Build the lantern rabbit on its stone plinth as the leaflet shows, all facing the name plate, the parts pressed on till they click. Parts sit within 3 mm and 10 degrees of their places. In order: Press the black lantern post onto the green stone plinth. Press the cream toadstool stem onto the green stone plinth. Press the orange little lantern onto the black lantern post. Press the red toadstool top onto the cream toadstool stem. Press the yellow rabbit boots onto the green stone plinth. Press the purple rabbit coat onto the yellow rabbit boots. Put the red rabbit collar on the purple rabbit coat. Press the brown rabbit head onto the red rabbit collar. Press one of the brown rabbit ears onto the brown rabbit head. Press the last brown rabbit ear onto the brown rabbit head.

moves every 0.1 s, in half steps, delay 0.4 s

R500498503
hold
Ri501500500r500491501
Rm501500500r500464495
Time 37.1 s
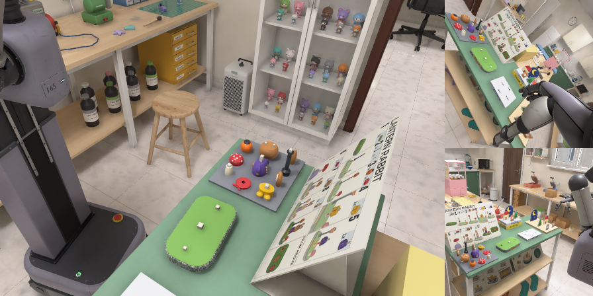C540 R407580329500600500596500471081t513490603i518589604m503590605r489590602e401518402

Ri502500500m502500500r502446473
Rr502457456
Rr502481461
Rr501497479
hold
Rr500500497
B503503500
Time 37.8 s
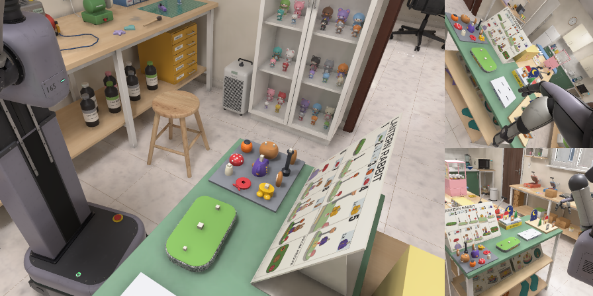C540 R407580329500600500596500471081t513490603i520589604m505590605r491536577e401518402

B511509500
B521518500
B530527500
B538533500
B544538500
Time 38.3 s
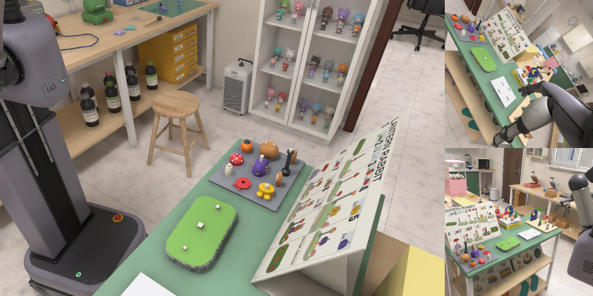C540 R407580329500600500596500471081t513489603i520589604m505590605r492534556e401518402

B546540499
B546540499
B543538500
B538533500
B531527500
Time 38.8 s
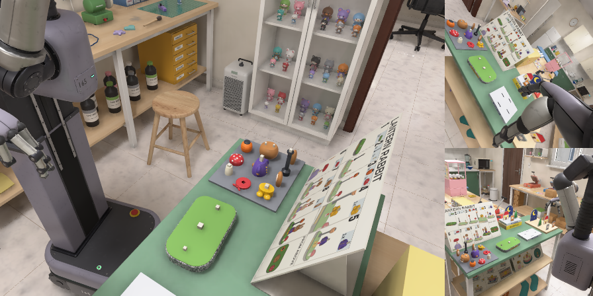C540 R429580339500600500596500471081t513489603i520589604m505590605r492534555e422518412

B522519500
B512510500
hold
hold
hold
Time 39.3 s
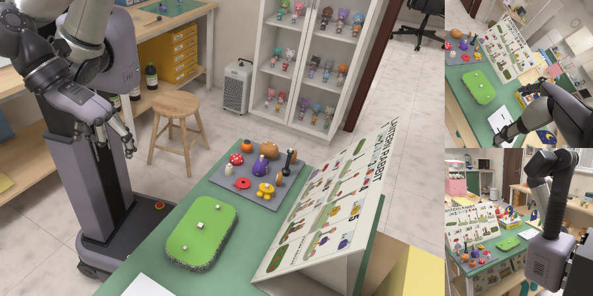C540 R456580351500600500596500471081t513489603i520589604m505590605r492534555e449518424

hold
hold
hold
hold
hold
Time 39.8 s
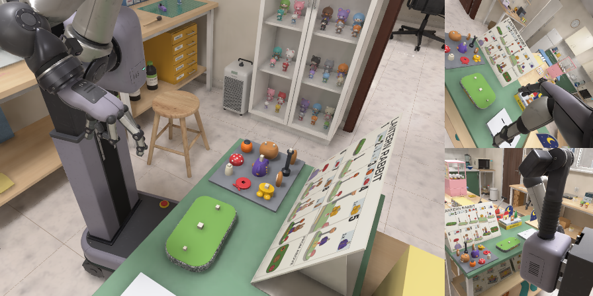C540 R458580352500600500596500471081t513489603i520589604m505590605r492534555e452518425

R500500503
R504504508504500501500
R507514515512500504500e501500496
R510526524521502508500e500500490
R514540535532502513500e498500486
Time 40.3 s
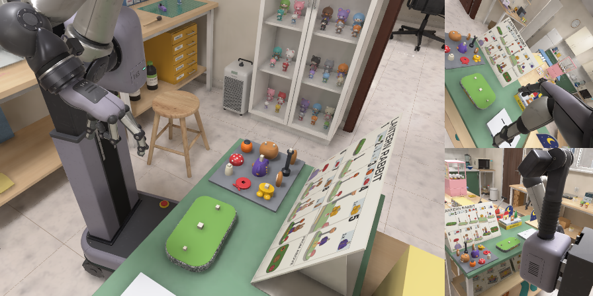C540 R458580352500600500596500471081t513489603i520589604m505590605r492534555e452518425

R515550548543504519500e498502482
R518560560551504525500e500502476
R517566572558504532500e500502473
R516568583562504540500e499502467
R512566593565504550500e498504464
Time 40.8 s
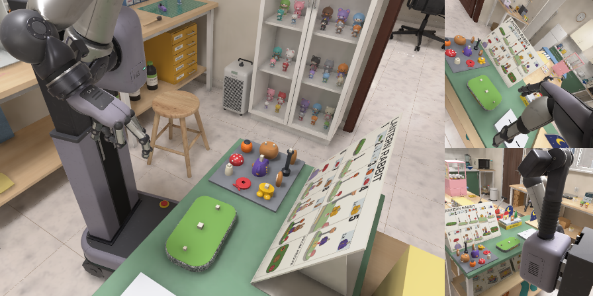C540 R460583355497599510595506471081t513489603i520589604m505590605r492534555e452518424

R509562600566504560500e498506462
R504556604561502569500e496506460
R501548602553498577500e496508458
R496538598542492582500e494508457
R496530591528488584500e494508457
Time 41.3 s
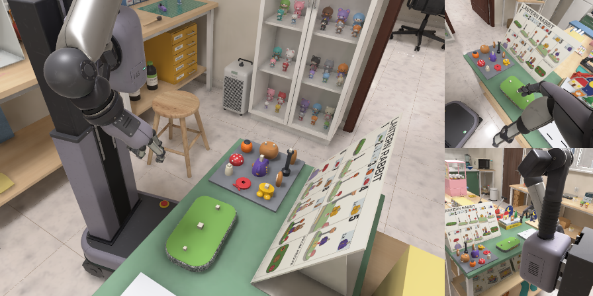C540 R462596370476585548589538477081t513489603i520589604m505590605r492534555e452519419

R495522583511482584500e492508457
R499516570493476581500e490510456
R505512558475472573500e487510456
R516508546458470558500e487510456
R527506534442470542500e486510458
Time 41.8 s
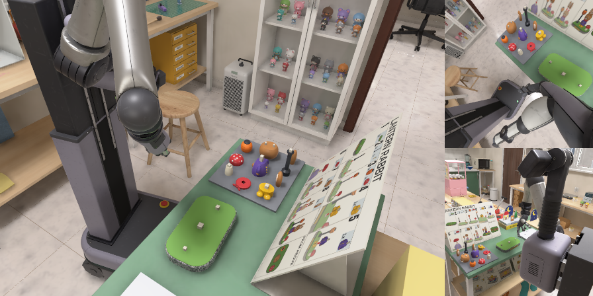C540 R461605391442540571557582500081t513489603i520589604m505590605r492534555e452520410

R542502528431472524500e483510458
R556498521423476504500e482512460
R574490517418482483500e481512462
R593484515419488462500e480512463
R608488524432484444500e493516465
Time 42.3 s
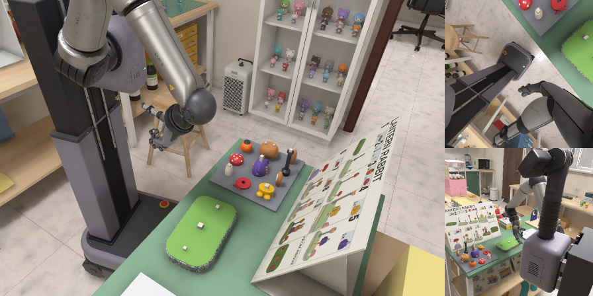C540 R462607402417515554512599491081t513489603i520589604m505590605r492534555e450522402

R622494539450478432500e507522470
R630498552467472427500e519528474
R628496558473470424500e524530478
R624488560479474423500e522528479
R615478563483478424500e522526484
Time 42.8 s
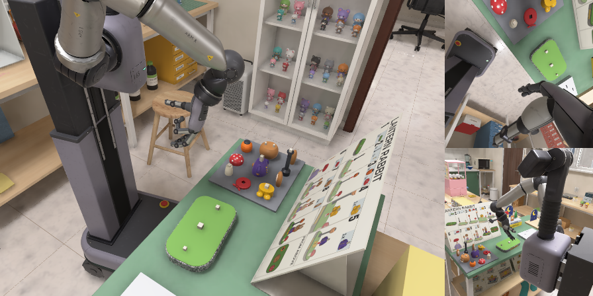C540 R476606404415545526525579444081t513489603i520589604m505590605r492534555e446525394

R607470564491482427500e519524484
R594462565496484430500e515522486
R582456564502488435500e514520488
R568454559506490443500e510516490
R556456552508492451500e509514491
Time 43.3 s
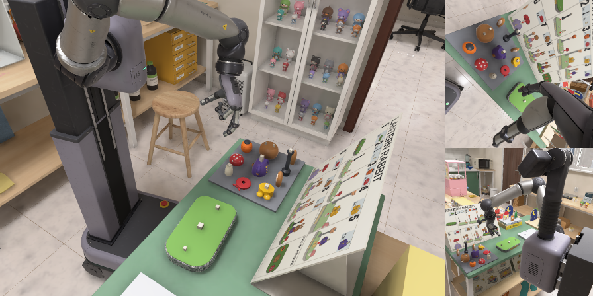C540 R503606414446584500568543440081t513489603i520589604m505590605r492534555e451530390

R544462544508492461500e507512493
R532470535505494472500e505510494
R520478524506496482500
R509488514503498490500
R503494507
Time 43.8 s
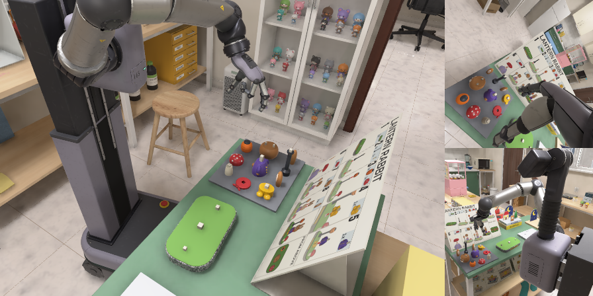C540 R520599425487599497584510446081t513489603i520589604m505590605r492534555e453534388

hold
hold
hold
hold
hold
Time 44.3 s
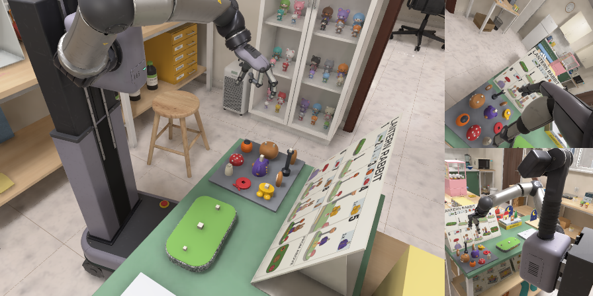C540 R525595430500600500586500449081t513489603i520589604m505590605r492534555e454535387

R498498503
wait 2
R515510493t500508501i500489501m500492500
R534522483t500512501i500485501m500488500
R561538467t500512501i500487500m500488500
R582550458t500512500i500489500m500488500e543538502
R596562448t500512500i500488500m500488500e552548503
R601572445t500512500i500495500m500488500e557556506
R595586447t500505500i500495500m500495500e557560509
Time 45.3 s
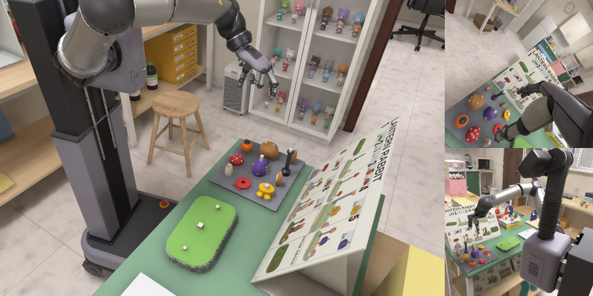C540 R527596429500600500586500449072t513496604i520579606m505583605r492534555e455536387

R582596455t500503500i500497500m500495500e553562511
R557594469t500503500e545556510
R534584480e533548506
R517564487t501513498i500493499m500494498r500500498
R508546489t500503500i500498500m500498500r501500500
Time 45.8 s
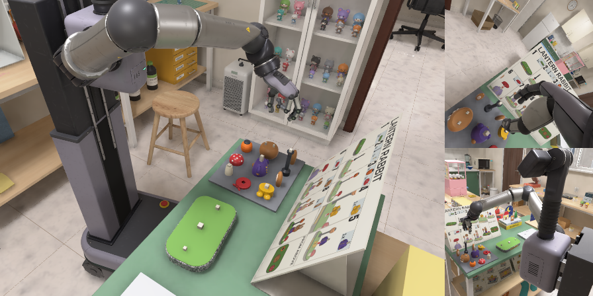C540 R545608419499600500586501449041t513513605i520566605m505566605r492534555e465545388

R504530491500500500500t500499500i500501500m500501500r500500501
R503520492r500500501
hold
hold
hold
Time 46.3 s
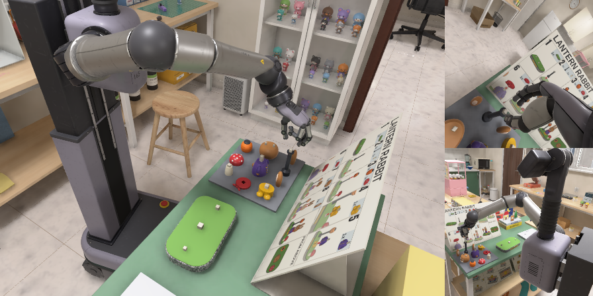C540 R553624414500600500586500449026t513521604i520559605m505560604r492534554e471554389

hold
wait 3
R499510504
R498524506
R498538506498498499500
R498544506
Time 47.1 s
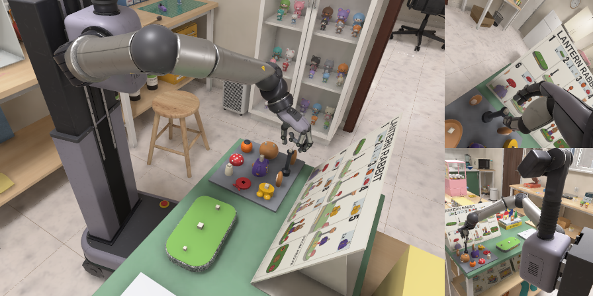C540 R553627413500600500586501449034t513516604i520562605m505563605r492534555e472555389

R498546503
R498544503t500505500i500496500m500496500
R498538503i500495500
R499530502t500505500i500495500m500495500
R499518502t500504500i500495500m500495500
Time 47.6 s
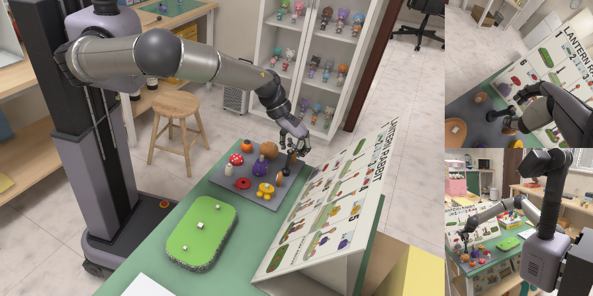C540 R553632414500600500586500450034t513516604i520562605m505563605r492534555e473557390

Rt500504500i500495500m500495500
Rt500504500i500495500m500495500
Rt500504500i500495500m500495500
Rt500504500i500495500m500495500
Rt500504500i500495500m500495500
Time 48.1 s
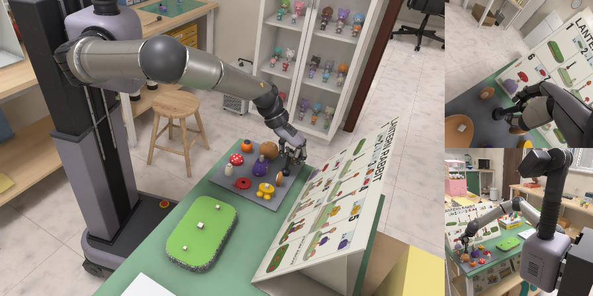C540 R553639414500600500586500450021t513523604i520556605m505556605r492534555e475560391

Rt499504500i500495500m500495500
Rt499504500i500494500m500495500
Rt499500500i500494500m500500499
Rt500505499i499498499m500498499
R499496502t501510497i499498498m500496498r500500498
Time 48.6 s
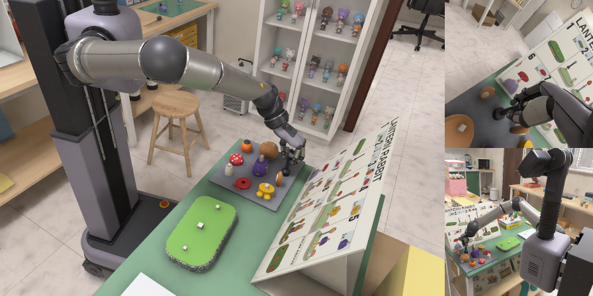C540 R553639414500600500586500450008t513528605i520548606m505549605r492534555e475560391

R499480502t502513495i499497497m500494497e493496493
R497456500t502510497i499498498m500495498r500500497
R486428492500498500500t501508497
R471408482r500500498
R447406464500496500500i499496498r500500498
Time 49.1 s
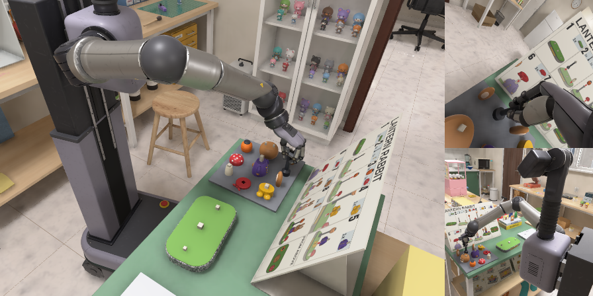C540 R553639414500600500586500450005t513529605i520544606m505548605r492534554e475560391

R423418447500496500500e411456431
R401438432500494500500t500509497m499494497r500500498
R390458423t500510497i499495499r500500498
R385474420499494502500t500511496i499495498m499493496r500500498
R382488420500494503500m500493497r500501498
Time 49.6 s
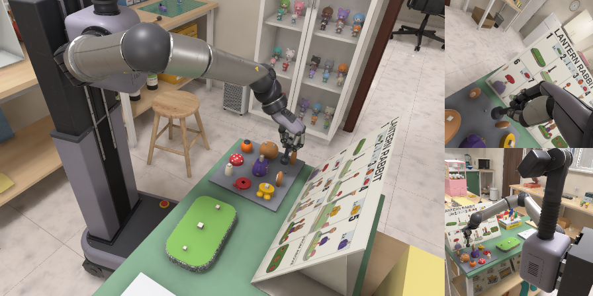C540 R548625410500600500587500451004t514530604i520546605m506548605r492534551e469553386

R381496419500494503500t500511496e359538426
R381504419500494503500e353560431
R386510423e354580442
R394514429499494502500r500501499
R416524445
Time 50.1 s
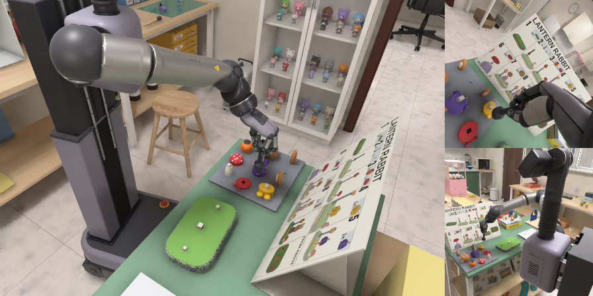C540 R527618394500600500589499454004t513530604i520545605m505548605r492534548e445550370

R439532461
R466534475
R487530483
R498524489
R502516494
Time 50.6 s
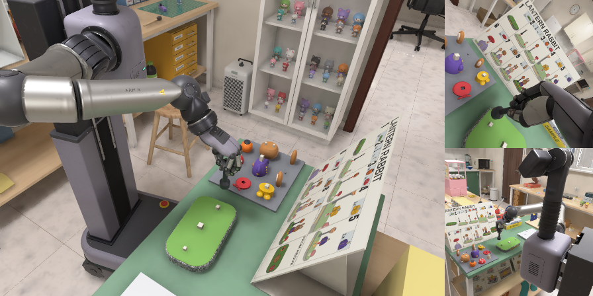C540 R506620379500600499591499457004t513530604i520545605m506548605r492536547e417565359

R502510497
hold
hold
hold
hold
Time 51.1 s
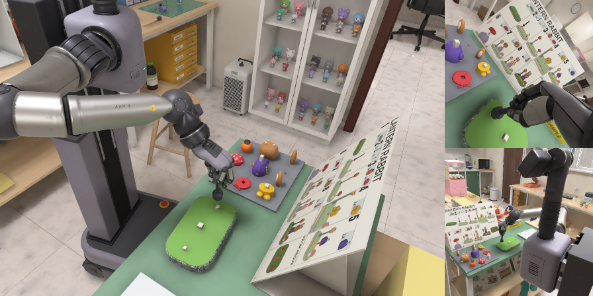C540 R503625376500600499591500458004t513530604i520545605m506548605r492536547e412571358

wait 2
R502512504493498500500
R503524507483494500500
R501530508483494500500
R500528507486494499500
R499522504
R499518502
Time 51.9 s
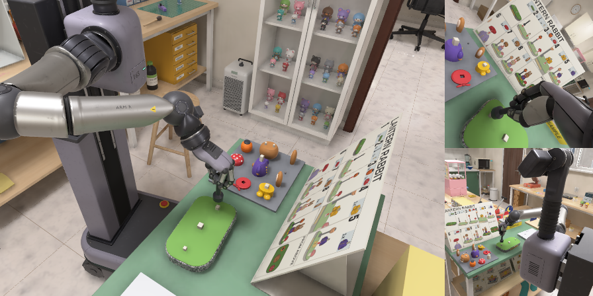C540 R504627375500600497591499458004t513530604i520545605m506548605r492536547e412571358

R500512500497500500500t499511496i499496499m499492496
R502512501
R500510503
R500510503
hold
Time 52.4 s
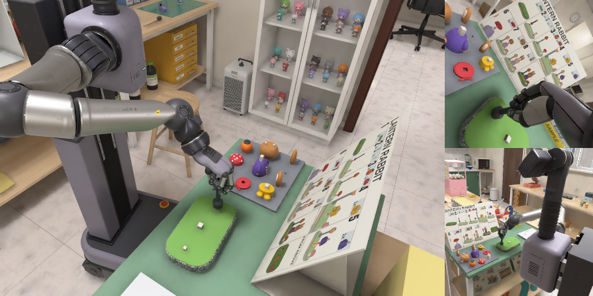C540 R503632376500599490592496461004t513530604i520545605m506548605r492536547e415570358

hold
hold
hold
R500502503t500517494i499493497m500489494
R500504503t501520492i498492496m499488493
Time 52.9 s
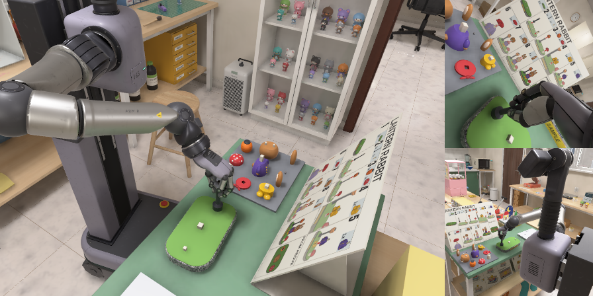C540 R504634376500599489592496461004t513530604i520545605m505548605r492536547e416569358

R500508500m499487493
R500510500i498493497
R499514502
R500518503
R499522502
R499524502
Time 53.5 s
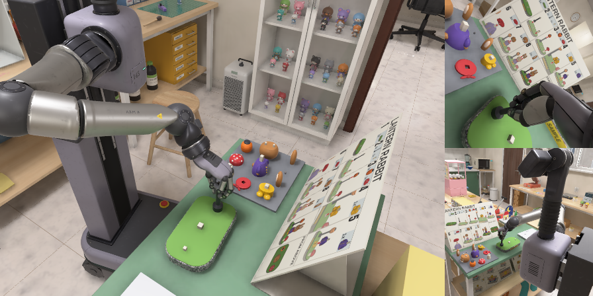C540 R504635376500599489592496461002t513531604i520544604m505548605r492536547e417569358

R500526500
R500526500t502521491i498492497m498489495
hold
hold
hold
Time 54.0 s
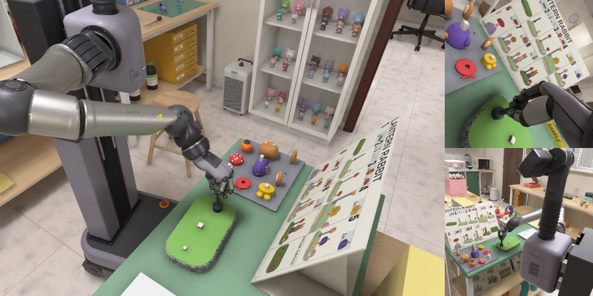C540 R504636376501599488592494461002t513531604i520543604m506548605r492536547e417569358

R498514499
R498506499
R498498499
R501494498
R501492498
R502492501
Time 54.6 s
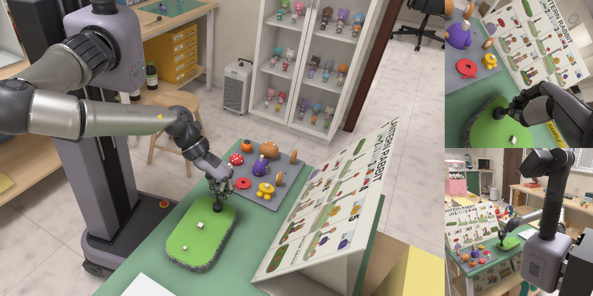C540 R504636376501599488592494461000t513532604i520541604m505548605r492536547e418569358

hold
hold
hold
R502498501t501510496i499497498m500494497
R502500501t500499500i500501500m500499500
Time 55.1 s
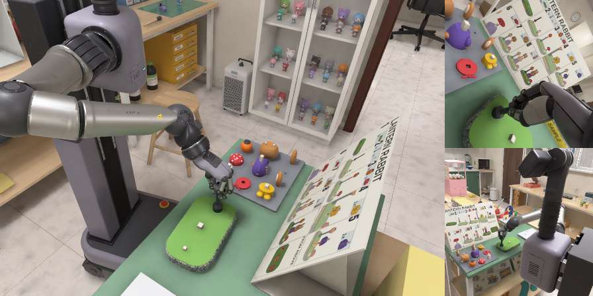C540 R503635376500599489592496461001t513532604i520542604m505549605r492536547e417570358

Rt500498500i500501500m500501500
Rt500498500i500502500m500503500
R500502500t500497500i500504500m500504500
R500498500t500492500i500512500m500508499r500499502
R500480500t500487500i501518500m500512499r500499504
R500460507t500497501i500510501m500502500r500498505
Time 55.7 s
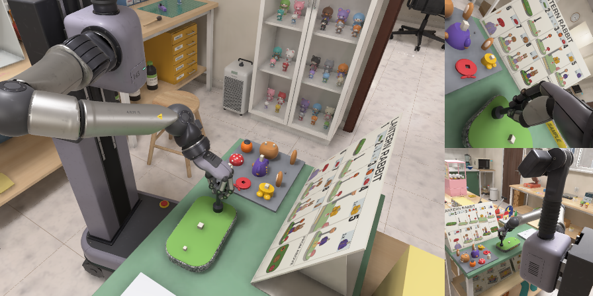C540 R504635376500599489592496461005t513530604i520543604m505550606r492536547e417569358

R505444528502496501500t500492500i499510500m500506500r500499505
R507438555503492500500i499505500r500499504
R515450589506484502500i499504500r500500503
R518470616508476503500
R522490634510470503500
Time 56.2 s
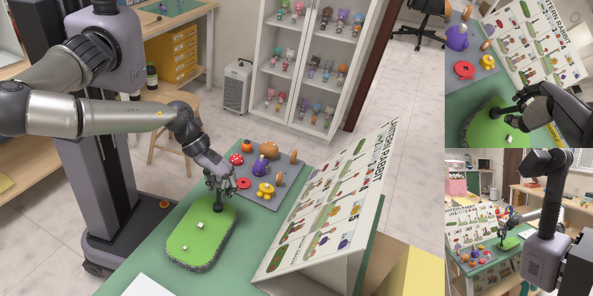C540 R504632376500599489592496461026t513520605i521559605m505559605r492534551e416569358

R522508637510468503500r500500501
R521530628512468501500e589472524
R517552613512470501500
R510566581510476500500
R507568549507484500500
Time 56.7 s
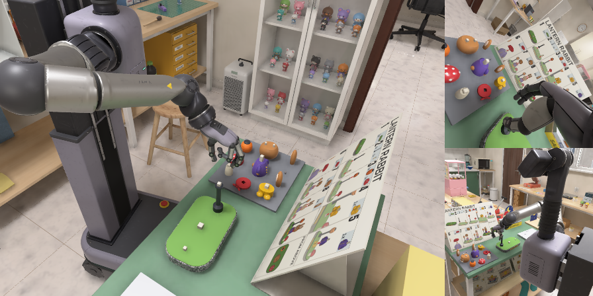C540 R507625395500600493596498474036t513515604i520564605m505564605r492534555e424560361

R508558520
R508544503
R510530497
R508520496
R505510496
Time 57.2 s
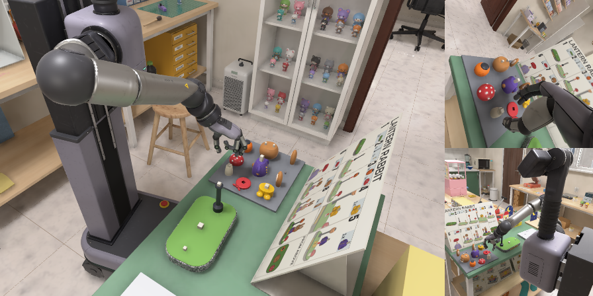C540 R510635413500600499599500490037t513515604i520564605m505564605r492534556e440557365

hold
hold
hold
R500514500500498500500
R502528501498496499500
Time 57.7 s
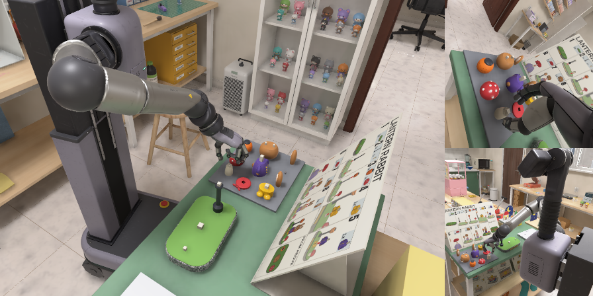C540 R511641412500600500600500491037t513515604i520564605m505564605r492534556e443560365

R502542501
R500548503t500504500i500497500m500496500
R499544502500498500500i500496500
R499536502t500504500i500496500m500496500
R499522502t500503500i500496500m500496500
Rt500503500i500496500m500496500
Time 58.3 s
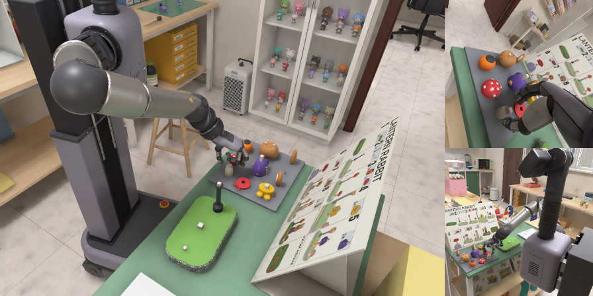C540 R511644412500600500600500492037t513515604i520564605m505564605r492534556e445562365

Rt500503500m500496500
Rt499503500i500497500m500496500
Rt499503500i500496500m500496500
Rt500503500m500496500
Rt500501500i500496500m501500500
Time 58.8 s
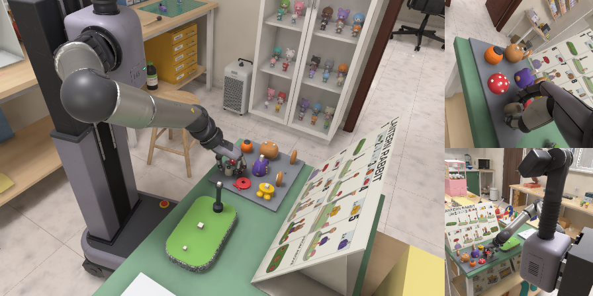C540 R511651412500600500600500493025t513520604i520558605m505558605r492534556e447566365

Ri500501500m500499500
Rt501506499i500499500m500497499r500500499
Rt501511497i499497499m500495498r500500497
R500496503t501511497i499495499m500495498
R500480503t501511497i499494498m500494497
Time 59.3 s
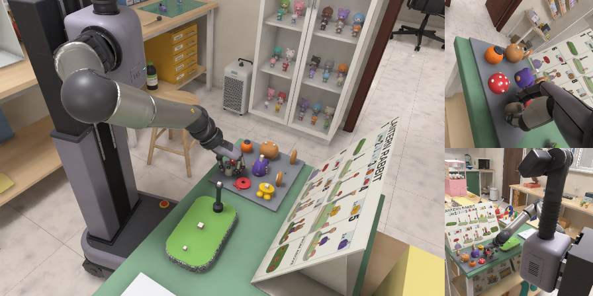C540 R511651412500600500600500493019t513522604i520554605m505554605r492534556e447566365

R500458500r500500498
R498426496500498500500r500500498
R494402488t500511497m499494498r500500498
R487386471500496500500r500500498
R478384452500494500500t500512497r500500498
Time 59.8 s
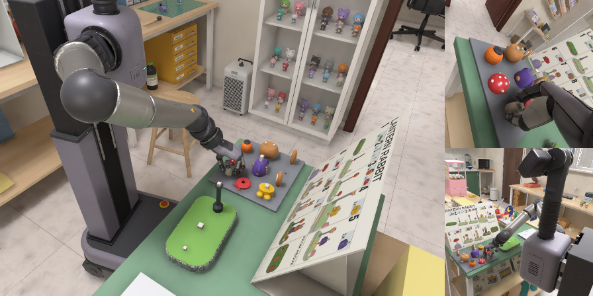C540 R511650412500600500600500493017t513524604i519554605m505553605r492534553e447566365

R468392428500492500500m500494498r500500498e373504475
R459410409500492500500e362544472
R453432395500492503500e359586473
R449452387500490503500r500501499e372626482
R448472381500490503500e390652495
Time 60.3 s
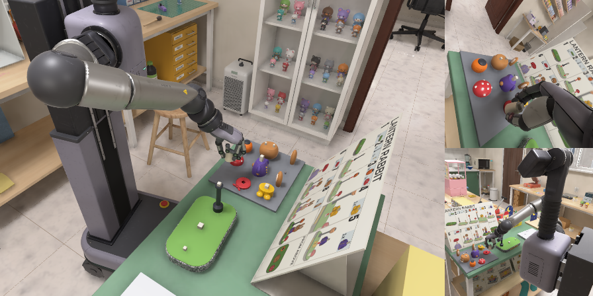C540 R510632408500600500600500495017t513524604i519553605m505553605r492534550e435557363

R446488377502490501500e407648509
R443502373500492503500e426628521
R440512368499492502500r500501499e436602528
R440522368499492502500e450580528
R442534372499492502500e461562526
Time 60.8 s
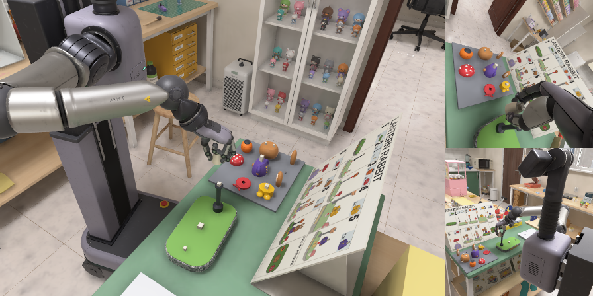C540 R501618387500600500600500500017t513524604i519553605m505553605r492534548e408574359

R450550385499494502500e472548522
R458566404499494502500
R471572435
R484570461
R495556479
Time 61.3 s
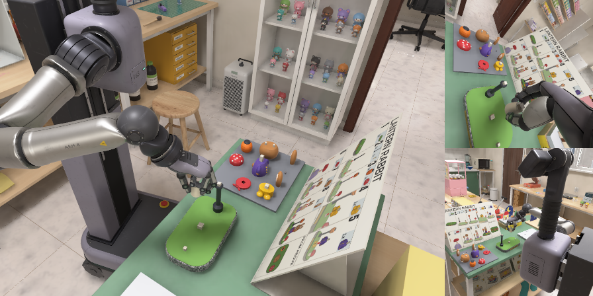C540 R490620361501600500600499507017t513524604i519553605m505553605r492536547e395595363

R504540488
R509526491
R509518494
hold
R504506501
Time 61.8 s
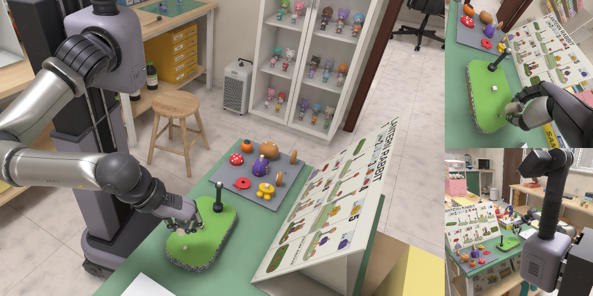C540 R485633347500600500600500509017t513524604i519553605m505553605r492536547e392600366

hold
hold
hold
hold
hold
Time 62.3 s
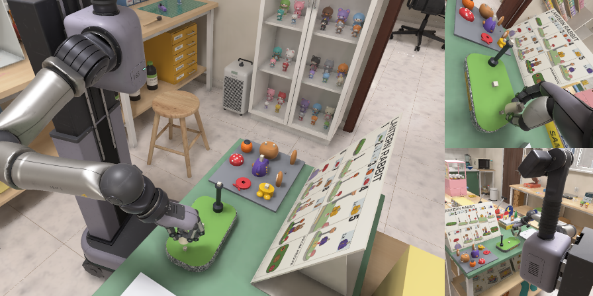C540 R486637346500600500600500509017t513524604i519553605m505553605r492536547e393599365

R502498501
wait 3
R502512501498500499500
R503524500
R503530500e499510504
R503528500497500500500
R502522501
R500518503498500499500
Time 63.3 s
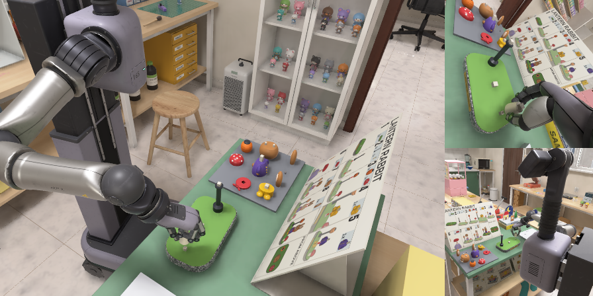C540 R486638346500600500600500509017t513524604i519553605m505553605r492536547e393599365

R499514502
R499512502
R500512500
R502510501
R502510501
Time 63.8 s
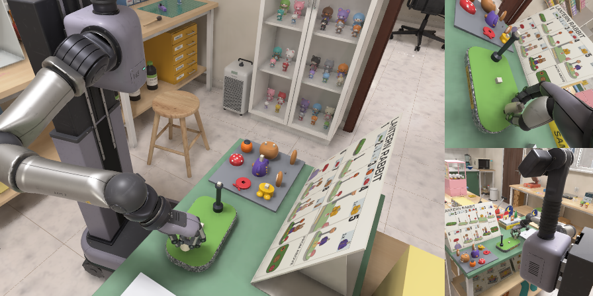C540 R487643345500600499600500509017t513524604i519553605m505553605r492536547e393600365

hold
hold
hold
R500504500
R500500500
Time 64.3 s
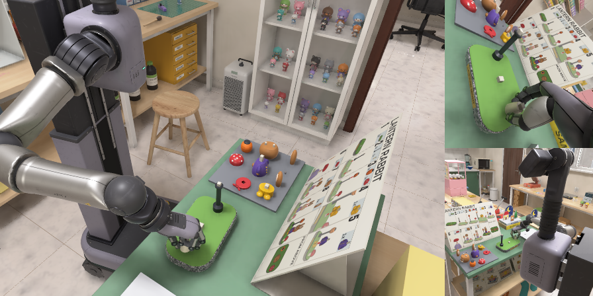C540 R487645346501600498600499509016t513524604i519553605m505552605r492536547e393600366

Rt499512497i500495499r500501500
hold
R500504500
R500506500
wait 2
R500506500500492500500
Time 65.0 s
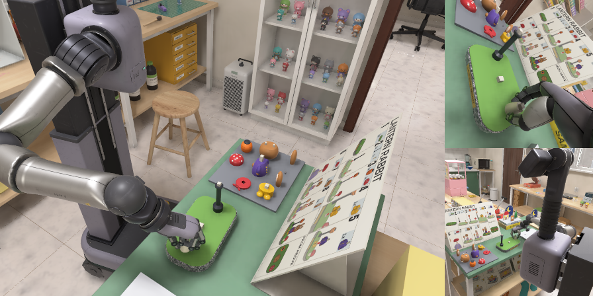C540 R486644345501600498600499509016t512524604i520553605m505553605r492536547e393601366

R502506501500484500500
R502502501500484500500
R502498501
hold
hold
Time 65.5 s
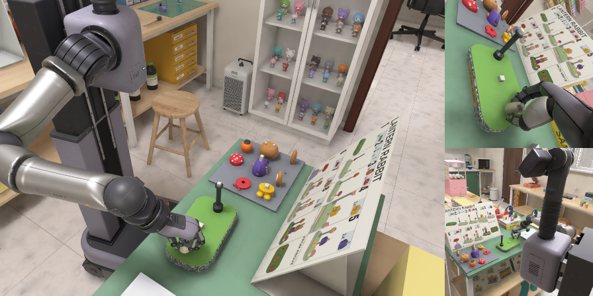C540 R486645345501600499599499511016t512524604i520553605m505553605r492537547e393601366

R502498501500498500500
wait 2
R502502501500510500500t501515495i499494498m500493497
R502504501500520500500t502521493i498491497m500490496
R502508501t502521492i498490497m500489495
R502512501500512500500t502522492i498489497
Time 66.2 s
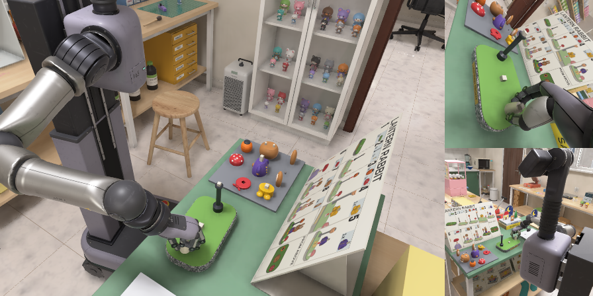C540 R486645345501600499599499517016t512524604i520553605m505553605r492537547e394600365

R502514501m499489495
R502518501
R500522500e500510503
R500524500
R500526500
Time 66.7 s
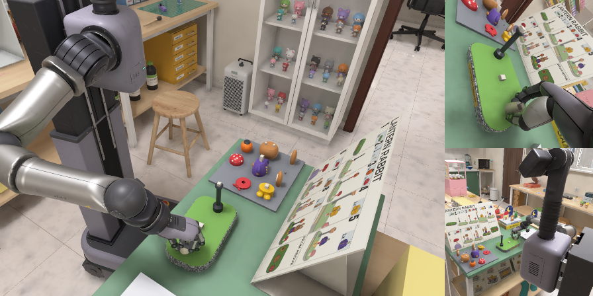C540 R486646345501600499600499509016t512524604i520553605m506552605r492537547e393600366

R500528500500500503500
hold
hold
hold
R500514500
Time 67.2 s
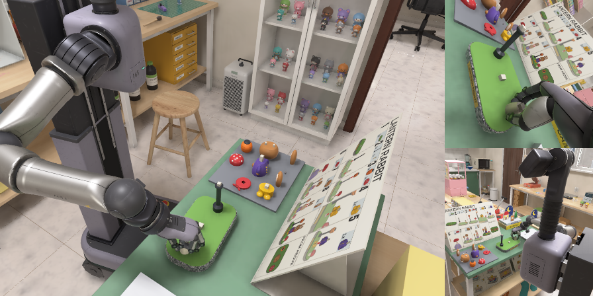C540 R486647346502600498600498508015t512524604i520552605m505551604r492537547e393601366

R500506500
R500498500
R500494500
R500492500
R502492501
hold
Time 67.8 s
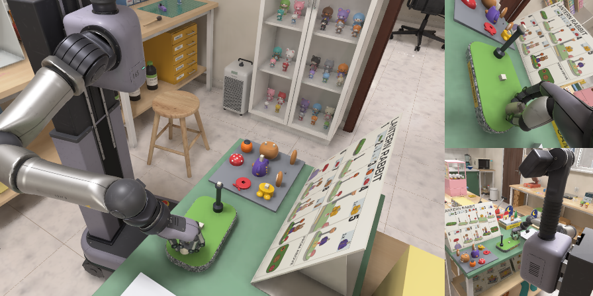C540 R486647345502600498600499508015t512524604i520552605m504551604r492537547e393601366

hold
R502496501t502517495i499492497m500492497
R502500501t501506499i500497499m500497499
Rt500499500i500501500m500501500
Rt500498500i500502500m500502500
Rt500497500i499504500m500504500
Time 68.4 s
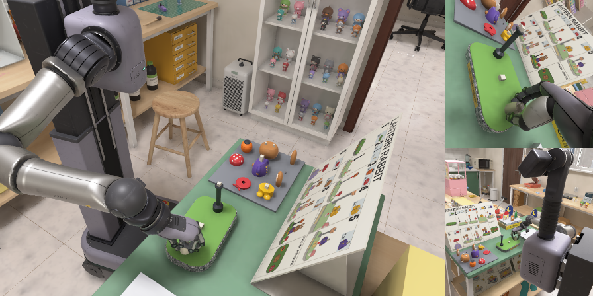C540 R486646345501600499600499508016t512523604i521553605m504552605r492537547e393601366

R499498502t500497500i499504500m500504500
R499480502t500492500i500510500m500510500r500498504
R500456503t500498500i500504500m500504500r500497505
R503424510t500492500i500510500m501510500r500498506e502492497
R508402520500498500500t500492500i500509500m501510500r500499505e507488493
R519392546500492500500e514478488
R529394573499488502500e523466482
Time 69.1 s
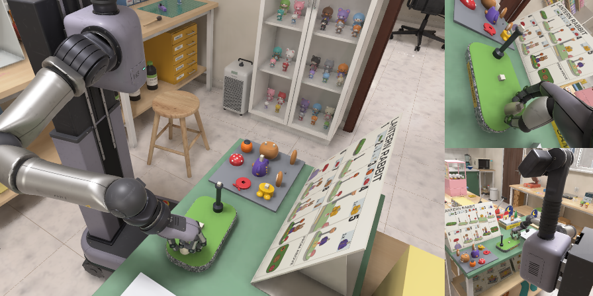C540 R486646345501600498600499508027t512518605i520559606m505558605r492536548e393600366

R540410598499486502500
R546430614500484500500
R549450627502484501500
R552464633502482501500
R554476637502482501500
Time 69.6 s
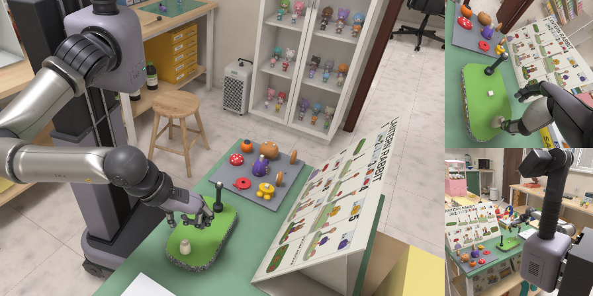C540 R489628351501600498599499511049t512509605i520570606m505570605r492533555e395597364

R554484637502482501500
R554492640503484500500
R554496640501484498500
R554502640503482500500
R554508640503482500500
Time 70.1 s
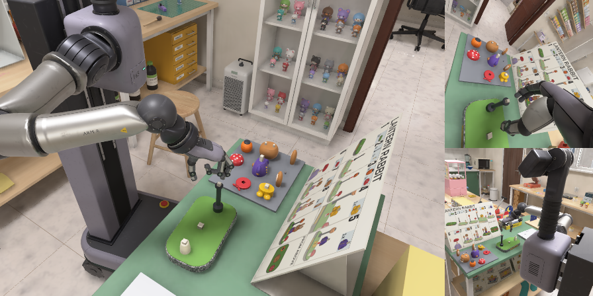C540 R499617375500600498598500522050t512509605i520571605m505571605r492534555e403582359

R554514640503482500500e624418543
R556520641501482498500e629436551
R554530640503482500500
R552540636503482500500
R547558623503484500500
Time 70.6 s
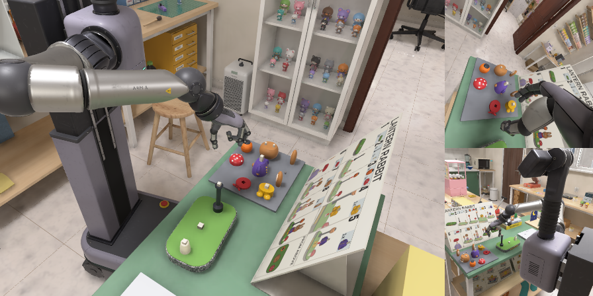C540 R509617402500600499594501533050t512509605i520571605m505571605r492534555e423558361

R540574605501486498500e613514559
R528580577501490498500
R518578547
R515562523
R514546508501498498500
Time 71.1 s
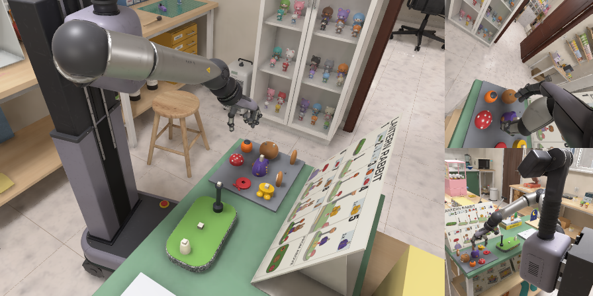C540 R520623429499600499590501544050t512509605i520571605m505571605r492534555e449548373

R513530502
R510518500
R507510500
hold
hold
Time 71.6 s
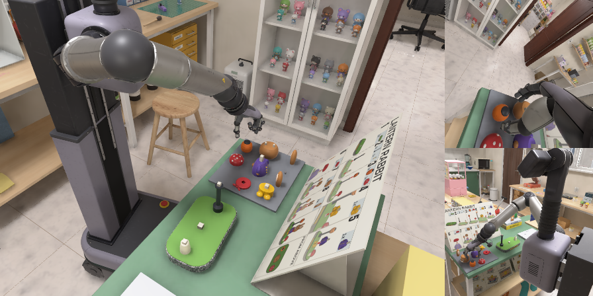C540 R524637438499600500588501548050t512509605i520571605m505571605r492534555e462554379

hold
R499512502
R499524502501500498500
R498536503
R499540502t500505500i500496500m500496500
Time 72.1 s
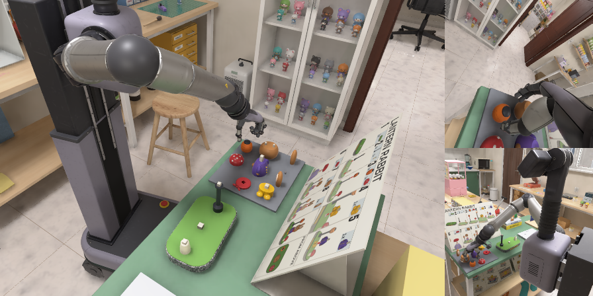C540 R526640438500600500587500548050t512509605i520571605m505571605r492534555e463556379

R499538502t500506500i500495500m500495500
R499532502m500495500
Rt500505500i500495500m500495500
Ri500495500m500495500
Rt500504500i500494500m500495500
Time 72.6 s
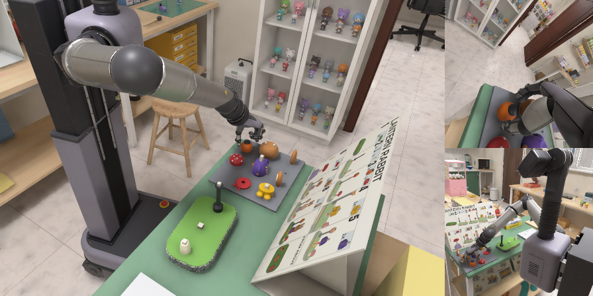C540 R525645438500600500587500548046t512511605i520569606m505569605r492534555e465560379

Rt500499500i500494500m500495500
Ri500494500m500495500
R499500502t501504499i500498499m500499499
Rt501512498i499498499m500498499r500500499
Rt502518497i499497499m500497499r500500497
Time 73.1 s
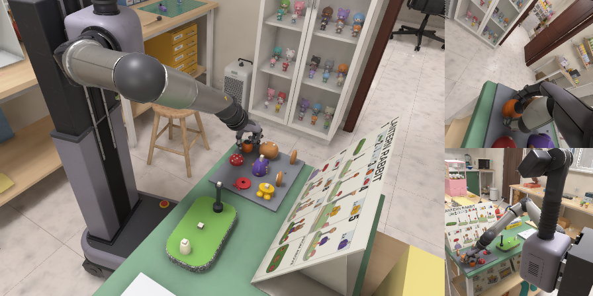C540 R525649438500600501587500548033t512516605i520561606m505562605r492534555e466563378

Rt501516497i499494499m500494499
Ri499492499m500493498
R500496503i499491498r500500498
R500480503r500500498
R499456502i499492498r500500498
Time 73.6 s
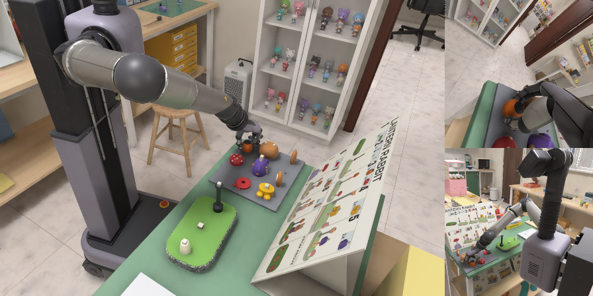C540 R525649438500600501587500548030t513518604i520560605m506561605r492534553e465564378

R498426499
R496400495r500500498
R494380488500498500500e450418501
R491368479500496500500e435428488
R482366463500494500500r500501499e421452470
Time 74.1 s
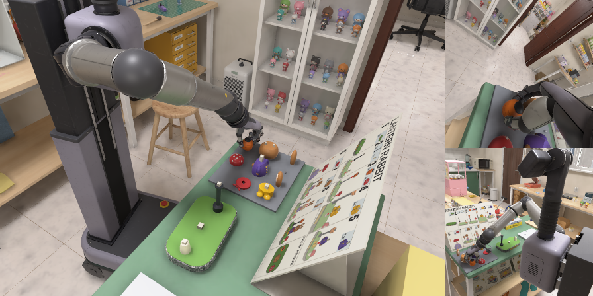C540 R525645438500600500587500548029t512518604i520559605m506560605r492534550e465562378

R477372446e411478456
R468386428500494503500e404504446
R462404409500494503500e400524440
R457426392500494503500r500501499e397540441
R453448380500494500500e399554445
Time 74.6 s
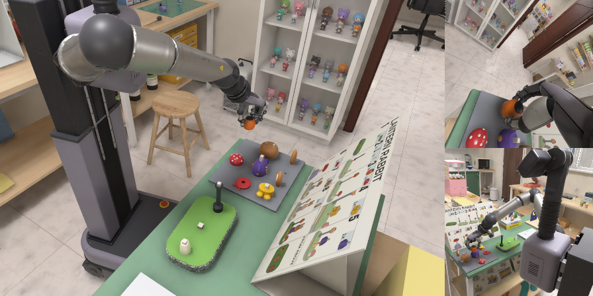C540 R524621433501600500587499550029t512518604i520559605m506560605r492534548e455547377

R451470373499494502500
R449486369499494502500
R450498368
R451504366499496502500
R450510371500496503500
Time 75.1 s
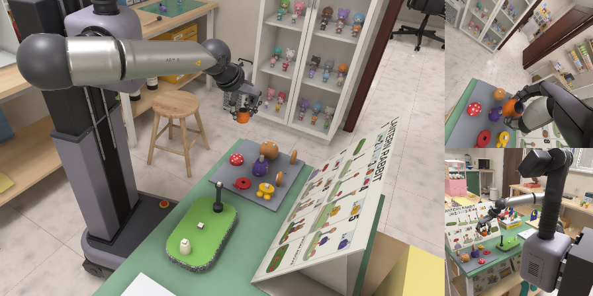C540 R517605413501600501585499553029t512518604i520559605m506560605r492535547e435552366

R454516378500496503500
R462526402
R474532430
R489532460
R501530481
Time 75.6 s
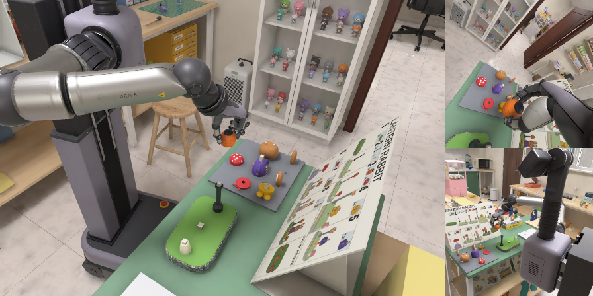C540 R507604387501600501583499556029t512518604i520559605m506560605r492535547e417565359

R507524493
R508516499
R507510500
hold
hold
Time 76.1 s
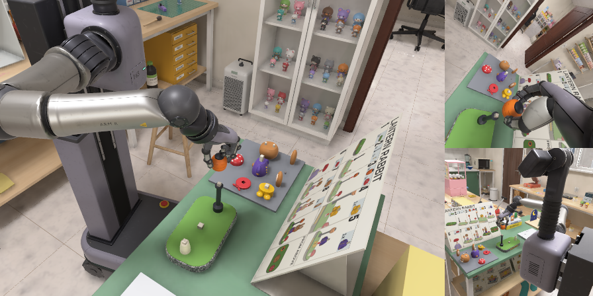C540 R503610375500600501582500557029t512518604i520559605m506560605r492535547e412571358

hold
hold
R499510502498502499500
R498522503
R498532503498504499500
R498534503498504499500
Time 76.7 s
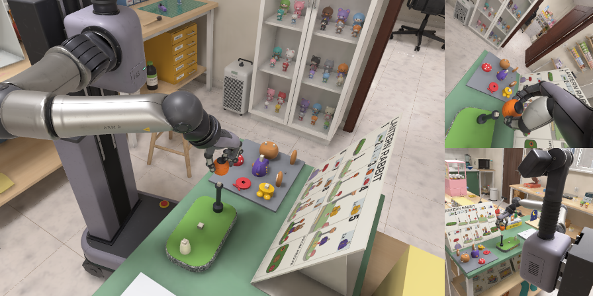C540 R504612375500600501583500556029t512518604i520559605m506560605r492535547e413571358

R499530502
R499524502
R499518502
R499516502
R499512502
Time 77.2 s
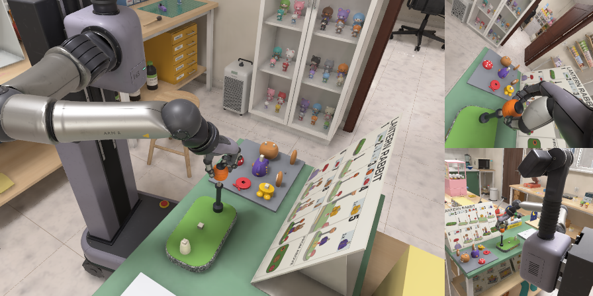C540 R504617375500600500584500555029t512518604i520559605m506560605r492535547e412572358

R500512503
R500510503
R500510503
hold
hold
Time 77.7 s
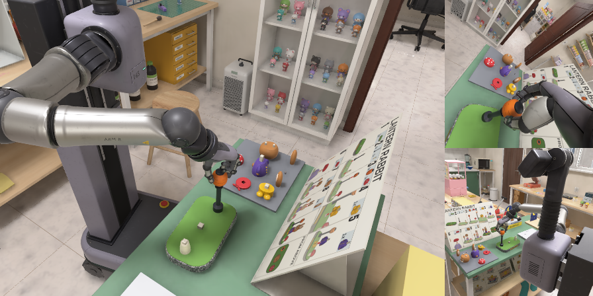C540 R504621375500600500584500554029t512518604i520559605m506560605r492535547e412573358

hold
hold
R500500503t503522494i499489497m499489496
R500502503t503526491i498486496m499487495
R500506503t503528491i498485496m499486495r499501500
R499510502
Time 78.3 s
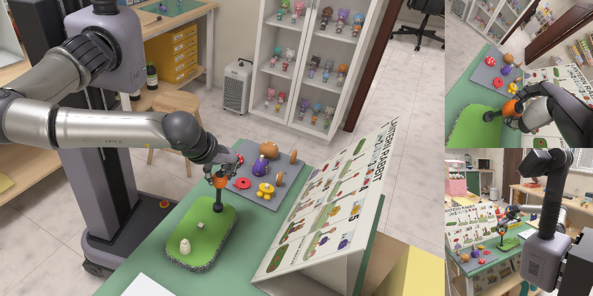C540 R504622375501600500584500554029t512518604i520559605m506560605r492535547e412573358

R500514500
R500518500
R500522500
R500526500
R500528500
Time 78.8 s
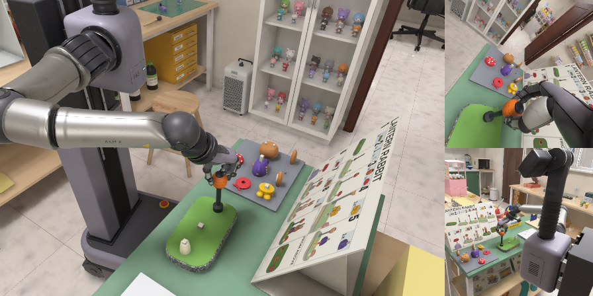C540 R504623375501600500584499554028t512518605i520559605m505559605r491536547e412573358

R502528501
hold
R500526500500500503500
hold
R500526500
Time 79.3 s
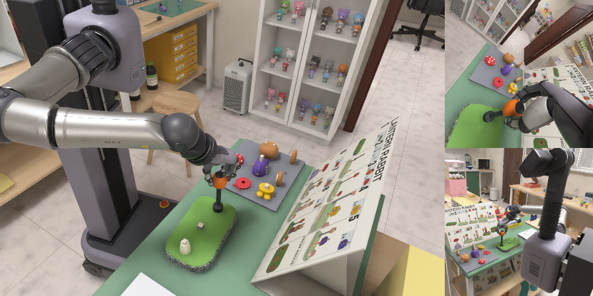C540 R504623375502600499584499554028t512518604i520558605m505559604r491536547e412573358

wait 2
R500516500
R500506500
R500500500
R500494500
R502494501
R502492501
hold
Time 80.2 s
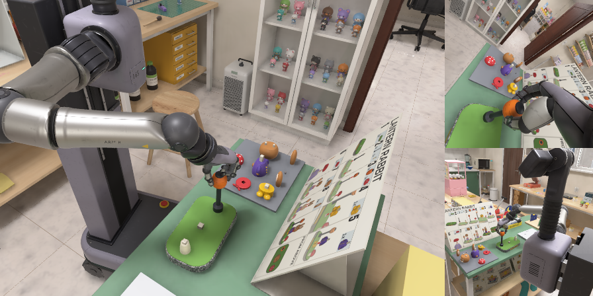C540 R504623375501600499584499554028t512518604i520558605m505559604r491536547e412573358

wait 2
R500498503t501515497i499493498m500493498
R500502503t499500500i500499500m500499500
Rt500499500i500501500m500501500
Rt500498500i500503500m500503500
Rt500497500i500504500m500504500
R499498502t500493500i500508500m500508500r500499502
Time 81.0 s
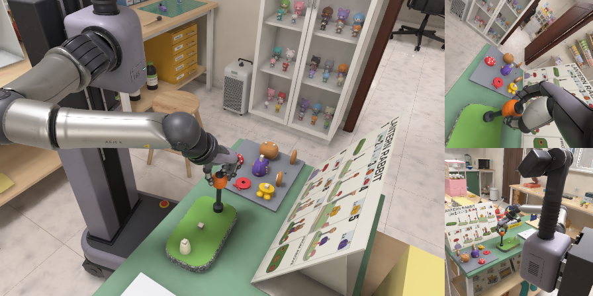C540 R504623375501600500584500554029t512517605i520559605m505559605r491536547e412573358

R499480502t500492500i500509500m500508500r500499504
R500462507t500499500i500503500m500502500r500499504
R507450532500502500500t500494500i500508500m501507500r501499505
R514450562
R522462597500504500500r500499504e530470502
R527476620500506500500r500499502
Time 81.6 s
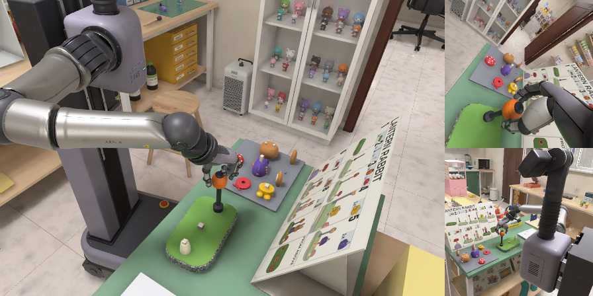C540 R504622375501600500584500554045t512510605i520567606m505567605r491535549e412573358

R529488634500506500500m500501500
R531498638500506500500
R531512638500506500500
R528528636500508500500e591442528
R526554625503508500500e596452534
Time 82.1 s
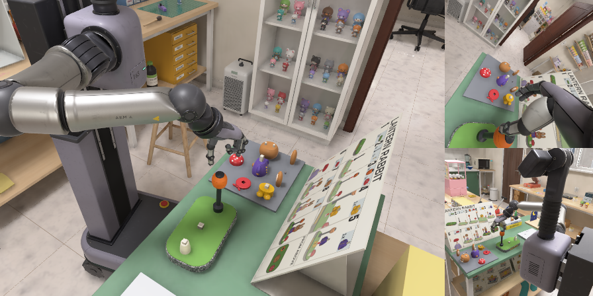C540 R507614388501600500585500553058t512504605i520575606m506574605r491534555e416568359

R523578608503508500500e599468537
R516600583503506500500e594492533
R510610559e581520521
R504604535501504498500e562536513
R502588518e545542505
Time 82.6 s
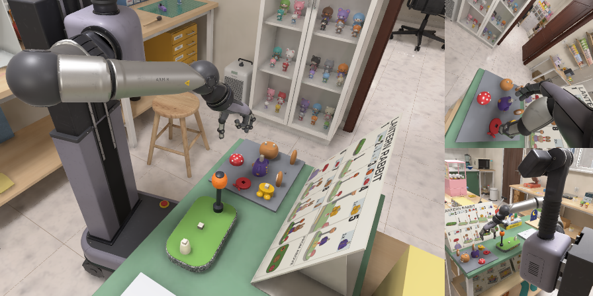C540 R513617414500600499588501548058t512504605i520575606m506575605r492534555e432556363

R506566509e532536503
R510546503e523530502
R514530501500500500500
R513518499
R507510500
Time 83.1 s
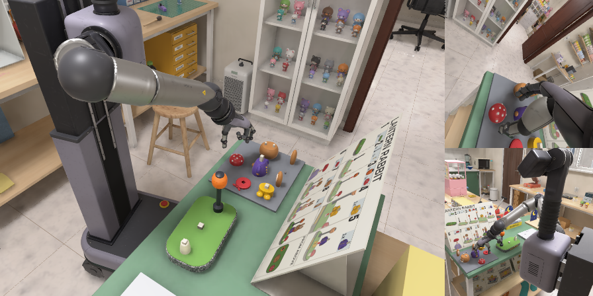C540 R515637425500600500589500545058t512504605i520575606m506575605r492534555e448558368

hold
hold
hold
R499510502
R498522503
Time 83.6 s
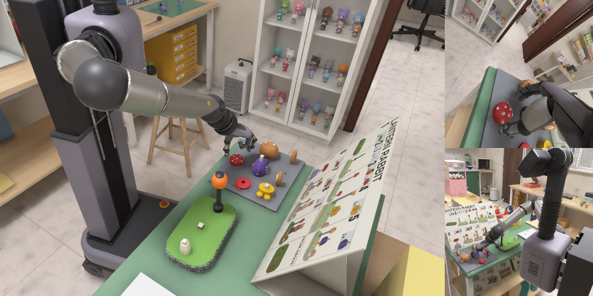C540 R517644425500600500589500545058t512504605i520575606m506575605r492534555e452562368

R499532502
R499534502t500502500i499497500m500496500
R499532502i499496500m500495500
R499526502t500502500m500495500
R500516503t500502500i500496500m500495500
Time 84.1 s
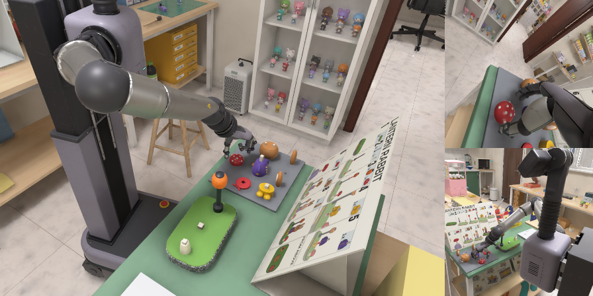C540 R517646425500600500589500545058t512504605i520575606m506575605r492534555e452563368

Ri500496500m500495500
Rt500503500i500496500m500495500
R499500502i500496500m500495500
Ri500495500m500495500
Rt500503500i500495500m500495500
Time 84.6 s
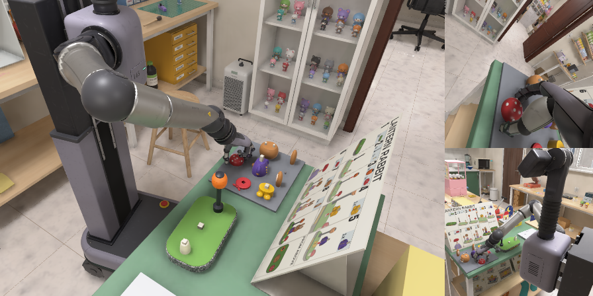C540 R517652425500600500589500545050t512506605i520570606m506568605r492534555e454568368

Ri500494500m500494500
Rt500498500i500494500m500499500
Rt500500499i500499499m500499499
Rt501507499i500498499m500497498
R499496502t501515499i500496499m500494498r500500498
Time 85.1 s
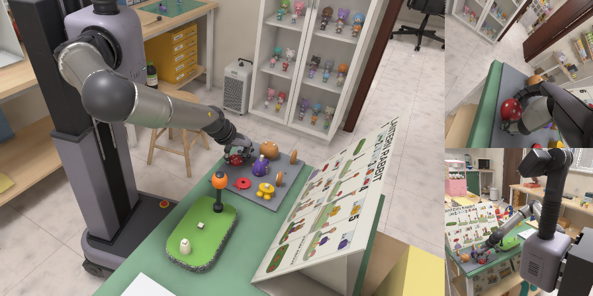C540 R517652425500600500589500545042t512509605i520564606m506563606r492534555e454568368

R499478502t501516498i499493499m500493498
R499452502r500500497
R498418496t500512499i499492499m499492499
R494392488498496499500t500510499i500493499m499493499r500500498
R487374471500492500500r500500498e430422494
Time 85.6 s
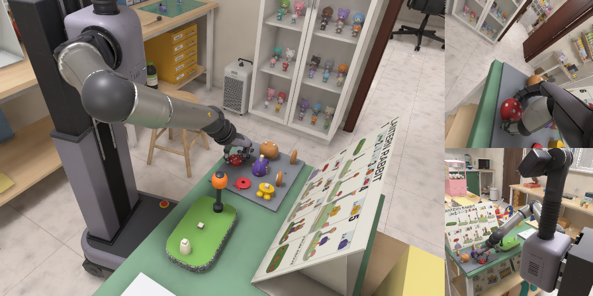C540 R517652425500600500589500545039t513510604i520562605m506561605r492534554e454568368

R478368452500488500500t501512499r500500498e407444482
R469376431500486500500t501514499r500500498e387482468
R460388412502486501500t501515498i499493499m500493498r500501498e379520460
R453408395500484503500t501516498r500501498e377550458
R448424384502484501500
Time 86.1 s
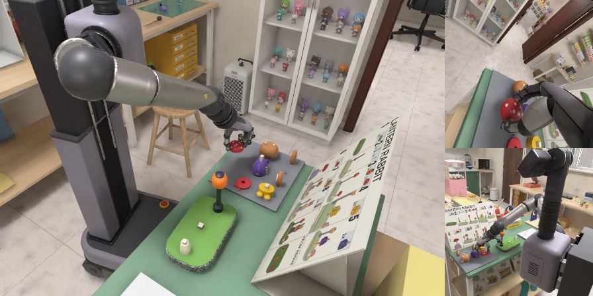C540 R516634422500600500588500547039t513509604i520561605m505560605r492534551e447557368

R443444373502484501500i499492498r500501499
R443458368502484501500r500501499
R439472362500484503500
R440482361500484503500
R440492358499484502500
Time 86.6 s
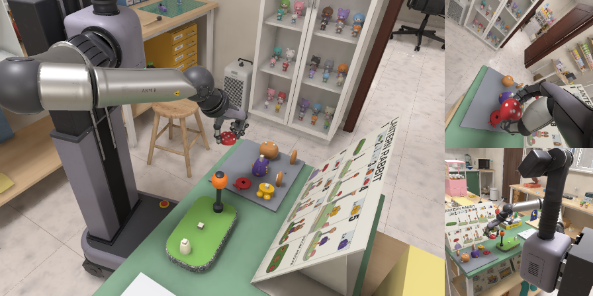C540 R508614402501600500584500555039t513510605i520561606m505561605r492535548e424560361

R440498358499486502500
R440510358499486502500
R440524361499486502500
R447548375499486502500
R453570395498488503500
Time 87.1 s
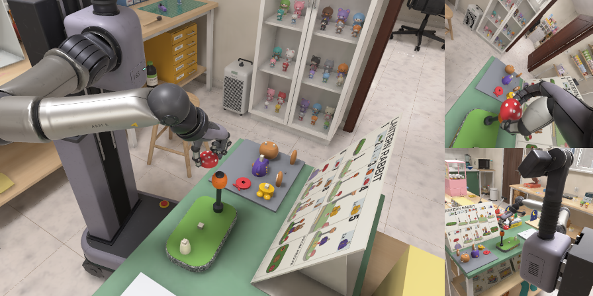C540 R497609375501600501577499563038t513510605i520561605m505560605r492536547e408574359

R467580427
R480578456498496503500
R496562482499498502500
R506544495
R509528501
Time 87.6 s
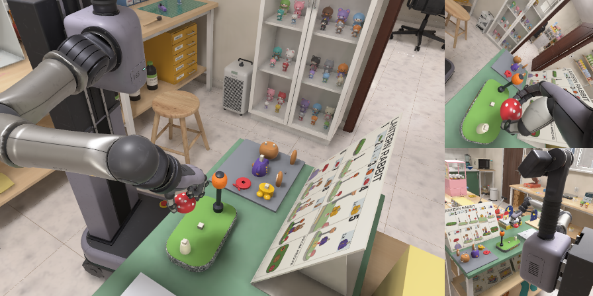C540 R487617350501600501571499570038t513510605i520561605m505560605r492536547e404580359

R509516501
R506510502
hold
R503502502
hold
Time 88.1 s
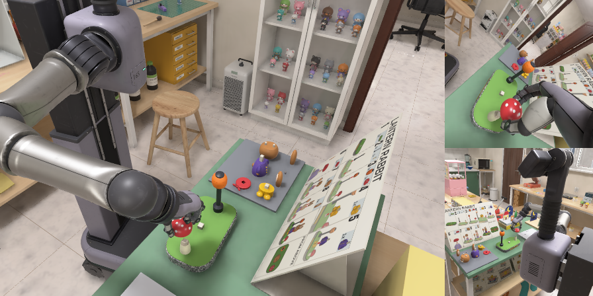C540 R486627346500600500570500571038t513510605i520561605m505560605r492536547e405580359

hold
hold
R500512503498498499500
R501524506498496496500
R501536506498494496500t500515498m500492498r500501500
R499538504498494496500
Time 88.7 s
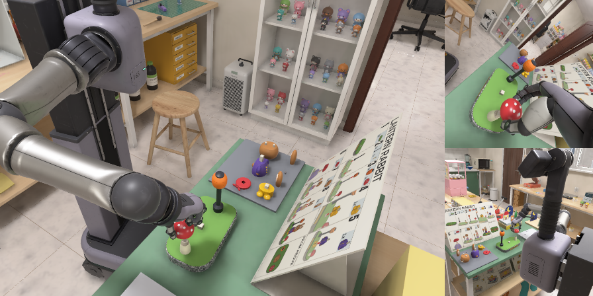C540 R487629346500600500570500571038t513510605i520561605m505560605r492536547e406579359

R500534503
R500528503
R500520503
R500514503
R500512503
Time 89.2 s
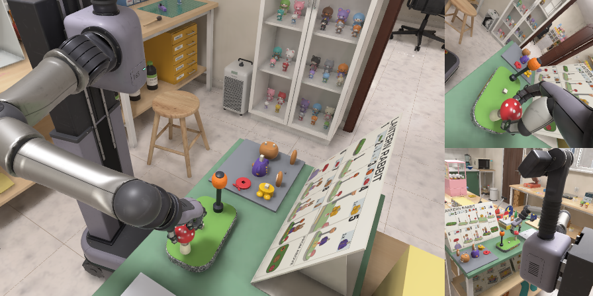C540 R487633346501600499568500573038t512510604i520561605m505560605r492536547e407579359

R499510502
R499510502
R500508500
R502506501
hold
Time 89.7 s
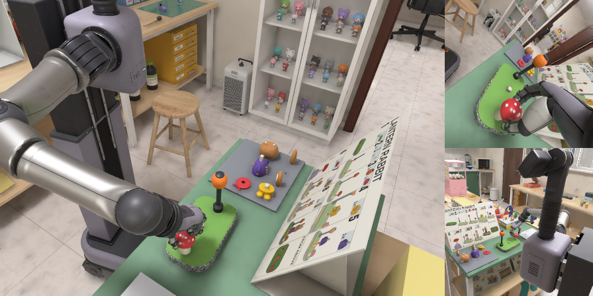C540 R487638346502600499568499573038t512510604i520561605m505560605r492536547e407579358

hold
hold
R500500503t501520497i499491498m500491497
R500502503t502529494i498486497m500486495
R500506503t502533492i498484496m500485494
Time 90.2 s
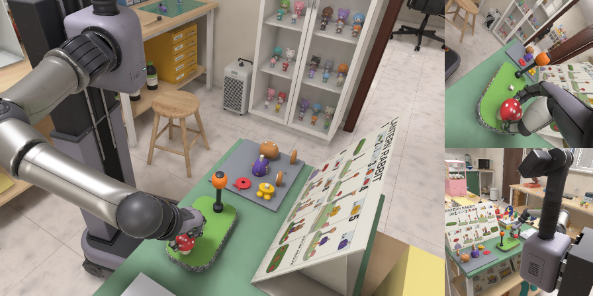C540 R487640346502600499568499573038t512510604i520561605m505560605r492536547e408579358

R499510502t503534491i498483496m499484494
R499514502
R499518502
R499522502
R500526500
R500528500
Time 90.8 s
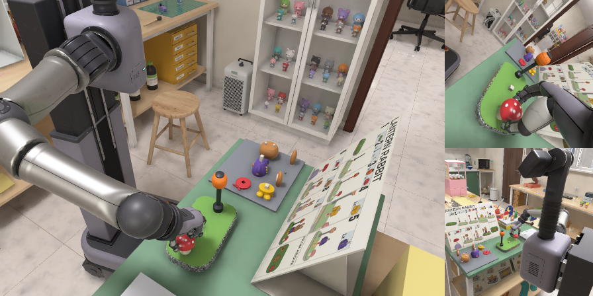C540 R487640346502600499568499573037t512510605i520560605m506559605r492536547e408578358

R500528500
hold
hold
R498524499
hold
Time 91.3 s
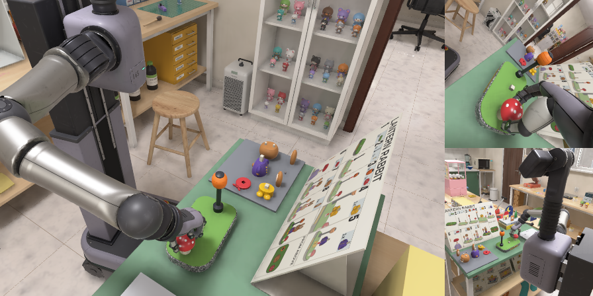C540 R487641346503600499568499573037t512509604i520559605m505558604r492536547e409578358

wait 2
R497512500
R497504500
R497498500
R497494500
R499492502500500500500
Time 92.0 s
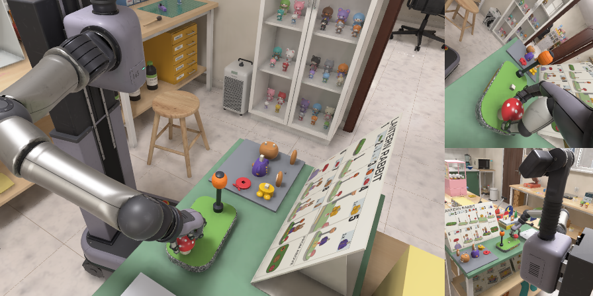C540 R487642346503600499568499573036t511509604i520558605m505558604r492536547e409578358

R499492502
hold
hold
hold
R499498502t502518498i499491498m500492498
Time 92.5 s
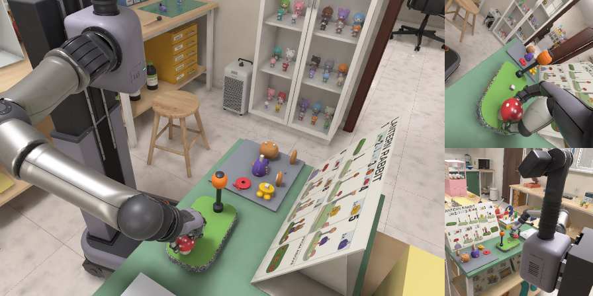C540 R487641346502600499568499573037t511510604i520559606m505559604r492536547e408579358

R499500502t500499500i500499500m500499500
Rt500499500i500502500m500501500
Rt500498500i500503500m500503500
Rt500497500i500504500m500504500
R499498502t500494500i500510500m500509500r500499502
R500480503t501494500i500513500m500513500r500498505
R502456504t501503500i500504499m500505500r500498506
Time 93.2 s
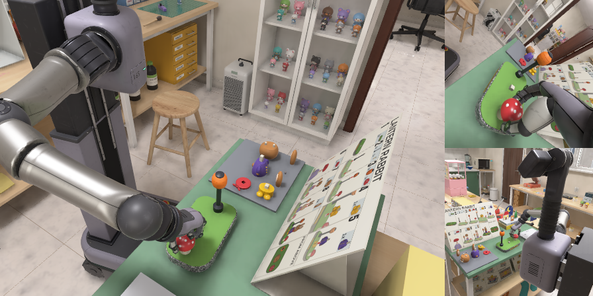C540 R487641346503600499568499573041t511507605i520561606m505560605r492536547e408579358

R507424507500496500500r500499505
R512402514500492500500t501506500r500499503
R529388528500488500500t500503500r500500502
R546386545500482503500
R565400567500480503500r500500501
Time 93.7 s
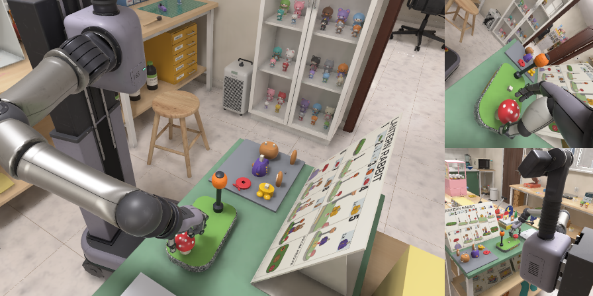C540 R487637346503600499568499574055t512504605i520571606m505571605r492534552e407579358

R582418581500478503500
R594444592499478502500
R599464598500476500500e599440517
R603482604500476500500e607454523
R603498604502476501500
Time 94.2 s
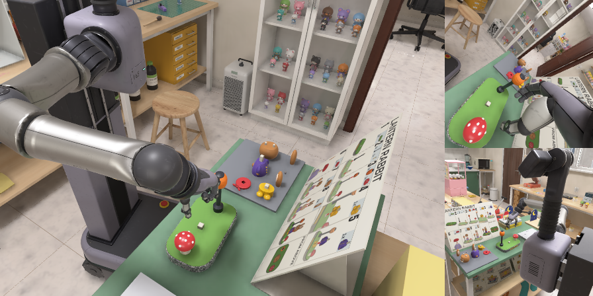C540 R495617354502600499560500580049t513508605i520569605m505570605r492534555e412572358

R603514604502476501500
R601530602502478501500
R594552595500478500500
R584574585500478500500
R566596570501478498500
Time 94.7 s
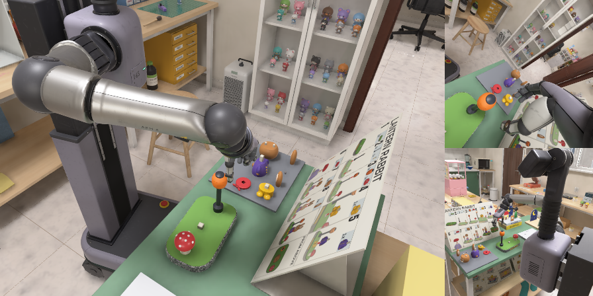C540 R515611373501600499546501589049t512508605i520569605m505570605r492534555e432559362

R547608551501480498500
R528604533501486498500
R514588518500492500500
R511566513
R509546511
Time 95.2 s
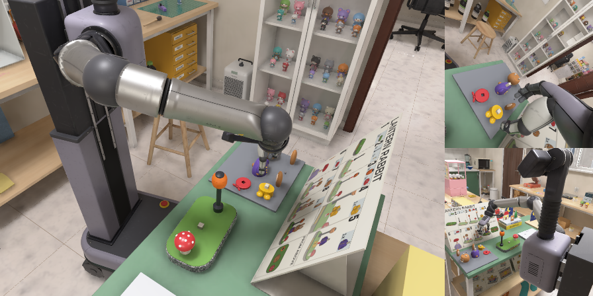C540 R532624390500600500532500595049t512508605i520569605m505570605r492534555e455561371

R509530511
R509518509
hold
hold
hold
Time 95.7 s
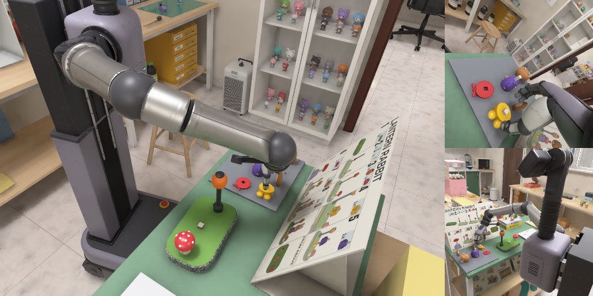C540 R536640393499600500527500596049t512508605i520569605m505570605r492534555e463570375

hold
hold
hold
R498498503
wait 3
R496510502
R496520502501502498500
R496532502
R497534500t500503500i500496500m500496500
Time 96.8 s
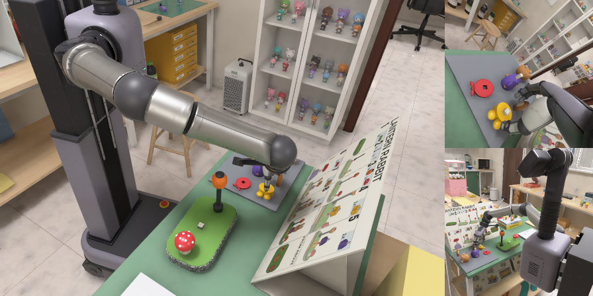C540 R537642394499600500527500596049t512508605i520569605m505570605r492534555e465572376

R499532502t500504500i500495500m500495500
R499526502498500499500t500504500i500495500m500495500
R498516503t500504500i500495500m500495500
R498508503t500504500i500496500m500495500
Rt500504500i500496500m500495500
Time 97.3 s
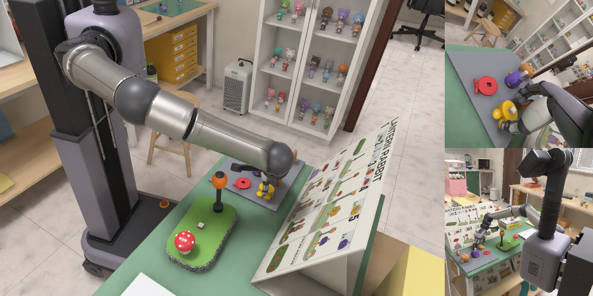C540 R536647394500600501528499596046t513510605i520568605m505568605r492534555e465574375

R499500502t500505500i500496500m500495500
Rt500500499i500496500m500495500
Rt500502499i500501500m500499499
Rt500508499i499499500m500497499
Rt501515498i499496499m500495498r500500498
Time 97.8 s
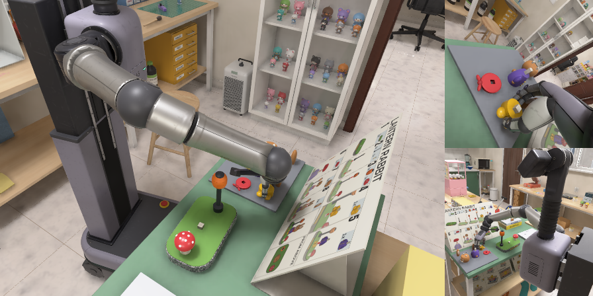C540 R536649394501600500528500596034t513514605i520561605m505560605r492534555e465575376

Rt501512498
Rt500508499i500498500m500497499r500500497
R500498503t500507499i500498500m500497499
R500480503t500508499m500496499r500500498
R499456502500502500500t500511498i499495499m500494499r500500498
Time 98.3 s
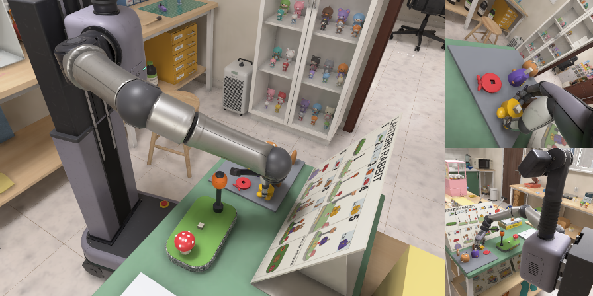C540 R536649394501600500528500596030t513516604i520559605m505559605r492534554e465575376

R497424500500512500500t500512498i499494499m499493499
R492400497500522500500t501513498m499492498r500501498
R486392495500534500500t501512498m500493498r500501498e444434472
R481394492500542500500
R475402487500548500500t501514496i500494498m500492497r500501498
R468406482500550500500t501516496i500493498
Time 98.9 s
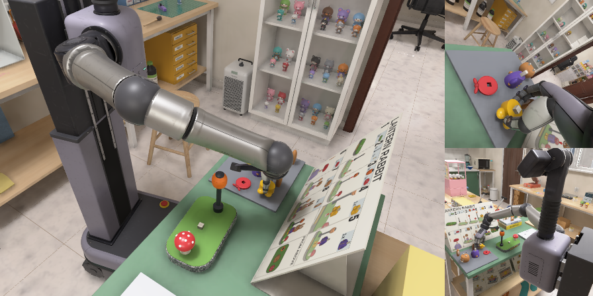C540 R536644394500600500529500596029t513517604i520558605m505559606r492534551e464572375

R459412475502550501500t501517496m499491497
R451418469502550501500r500501499
R444428462500550500500
R437438457500550500500
R429450454500550500500
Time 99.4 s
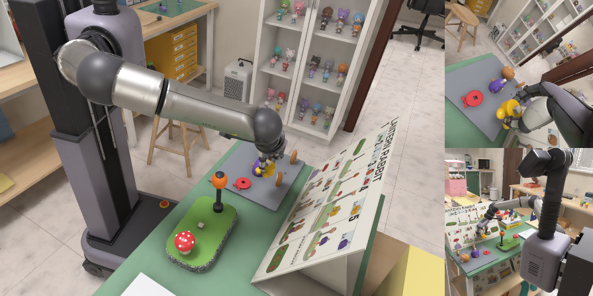C540 R533624391500600499555500584028t513518604i520558605m505558605r492536548e451559369

R425460451500552500500
R423472450500552500500
R420480450499550502500e395508491
R426490456500544503500e398576471
R433494459500540503500
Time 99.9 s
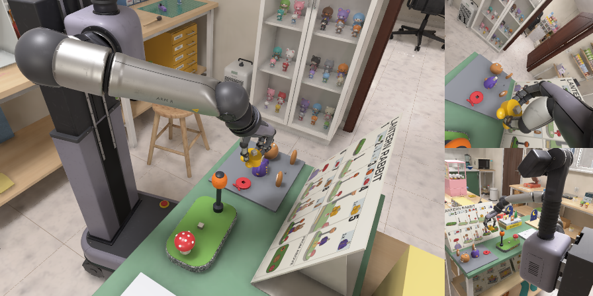C540 R521610383500600500580500560028t513518604i520558605m505558605r492536547e432549366

R438500456499542502500
R436506449497546500500
R436522449497552500500e450686501
R444546458497554500500e457642516
R457572467499554502500e458592521
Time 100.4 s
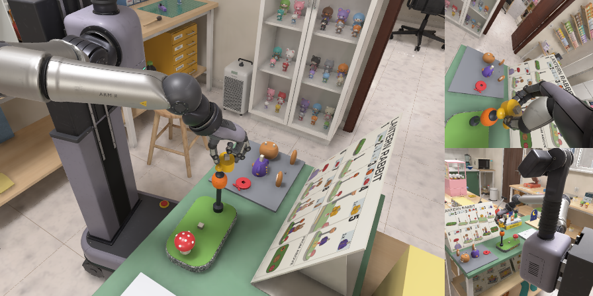C540 R506606374500600500595500531028t513518604i520558605m505558605r492536547e411557362

R472590477499552502500e459552520
R482598487499546502500t502515497i498494499m500492497e467526515
R490590493499532502500t501512498i499495499m501494498e475516511
R495576496499518502500t502513497m500493497e483508507
R501558496t501512498m500494498
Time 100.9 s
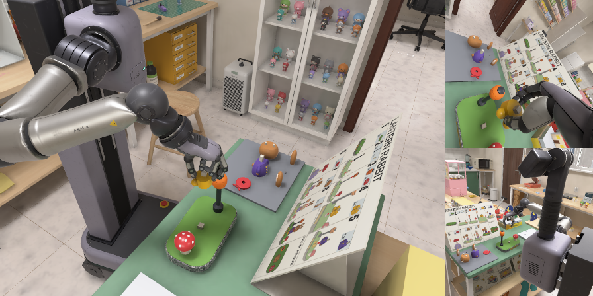C540 R495612365501600500600499499028t513518604i520558605m505558605r492536547e401591361

R505540494i499495499
R506526492
R506514495
R504508498
R503504500
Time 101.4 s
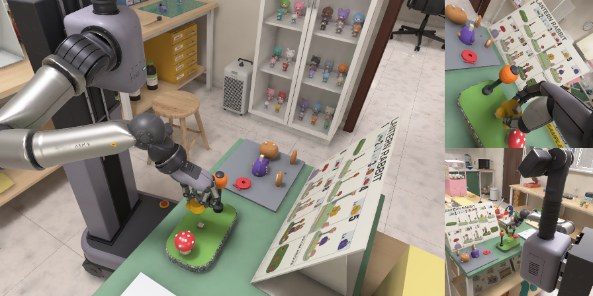C540 R493629363500600500597500478028t513517605i520558605m505558605r492536547e396594363

R503502500498502499500
hold
hold
hold
hold
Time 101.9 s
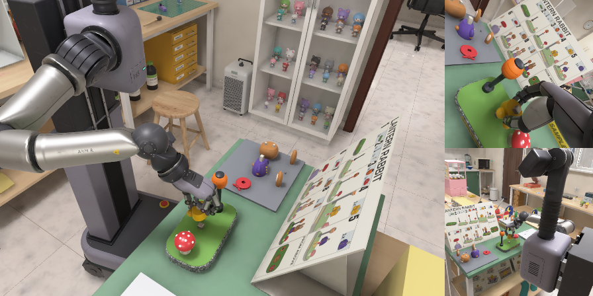C540 R494633362499600500597501477028t513517605i519558605m505558605r492536547e397593362

hold
hold
Rt499512497
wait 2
R503512502499500504500
R504524501500500507500
R504532501500502510500
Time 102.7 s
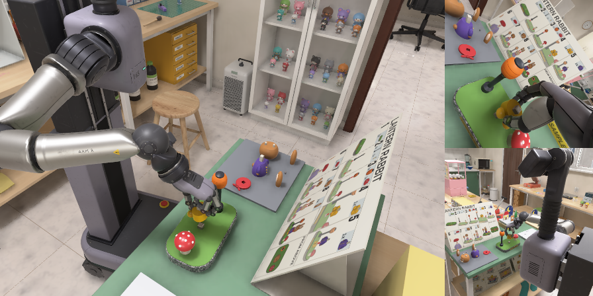C540 R494633361500600499597500477028t513517605i519558605m505558605r492536547e397593362

R504534501500502510500
R502530501
R502524501499502504500
R502518501t502512498
R502514501
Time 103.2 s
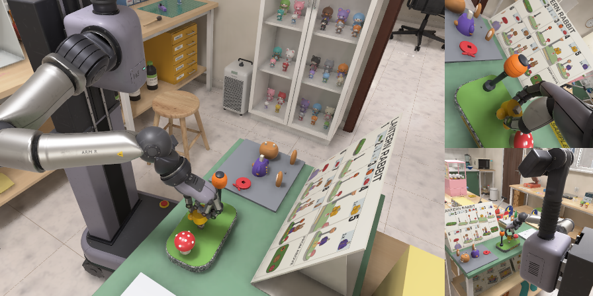C540 R494636361497600499597503476028t512517604i519558605m505558605r492536547e398591361

R500512503
R499512502
R499512502
R499510502
R500508503
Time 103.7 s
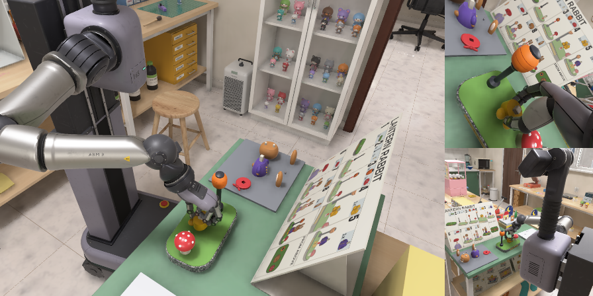C540 R495641361493600500597506475028t513517604i519558605m505558605r492536547e401587360

hold
R502500501
hold
hold
hold
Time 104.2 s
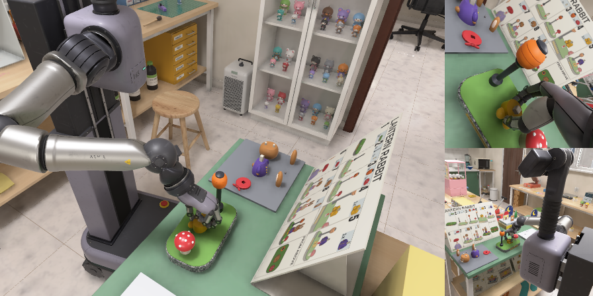C540 R494644361493600499597506475028t513517605i519558605m505558605r492536547e401587360

hold
R500500503t501518496i499493498m500491497
R500504503t501521494i499491497m500490496
R500508503t501522494m500489496
R502510501i499491498
R502512501
R500516500t502525493i499490498m499488496
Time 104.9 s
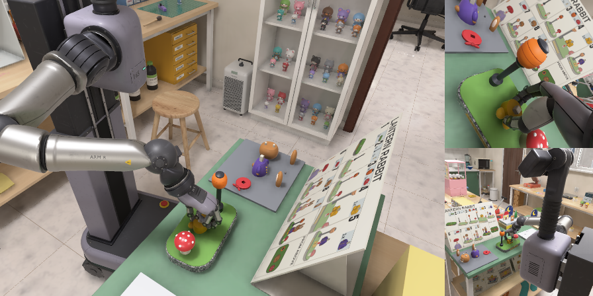C540 R495644361493600499597506475028t513517605i519558605m505558605r492536547e401587360

R500520500t502527491i499489497m499487495
R500524500t503530490i499488497m499486495
R500526500
R500526500i499488496
hold
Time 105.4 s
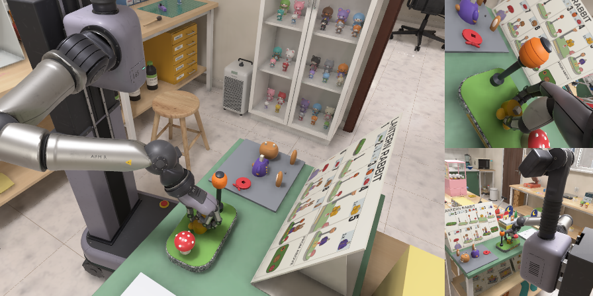C540 R495645361494600499597506475027t512517605i519557605m505557605r492536547e402586360

hold
hold
R497516500
R497508500
R497500500
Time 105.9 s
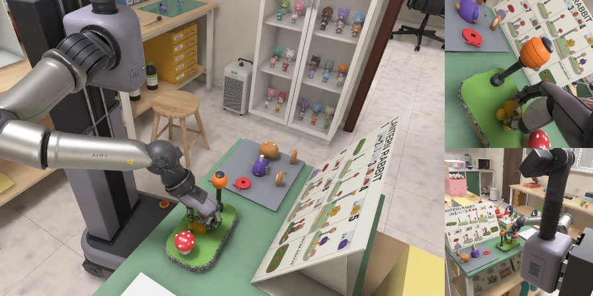C540 R495645361493600499597506475027t512516605i520555605m505556605r492536547e403584359

R497494500
R499492502
hold
R500492503t502527492i498489497m500487495
Rt502529490i498487496m500486494
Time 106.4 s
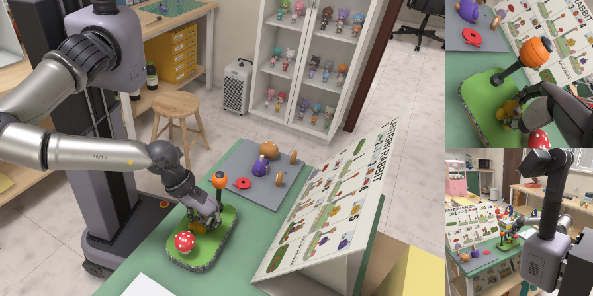C540 R495645361493600499597507475027t513517605i520556605m505556605r492536547e402585360

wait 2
R500496503t501515496i499493498m500492497
R500498503t500501500i499500500m499500500
Rt500499500i500502500m500501500
Rt500498500i500503500m500503500
Rt500497500i500504500m500504500
R500496500t500494499i500507500m500508499r500499502
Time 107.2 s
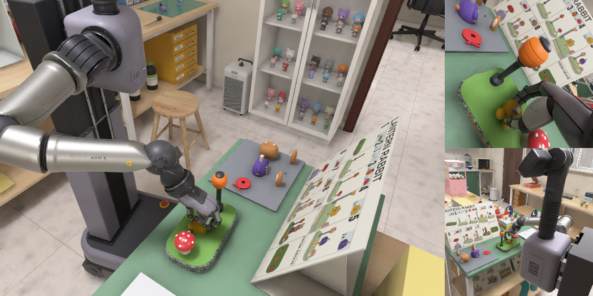C540 R495645361494600499597506475028t513517605i521557605m505557606r492536547e401587360

R499480502t500492499i500509500m500510499r500498505
R499456502500498500500t500499500i500504500m500504500r500498506
R500426503500490500500t500496500i500507500m500506500r500499505
R502406504500480500500r500499504
R502402504503468500500
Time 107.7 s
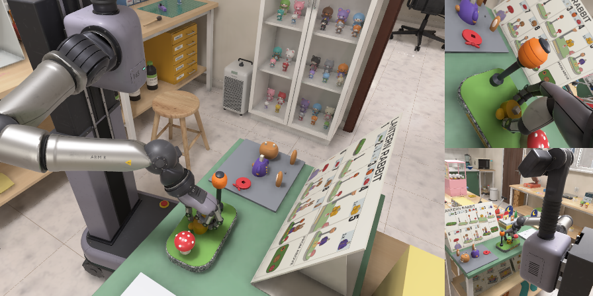C540 R495644361493600499597506475040t512511604i520564605m505564605r492536548e401586360

R502410504503458500500
R502418504504452501500
R504422505503450500500
R504424508503450500500
R506426509503450500500
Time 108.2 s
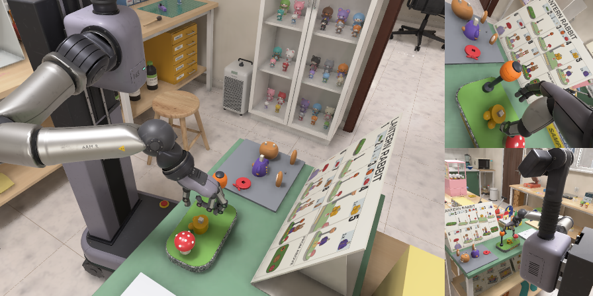C540 R495629361494600499599506487053t512507604i520572605m505572605r492534555e400588361

R506428512503450500500
R509428514504450498500
R512430518504450498500
R518432523504450498500
R525446533503450500500
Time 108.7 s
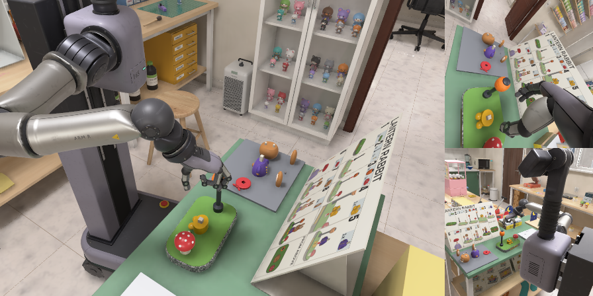C540 R495614362494600499598506521053t512506604i520572605m505572605r492533555e403583359

R534464545503450500500
R540480554503450500500
R542490558503450500500
R544496559501450498500
R543500560502450497500
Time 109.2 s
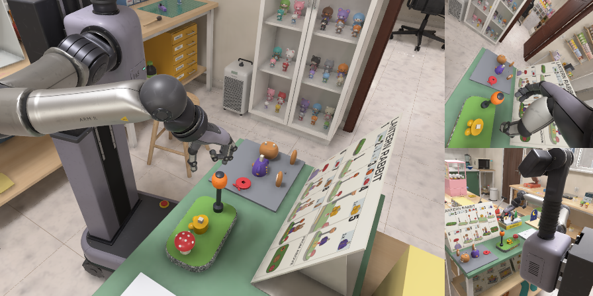C540 R499601366495600499585504553053t512506604i520572605m505572605r492533555e409571359

R544500562502450497500
R544502559504452498500
R546504560503452500500
R543506560503450500500
R543508560501450498500
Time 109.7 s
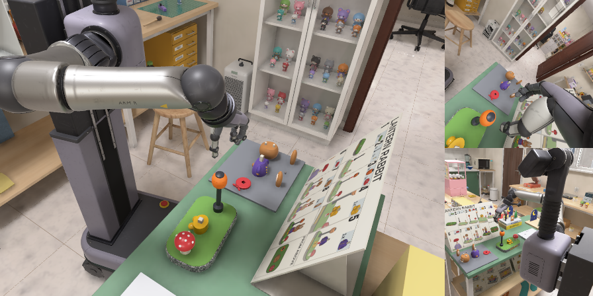C540 R507600377496600499561503579053t512506604i520572605m505572605r492533555e422559361

R543510560501450498500
R543514560501450498500
R541516559501450498500
R542520558501450498500
R541524556501450498500
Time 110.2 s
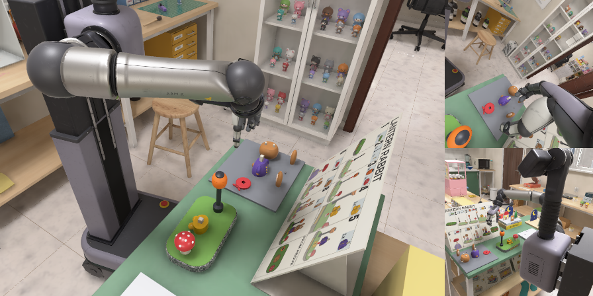C540 R516601389497600499531502595053t512506604i520572605m505572605r492533555e438554365

R539528555503450500500
R537534554501450498500
R534538552501452498500
R532544548501452498500
R528550543501450498500
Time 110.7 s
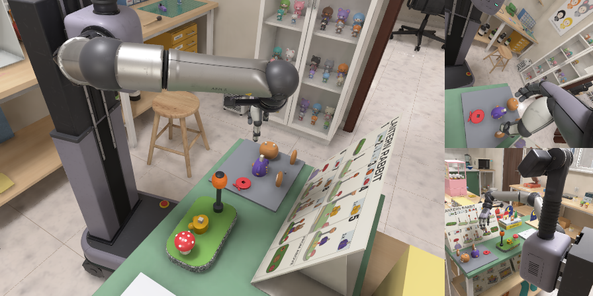C540 R525605400498600499497501600053t512506604i520572605m505572605r492533555e454555373

R525558538501450498500
R521568532501450498500
R517576527501454498500
R510580520501464498500
R507576515498476499500
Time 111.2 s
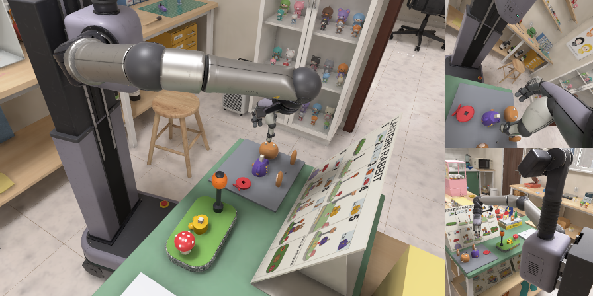C540 R531614409499600500463500593053t512506604i520572605m505572605r492533555e469560383

R501562513
R499544514
R499528514
R498518513
R499510509
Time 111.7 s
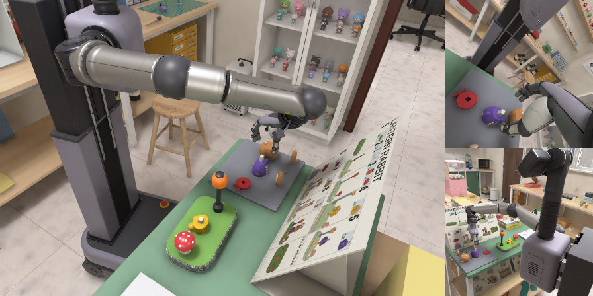C540 R535629413499600500440499580053t512506604i520572605m505572605r492533555e479570393

R498504506
hold
hold
hold
hold
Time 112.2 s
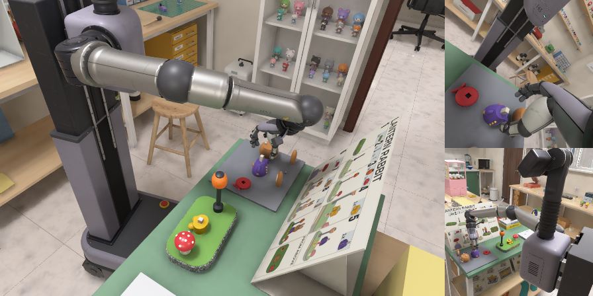C540 R535634415500600500439500579053t512506604i520572605m505572605r492533555e480573395

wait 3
R496514502
R494532501501498498500
R494550501e502534497
R496556499t500506500i500495500m500496500
R497554500m500495500
R497544500t500506500i500495500m500495500
R498528503500500500500t500505500i500495500m500495500
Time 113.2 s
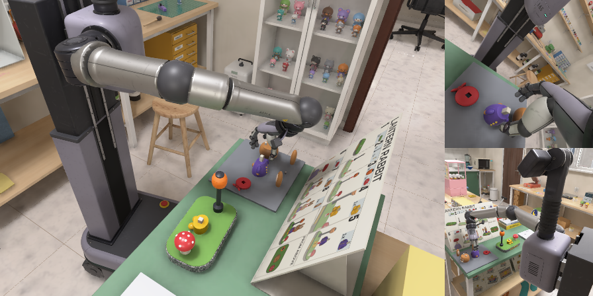C540 R534636415500600500439500579053t512506604i520572605m505572605r492533555e480574395

Rt500504500i500495500m500495500
Rt500504500i500495500m500495500
R499500502t500499500i500495500m500495500
Ri500495500m500495500
Ri500495500m501500500
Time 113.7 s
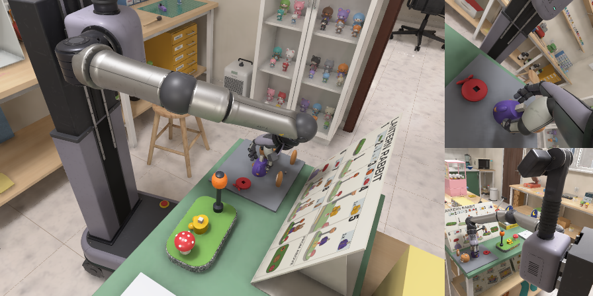C540 R534646415500600500439500579041t513513604i520566605m505566605r492533555e481581395

Ri499500500m500499500
Rt501508499i499498499m500497499
Rt501513498i499496499m500494498r500500498
Rt501513498i499495499m500494498
R499496502i499494499m500493498r500500497
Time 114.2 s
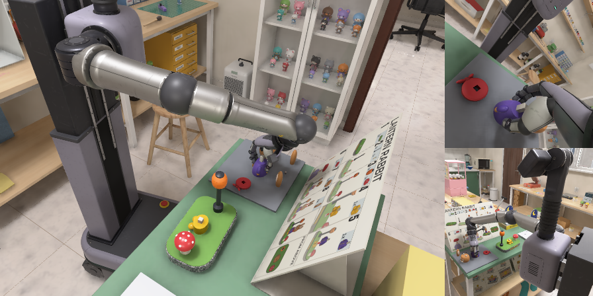C540 R534647415500600500438500579034t513513604i520559605m505561605r492533555e481581396

R499478502
R499456502500502500500r500500498
R496432499500512500500t501512498r500500498
R494418498500524500500
R494420495500536500500t500514498i500494499r500500498
R492430494500544500500t501516497i500493498m500493498r500500498
R491440491500548500500t501518497i499492498m499492498r500501498
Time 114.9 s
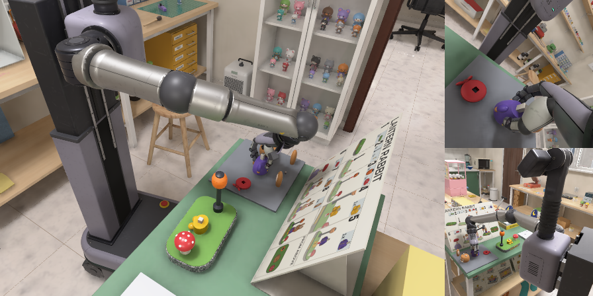C540 R534643415500600500439500579032t513515604i520558605m505560605r492534552e481580395

R490446490500550500500
R487448488500550500500r500501499
R485450487500550500500t501517496m500491497r500501499
R482452484502550501500
R481454482502550501500
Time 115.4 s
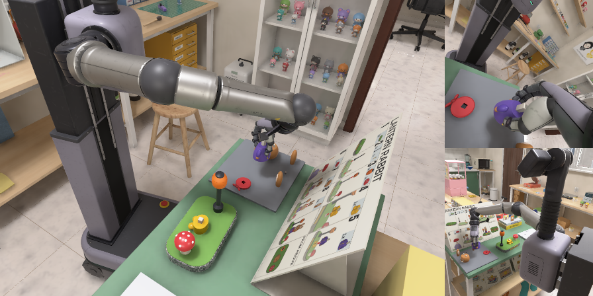C540 R533629413500600500462500592031t512516604i520558605m505560605r492534549e474569387

R479456478500550500500r500501499
R479458475500550500500
R477460474500548500500e434478462
R475462472500548500500
R474464471500548500500
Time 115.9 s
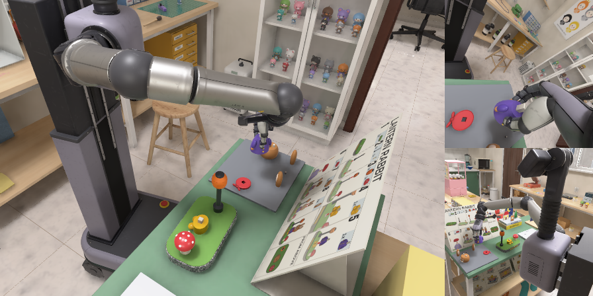C540 R530620410500600500496500600031t513516604i520558605m505560605r492535548e464561377

R473468469500550500500
R472472467500550500500
R472474467500550500500
R470476466500550500500
R470478466500550500500t500517496
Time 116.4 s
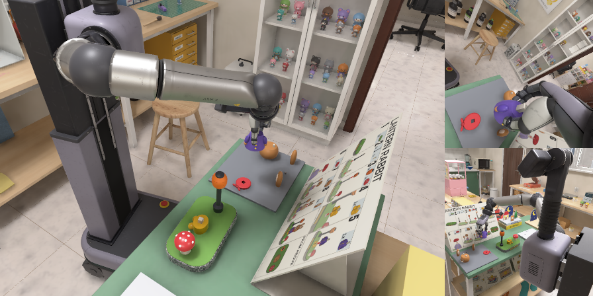C540 R525613404500600500530500596031t513516604i520558605m505560605r492536547e451556370

R470480463499550502500
R470482463499550502500
R468486462498548499500
R468488462498548499500
R468490462498550499500
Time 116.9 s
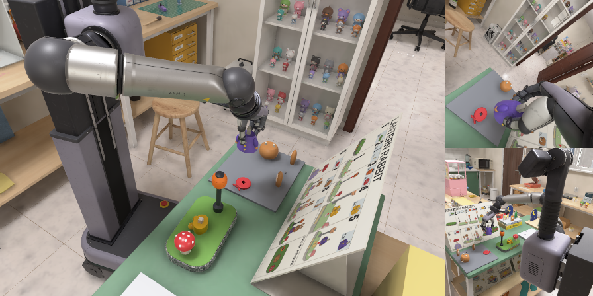C540 R520608396500600500561500579031t512516604i520558605m505560605r492536547e437553366

R468490462500550500500e440506494
R470492463500550500500e443518491
R468494462500550500500e442532488
R468496462499550502500e448540487
R469496461499550502500e452554485
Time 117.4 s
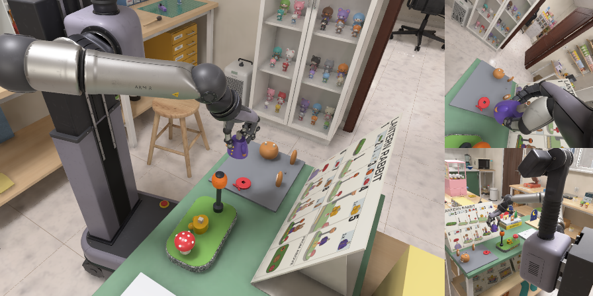C540 R513606388500600500584500554031t512516604i520558605m505560605r492536547e424551364

R471496462500550500500e456562486
R471496462500550500500e459572485
R471498462498550499500e468584487
R469498461497550500500
R469498461497550500500
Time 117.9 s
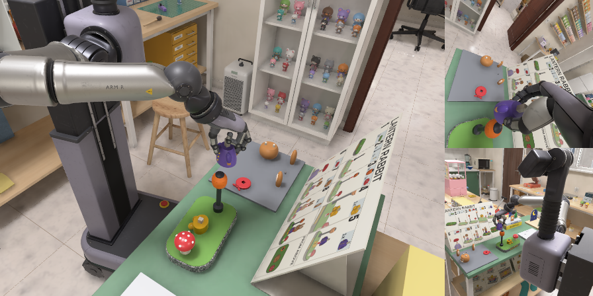C540 R507605380500600500597500523031t512516604i520558605m505560605r492536547e413557361

R469498461500550500500
R468504462500550500500
R470510463500550500500e484550501
R473522469497550500500e489538505
R479532475497550500500e486518502
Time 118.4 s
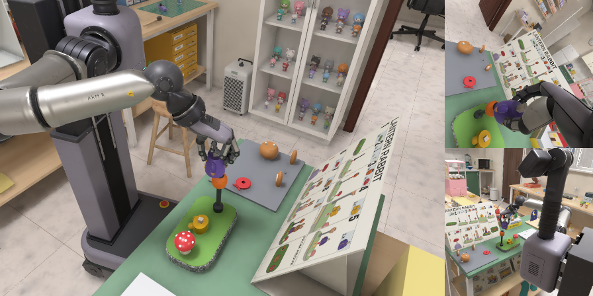C540 R501605372500600500599500489031t512516604i520558605m505560605r492536547e406573359

R484544481497550500500
R488556486500548500500
R491564491500538500500
R495566494500526500500
R499556494
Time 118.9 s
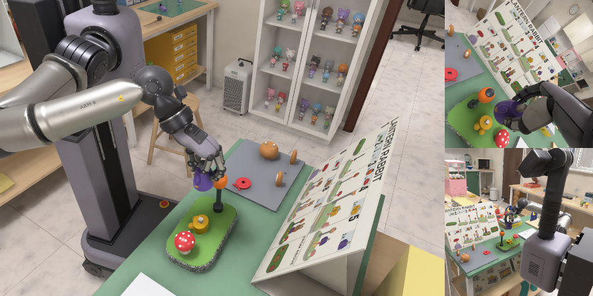C540 R495609365500600500589500455031t512516604i520558605m505560605r492536547e403583359

R500542493
R503526492
R502516494
R502510497
R501506498
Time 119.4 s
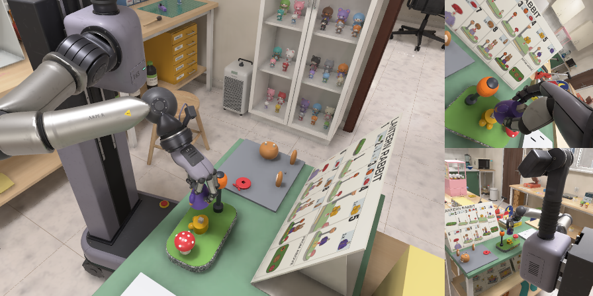C540 R494621362500600500578500437031t512516604i520558605m505560605r492536547e402585360

hold
hold
hold
hold
hold
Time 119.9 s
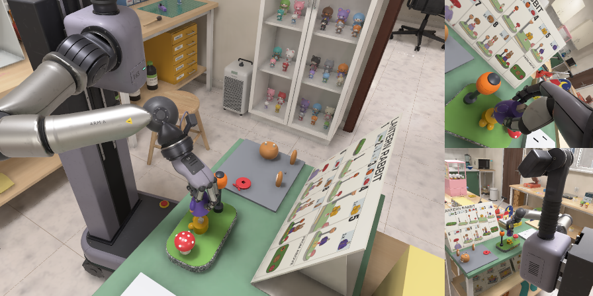C540 R494624361500600500578500437031t512516604i520558605m505560605r492536547e402585360

R502498501
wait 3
R502510501500502500500
R503524502500502503500
R503534502
R502538501
R502532501
R500526500
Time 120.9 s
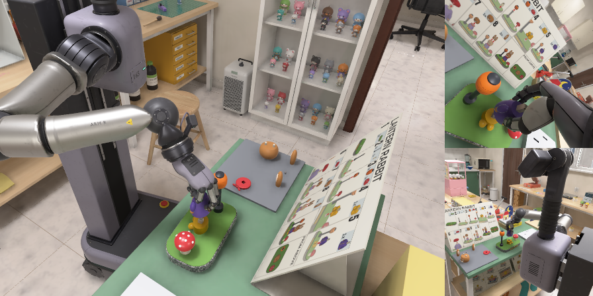C540 R495625361500600500578500437031t512516604i520558605m505560605r492536547e402585360

R499520502
R499516502
R500512503
R500510503
R502510501
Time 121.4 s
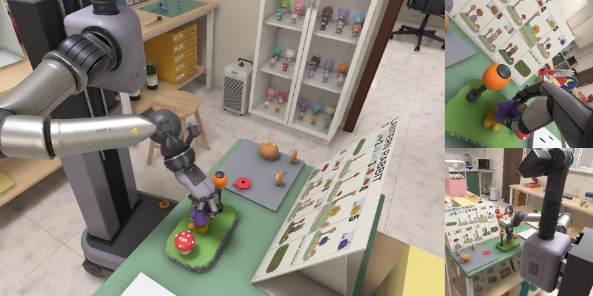C540 R495632361498600500577501437031t512516604i520558605m505560605r492536547e403583359

R502510501
hold
R502504501
R502500501500500500500
hold
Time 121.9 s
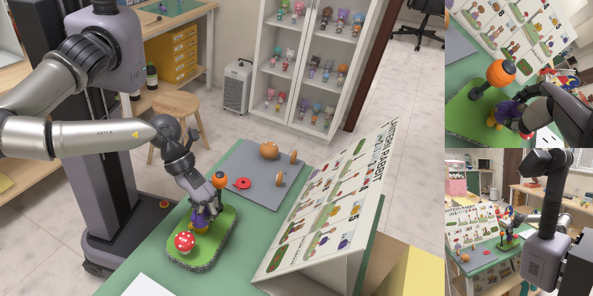C540 R495634361498600500577501437031t511515604i520558605m505560605r492536547e403583359

hold
R502502501t502521495i499491498m500490497
R502504501t503527492i499488497m500487496
R502508501t503528491m500487495
R502510501t503530491i498486496m500485495
R502512501
R502516501t504530490
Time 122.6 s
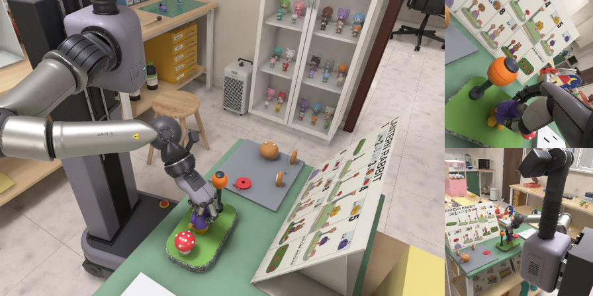C540 R495635361498600501577502436031t511515604i520558605m505560605r492536547e403583359

R500520503
R500524503
R500526500
R500526500
hold
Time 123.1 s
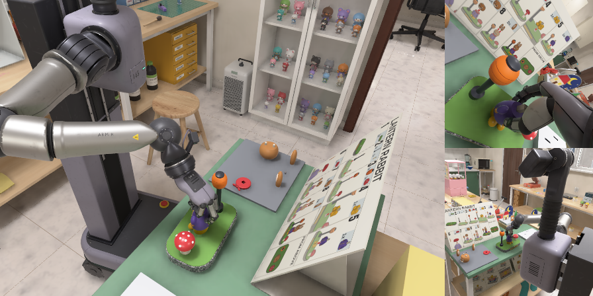C540 R495636361499600500577501437030t511515604i520557605m506559605r492536547e404583359

hold
hold
R499514502
R499506502
R499498502
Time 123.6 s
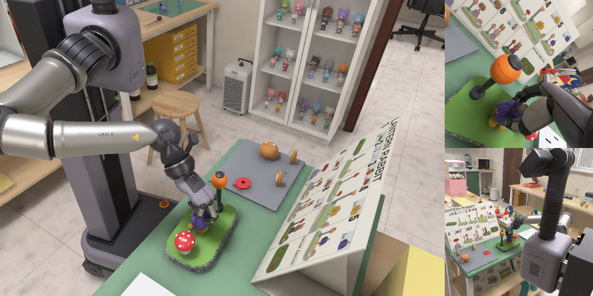C540 R495637361499600500577500437030t510515604i520556605m506559605r492536547e404582359

R499494502
R502492501
R502492501
hold
hold
hold
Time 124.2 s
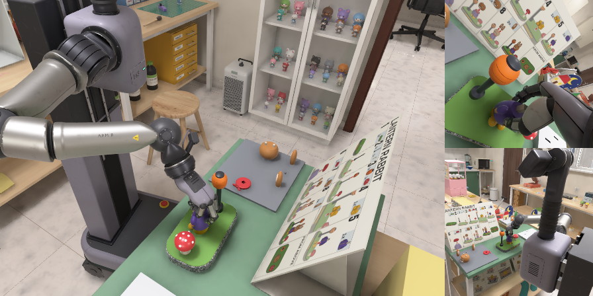C540 R495636361498600500577502436030t511515604i520557605m506559605r492536547e403583359

R500498503t502516497i499493498m499492497
R500500503t500501500i500501500m499500500
Rt500499500i500502500m500502500
Rt500498500i500503500m501503500
Rt500497500i500504500m501504500
R502498501t501494500i500509500m500508500r500499502
R500482503t501492500i500512500m500510500r500498505
R500460503t501500500i500505500m500503499r500498506
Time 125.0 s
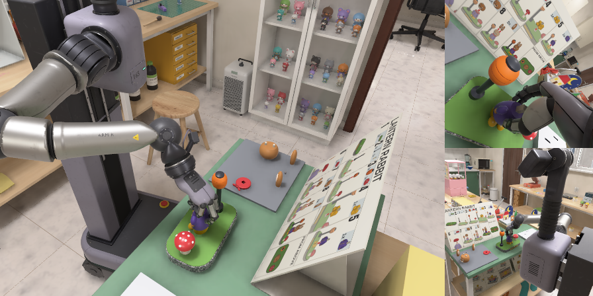C540 R495636361499600500577501437034t511513604i520558605m505561606r492536547e403583359

R500432503500498500500t501497500i500506500m500505499r500499505
R503410507500496500500r500500504
R514396522500488500500t501498500
R526398543500480500500
R542426572500474500500
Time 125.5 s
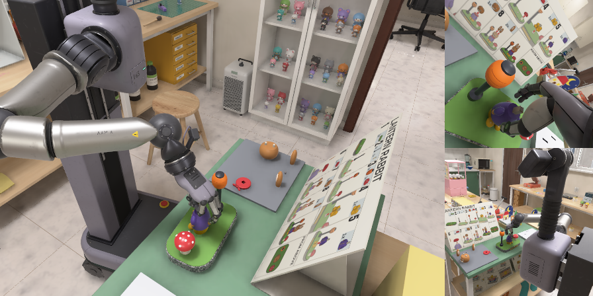C540 R495633361498600500577502437049t512508604i520569605m506569605r492534552e403583359

R556458597500472500500e563404498
R565488611500472500500e583400505
R570506619501470498500
R570522619501470498500
R566538617501470498500
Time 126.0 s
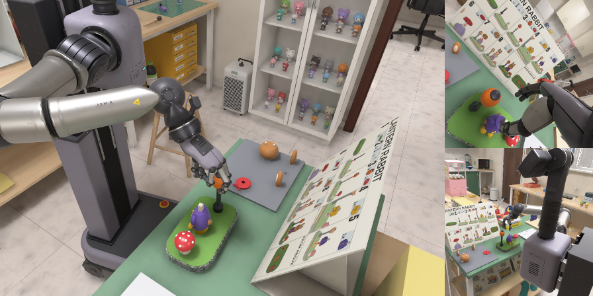C540 R499615368499600500584501445055t512506604i520573605m506573605r492534555e406577359

R562560606501470498500
R554580596501470498500
R542596575501472498500
R530606554501474498500e572528513
R517600532501480498500
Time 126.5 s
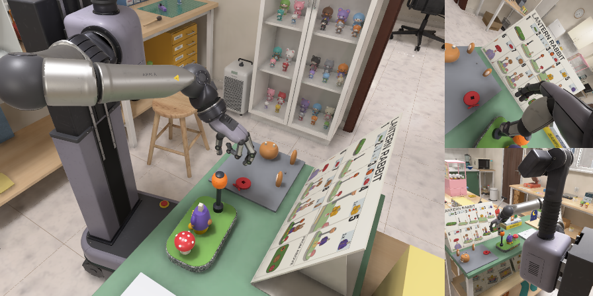C540 R513618390499600499593501463055t513506604i520573605m506573605r492534555e425558361

R508586516
R505564504
R508544496
R507530493
R507518493
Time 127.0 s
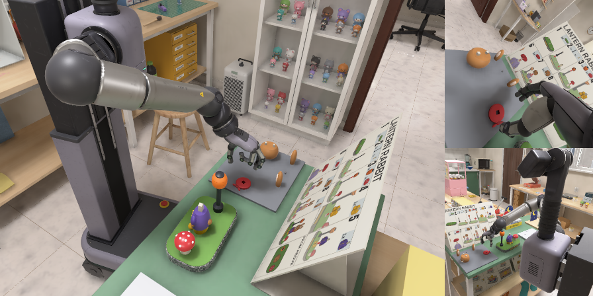C540 R520637403499600500598501480055t513506604i520573605m506573605r492534555e443558366

R505510496
hold
hold
hold
R499510502500498497500
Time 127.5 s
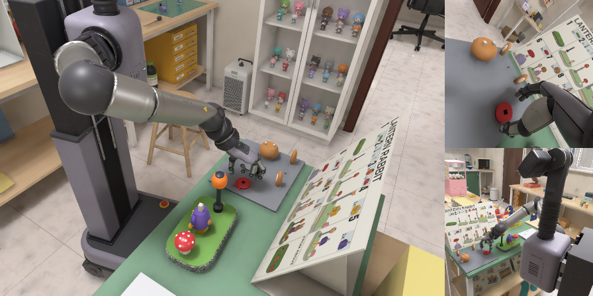C540 R521645402499600500598501481055t513506604i520573605m506573605r492534555e447562366

R497522500498498496500
R497532500
R499534502500500497500t500505500i500496500m500496500
R499532502500500497500t500506500i500495500m500495500
R500526503i500495500m500495500
R499518502t500505500i500495500m500495500
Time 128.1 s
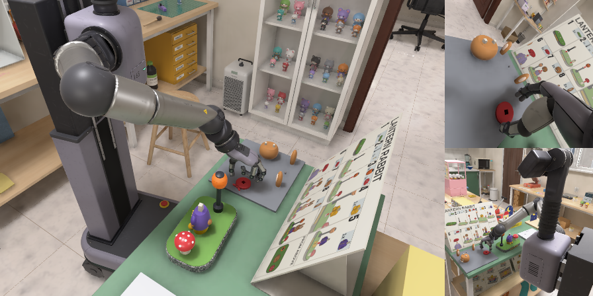C540 R522647402500600500598500482055t513506604i520573605m506573605r492534555e447564366

Rt500504500i500495500m500495500
R499508502i500495500m500495500
Rt501504500i500495500m500495500
Rt501501500i500495500m500498500
R500508500i500499500m499500500
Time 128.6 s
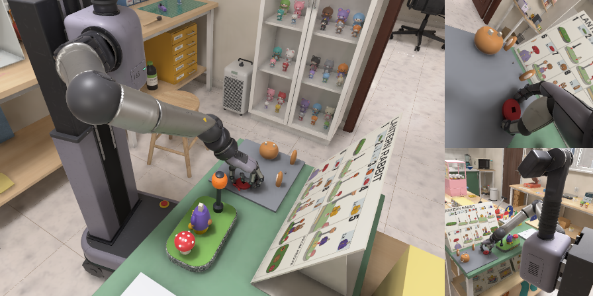C540 R522652401502600500598498482044t512510604i520567605m506567605r492534555e449567366

Rt501506500i499499500m500499500
Rt501508499i499498499m500497499r500500497
hold
Rt501508500
Rr500500498
Rr500500498
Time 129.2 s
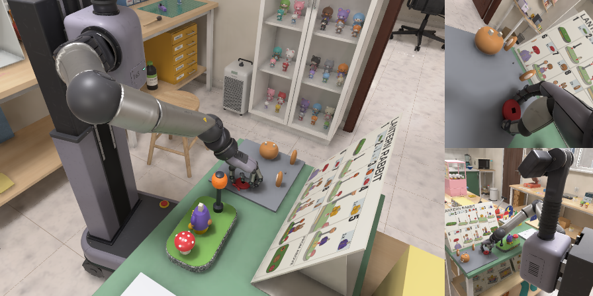C540 R522652402502600500598498482040t512510604i520562606m505563605r492534555e449567366

Rr500500498
R500506500
hold
R500504500r500501499
R500498500
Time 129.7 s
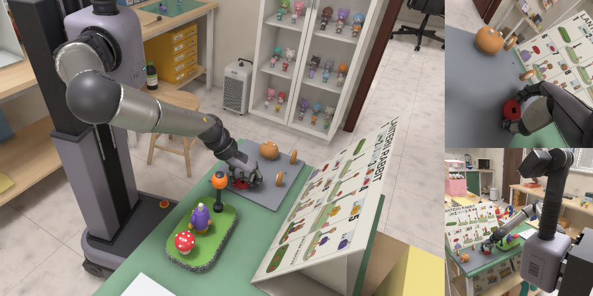C540 R521652402502600500598498482038t512511604i520562605m506562605r492534551e449567366

R500486500
R500468500
R499440502500506500500
R497416500500516500500
R496404499500528500500
R494400495500536500500
R491402491500542500500
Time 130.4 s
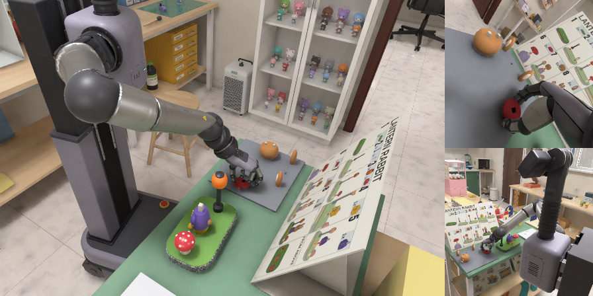C540 R522649401502600500598498482038t512512605i520562605m506563605r492535549e448566366

R488402486500546500500
R482406480500548500500
R478410472499548502500e474472501
R472416463499546502500e467476498
R467424454499546502500t499507499i500497500e462484495
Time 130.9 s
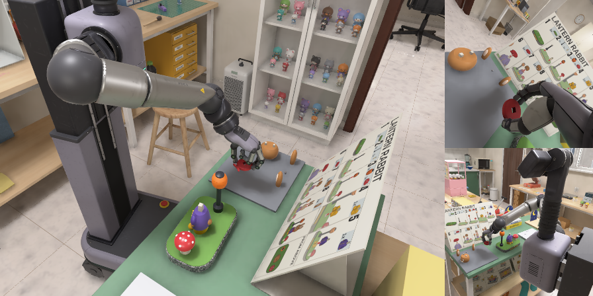C540 R521631400502600500592498461038t512512605i520562605m506563605r492535549e444558366

R459438444500546500500
R454452437500548500500
R450470429499548502500
R447482427499548502500
R444492423499548502500
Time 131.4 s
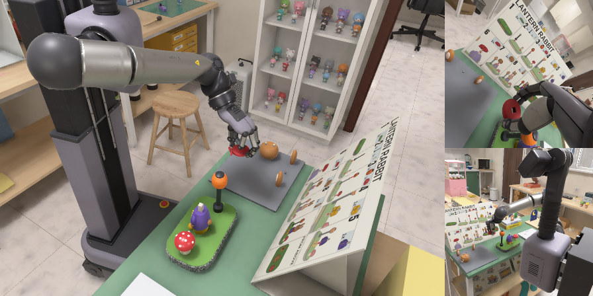C540 R516614393502600499575498434038t512512605i520562605m506563605r492535549e438552366

R444500423499546502500
R446506421500546500500
R446512424498542499500
R453522435497534500500
R465530450499522502500
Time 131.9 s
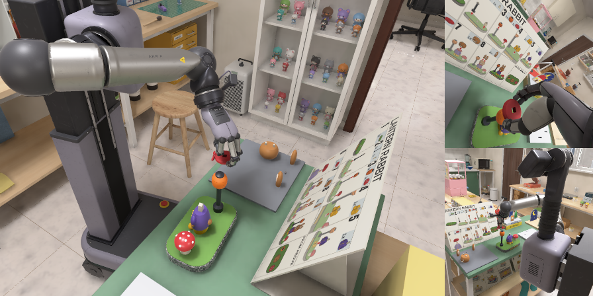C540 R506609378501600499549499413038t511512604i520562605m506563605r492535549e428553364

R476532465
R485530477
R491522486t502507500m499496500
R496516492e492520494
R498510496
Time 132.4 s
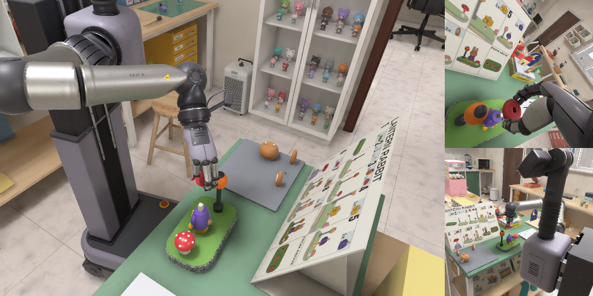C540 R496613364501600498527498404038t511512604i520562605m506563605r492535549e419560361

hold
hold
Rt499507499m500497499
hold
hold
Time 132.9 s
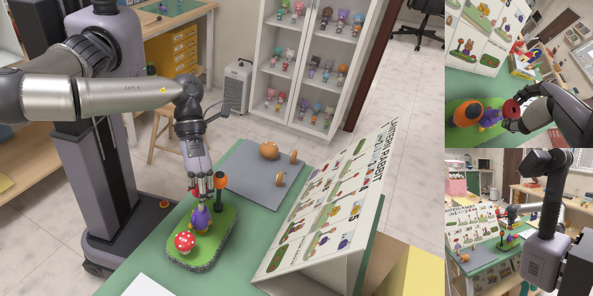C540 R495617361500600498526498403038t513512605i520562605m505563606r492535549e417564359

R499512502499498502500
R500524500499498504500
R498534499498496506500
R500534500498496506500
R499532502499498504500
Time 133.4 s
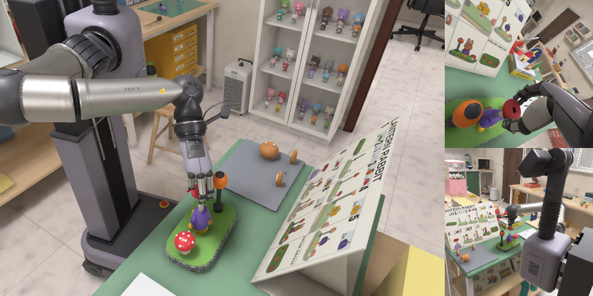C540 R495617361500600498526498403038t512512605i520562605m505563605r492535549e417565359

R499526502
R499520502
R500514500
R502512501
R500510503
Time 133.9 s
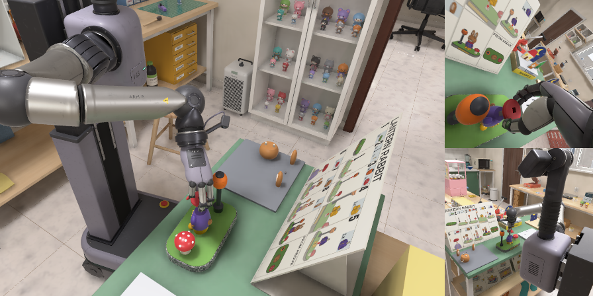C540 R494623361497600498528499404038t512512605i520562605m505563605r492535549e419565359

R500510503
R500510503
hold
hold
hold
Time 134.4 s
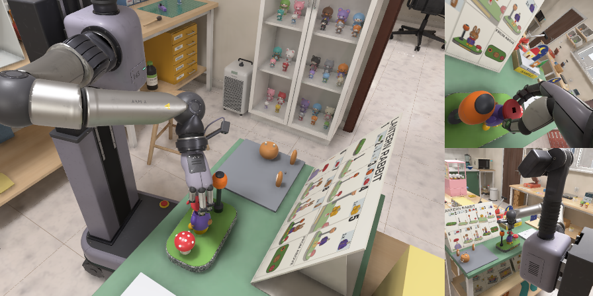C540 R494627361496600498528499404038t512512605i520562605m505563605r492535549e419565359

hold
R499504502
R499510502
R499514502
R499514502
R500512503
R500512503
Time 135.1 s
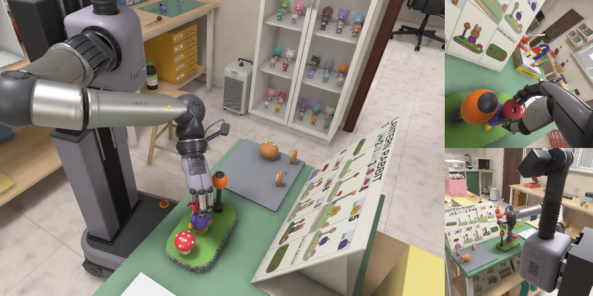C540 R494628361497600498528499404038t512512605i520562605m505563605r492535549e420565359

hold
hold
hold
hold
Rt500503500i500498500m500498500
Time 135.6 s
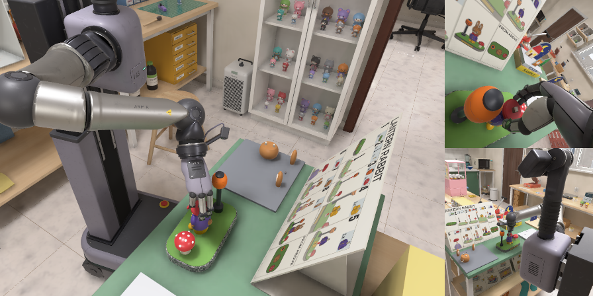C540 R494631361496600498528499404038t512512605i520562605m505563605r492535549e421565359

Rt500499500i500499500m500499500
Rt500498500i500502500m500502500
Rt500497500i500503500m500503500
Rt500497500i500504500m500504500
Rt500493500i500509500m500508500r500499502
Rt501496500r500499504
Rr500499504
Rr500500504
hold
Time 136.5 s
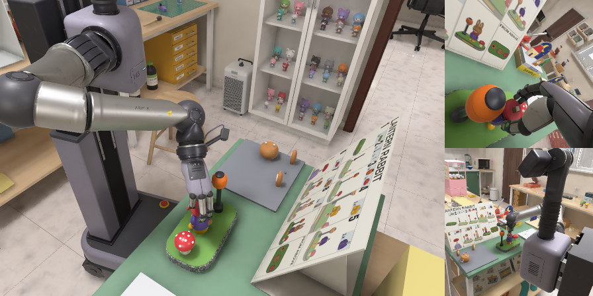C540 R494631361496600498528499404045t511509605i520566605m505567606r492535549e421565359

Rr500500502
hold
hold
hold
R499488502t500494500i500506500m500507500
R499468502
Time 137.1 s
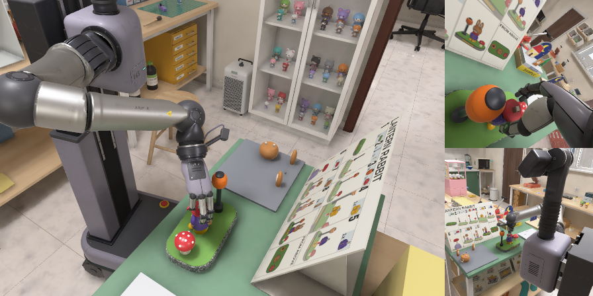C540 R494631361496600498528499404055t512505605i520573605m505573606r492534555e421565359

R504440505500502500500i500505500
R508412513500506500500
R521398530500514500500
R538404557498520499500
R556426582498524499500e591420538
R570456605500526497500e619428554
R579480616501526498500e634442564
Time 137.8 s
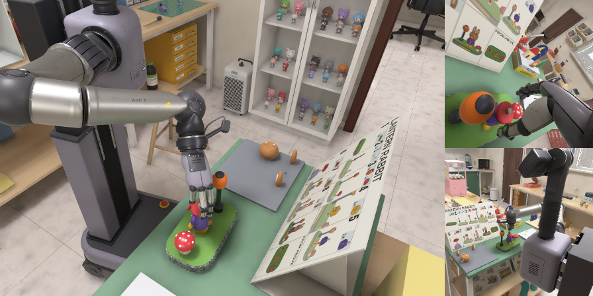C540 R495624361497600498527499404067t512500605i520579606m505579606r492534555e420564359

R582494623501526498500e636456575
R582500626501526498500e634470584
R582504626500526497500e628486592
R581508627500526497500e620498596
R579512626501526498500
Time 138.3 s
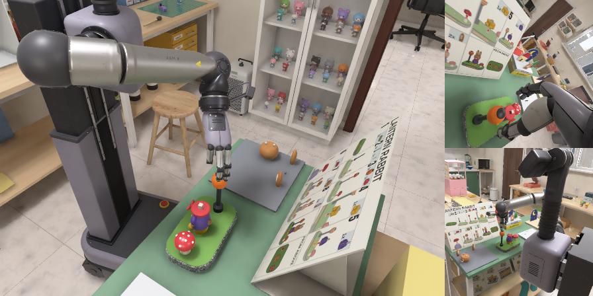C540 R505611376497600498511498401067t512499605i520579606m505579606r492534555e438549367

R579516626502526497500e604506619
R579522623502526497500
R577530622502526497500e588528635
R577542619500526497500e578548638
R571556610500526497500e567566632
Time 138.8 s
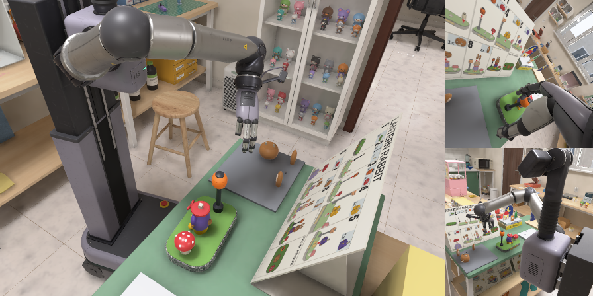C540 R522612400498600498493498400067t512499605i520579606m505579606r492534555e464546386

R562572596501524496500e558584618
R547580575502518497500e542588592
R529580548
R512568524500506497500
R498552506
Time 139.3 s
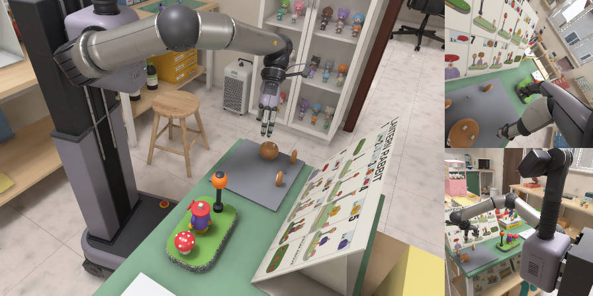C540 R538619424498600499474499403067t512499605i520579606m505579606r492534555e481553412

R490536497
R488524496
R491514496
hold
hold
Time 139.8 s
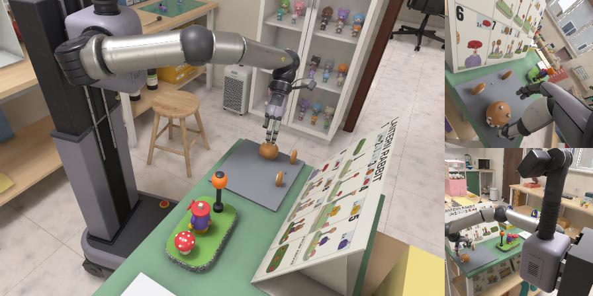C540 R544633434499600500466499406067t512499605i520579606m505579606r492534555e487567425

hold
hold
hold
hold
R497498500
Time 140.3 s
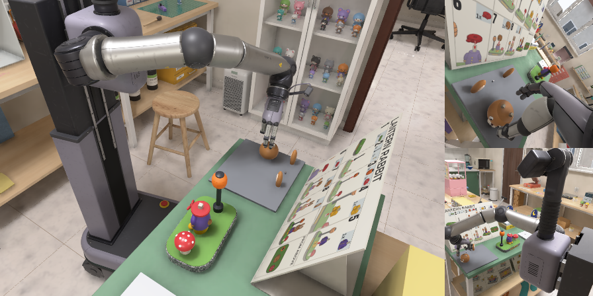C540 R542637433500600500466500406067t512499605i520579606m505579606r492534555e487567424

hold
hold
R497498500
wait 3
R498514499
R500530497500498500500
R500544497
R498550499t500503500i500497500m500496500
R499546502t500504500i500496500
R497538500i500496500m500495500
R499524502501500498500t500503500i500496500m500495500
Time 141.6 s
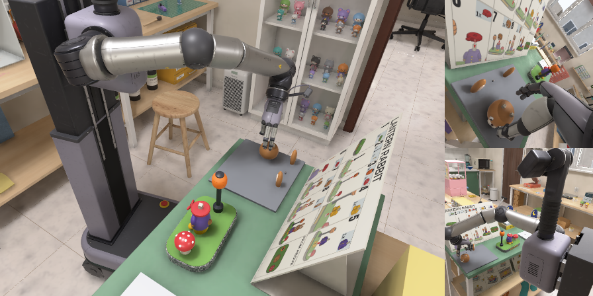C540 R542638432500600500466500406067t512499605i520579606m505579606r492534555e488568423

Rt500503500i500496500m500495500
Rt500503500i500496500m500495500
Rt500503500i500496500m500495500
Rt500503500i500496500m500495500
Rt500503500i500495500m500499500
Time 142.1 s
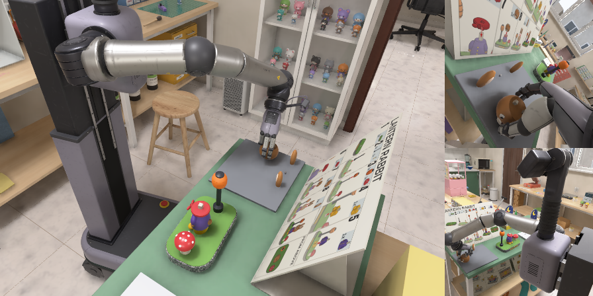C540 R542647432500600500466500406058t512503605i520574606m505574606r492534555e488573425

Rt500499500i500495500
Rt500502500i500499500m500498500
Rt501509500i499497500m500494499r500500499
Rt501517498i499494499m500492498r500500497
R499494502t501518498i499492499m500491498
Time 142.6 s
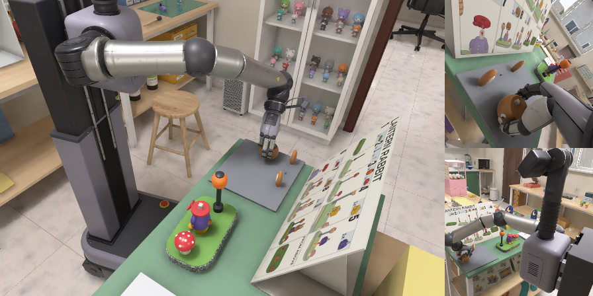C540 R542648432500600500466500406049t512507605i520568606m505569606r492534555e488573425

R497478500t501518498i499491499m500490498e500492490
R498452499500498500500i499490499r500500498
R496422495500490500500r500500498
R493398493500480500500t500518498r500500498
R488386486500470500500
R481384479500460500500i499491499r500500498e464404447
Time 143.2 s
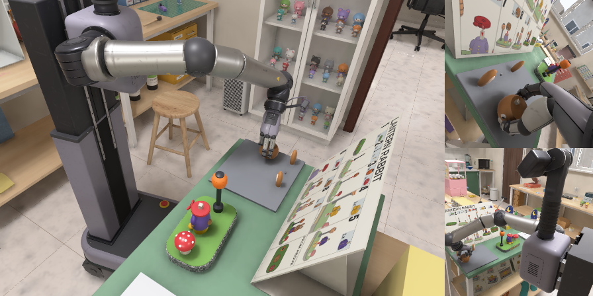C540 R542647432500600500466500406047t513508605i520567605m505567605r492534553e488573424

R473390469500454500500e453406435
R467396457500450500500e443410425
R458406445499450502500r500501498e434418418
R451416435499450502500
R445432426499450502500
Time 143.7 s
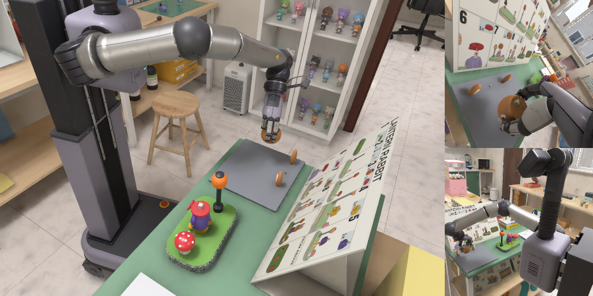C540 R541629430500600500480500402046t512508605i520567605m505567605r492534550e484558418

R441444421500450500500
R438458416502450501500r499501499e397468396
R434468413502450501500e389484393
R431478411499450502500e384502394
R431486408499450502500
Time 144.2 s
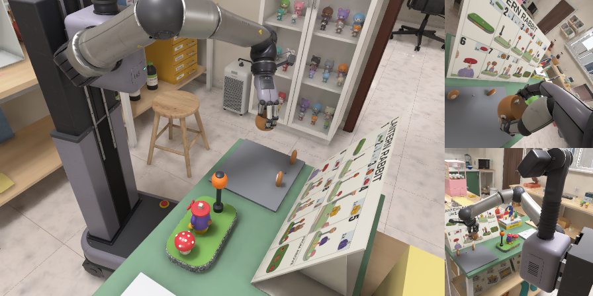C540 R533611419500600500515500401046t512508605i520567605m505567605r492535547e471541401

R432492409499450502500
R432496409500450500500
R431500411500450500500
R431502411500450500500e360598421
R433504412502450501500e364626432
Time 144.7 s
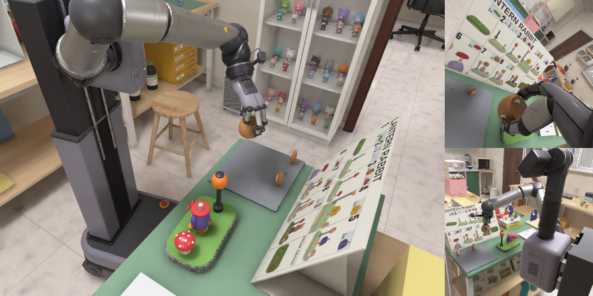C540 R520605400500600500548500412046t512508605i520567605m505567605r491536547e449538380

R434506413502450501500e372656445
R434510411499452502500e385672464
R434514411499458502500
R441522421499470502500
R454528440499482502500
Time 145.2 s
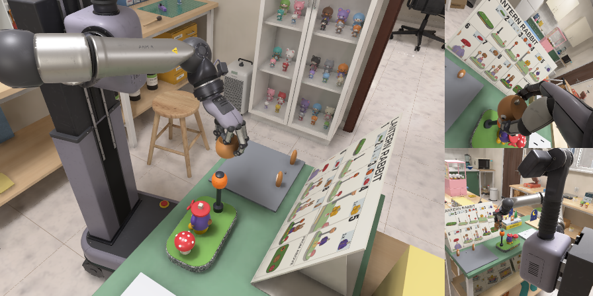C540 R507604382500600501575501434046t512508605i520567605m505567605r491536547e421553363

R474530461499490502500
R490528476
R501522486
R503516492
R504510495
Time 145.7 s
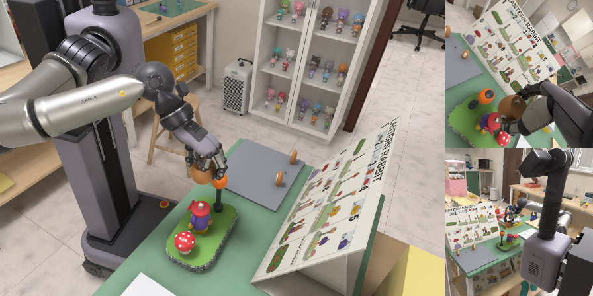C540 R495607365500600501590501456046t512508605i520567605m505567605r491536547e403582359

hold
hold
hold
hold
hold
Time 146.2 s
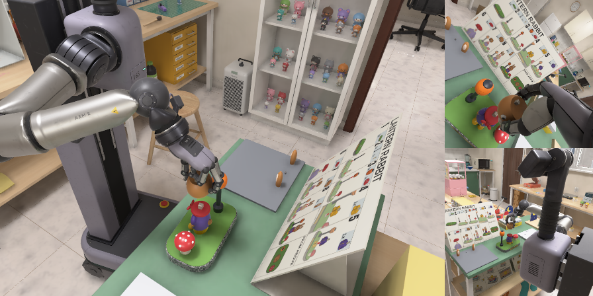C540 R494612361499600500591501458046t512508605i520567605m505567605r491536547e401587360

hold
R502498504
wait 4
R502512501500500497500
R503524502
R503536502500502497500
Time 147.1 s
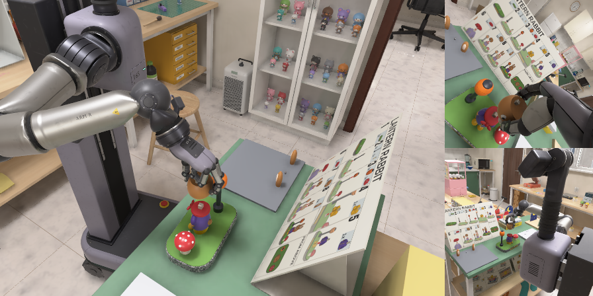C540 R494612361499600500591501458046t512508605i520567605m505567605r491536547e401586360

R502538504
R500534503
R500528503
R500520503
R500516503
R502512501
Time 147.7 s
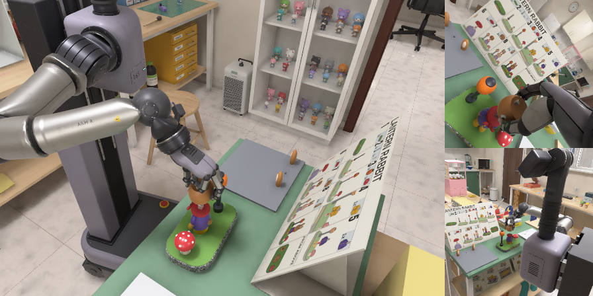C540 R495617361500600500590500457046t512508605i520567605m505567605r491536547e400588361

R500510503
R500510503
R500512503
hold
hold
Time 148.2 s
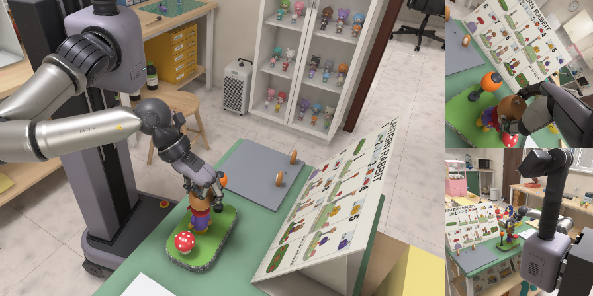C540 R495622361501600500590499457046t512508605i520567605m505567605r491536547e399589361

hold
hold
hold
R502506501t503528495i499488498m500487497
R502508501t504533492i499485497m500484495
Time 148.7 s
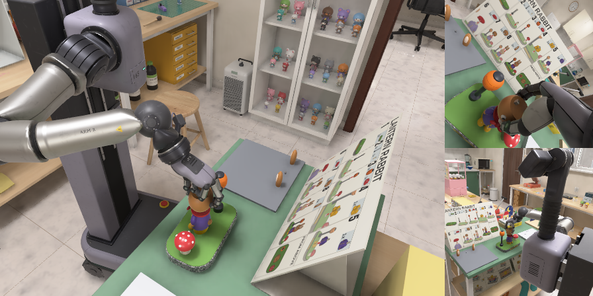C540 R495623361501600500590499457046t512508605i520566605m505567605r491536547e399589361

R500514500t504534492i499484497
R500518500
R502522501t503533492
R502526501
R503530500
R503528500
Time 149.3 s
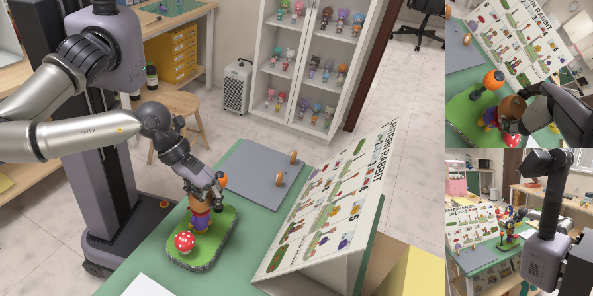C540 R495624361501600500590499457045t513508605i520566605m505566605r491536547e399589361

R502528501
R502530501
hold
hold
hold
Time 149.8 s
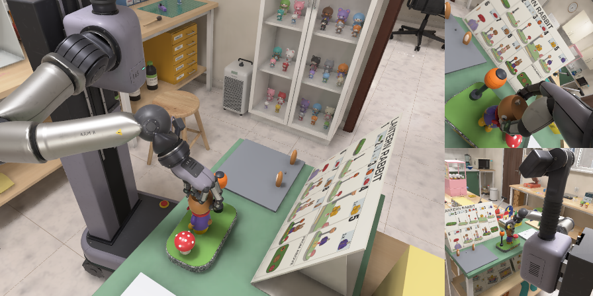C540 R495625361502600499590498457045t512508604i520565605m505566605r491536547e399590361

R500518500
R500508500
R502502501
R502496501
R502494501
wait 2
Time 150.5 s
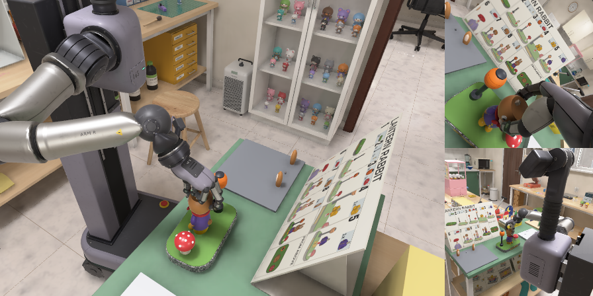C540 R495625361501600500590499457045t512508604i520565605m505566604r491536547e399590361

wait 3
R500498503t501518498i499492499m500492498
R500502503t500501500i500500501m500499500
Rt500499500i500502500m500501500
Rt500498500i500503500m500503500
Rt500497500i500504500m500504500
R502498501t501494500i500508500m500508500r500499502
R502480501t501493500i500510500m500510500r501498505
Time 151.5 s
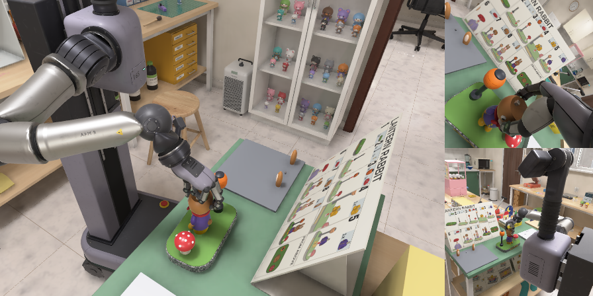C540 R495625361501600500590499457048t512506604i520566606m505567605r491536547e399590361

R504458505t501506500i499495499m500495500r501498509
R516438519t500513500i499490499m500488500
R535428537t500512500i500490500r500500504
R560436560500502500500t500511500i500495500m500495500
R582452581t500504500i500495500m500496500
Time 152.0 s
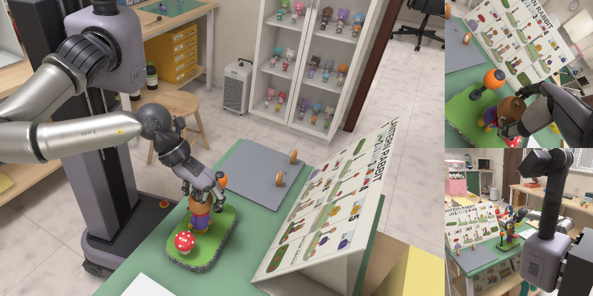C540 R495624361501600500590500457064t513499604i520576606m505576605r492534550e399589361

R593470597500502500500t500503500
R600482604500502500500t500499500i500499500m500499500
R602490608500504500500t500508499i500496500m500496499r500500499
R604494609t500502500i500499500m500499500r499500500e639410550
R604498609t500506499i500497499m500497499r500500499
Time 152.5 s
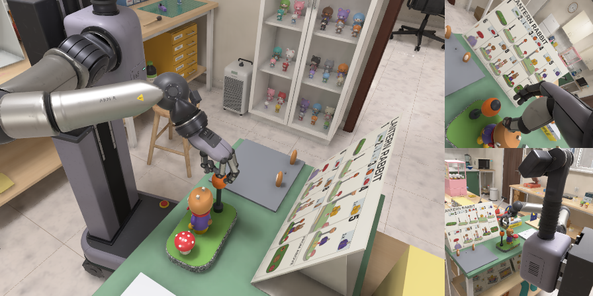C540 R504612370500600500590500456035t513515605i520563605m505563605r492534556e408574359

R601500610501502498500t500499500i500501500m500501500r500500501
R601504610
R600508611501502498500m500502501e624482582
R601514610e620496586
R599524608500502500500e615510590
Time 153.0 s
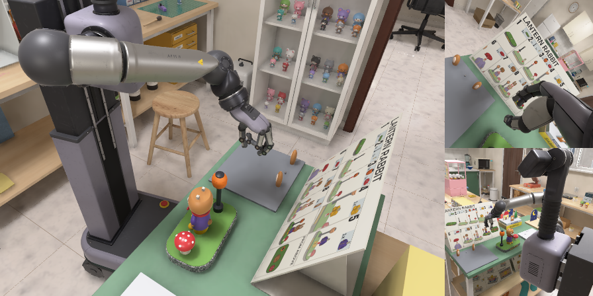C540 R525610391500600500589500454027t513520604i520559605m505559605r491534555e435550366

R596536603498504499500e608524593
R591552600
R579570586
R563586570501502498500
R542588545
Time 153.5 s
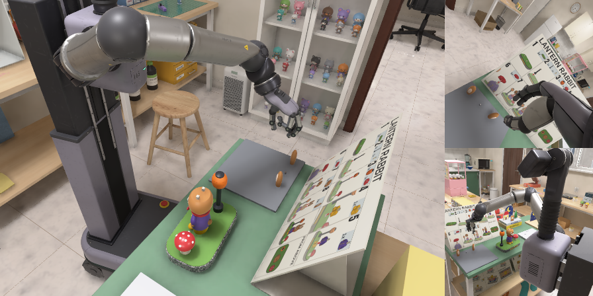C540 R545613412499600500588501453030t513518604i520561605m505561605r492534556e460546383

R524582525
R513562507e521540512
R506544495
R504528491
R503518490
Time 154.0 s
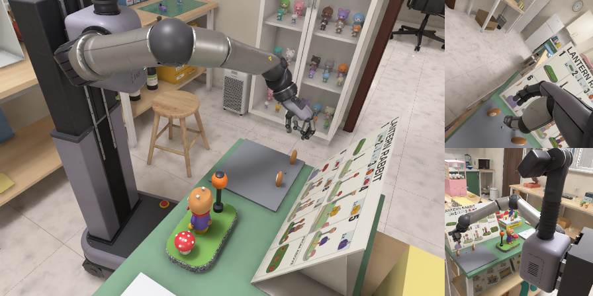C540 R559628427499600500587501451030t513518604i520561605m505561605r492534556e478555399

hold
hold
R499500502
hold
hold
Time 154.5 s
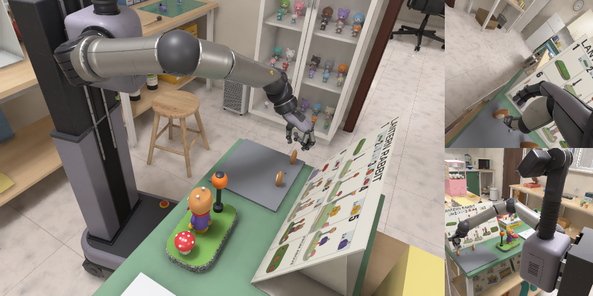C540 R560636426500600500587501451030t513518604i520561605m505561605r492534556e481561401

hold
hold
R497498500
hold
R497498500
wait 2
R499512502
R497528500498502499500
R497542500
R497548500t500504500i500496500m500495500
R499544502
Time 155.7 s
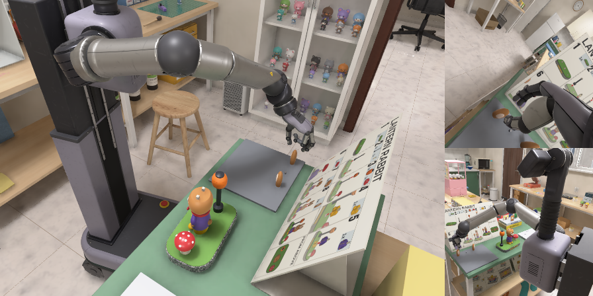C540 R560637426500600500587500451030t513518604i520561605m505561605r492534556e480561401

R499536502t500504500i500495500m500494500
R499524502t500504500i500495500m500494500
Ri500495500m500494500
Rt500503500i500495500m500494499
Rt500503500i500495500m500494499
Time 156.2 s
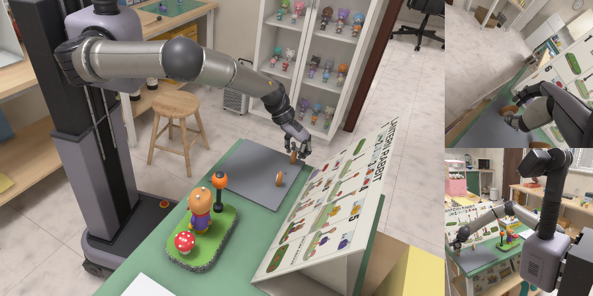C540 R560645425500600500587500450023t513521604i520557605m505557606r492534556e482565402

Rt500504500i500495500m500495500
Rt500499500i500495500m500501500
Rt500502499i500499499m500499499
Rt500507498i499498499m500496498r500500499
Rt501511497i499497498m500495498r500500497
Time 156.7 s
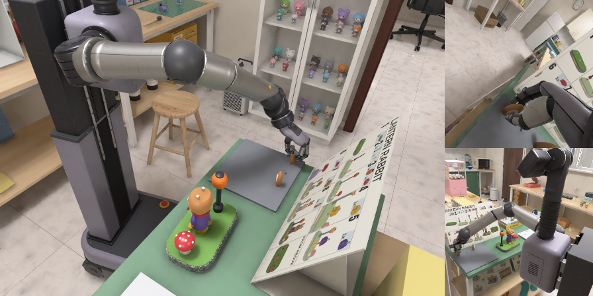C540 R560647425500600500587500450013t513524604i520550605m505549605r492534556e483566403

hold
R497496500
R497478500r500500498
R497454500i499496499r500500498e491480489
R497424500r500500498e484464484
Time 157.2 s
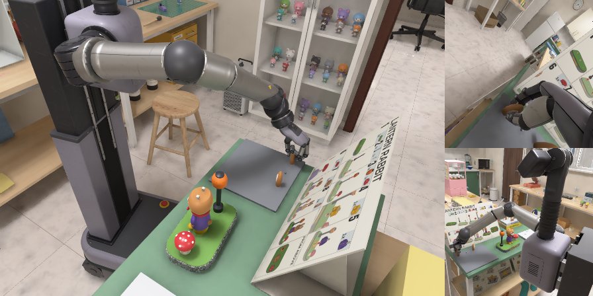C540 R560647425500600500587500450011t513525604i520549605m505549605r492534554e483566403

R495398496e477450481
R489378492500498500500r500500498e469438475
R479368485
R467364474
R457368464500496500500m500495498r500501498
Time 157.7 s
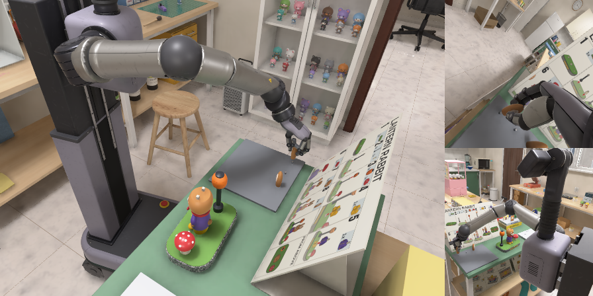C540 R560640425500600500587500450011t513525604i520549605m505549605r492534551e481564401

R443378452t501510498e426440442
R430390443500496503500t501511497i499495498m500494497e417452433
R417408430t501512497i499494498m499493497r500501499
R408426422499496502500
R401446414r500501499
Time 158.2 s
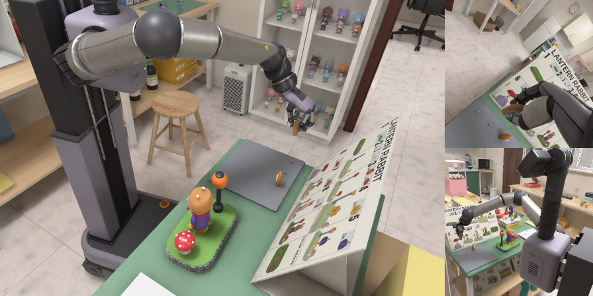C540 R555614420501600500587499452011t513525604i520549605m505549605r492534549e473550395

R397462411500496500500e382506418
R395478407e379524418
R393490406e376540423
R391496405500498503500e374556429
R390500406500496503500
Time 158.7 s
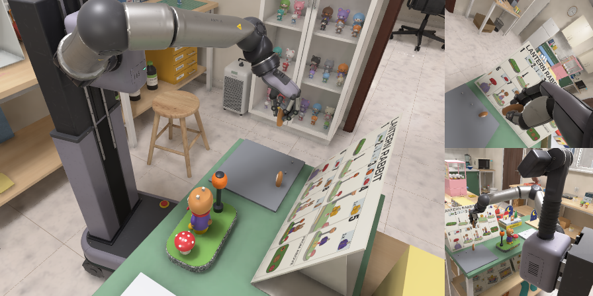C540 R538598405500600499589499454010t513526604i520548605m505549605r492536547e454542380

R392504407
R393508409499496502500
R398512412
R404516418499496502500
R422524434
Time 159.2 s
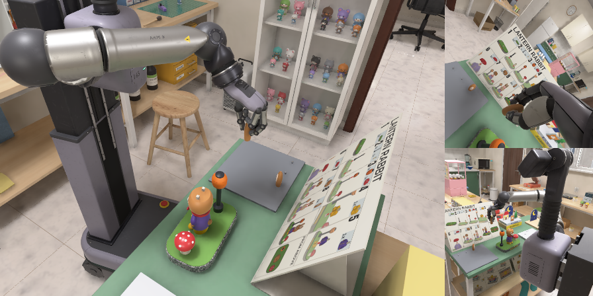C540 R517596386501600500590500456010t513526604i520548605m505549605r492536547e429550365

R443530449
R468532465
R489528477t500510497i499495499m500495498
R499522487t500508498i499496499
R503516492m500496498
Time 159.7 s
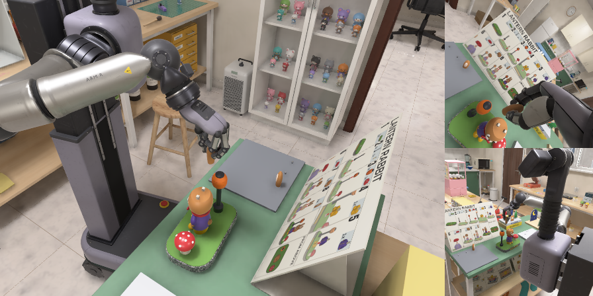C540 R498599369501600500591499458010t513526604i520548605m505549605r492536547e407573359

R504512495
hold
hold
hold
hold
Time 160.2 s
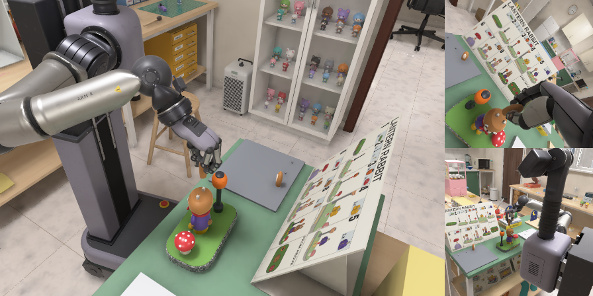C540 R495604365500600499591500458011t513525604i520549606m505549605r492536547e403581359

hold
hold
hold
R502500501
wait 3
R502512501503502500500
R500524500506504499500
R500532500
R500530500
R499524502
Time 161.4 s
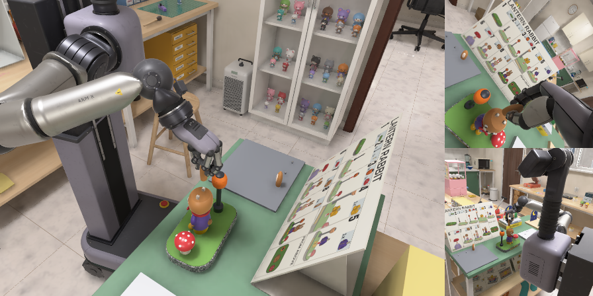C540 R496604364500600499591500458011t513525604i519549606m505549605r492536547e403581359

R499518502
R500514503
R500512503
R500510503
R500508503
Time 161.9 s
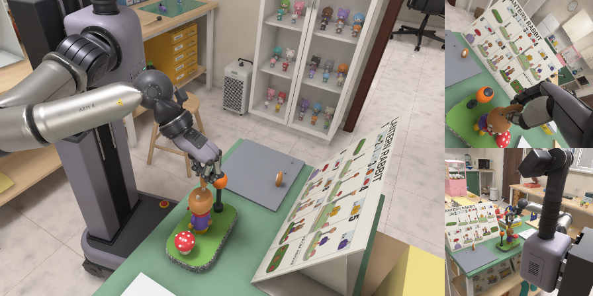C540 R496610364501600502590500456011t513525604i519549606m505549605r492536547e402583360

R502506501
hold
hold
hold
R500500503t499511497i500495498m500495498
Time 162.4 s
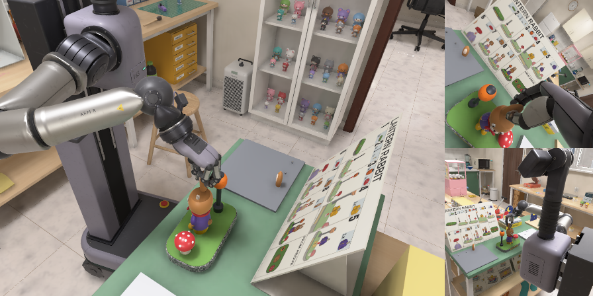C540 R496612364500600502590500456011t513525604i519549606m505549605r492536547e402584360

R500502503t500516495i499493497m500493497
R500506503t501517494i499493497m500492497
R500508503i498493497m500491496
R500512503
R502516501t502519494i498491497m499490496
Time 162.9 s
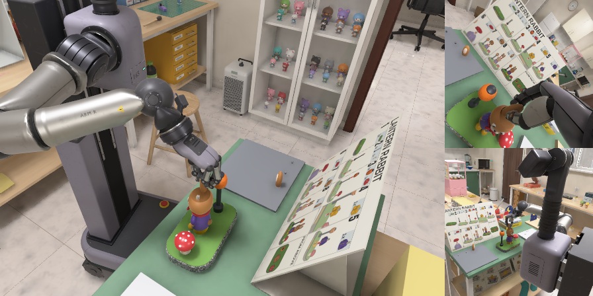C540 R496613364501600502590500456011t512525604i520548605m505549605r492536547e402584360

R500520500t503521492i499490496m499489495
R500522500t503524491i498489496m499488495
R500524500i498490496
R500524500
R501524498
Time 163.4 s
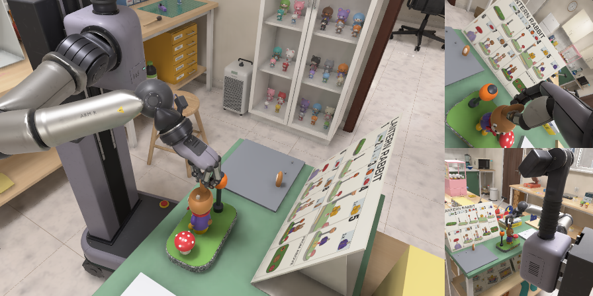C540 R496614364501600501590500456010t512526604i519548605m505549605r492536547e402585360

hold
hold
R501522498502502504500
hold
hold
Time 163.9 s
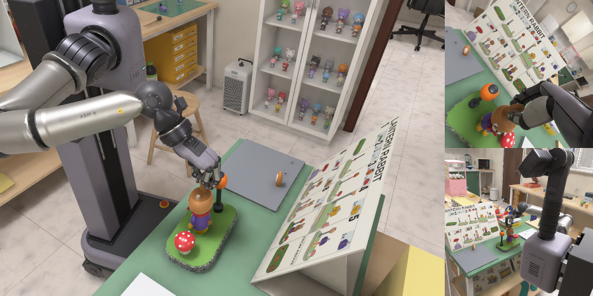C540 R496614364502600501590499456009t512527604i520547605m504548605r492536547e401585360

hold
R500514497
R500504497
R501498498
R500494500
R502494501
R500494503
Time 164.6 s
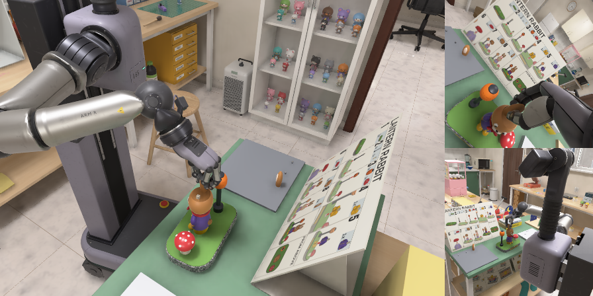C540 R496614364501600501590500456009t512527604i520547605m504548605r492536547e402585360

Rt503520492i498491496m500489494
Rt502516494i498492497m500491495
Rt503518494m500490495
Rt503520493i498491497m500489495
Rt503523491i498489496m500488494
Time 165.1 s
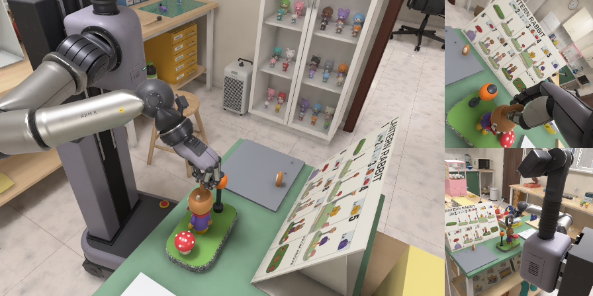C540 R496613364500600502590501456009t512527604i520547605m504549606r492536547e402584360

Rt503524490
Rt502518494i499491497m500490496
R500498503t501506499i500497499m500497499
R500502503t500499500i500501500m500501500
Rt500498500i499503500m500502500
Rt500497500i500504500m500503500
Rt500496500i500504500m500504500
R500498500t501492500i500511500m500511500r500499504
R500480500t501495500m501509500r500498505
R504458505i500507500m501506499r500498506
R523444519500498500500r500499504
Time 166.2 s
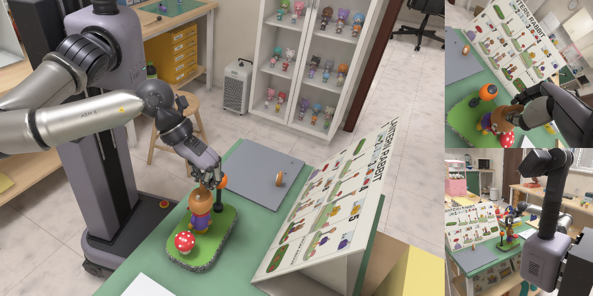C540 R496614364500600502590501456016t511523605i519551605m504551606r492536547e402584360

R545440537500494500500r500500503
R573452560498488499500i501500500r500500502e567398496
R593468577498482499500
R606484589498478499500r500500501
R613494593500474500500
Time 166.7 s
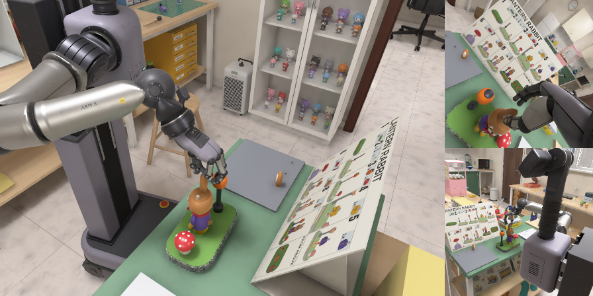C540 R497608365500600502590501456031t512517605i519561606m505561605r492534554e403581359

R614502595500474500500
R614508595498474499500
R611524592500474497500e622462543
R608540590500474497500e619484544
R595568581500474497500
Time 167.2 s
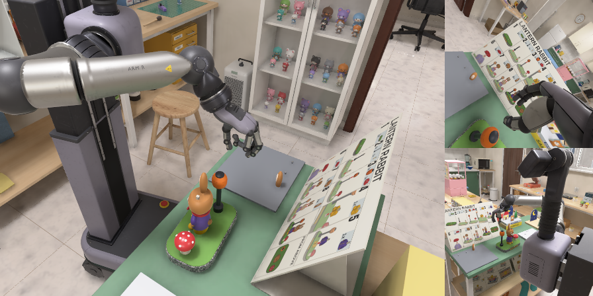C540 R516603380499600501595501468031t512517605i520561606m505561605r492534555e420560361

R581590568498474499500
R560608553498474499500
R542616538498476499500
R524608522500482497500e545548510
R512592511e531542505
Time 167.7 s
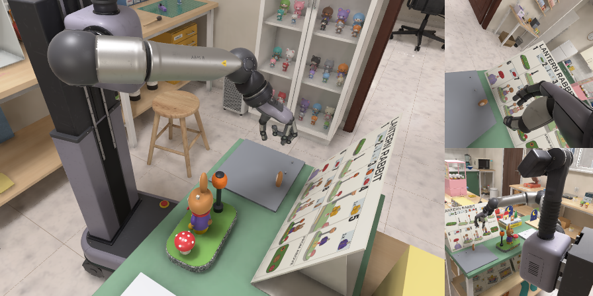C540 R537610397499600500599501485031t512517605i520561606m505561605r492534555e445551369

R509568501e522538501
R508546496500498500500e516526502
R509530494
R508518496
R504510498
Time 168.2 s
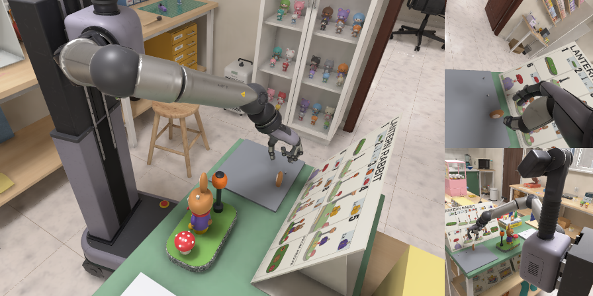C540 R545631403500600500600500498031t512517605i520561606m505561605r492534555e458558374

hold
hold
hold
hold
hold
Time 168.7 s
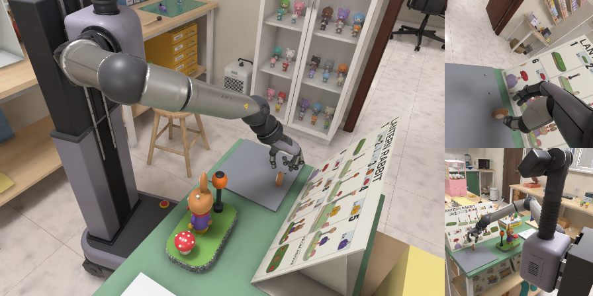C540 R546636402499600500600501499031t512517605i520561606m505561605r492534555e460562374

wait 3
R497512500
R496528502
R496542502
R498548503t500505500i500495500m500496500
R499544502t500506500i500494500
R499538502i500494500m500496500
R500524503t500505500i500494500m500495500
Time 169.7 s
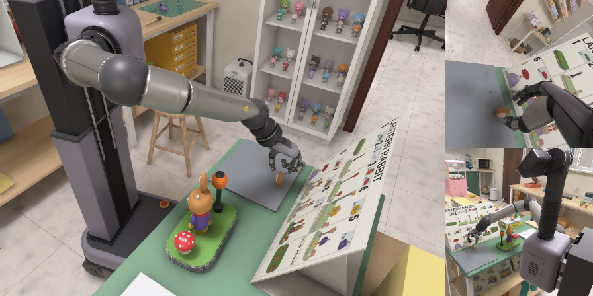C540 R546639402500600500600500499031t512517605i520561606m505561605r492534555e460563374

Rt500504500i500494500
Rt500504500i500494500m500495500
Rt500505500i500493500m500495500
R499498502t500500499i500498499m500495500
Rt500500499i499499499m500497500
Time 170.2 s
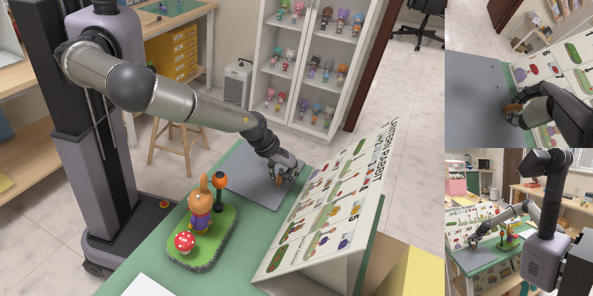C540 R546647402499600500600501499017t512524605i520553606m505555605r492534555e463566375

Rt501507498i499495498m500499499
Rt501513497i499493498m500498498r500500498
hold
Rm500497498r500500497
R499494502t502510497m500496498
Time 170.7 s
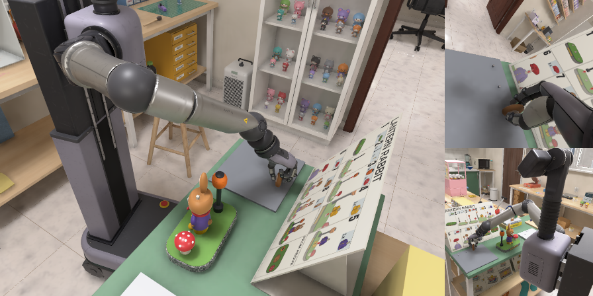C540 R546647402500600500600500499013t512524604i520549605m505550606r492534555e463567375

R499478502m500495498r500500498
R499456502r500500498
R496426502501502498500
R494402501500504500500r500500498e470458491
R489380495500510500500e459450488
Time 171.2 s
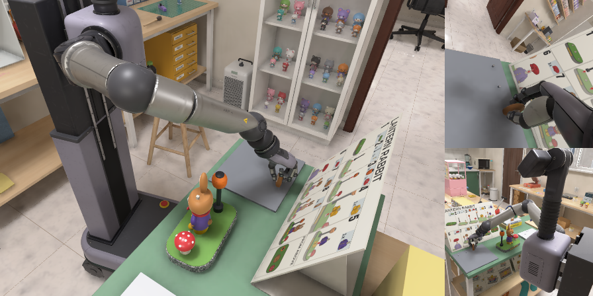C540 R546647402500600500600500499010t512527604i521548606m505551605r492534552e463567375

R481370489500514500500r500501498e455448487
R471364482500518500500e446448486
R461366475500518500500t503512497i498493498r500501498
R447374464499518502500t503513496i498492497m500494498
R434384455499518502500t503514496r500501499
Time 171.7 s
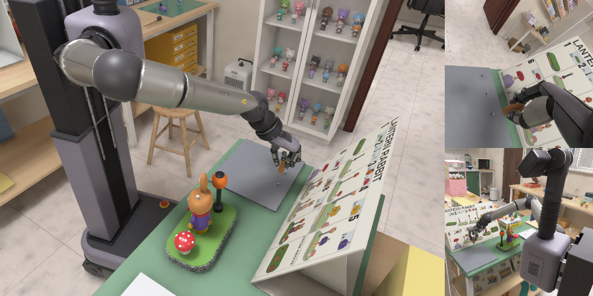C540 R545630401500600500600500495010t512527604i521548606m505551605r492534550e458560373

R422400444499518502500r500501499
R411414436502518501500e400502465
R401432429500520503500e395522461
R394448424500520503500
R391466419499520502500
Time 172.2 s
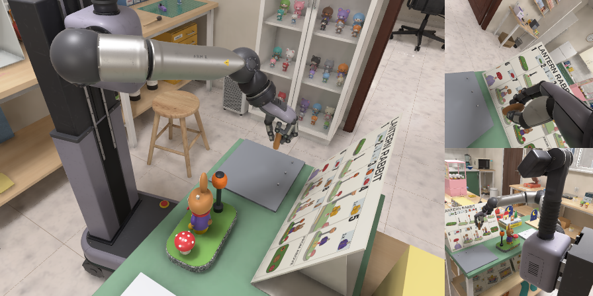C540 R536605394500600500599500483010t512527604i521548606m505551605r492536547e445551370

R389478418499518502500
R388488417499518502500
R389498418500518503500
R396514422500518503500
R409530432500516503500
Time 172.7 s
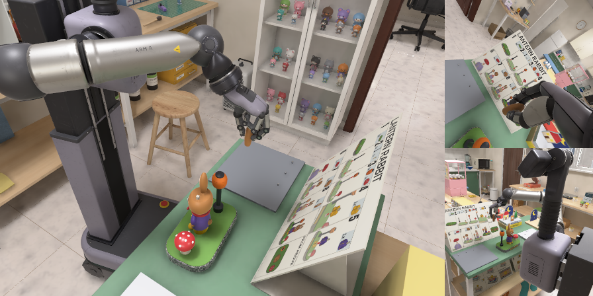C540 R516593379500600500595500470010t512527604i521548606m505551605r492536547e424554363

R435546450
R461554469499506502500
R484550481e481540506
R497540488e485516504
R501528491e490506503
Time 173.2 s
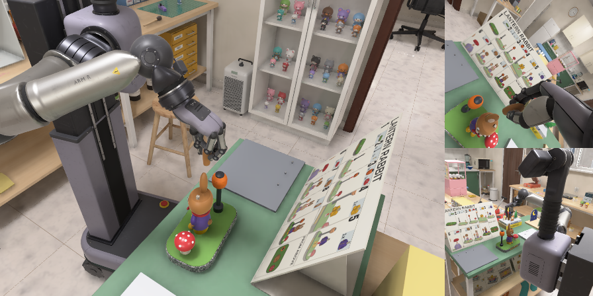C540 R495595363500600501591500459010t512527604i521548606m505551605r492536547e406575359

R505518494e494502501
R504510495e502506501
R504506498e500504500
hold
hold
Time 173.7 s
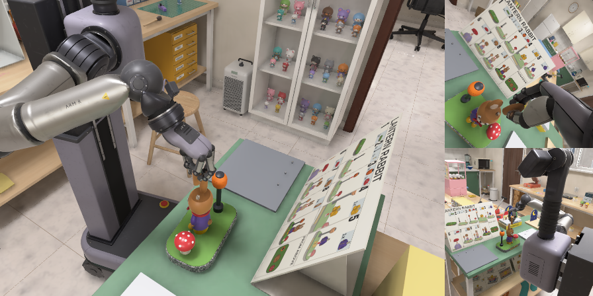C540 R492603359499600500591501458010t512527604i521548606m505551605r492536547e401584360

hold
hold
R500508503498506499500
R500518503497512498500
R500524503497516498500
R500526503497518498500
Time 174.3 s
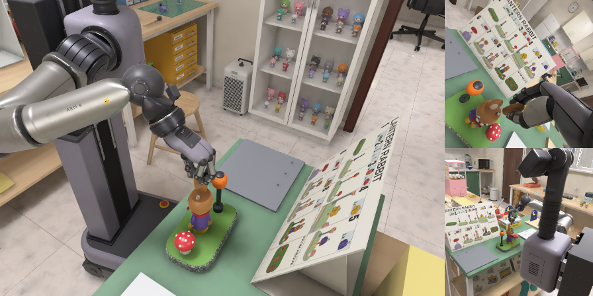C540 R493604358499600500591501458010t512527604i521548606m505551605r492536547e401584360

R500522503
R500518503
R499516502
R499514502
R500512503
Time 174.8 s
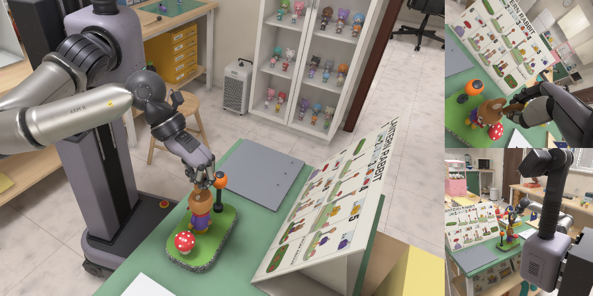C540 R493608358501600499587499450010t512527604i521548606m505551605r492536547e400585360

R500510503
R500510503t504514496m499494497
R500510503
hold
hold
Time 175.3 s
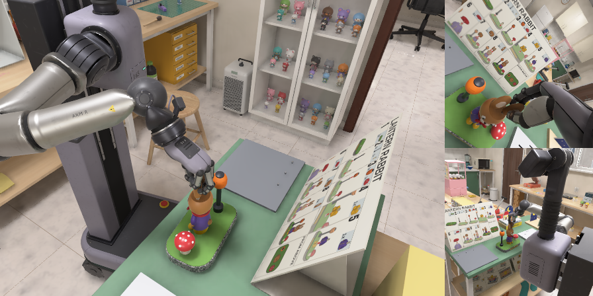C540 R493611358501600498586498448010t512527604i521548606m505551605r492536547e400586360

hold
hold
hold
R502500501
hold
hold
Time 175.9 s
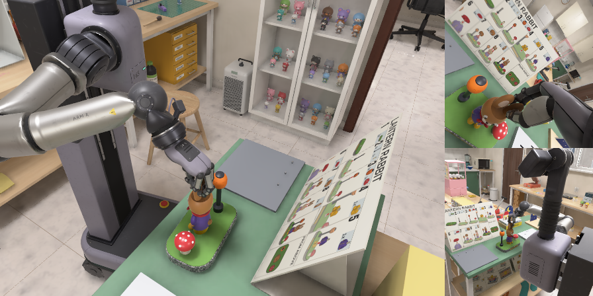C540 R493613358501600498586498448009t514527605i521548606m505550604r492536547e399587361

Rt502514495i497492497
hold
hold
R502500501t502520493i497488496m500492497
Rt503524490i497486495m500490495
R502504501
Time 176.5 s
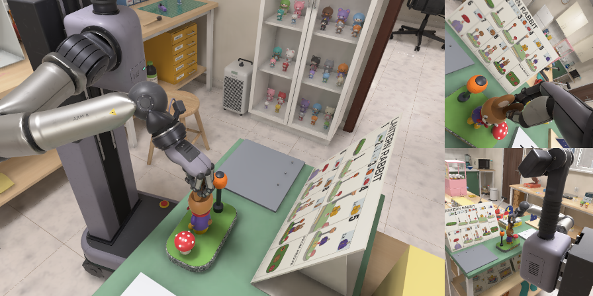C540 R493613358501600498586498448010t514527605i521548606m505550604r492536547e399587361

R502508501t503524490
R500512503
R499516502
R502520501
R502522501
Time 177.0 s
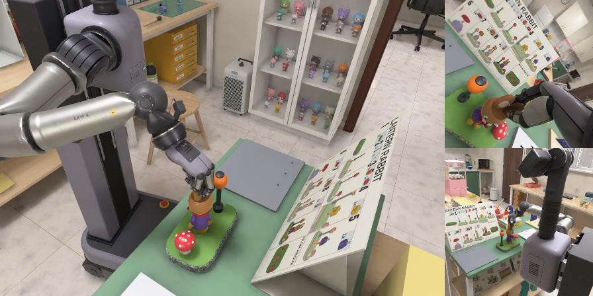C540 R493613358501600498586498448009t513528604i520548606m505550604r492536547e399587361

R502524501500502503500
R500524500
R502524501
R502524501
hold
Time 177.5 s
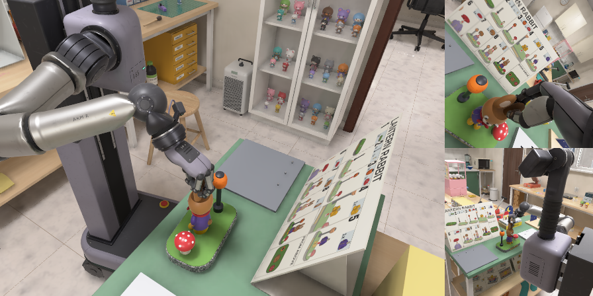C540 R493614358502600498586497449008t513528604i520548606m505550604r492536547e399587361

hold
R502514501
R502506501
R502500501
R502496501
R502494501
R502494501
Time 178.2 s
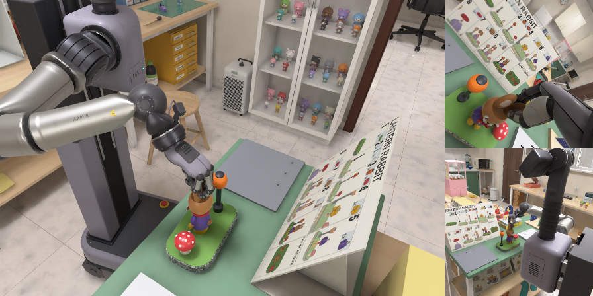C540 R493614358502600497585497448008t512528604i520548606m505550604r492536547e399587361

hold
hold
R500498503t502518493i498489496m500492497
R500502503t500506498i499496499m500497499
Rt500499500i500501500m500501500
Rt500498500i500502500m500502500
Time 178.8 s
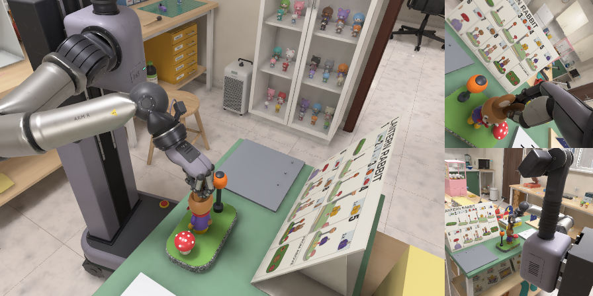C540 R493614358500600498585499448009t513528604i520549606m505550604r492536547e399587361

Rt500497500i500503500m500503500
R502498501t500496500i500504500m500504500
R502480501t500491500i499512499m500510500r500499504
R502458501t500498500i500505499m500504500r500498505
R500428503t500492500i500510499m500510500r500498506
R497406508t500488500i500512500m500512500r500499505
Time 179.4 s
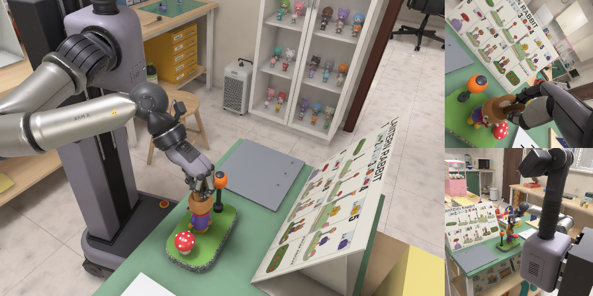C540 R493614358501600498585498448015t512525604i520551606m505553605r492536547e399587361

R484392526502498501500m500510500
R469394547r500500502
R449416574
R435444594502500501500
R429470602e483508503
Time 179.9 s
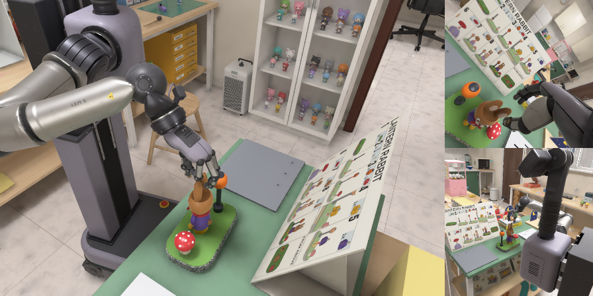C540 R493603359501600498585498448042t512513605i520567606m505568605r492534554e401584360

R430486600
R441496586
R453500569
R470502545
hold
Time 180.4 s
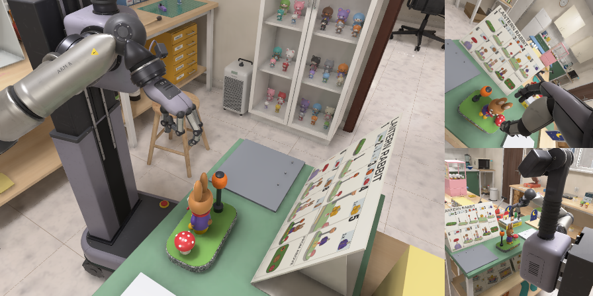C540 R482589374501600499586499448050t512508605i520570606m505570605r492534555e401582360

R495500511502500501500
hold
hold
hold
hold
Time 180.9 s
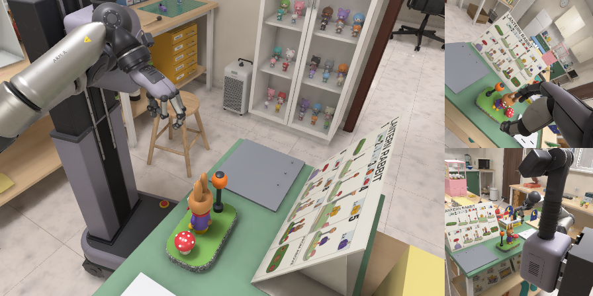C540 R474589385500600499585499448050t512508605i520570606m505570605r492534555e399583360

hold
hold
hold
hold
hold
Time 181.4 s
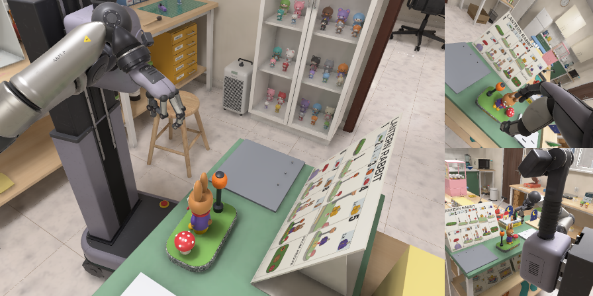C540 R474589385500600500585500448050t512508605i520570606m505570605r492534555e399583360

hold
hold
hold
hold
hold
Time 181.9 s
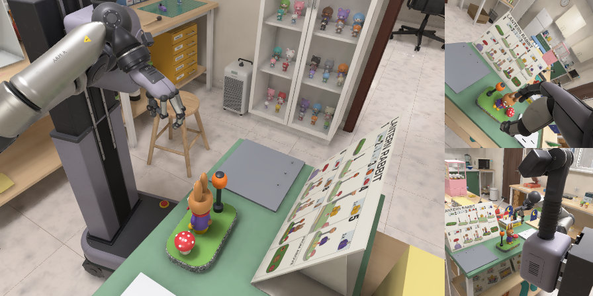C540 R474589385500600500585500448050t512508605i520570606m505570605r492534555e399583360

done
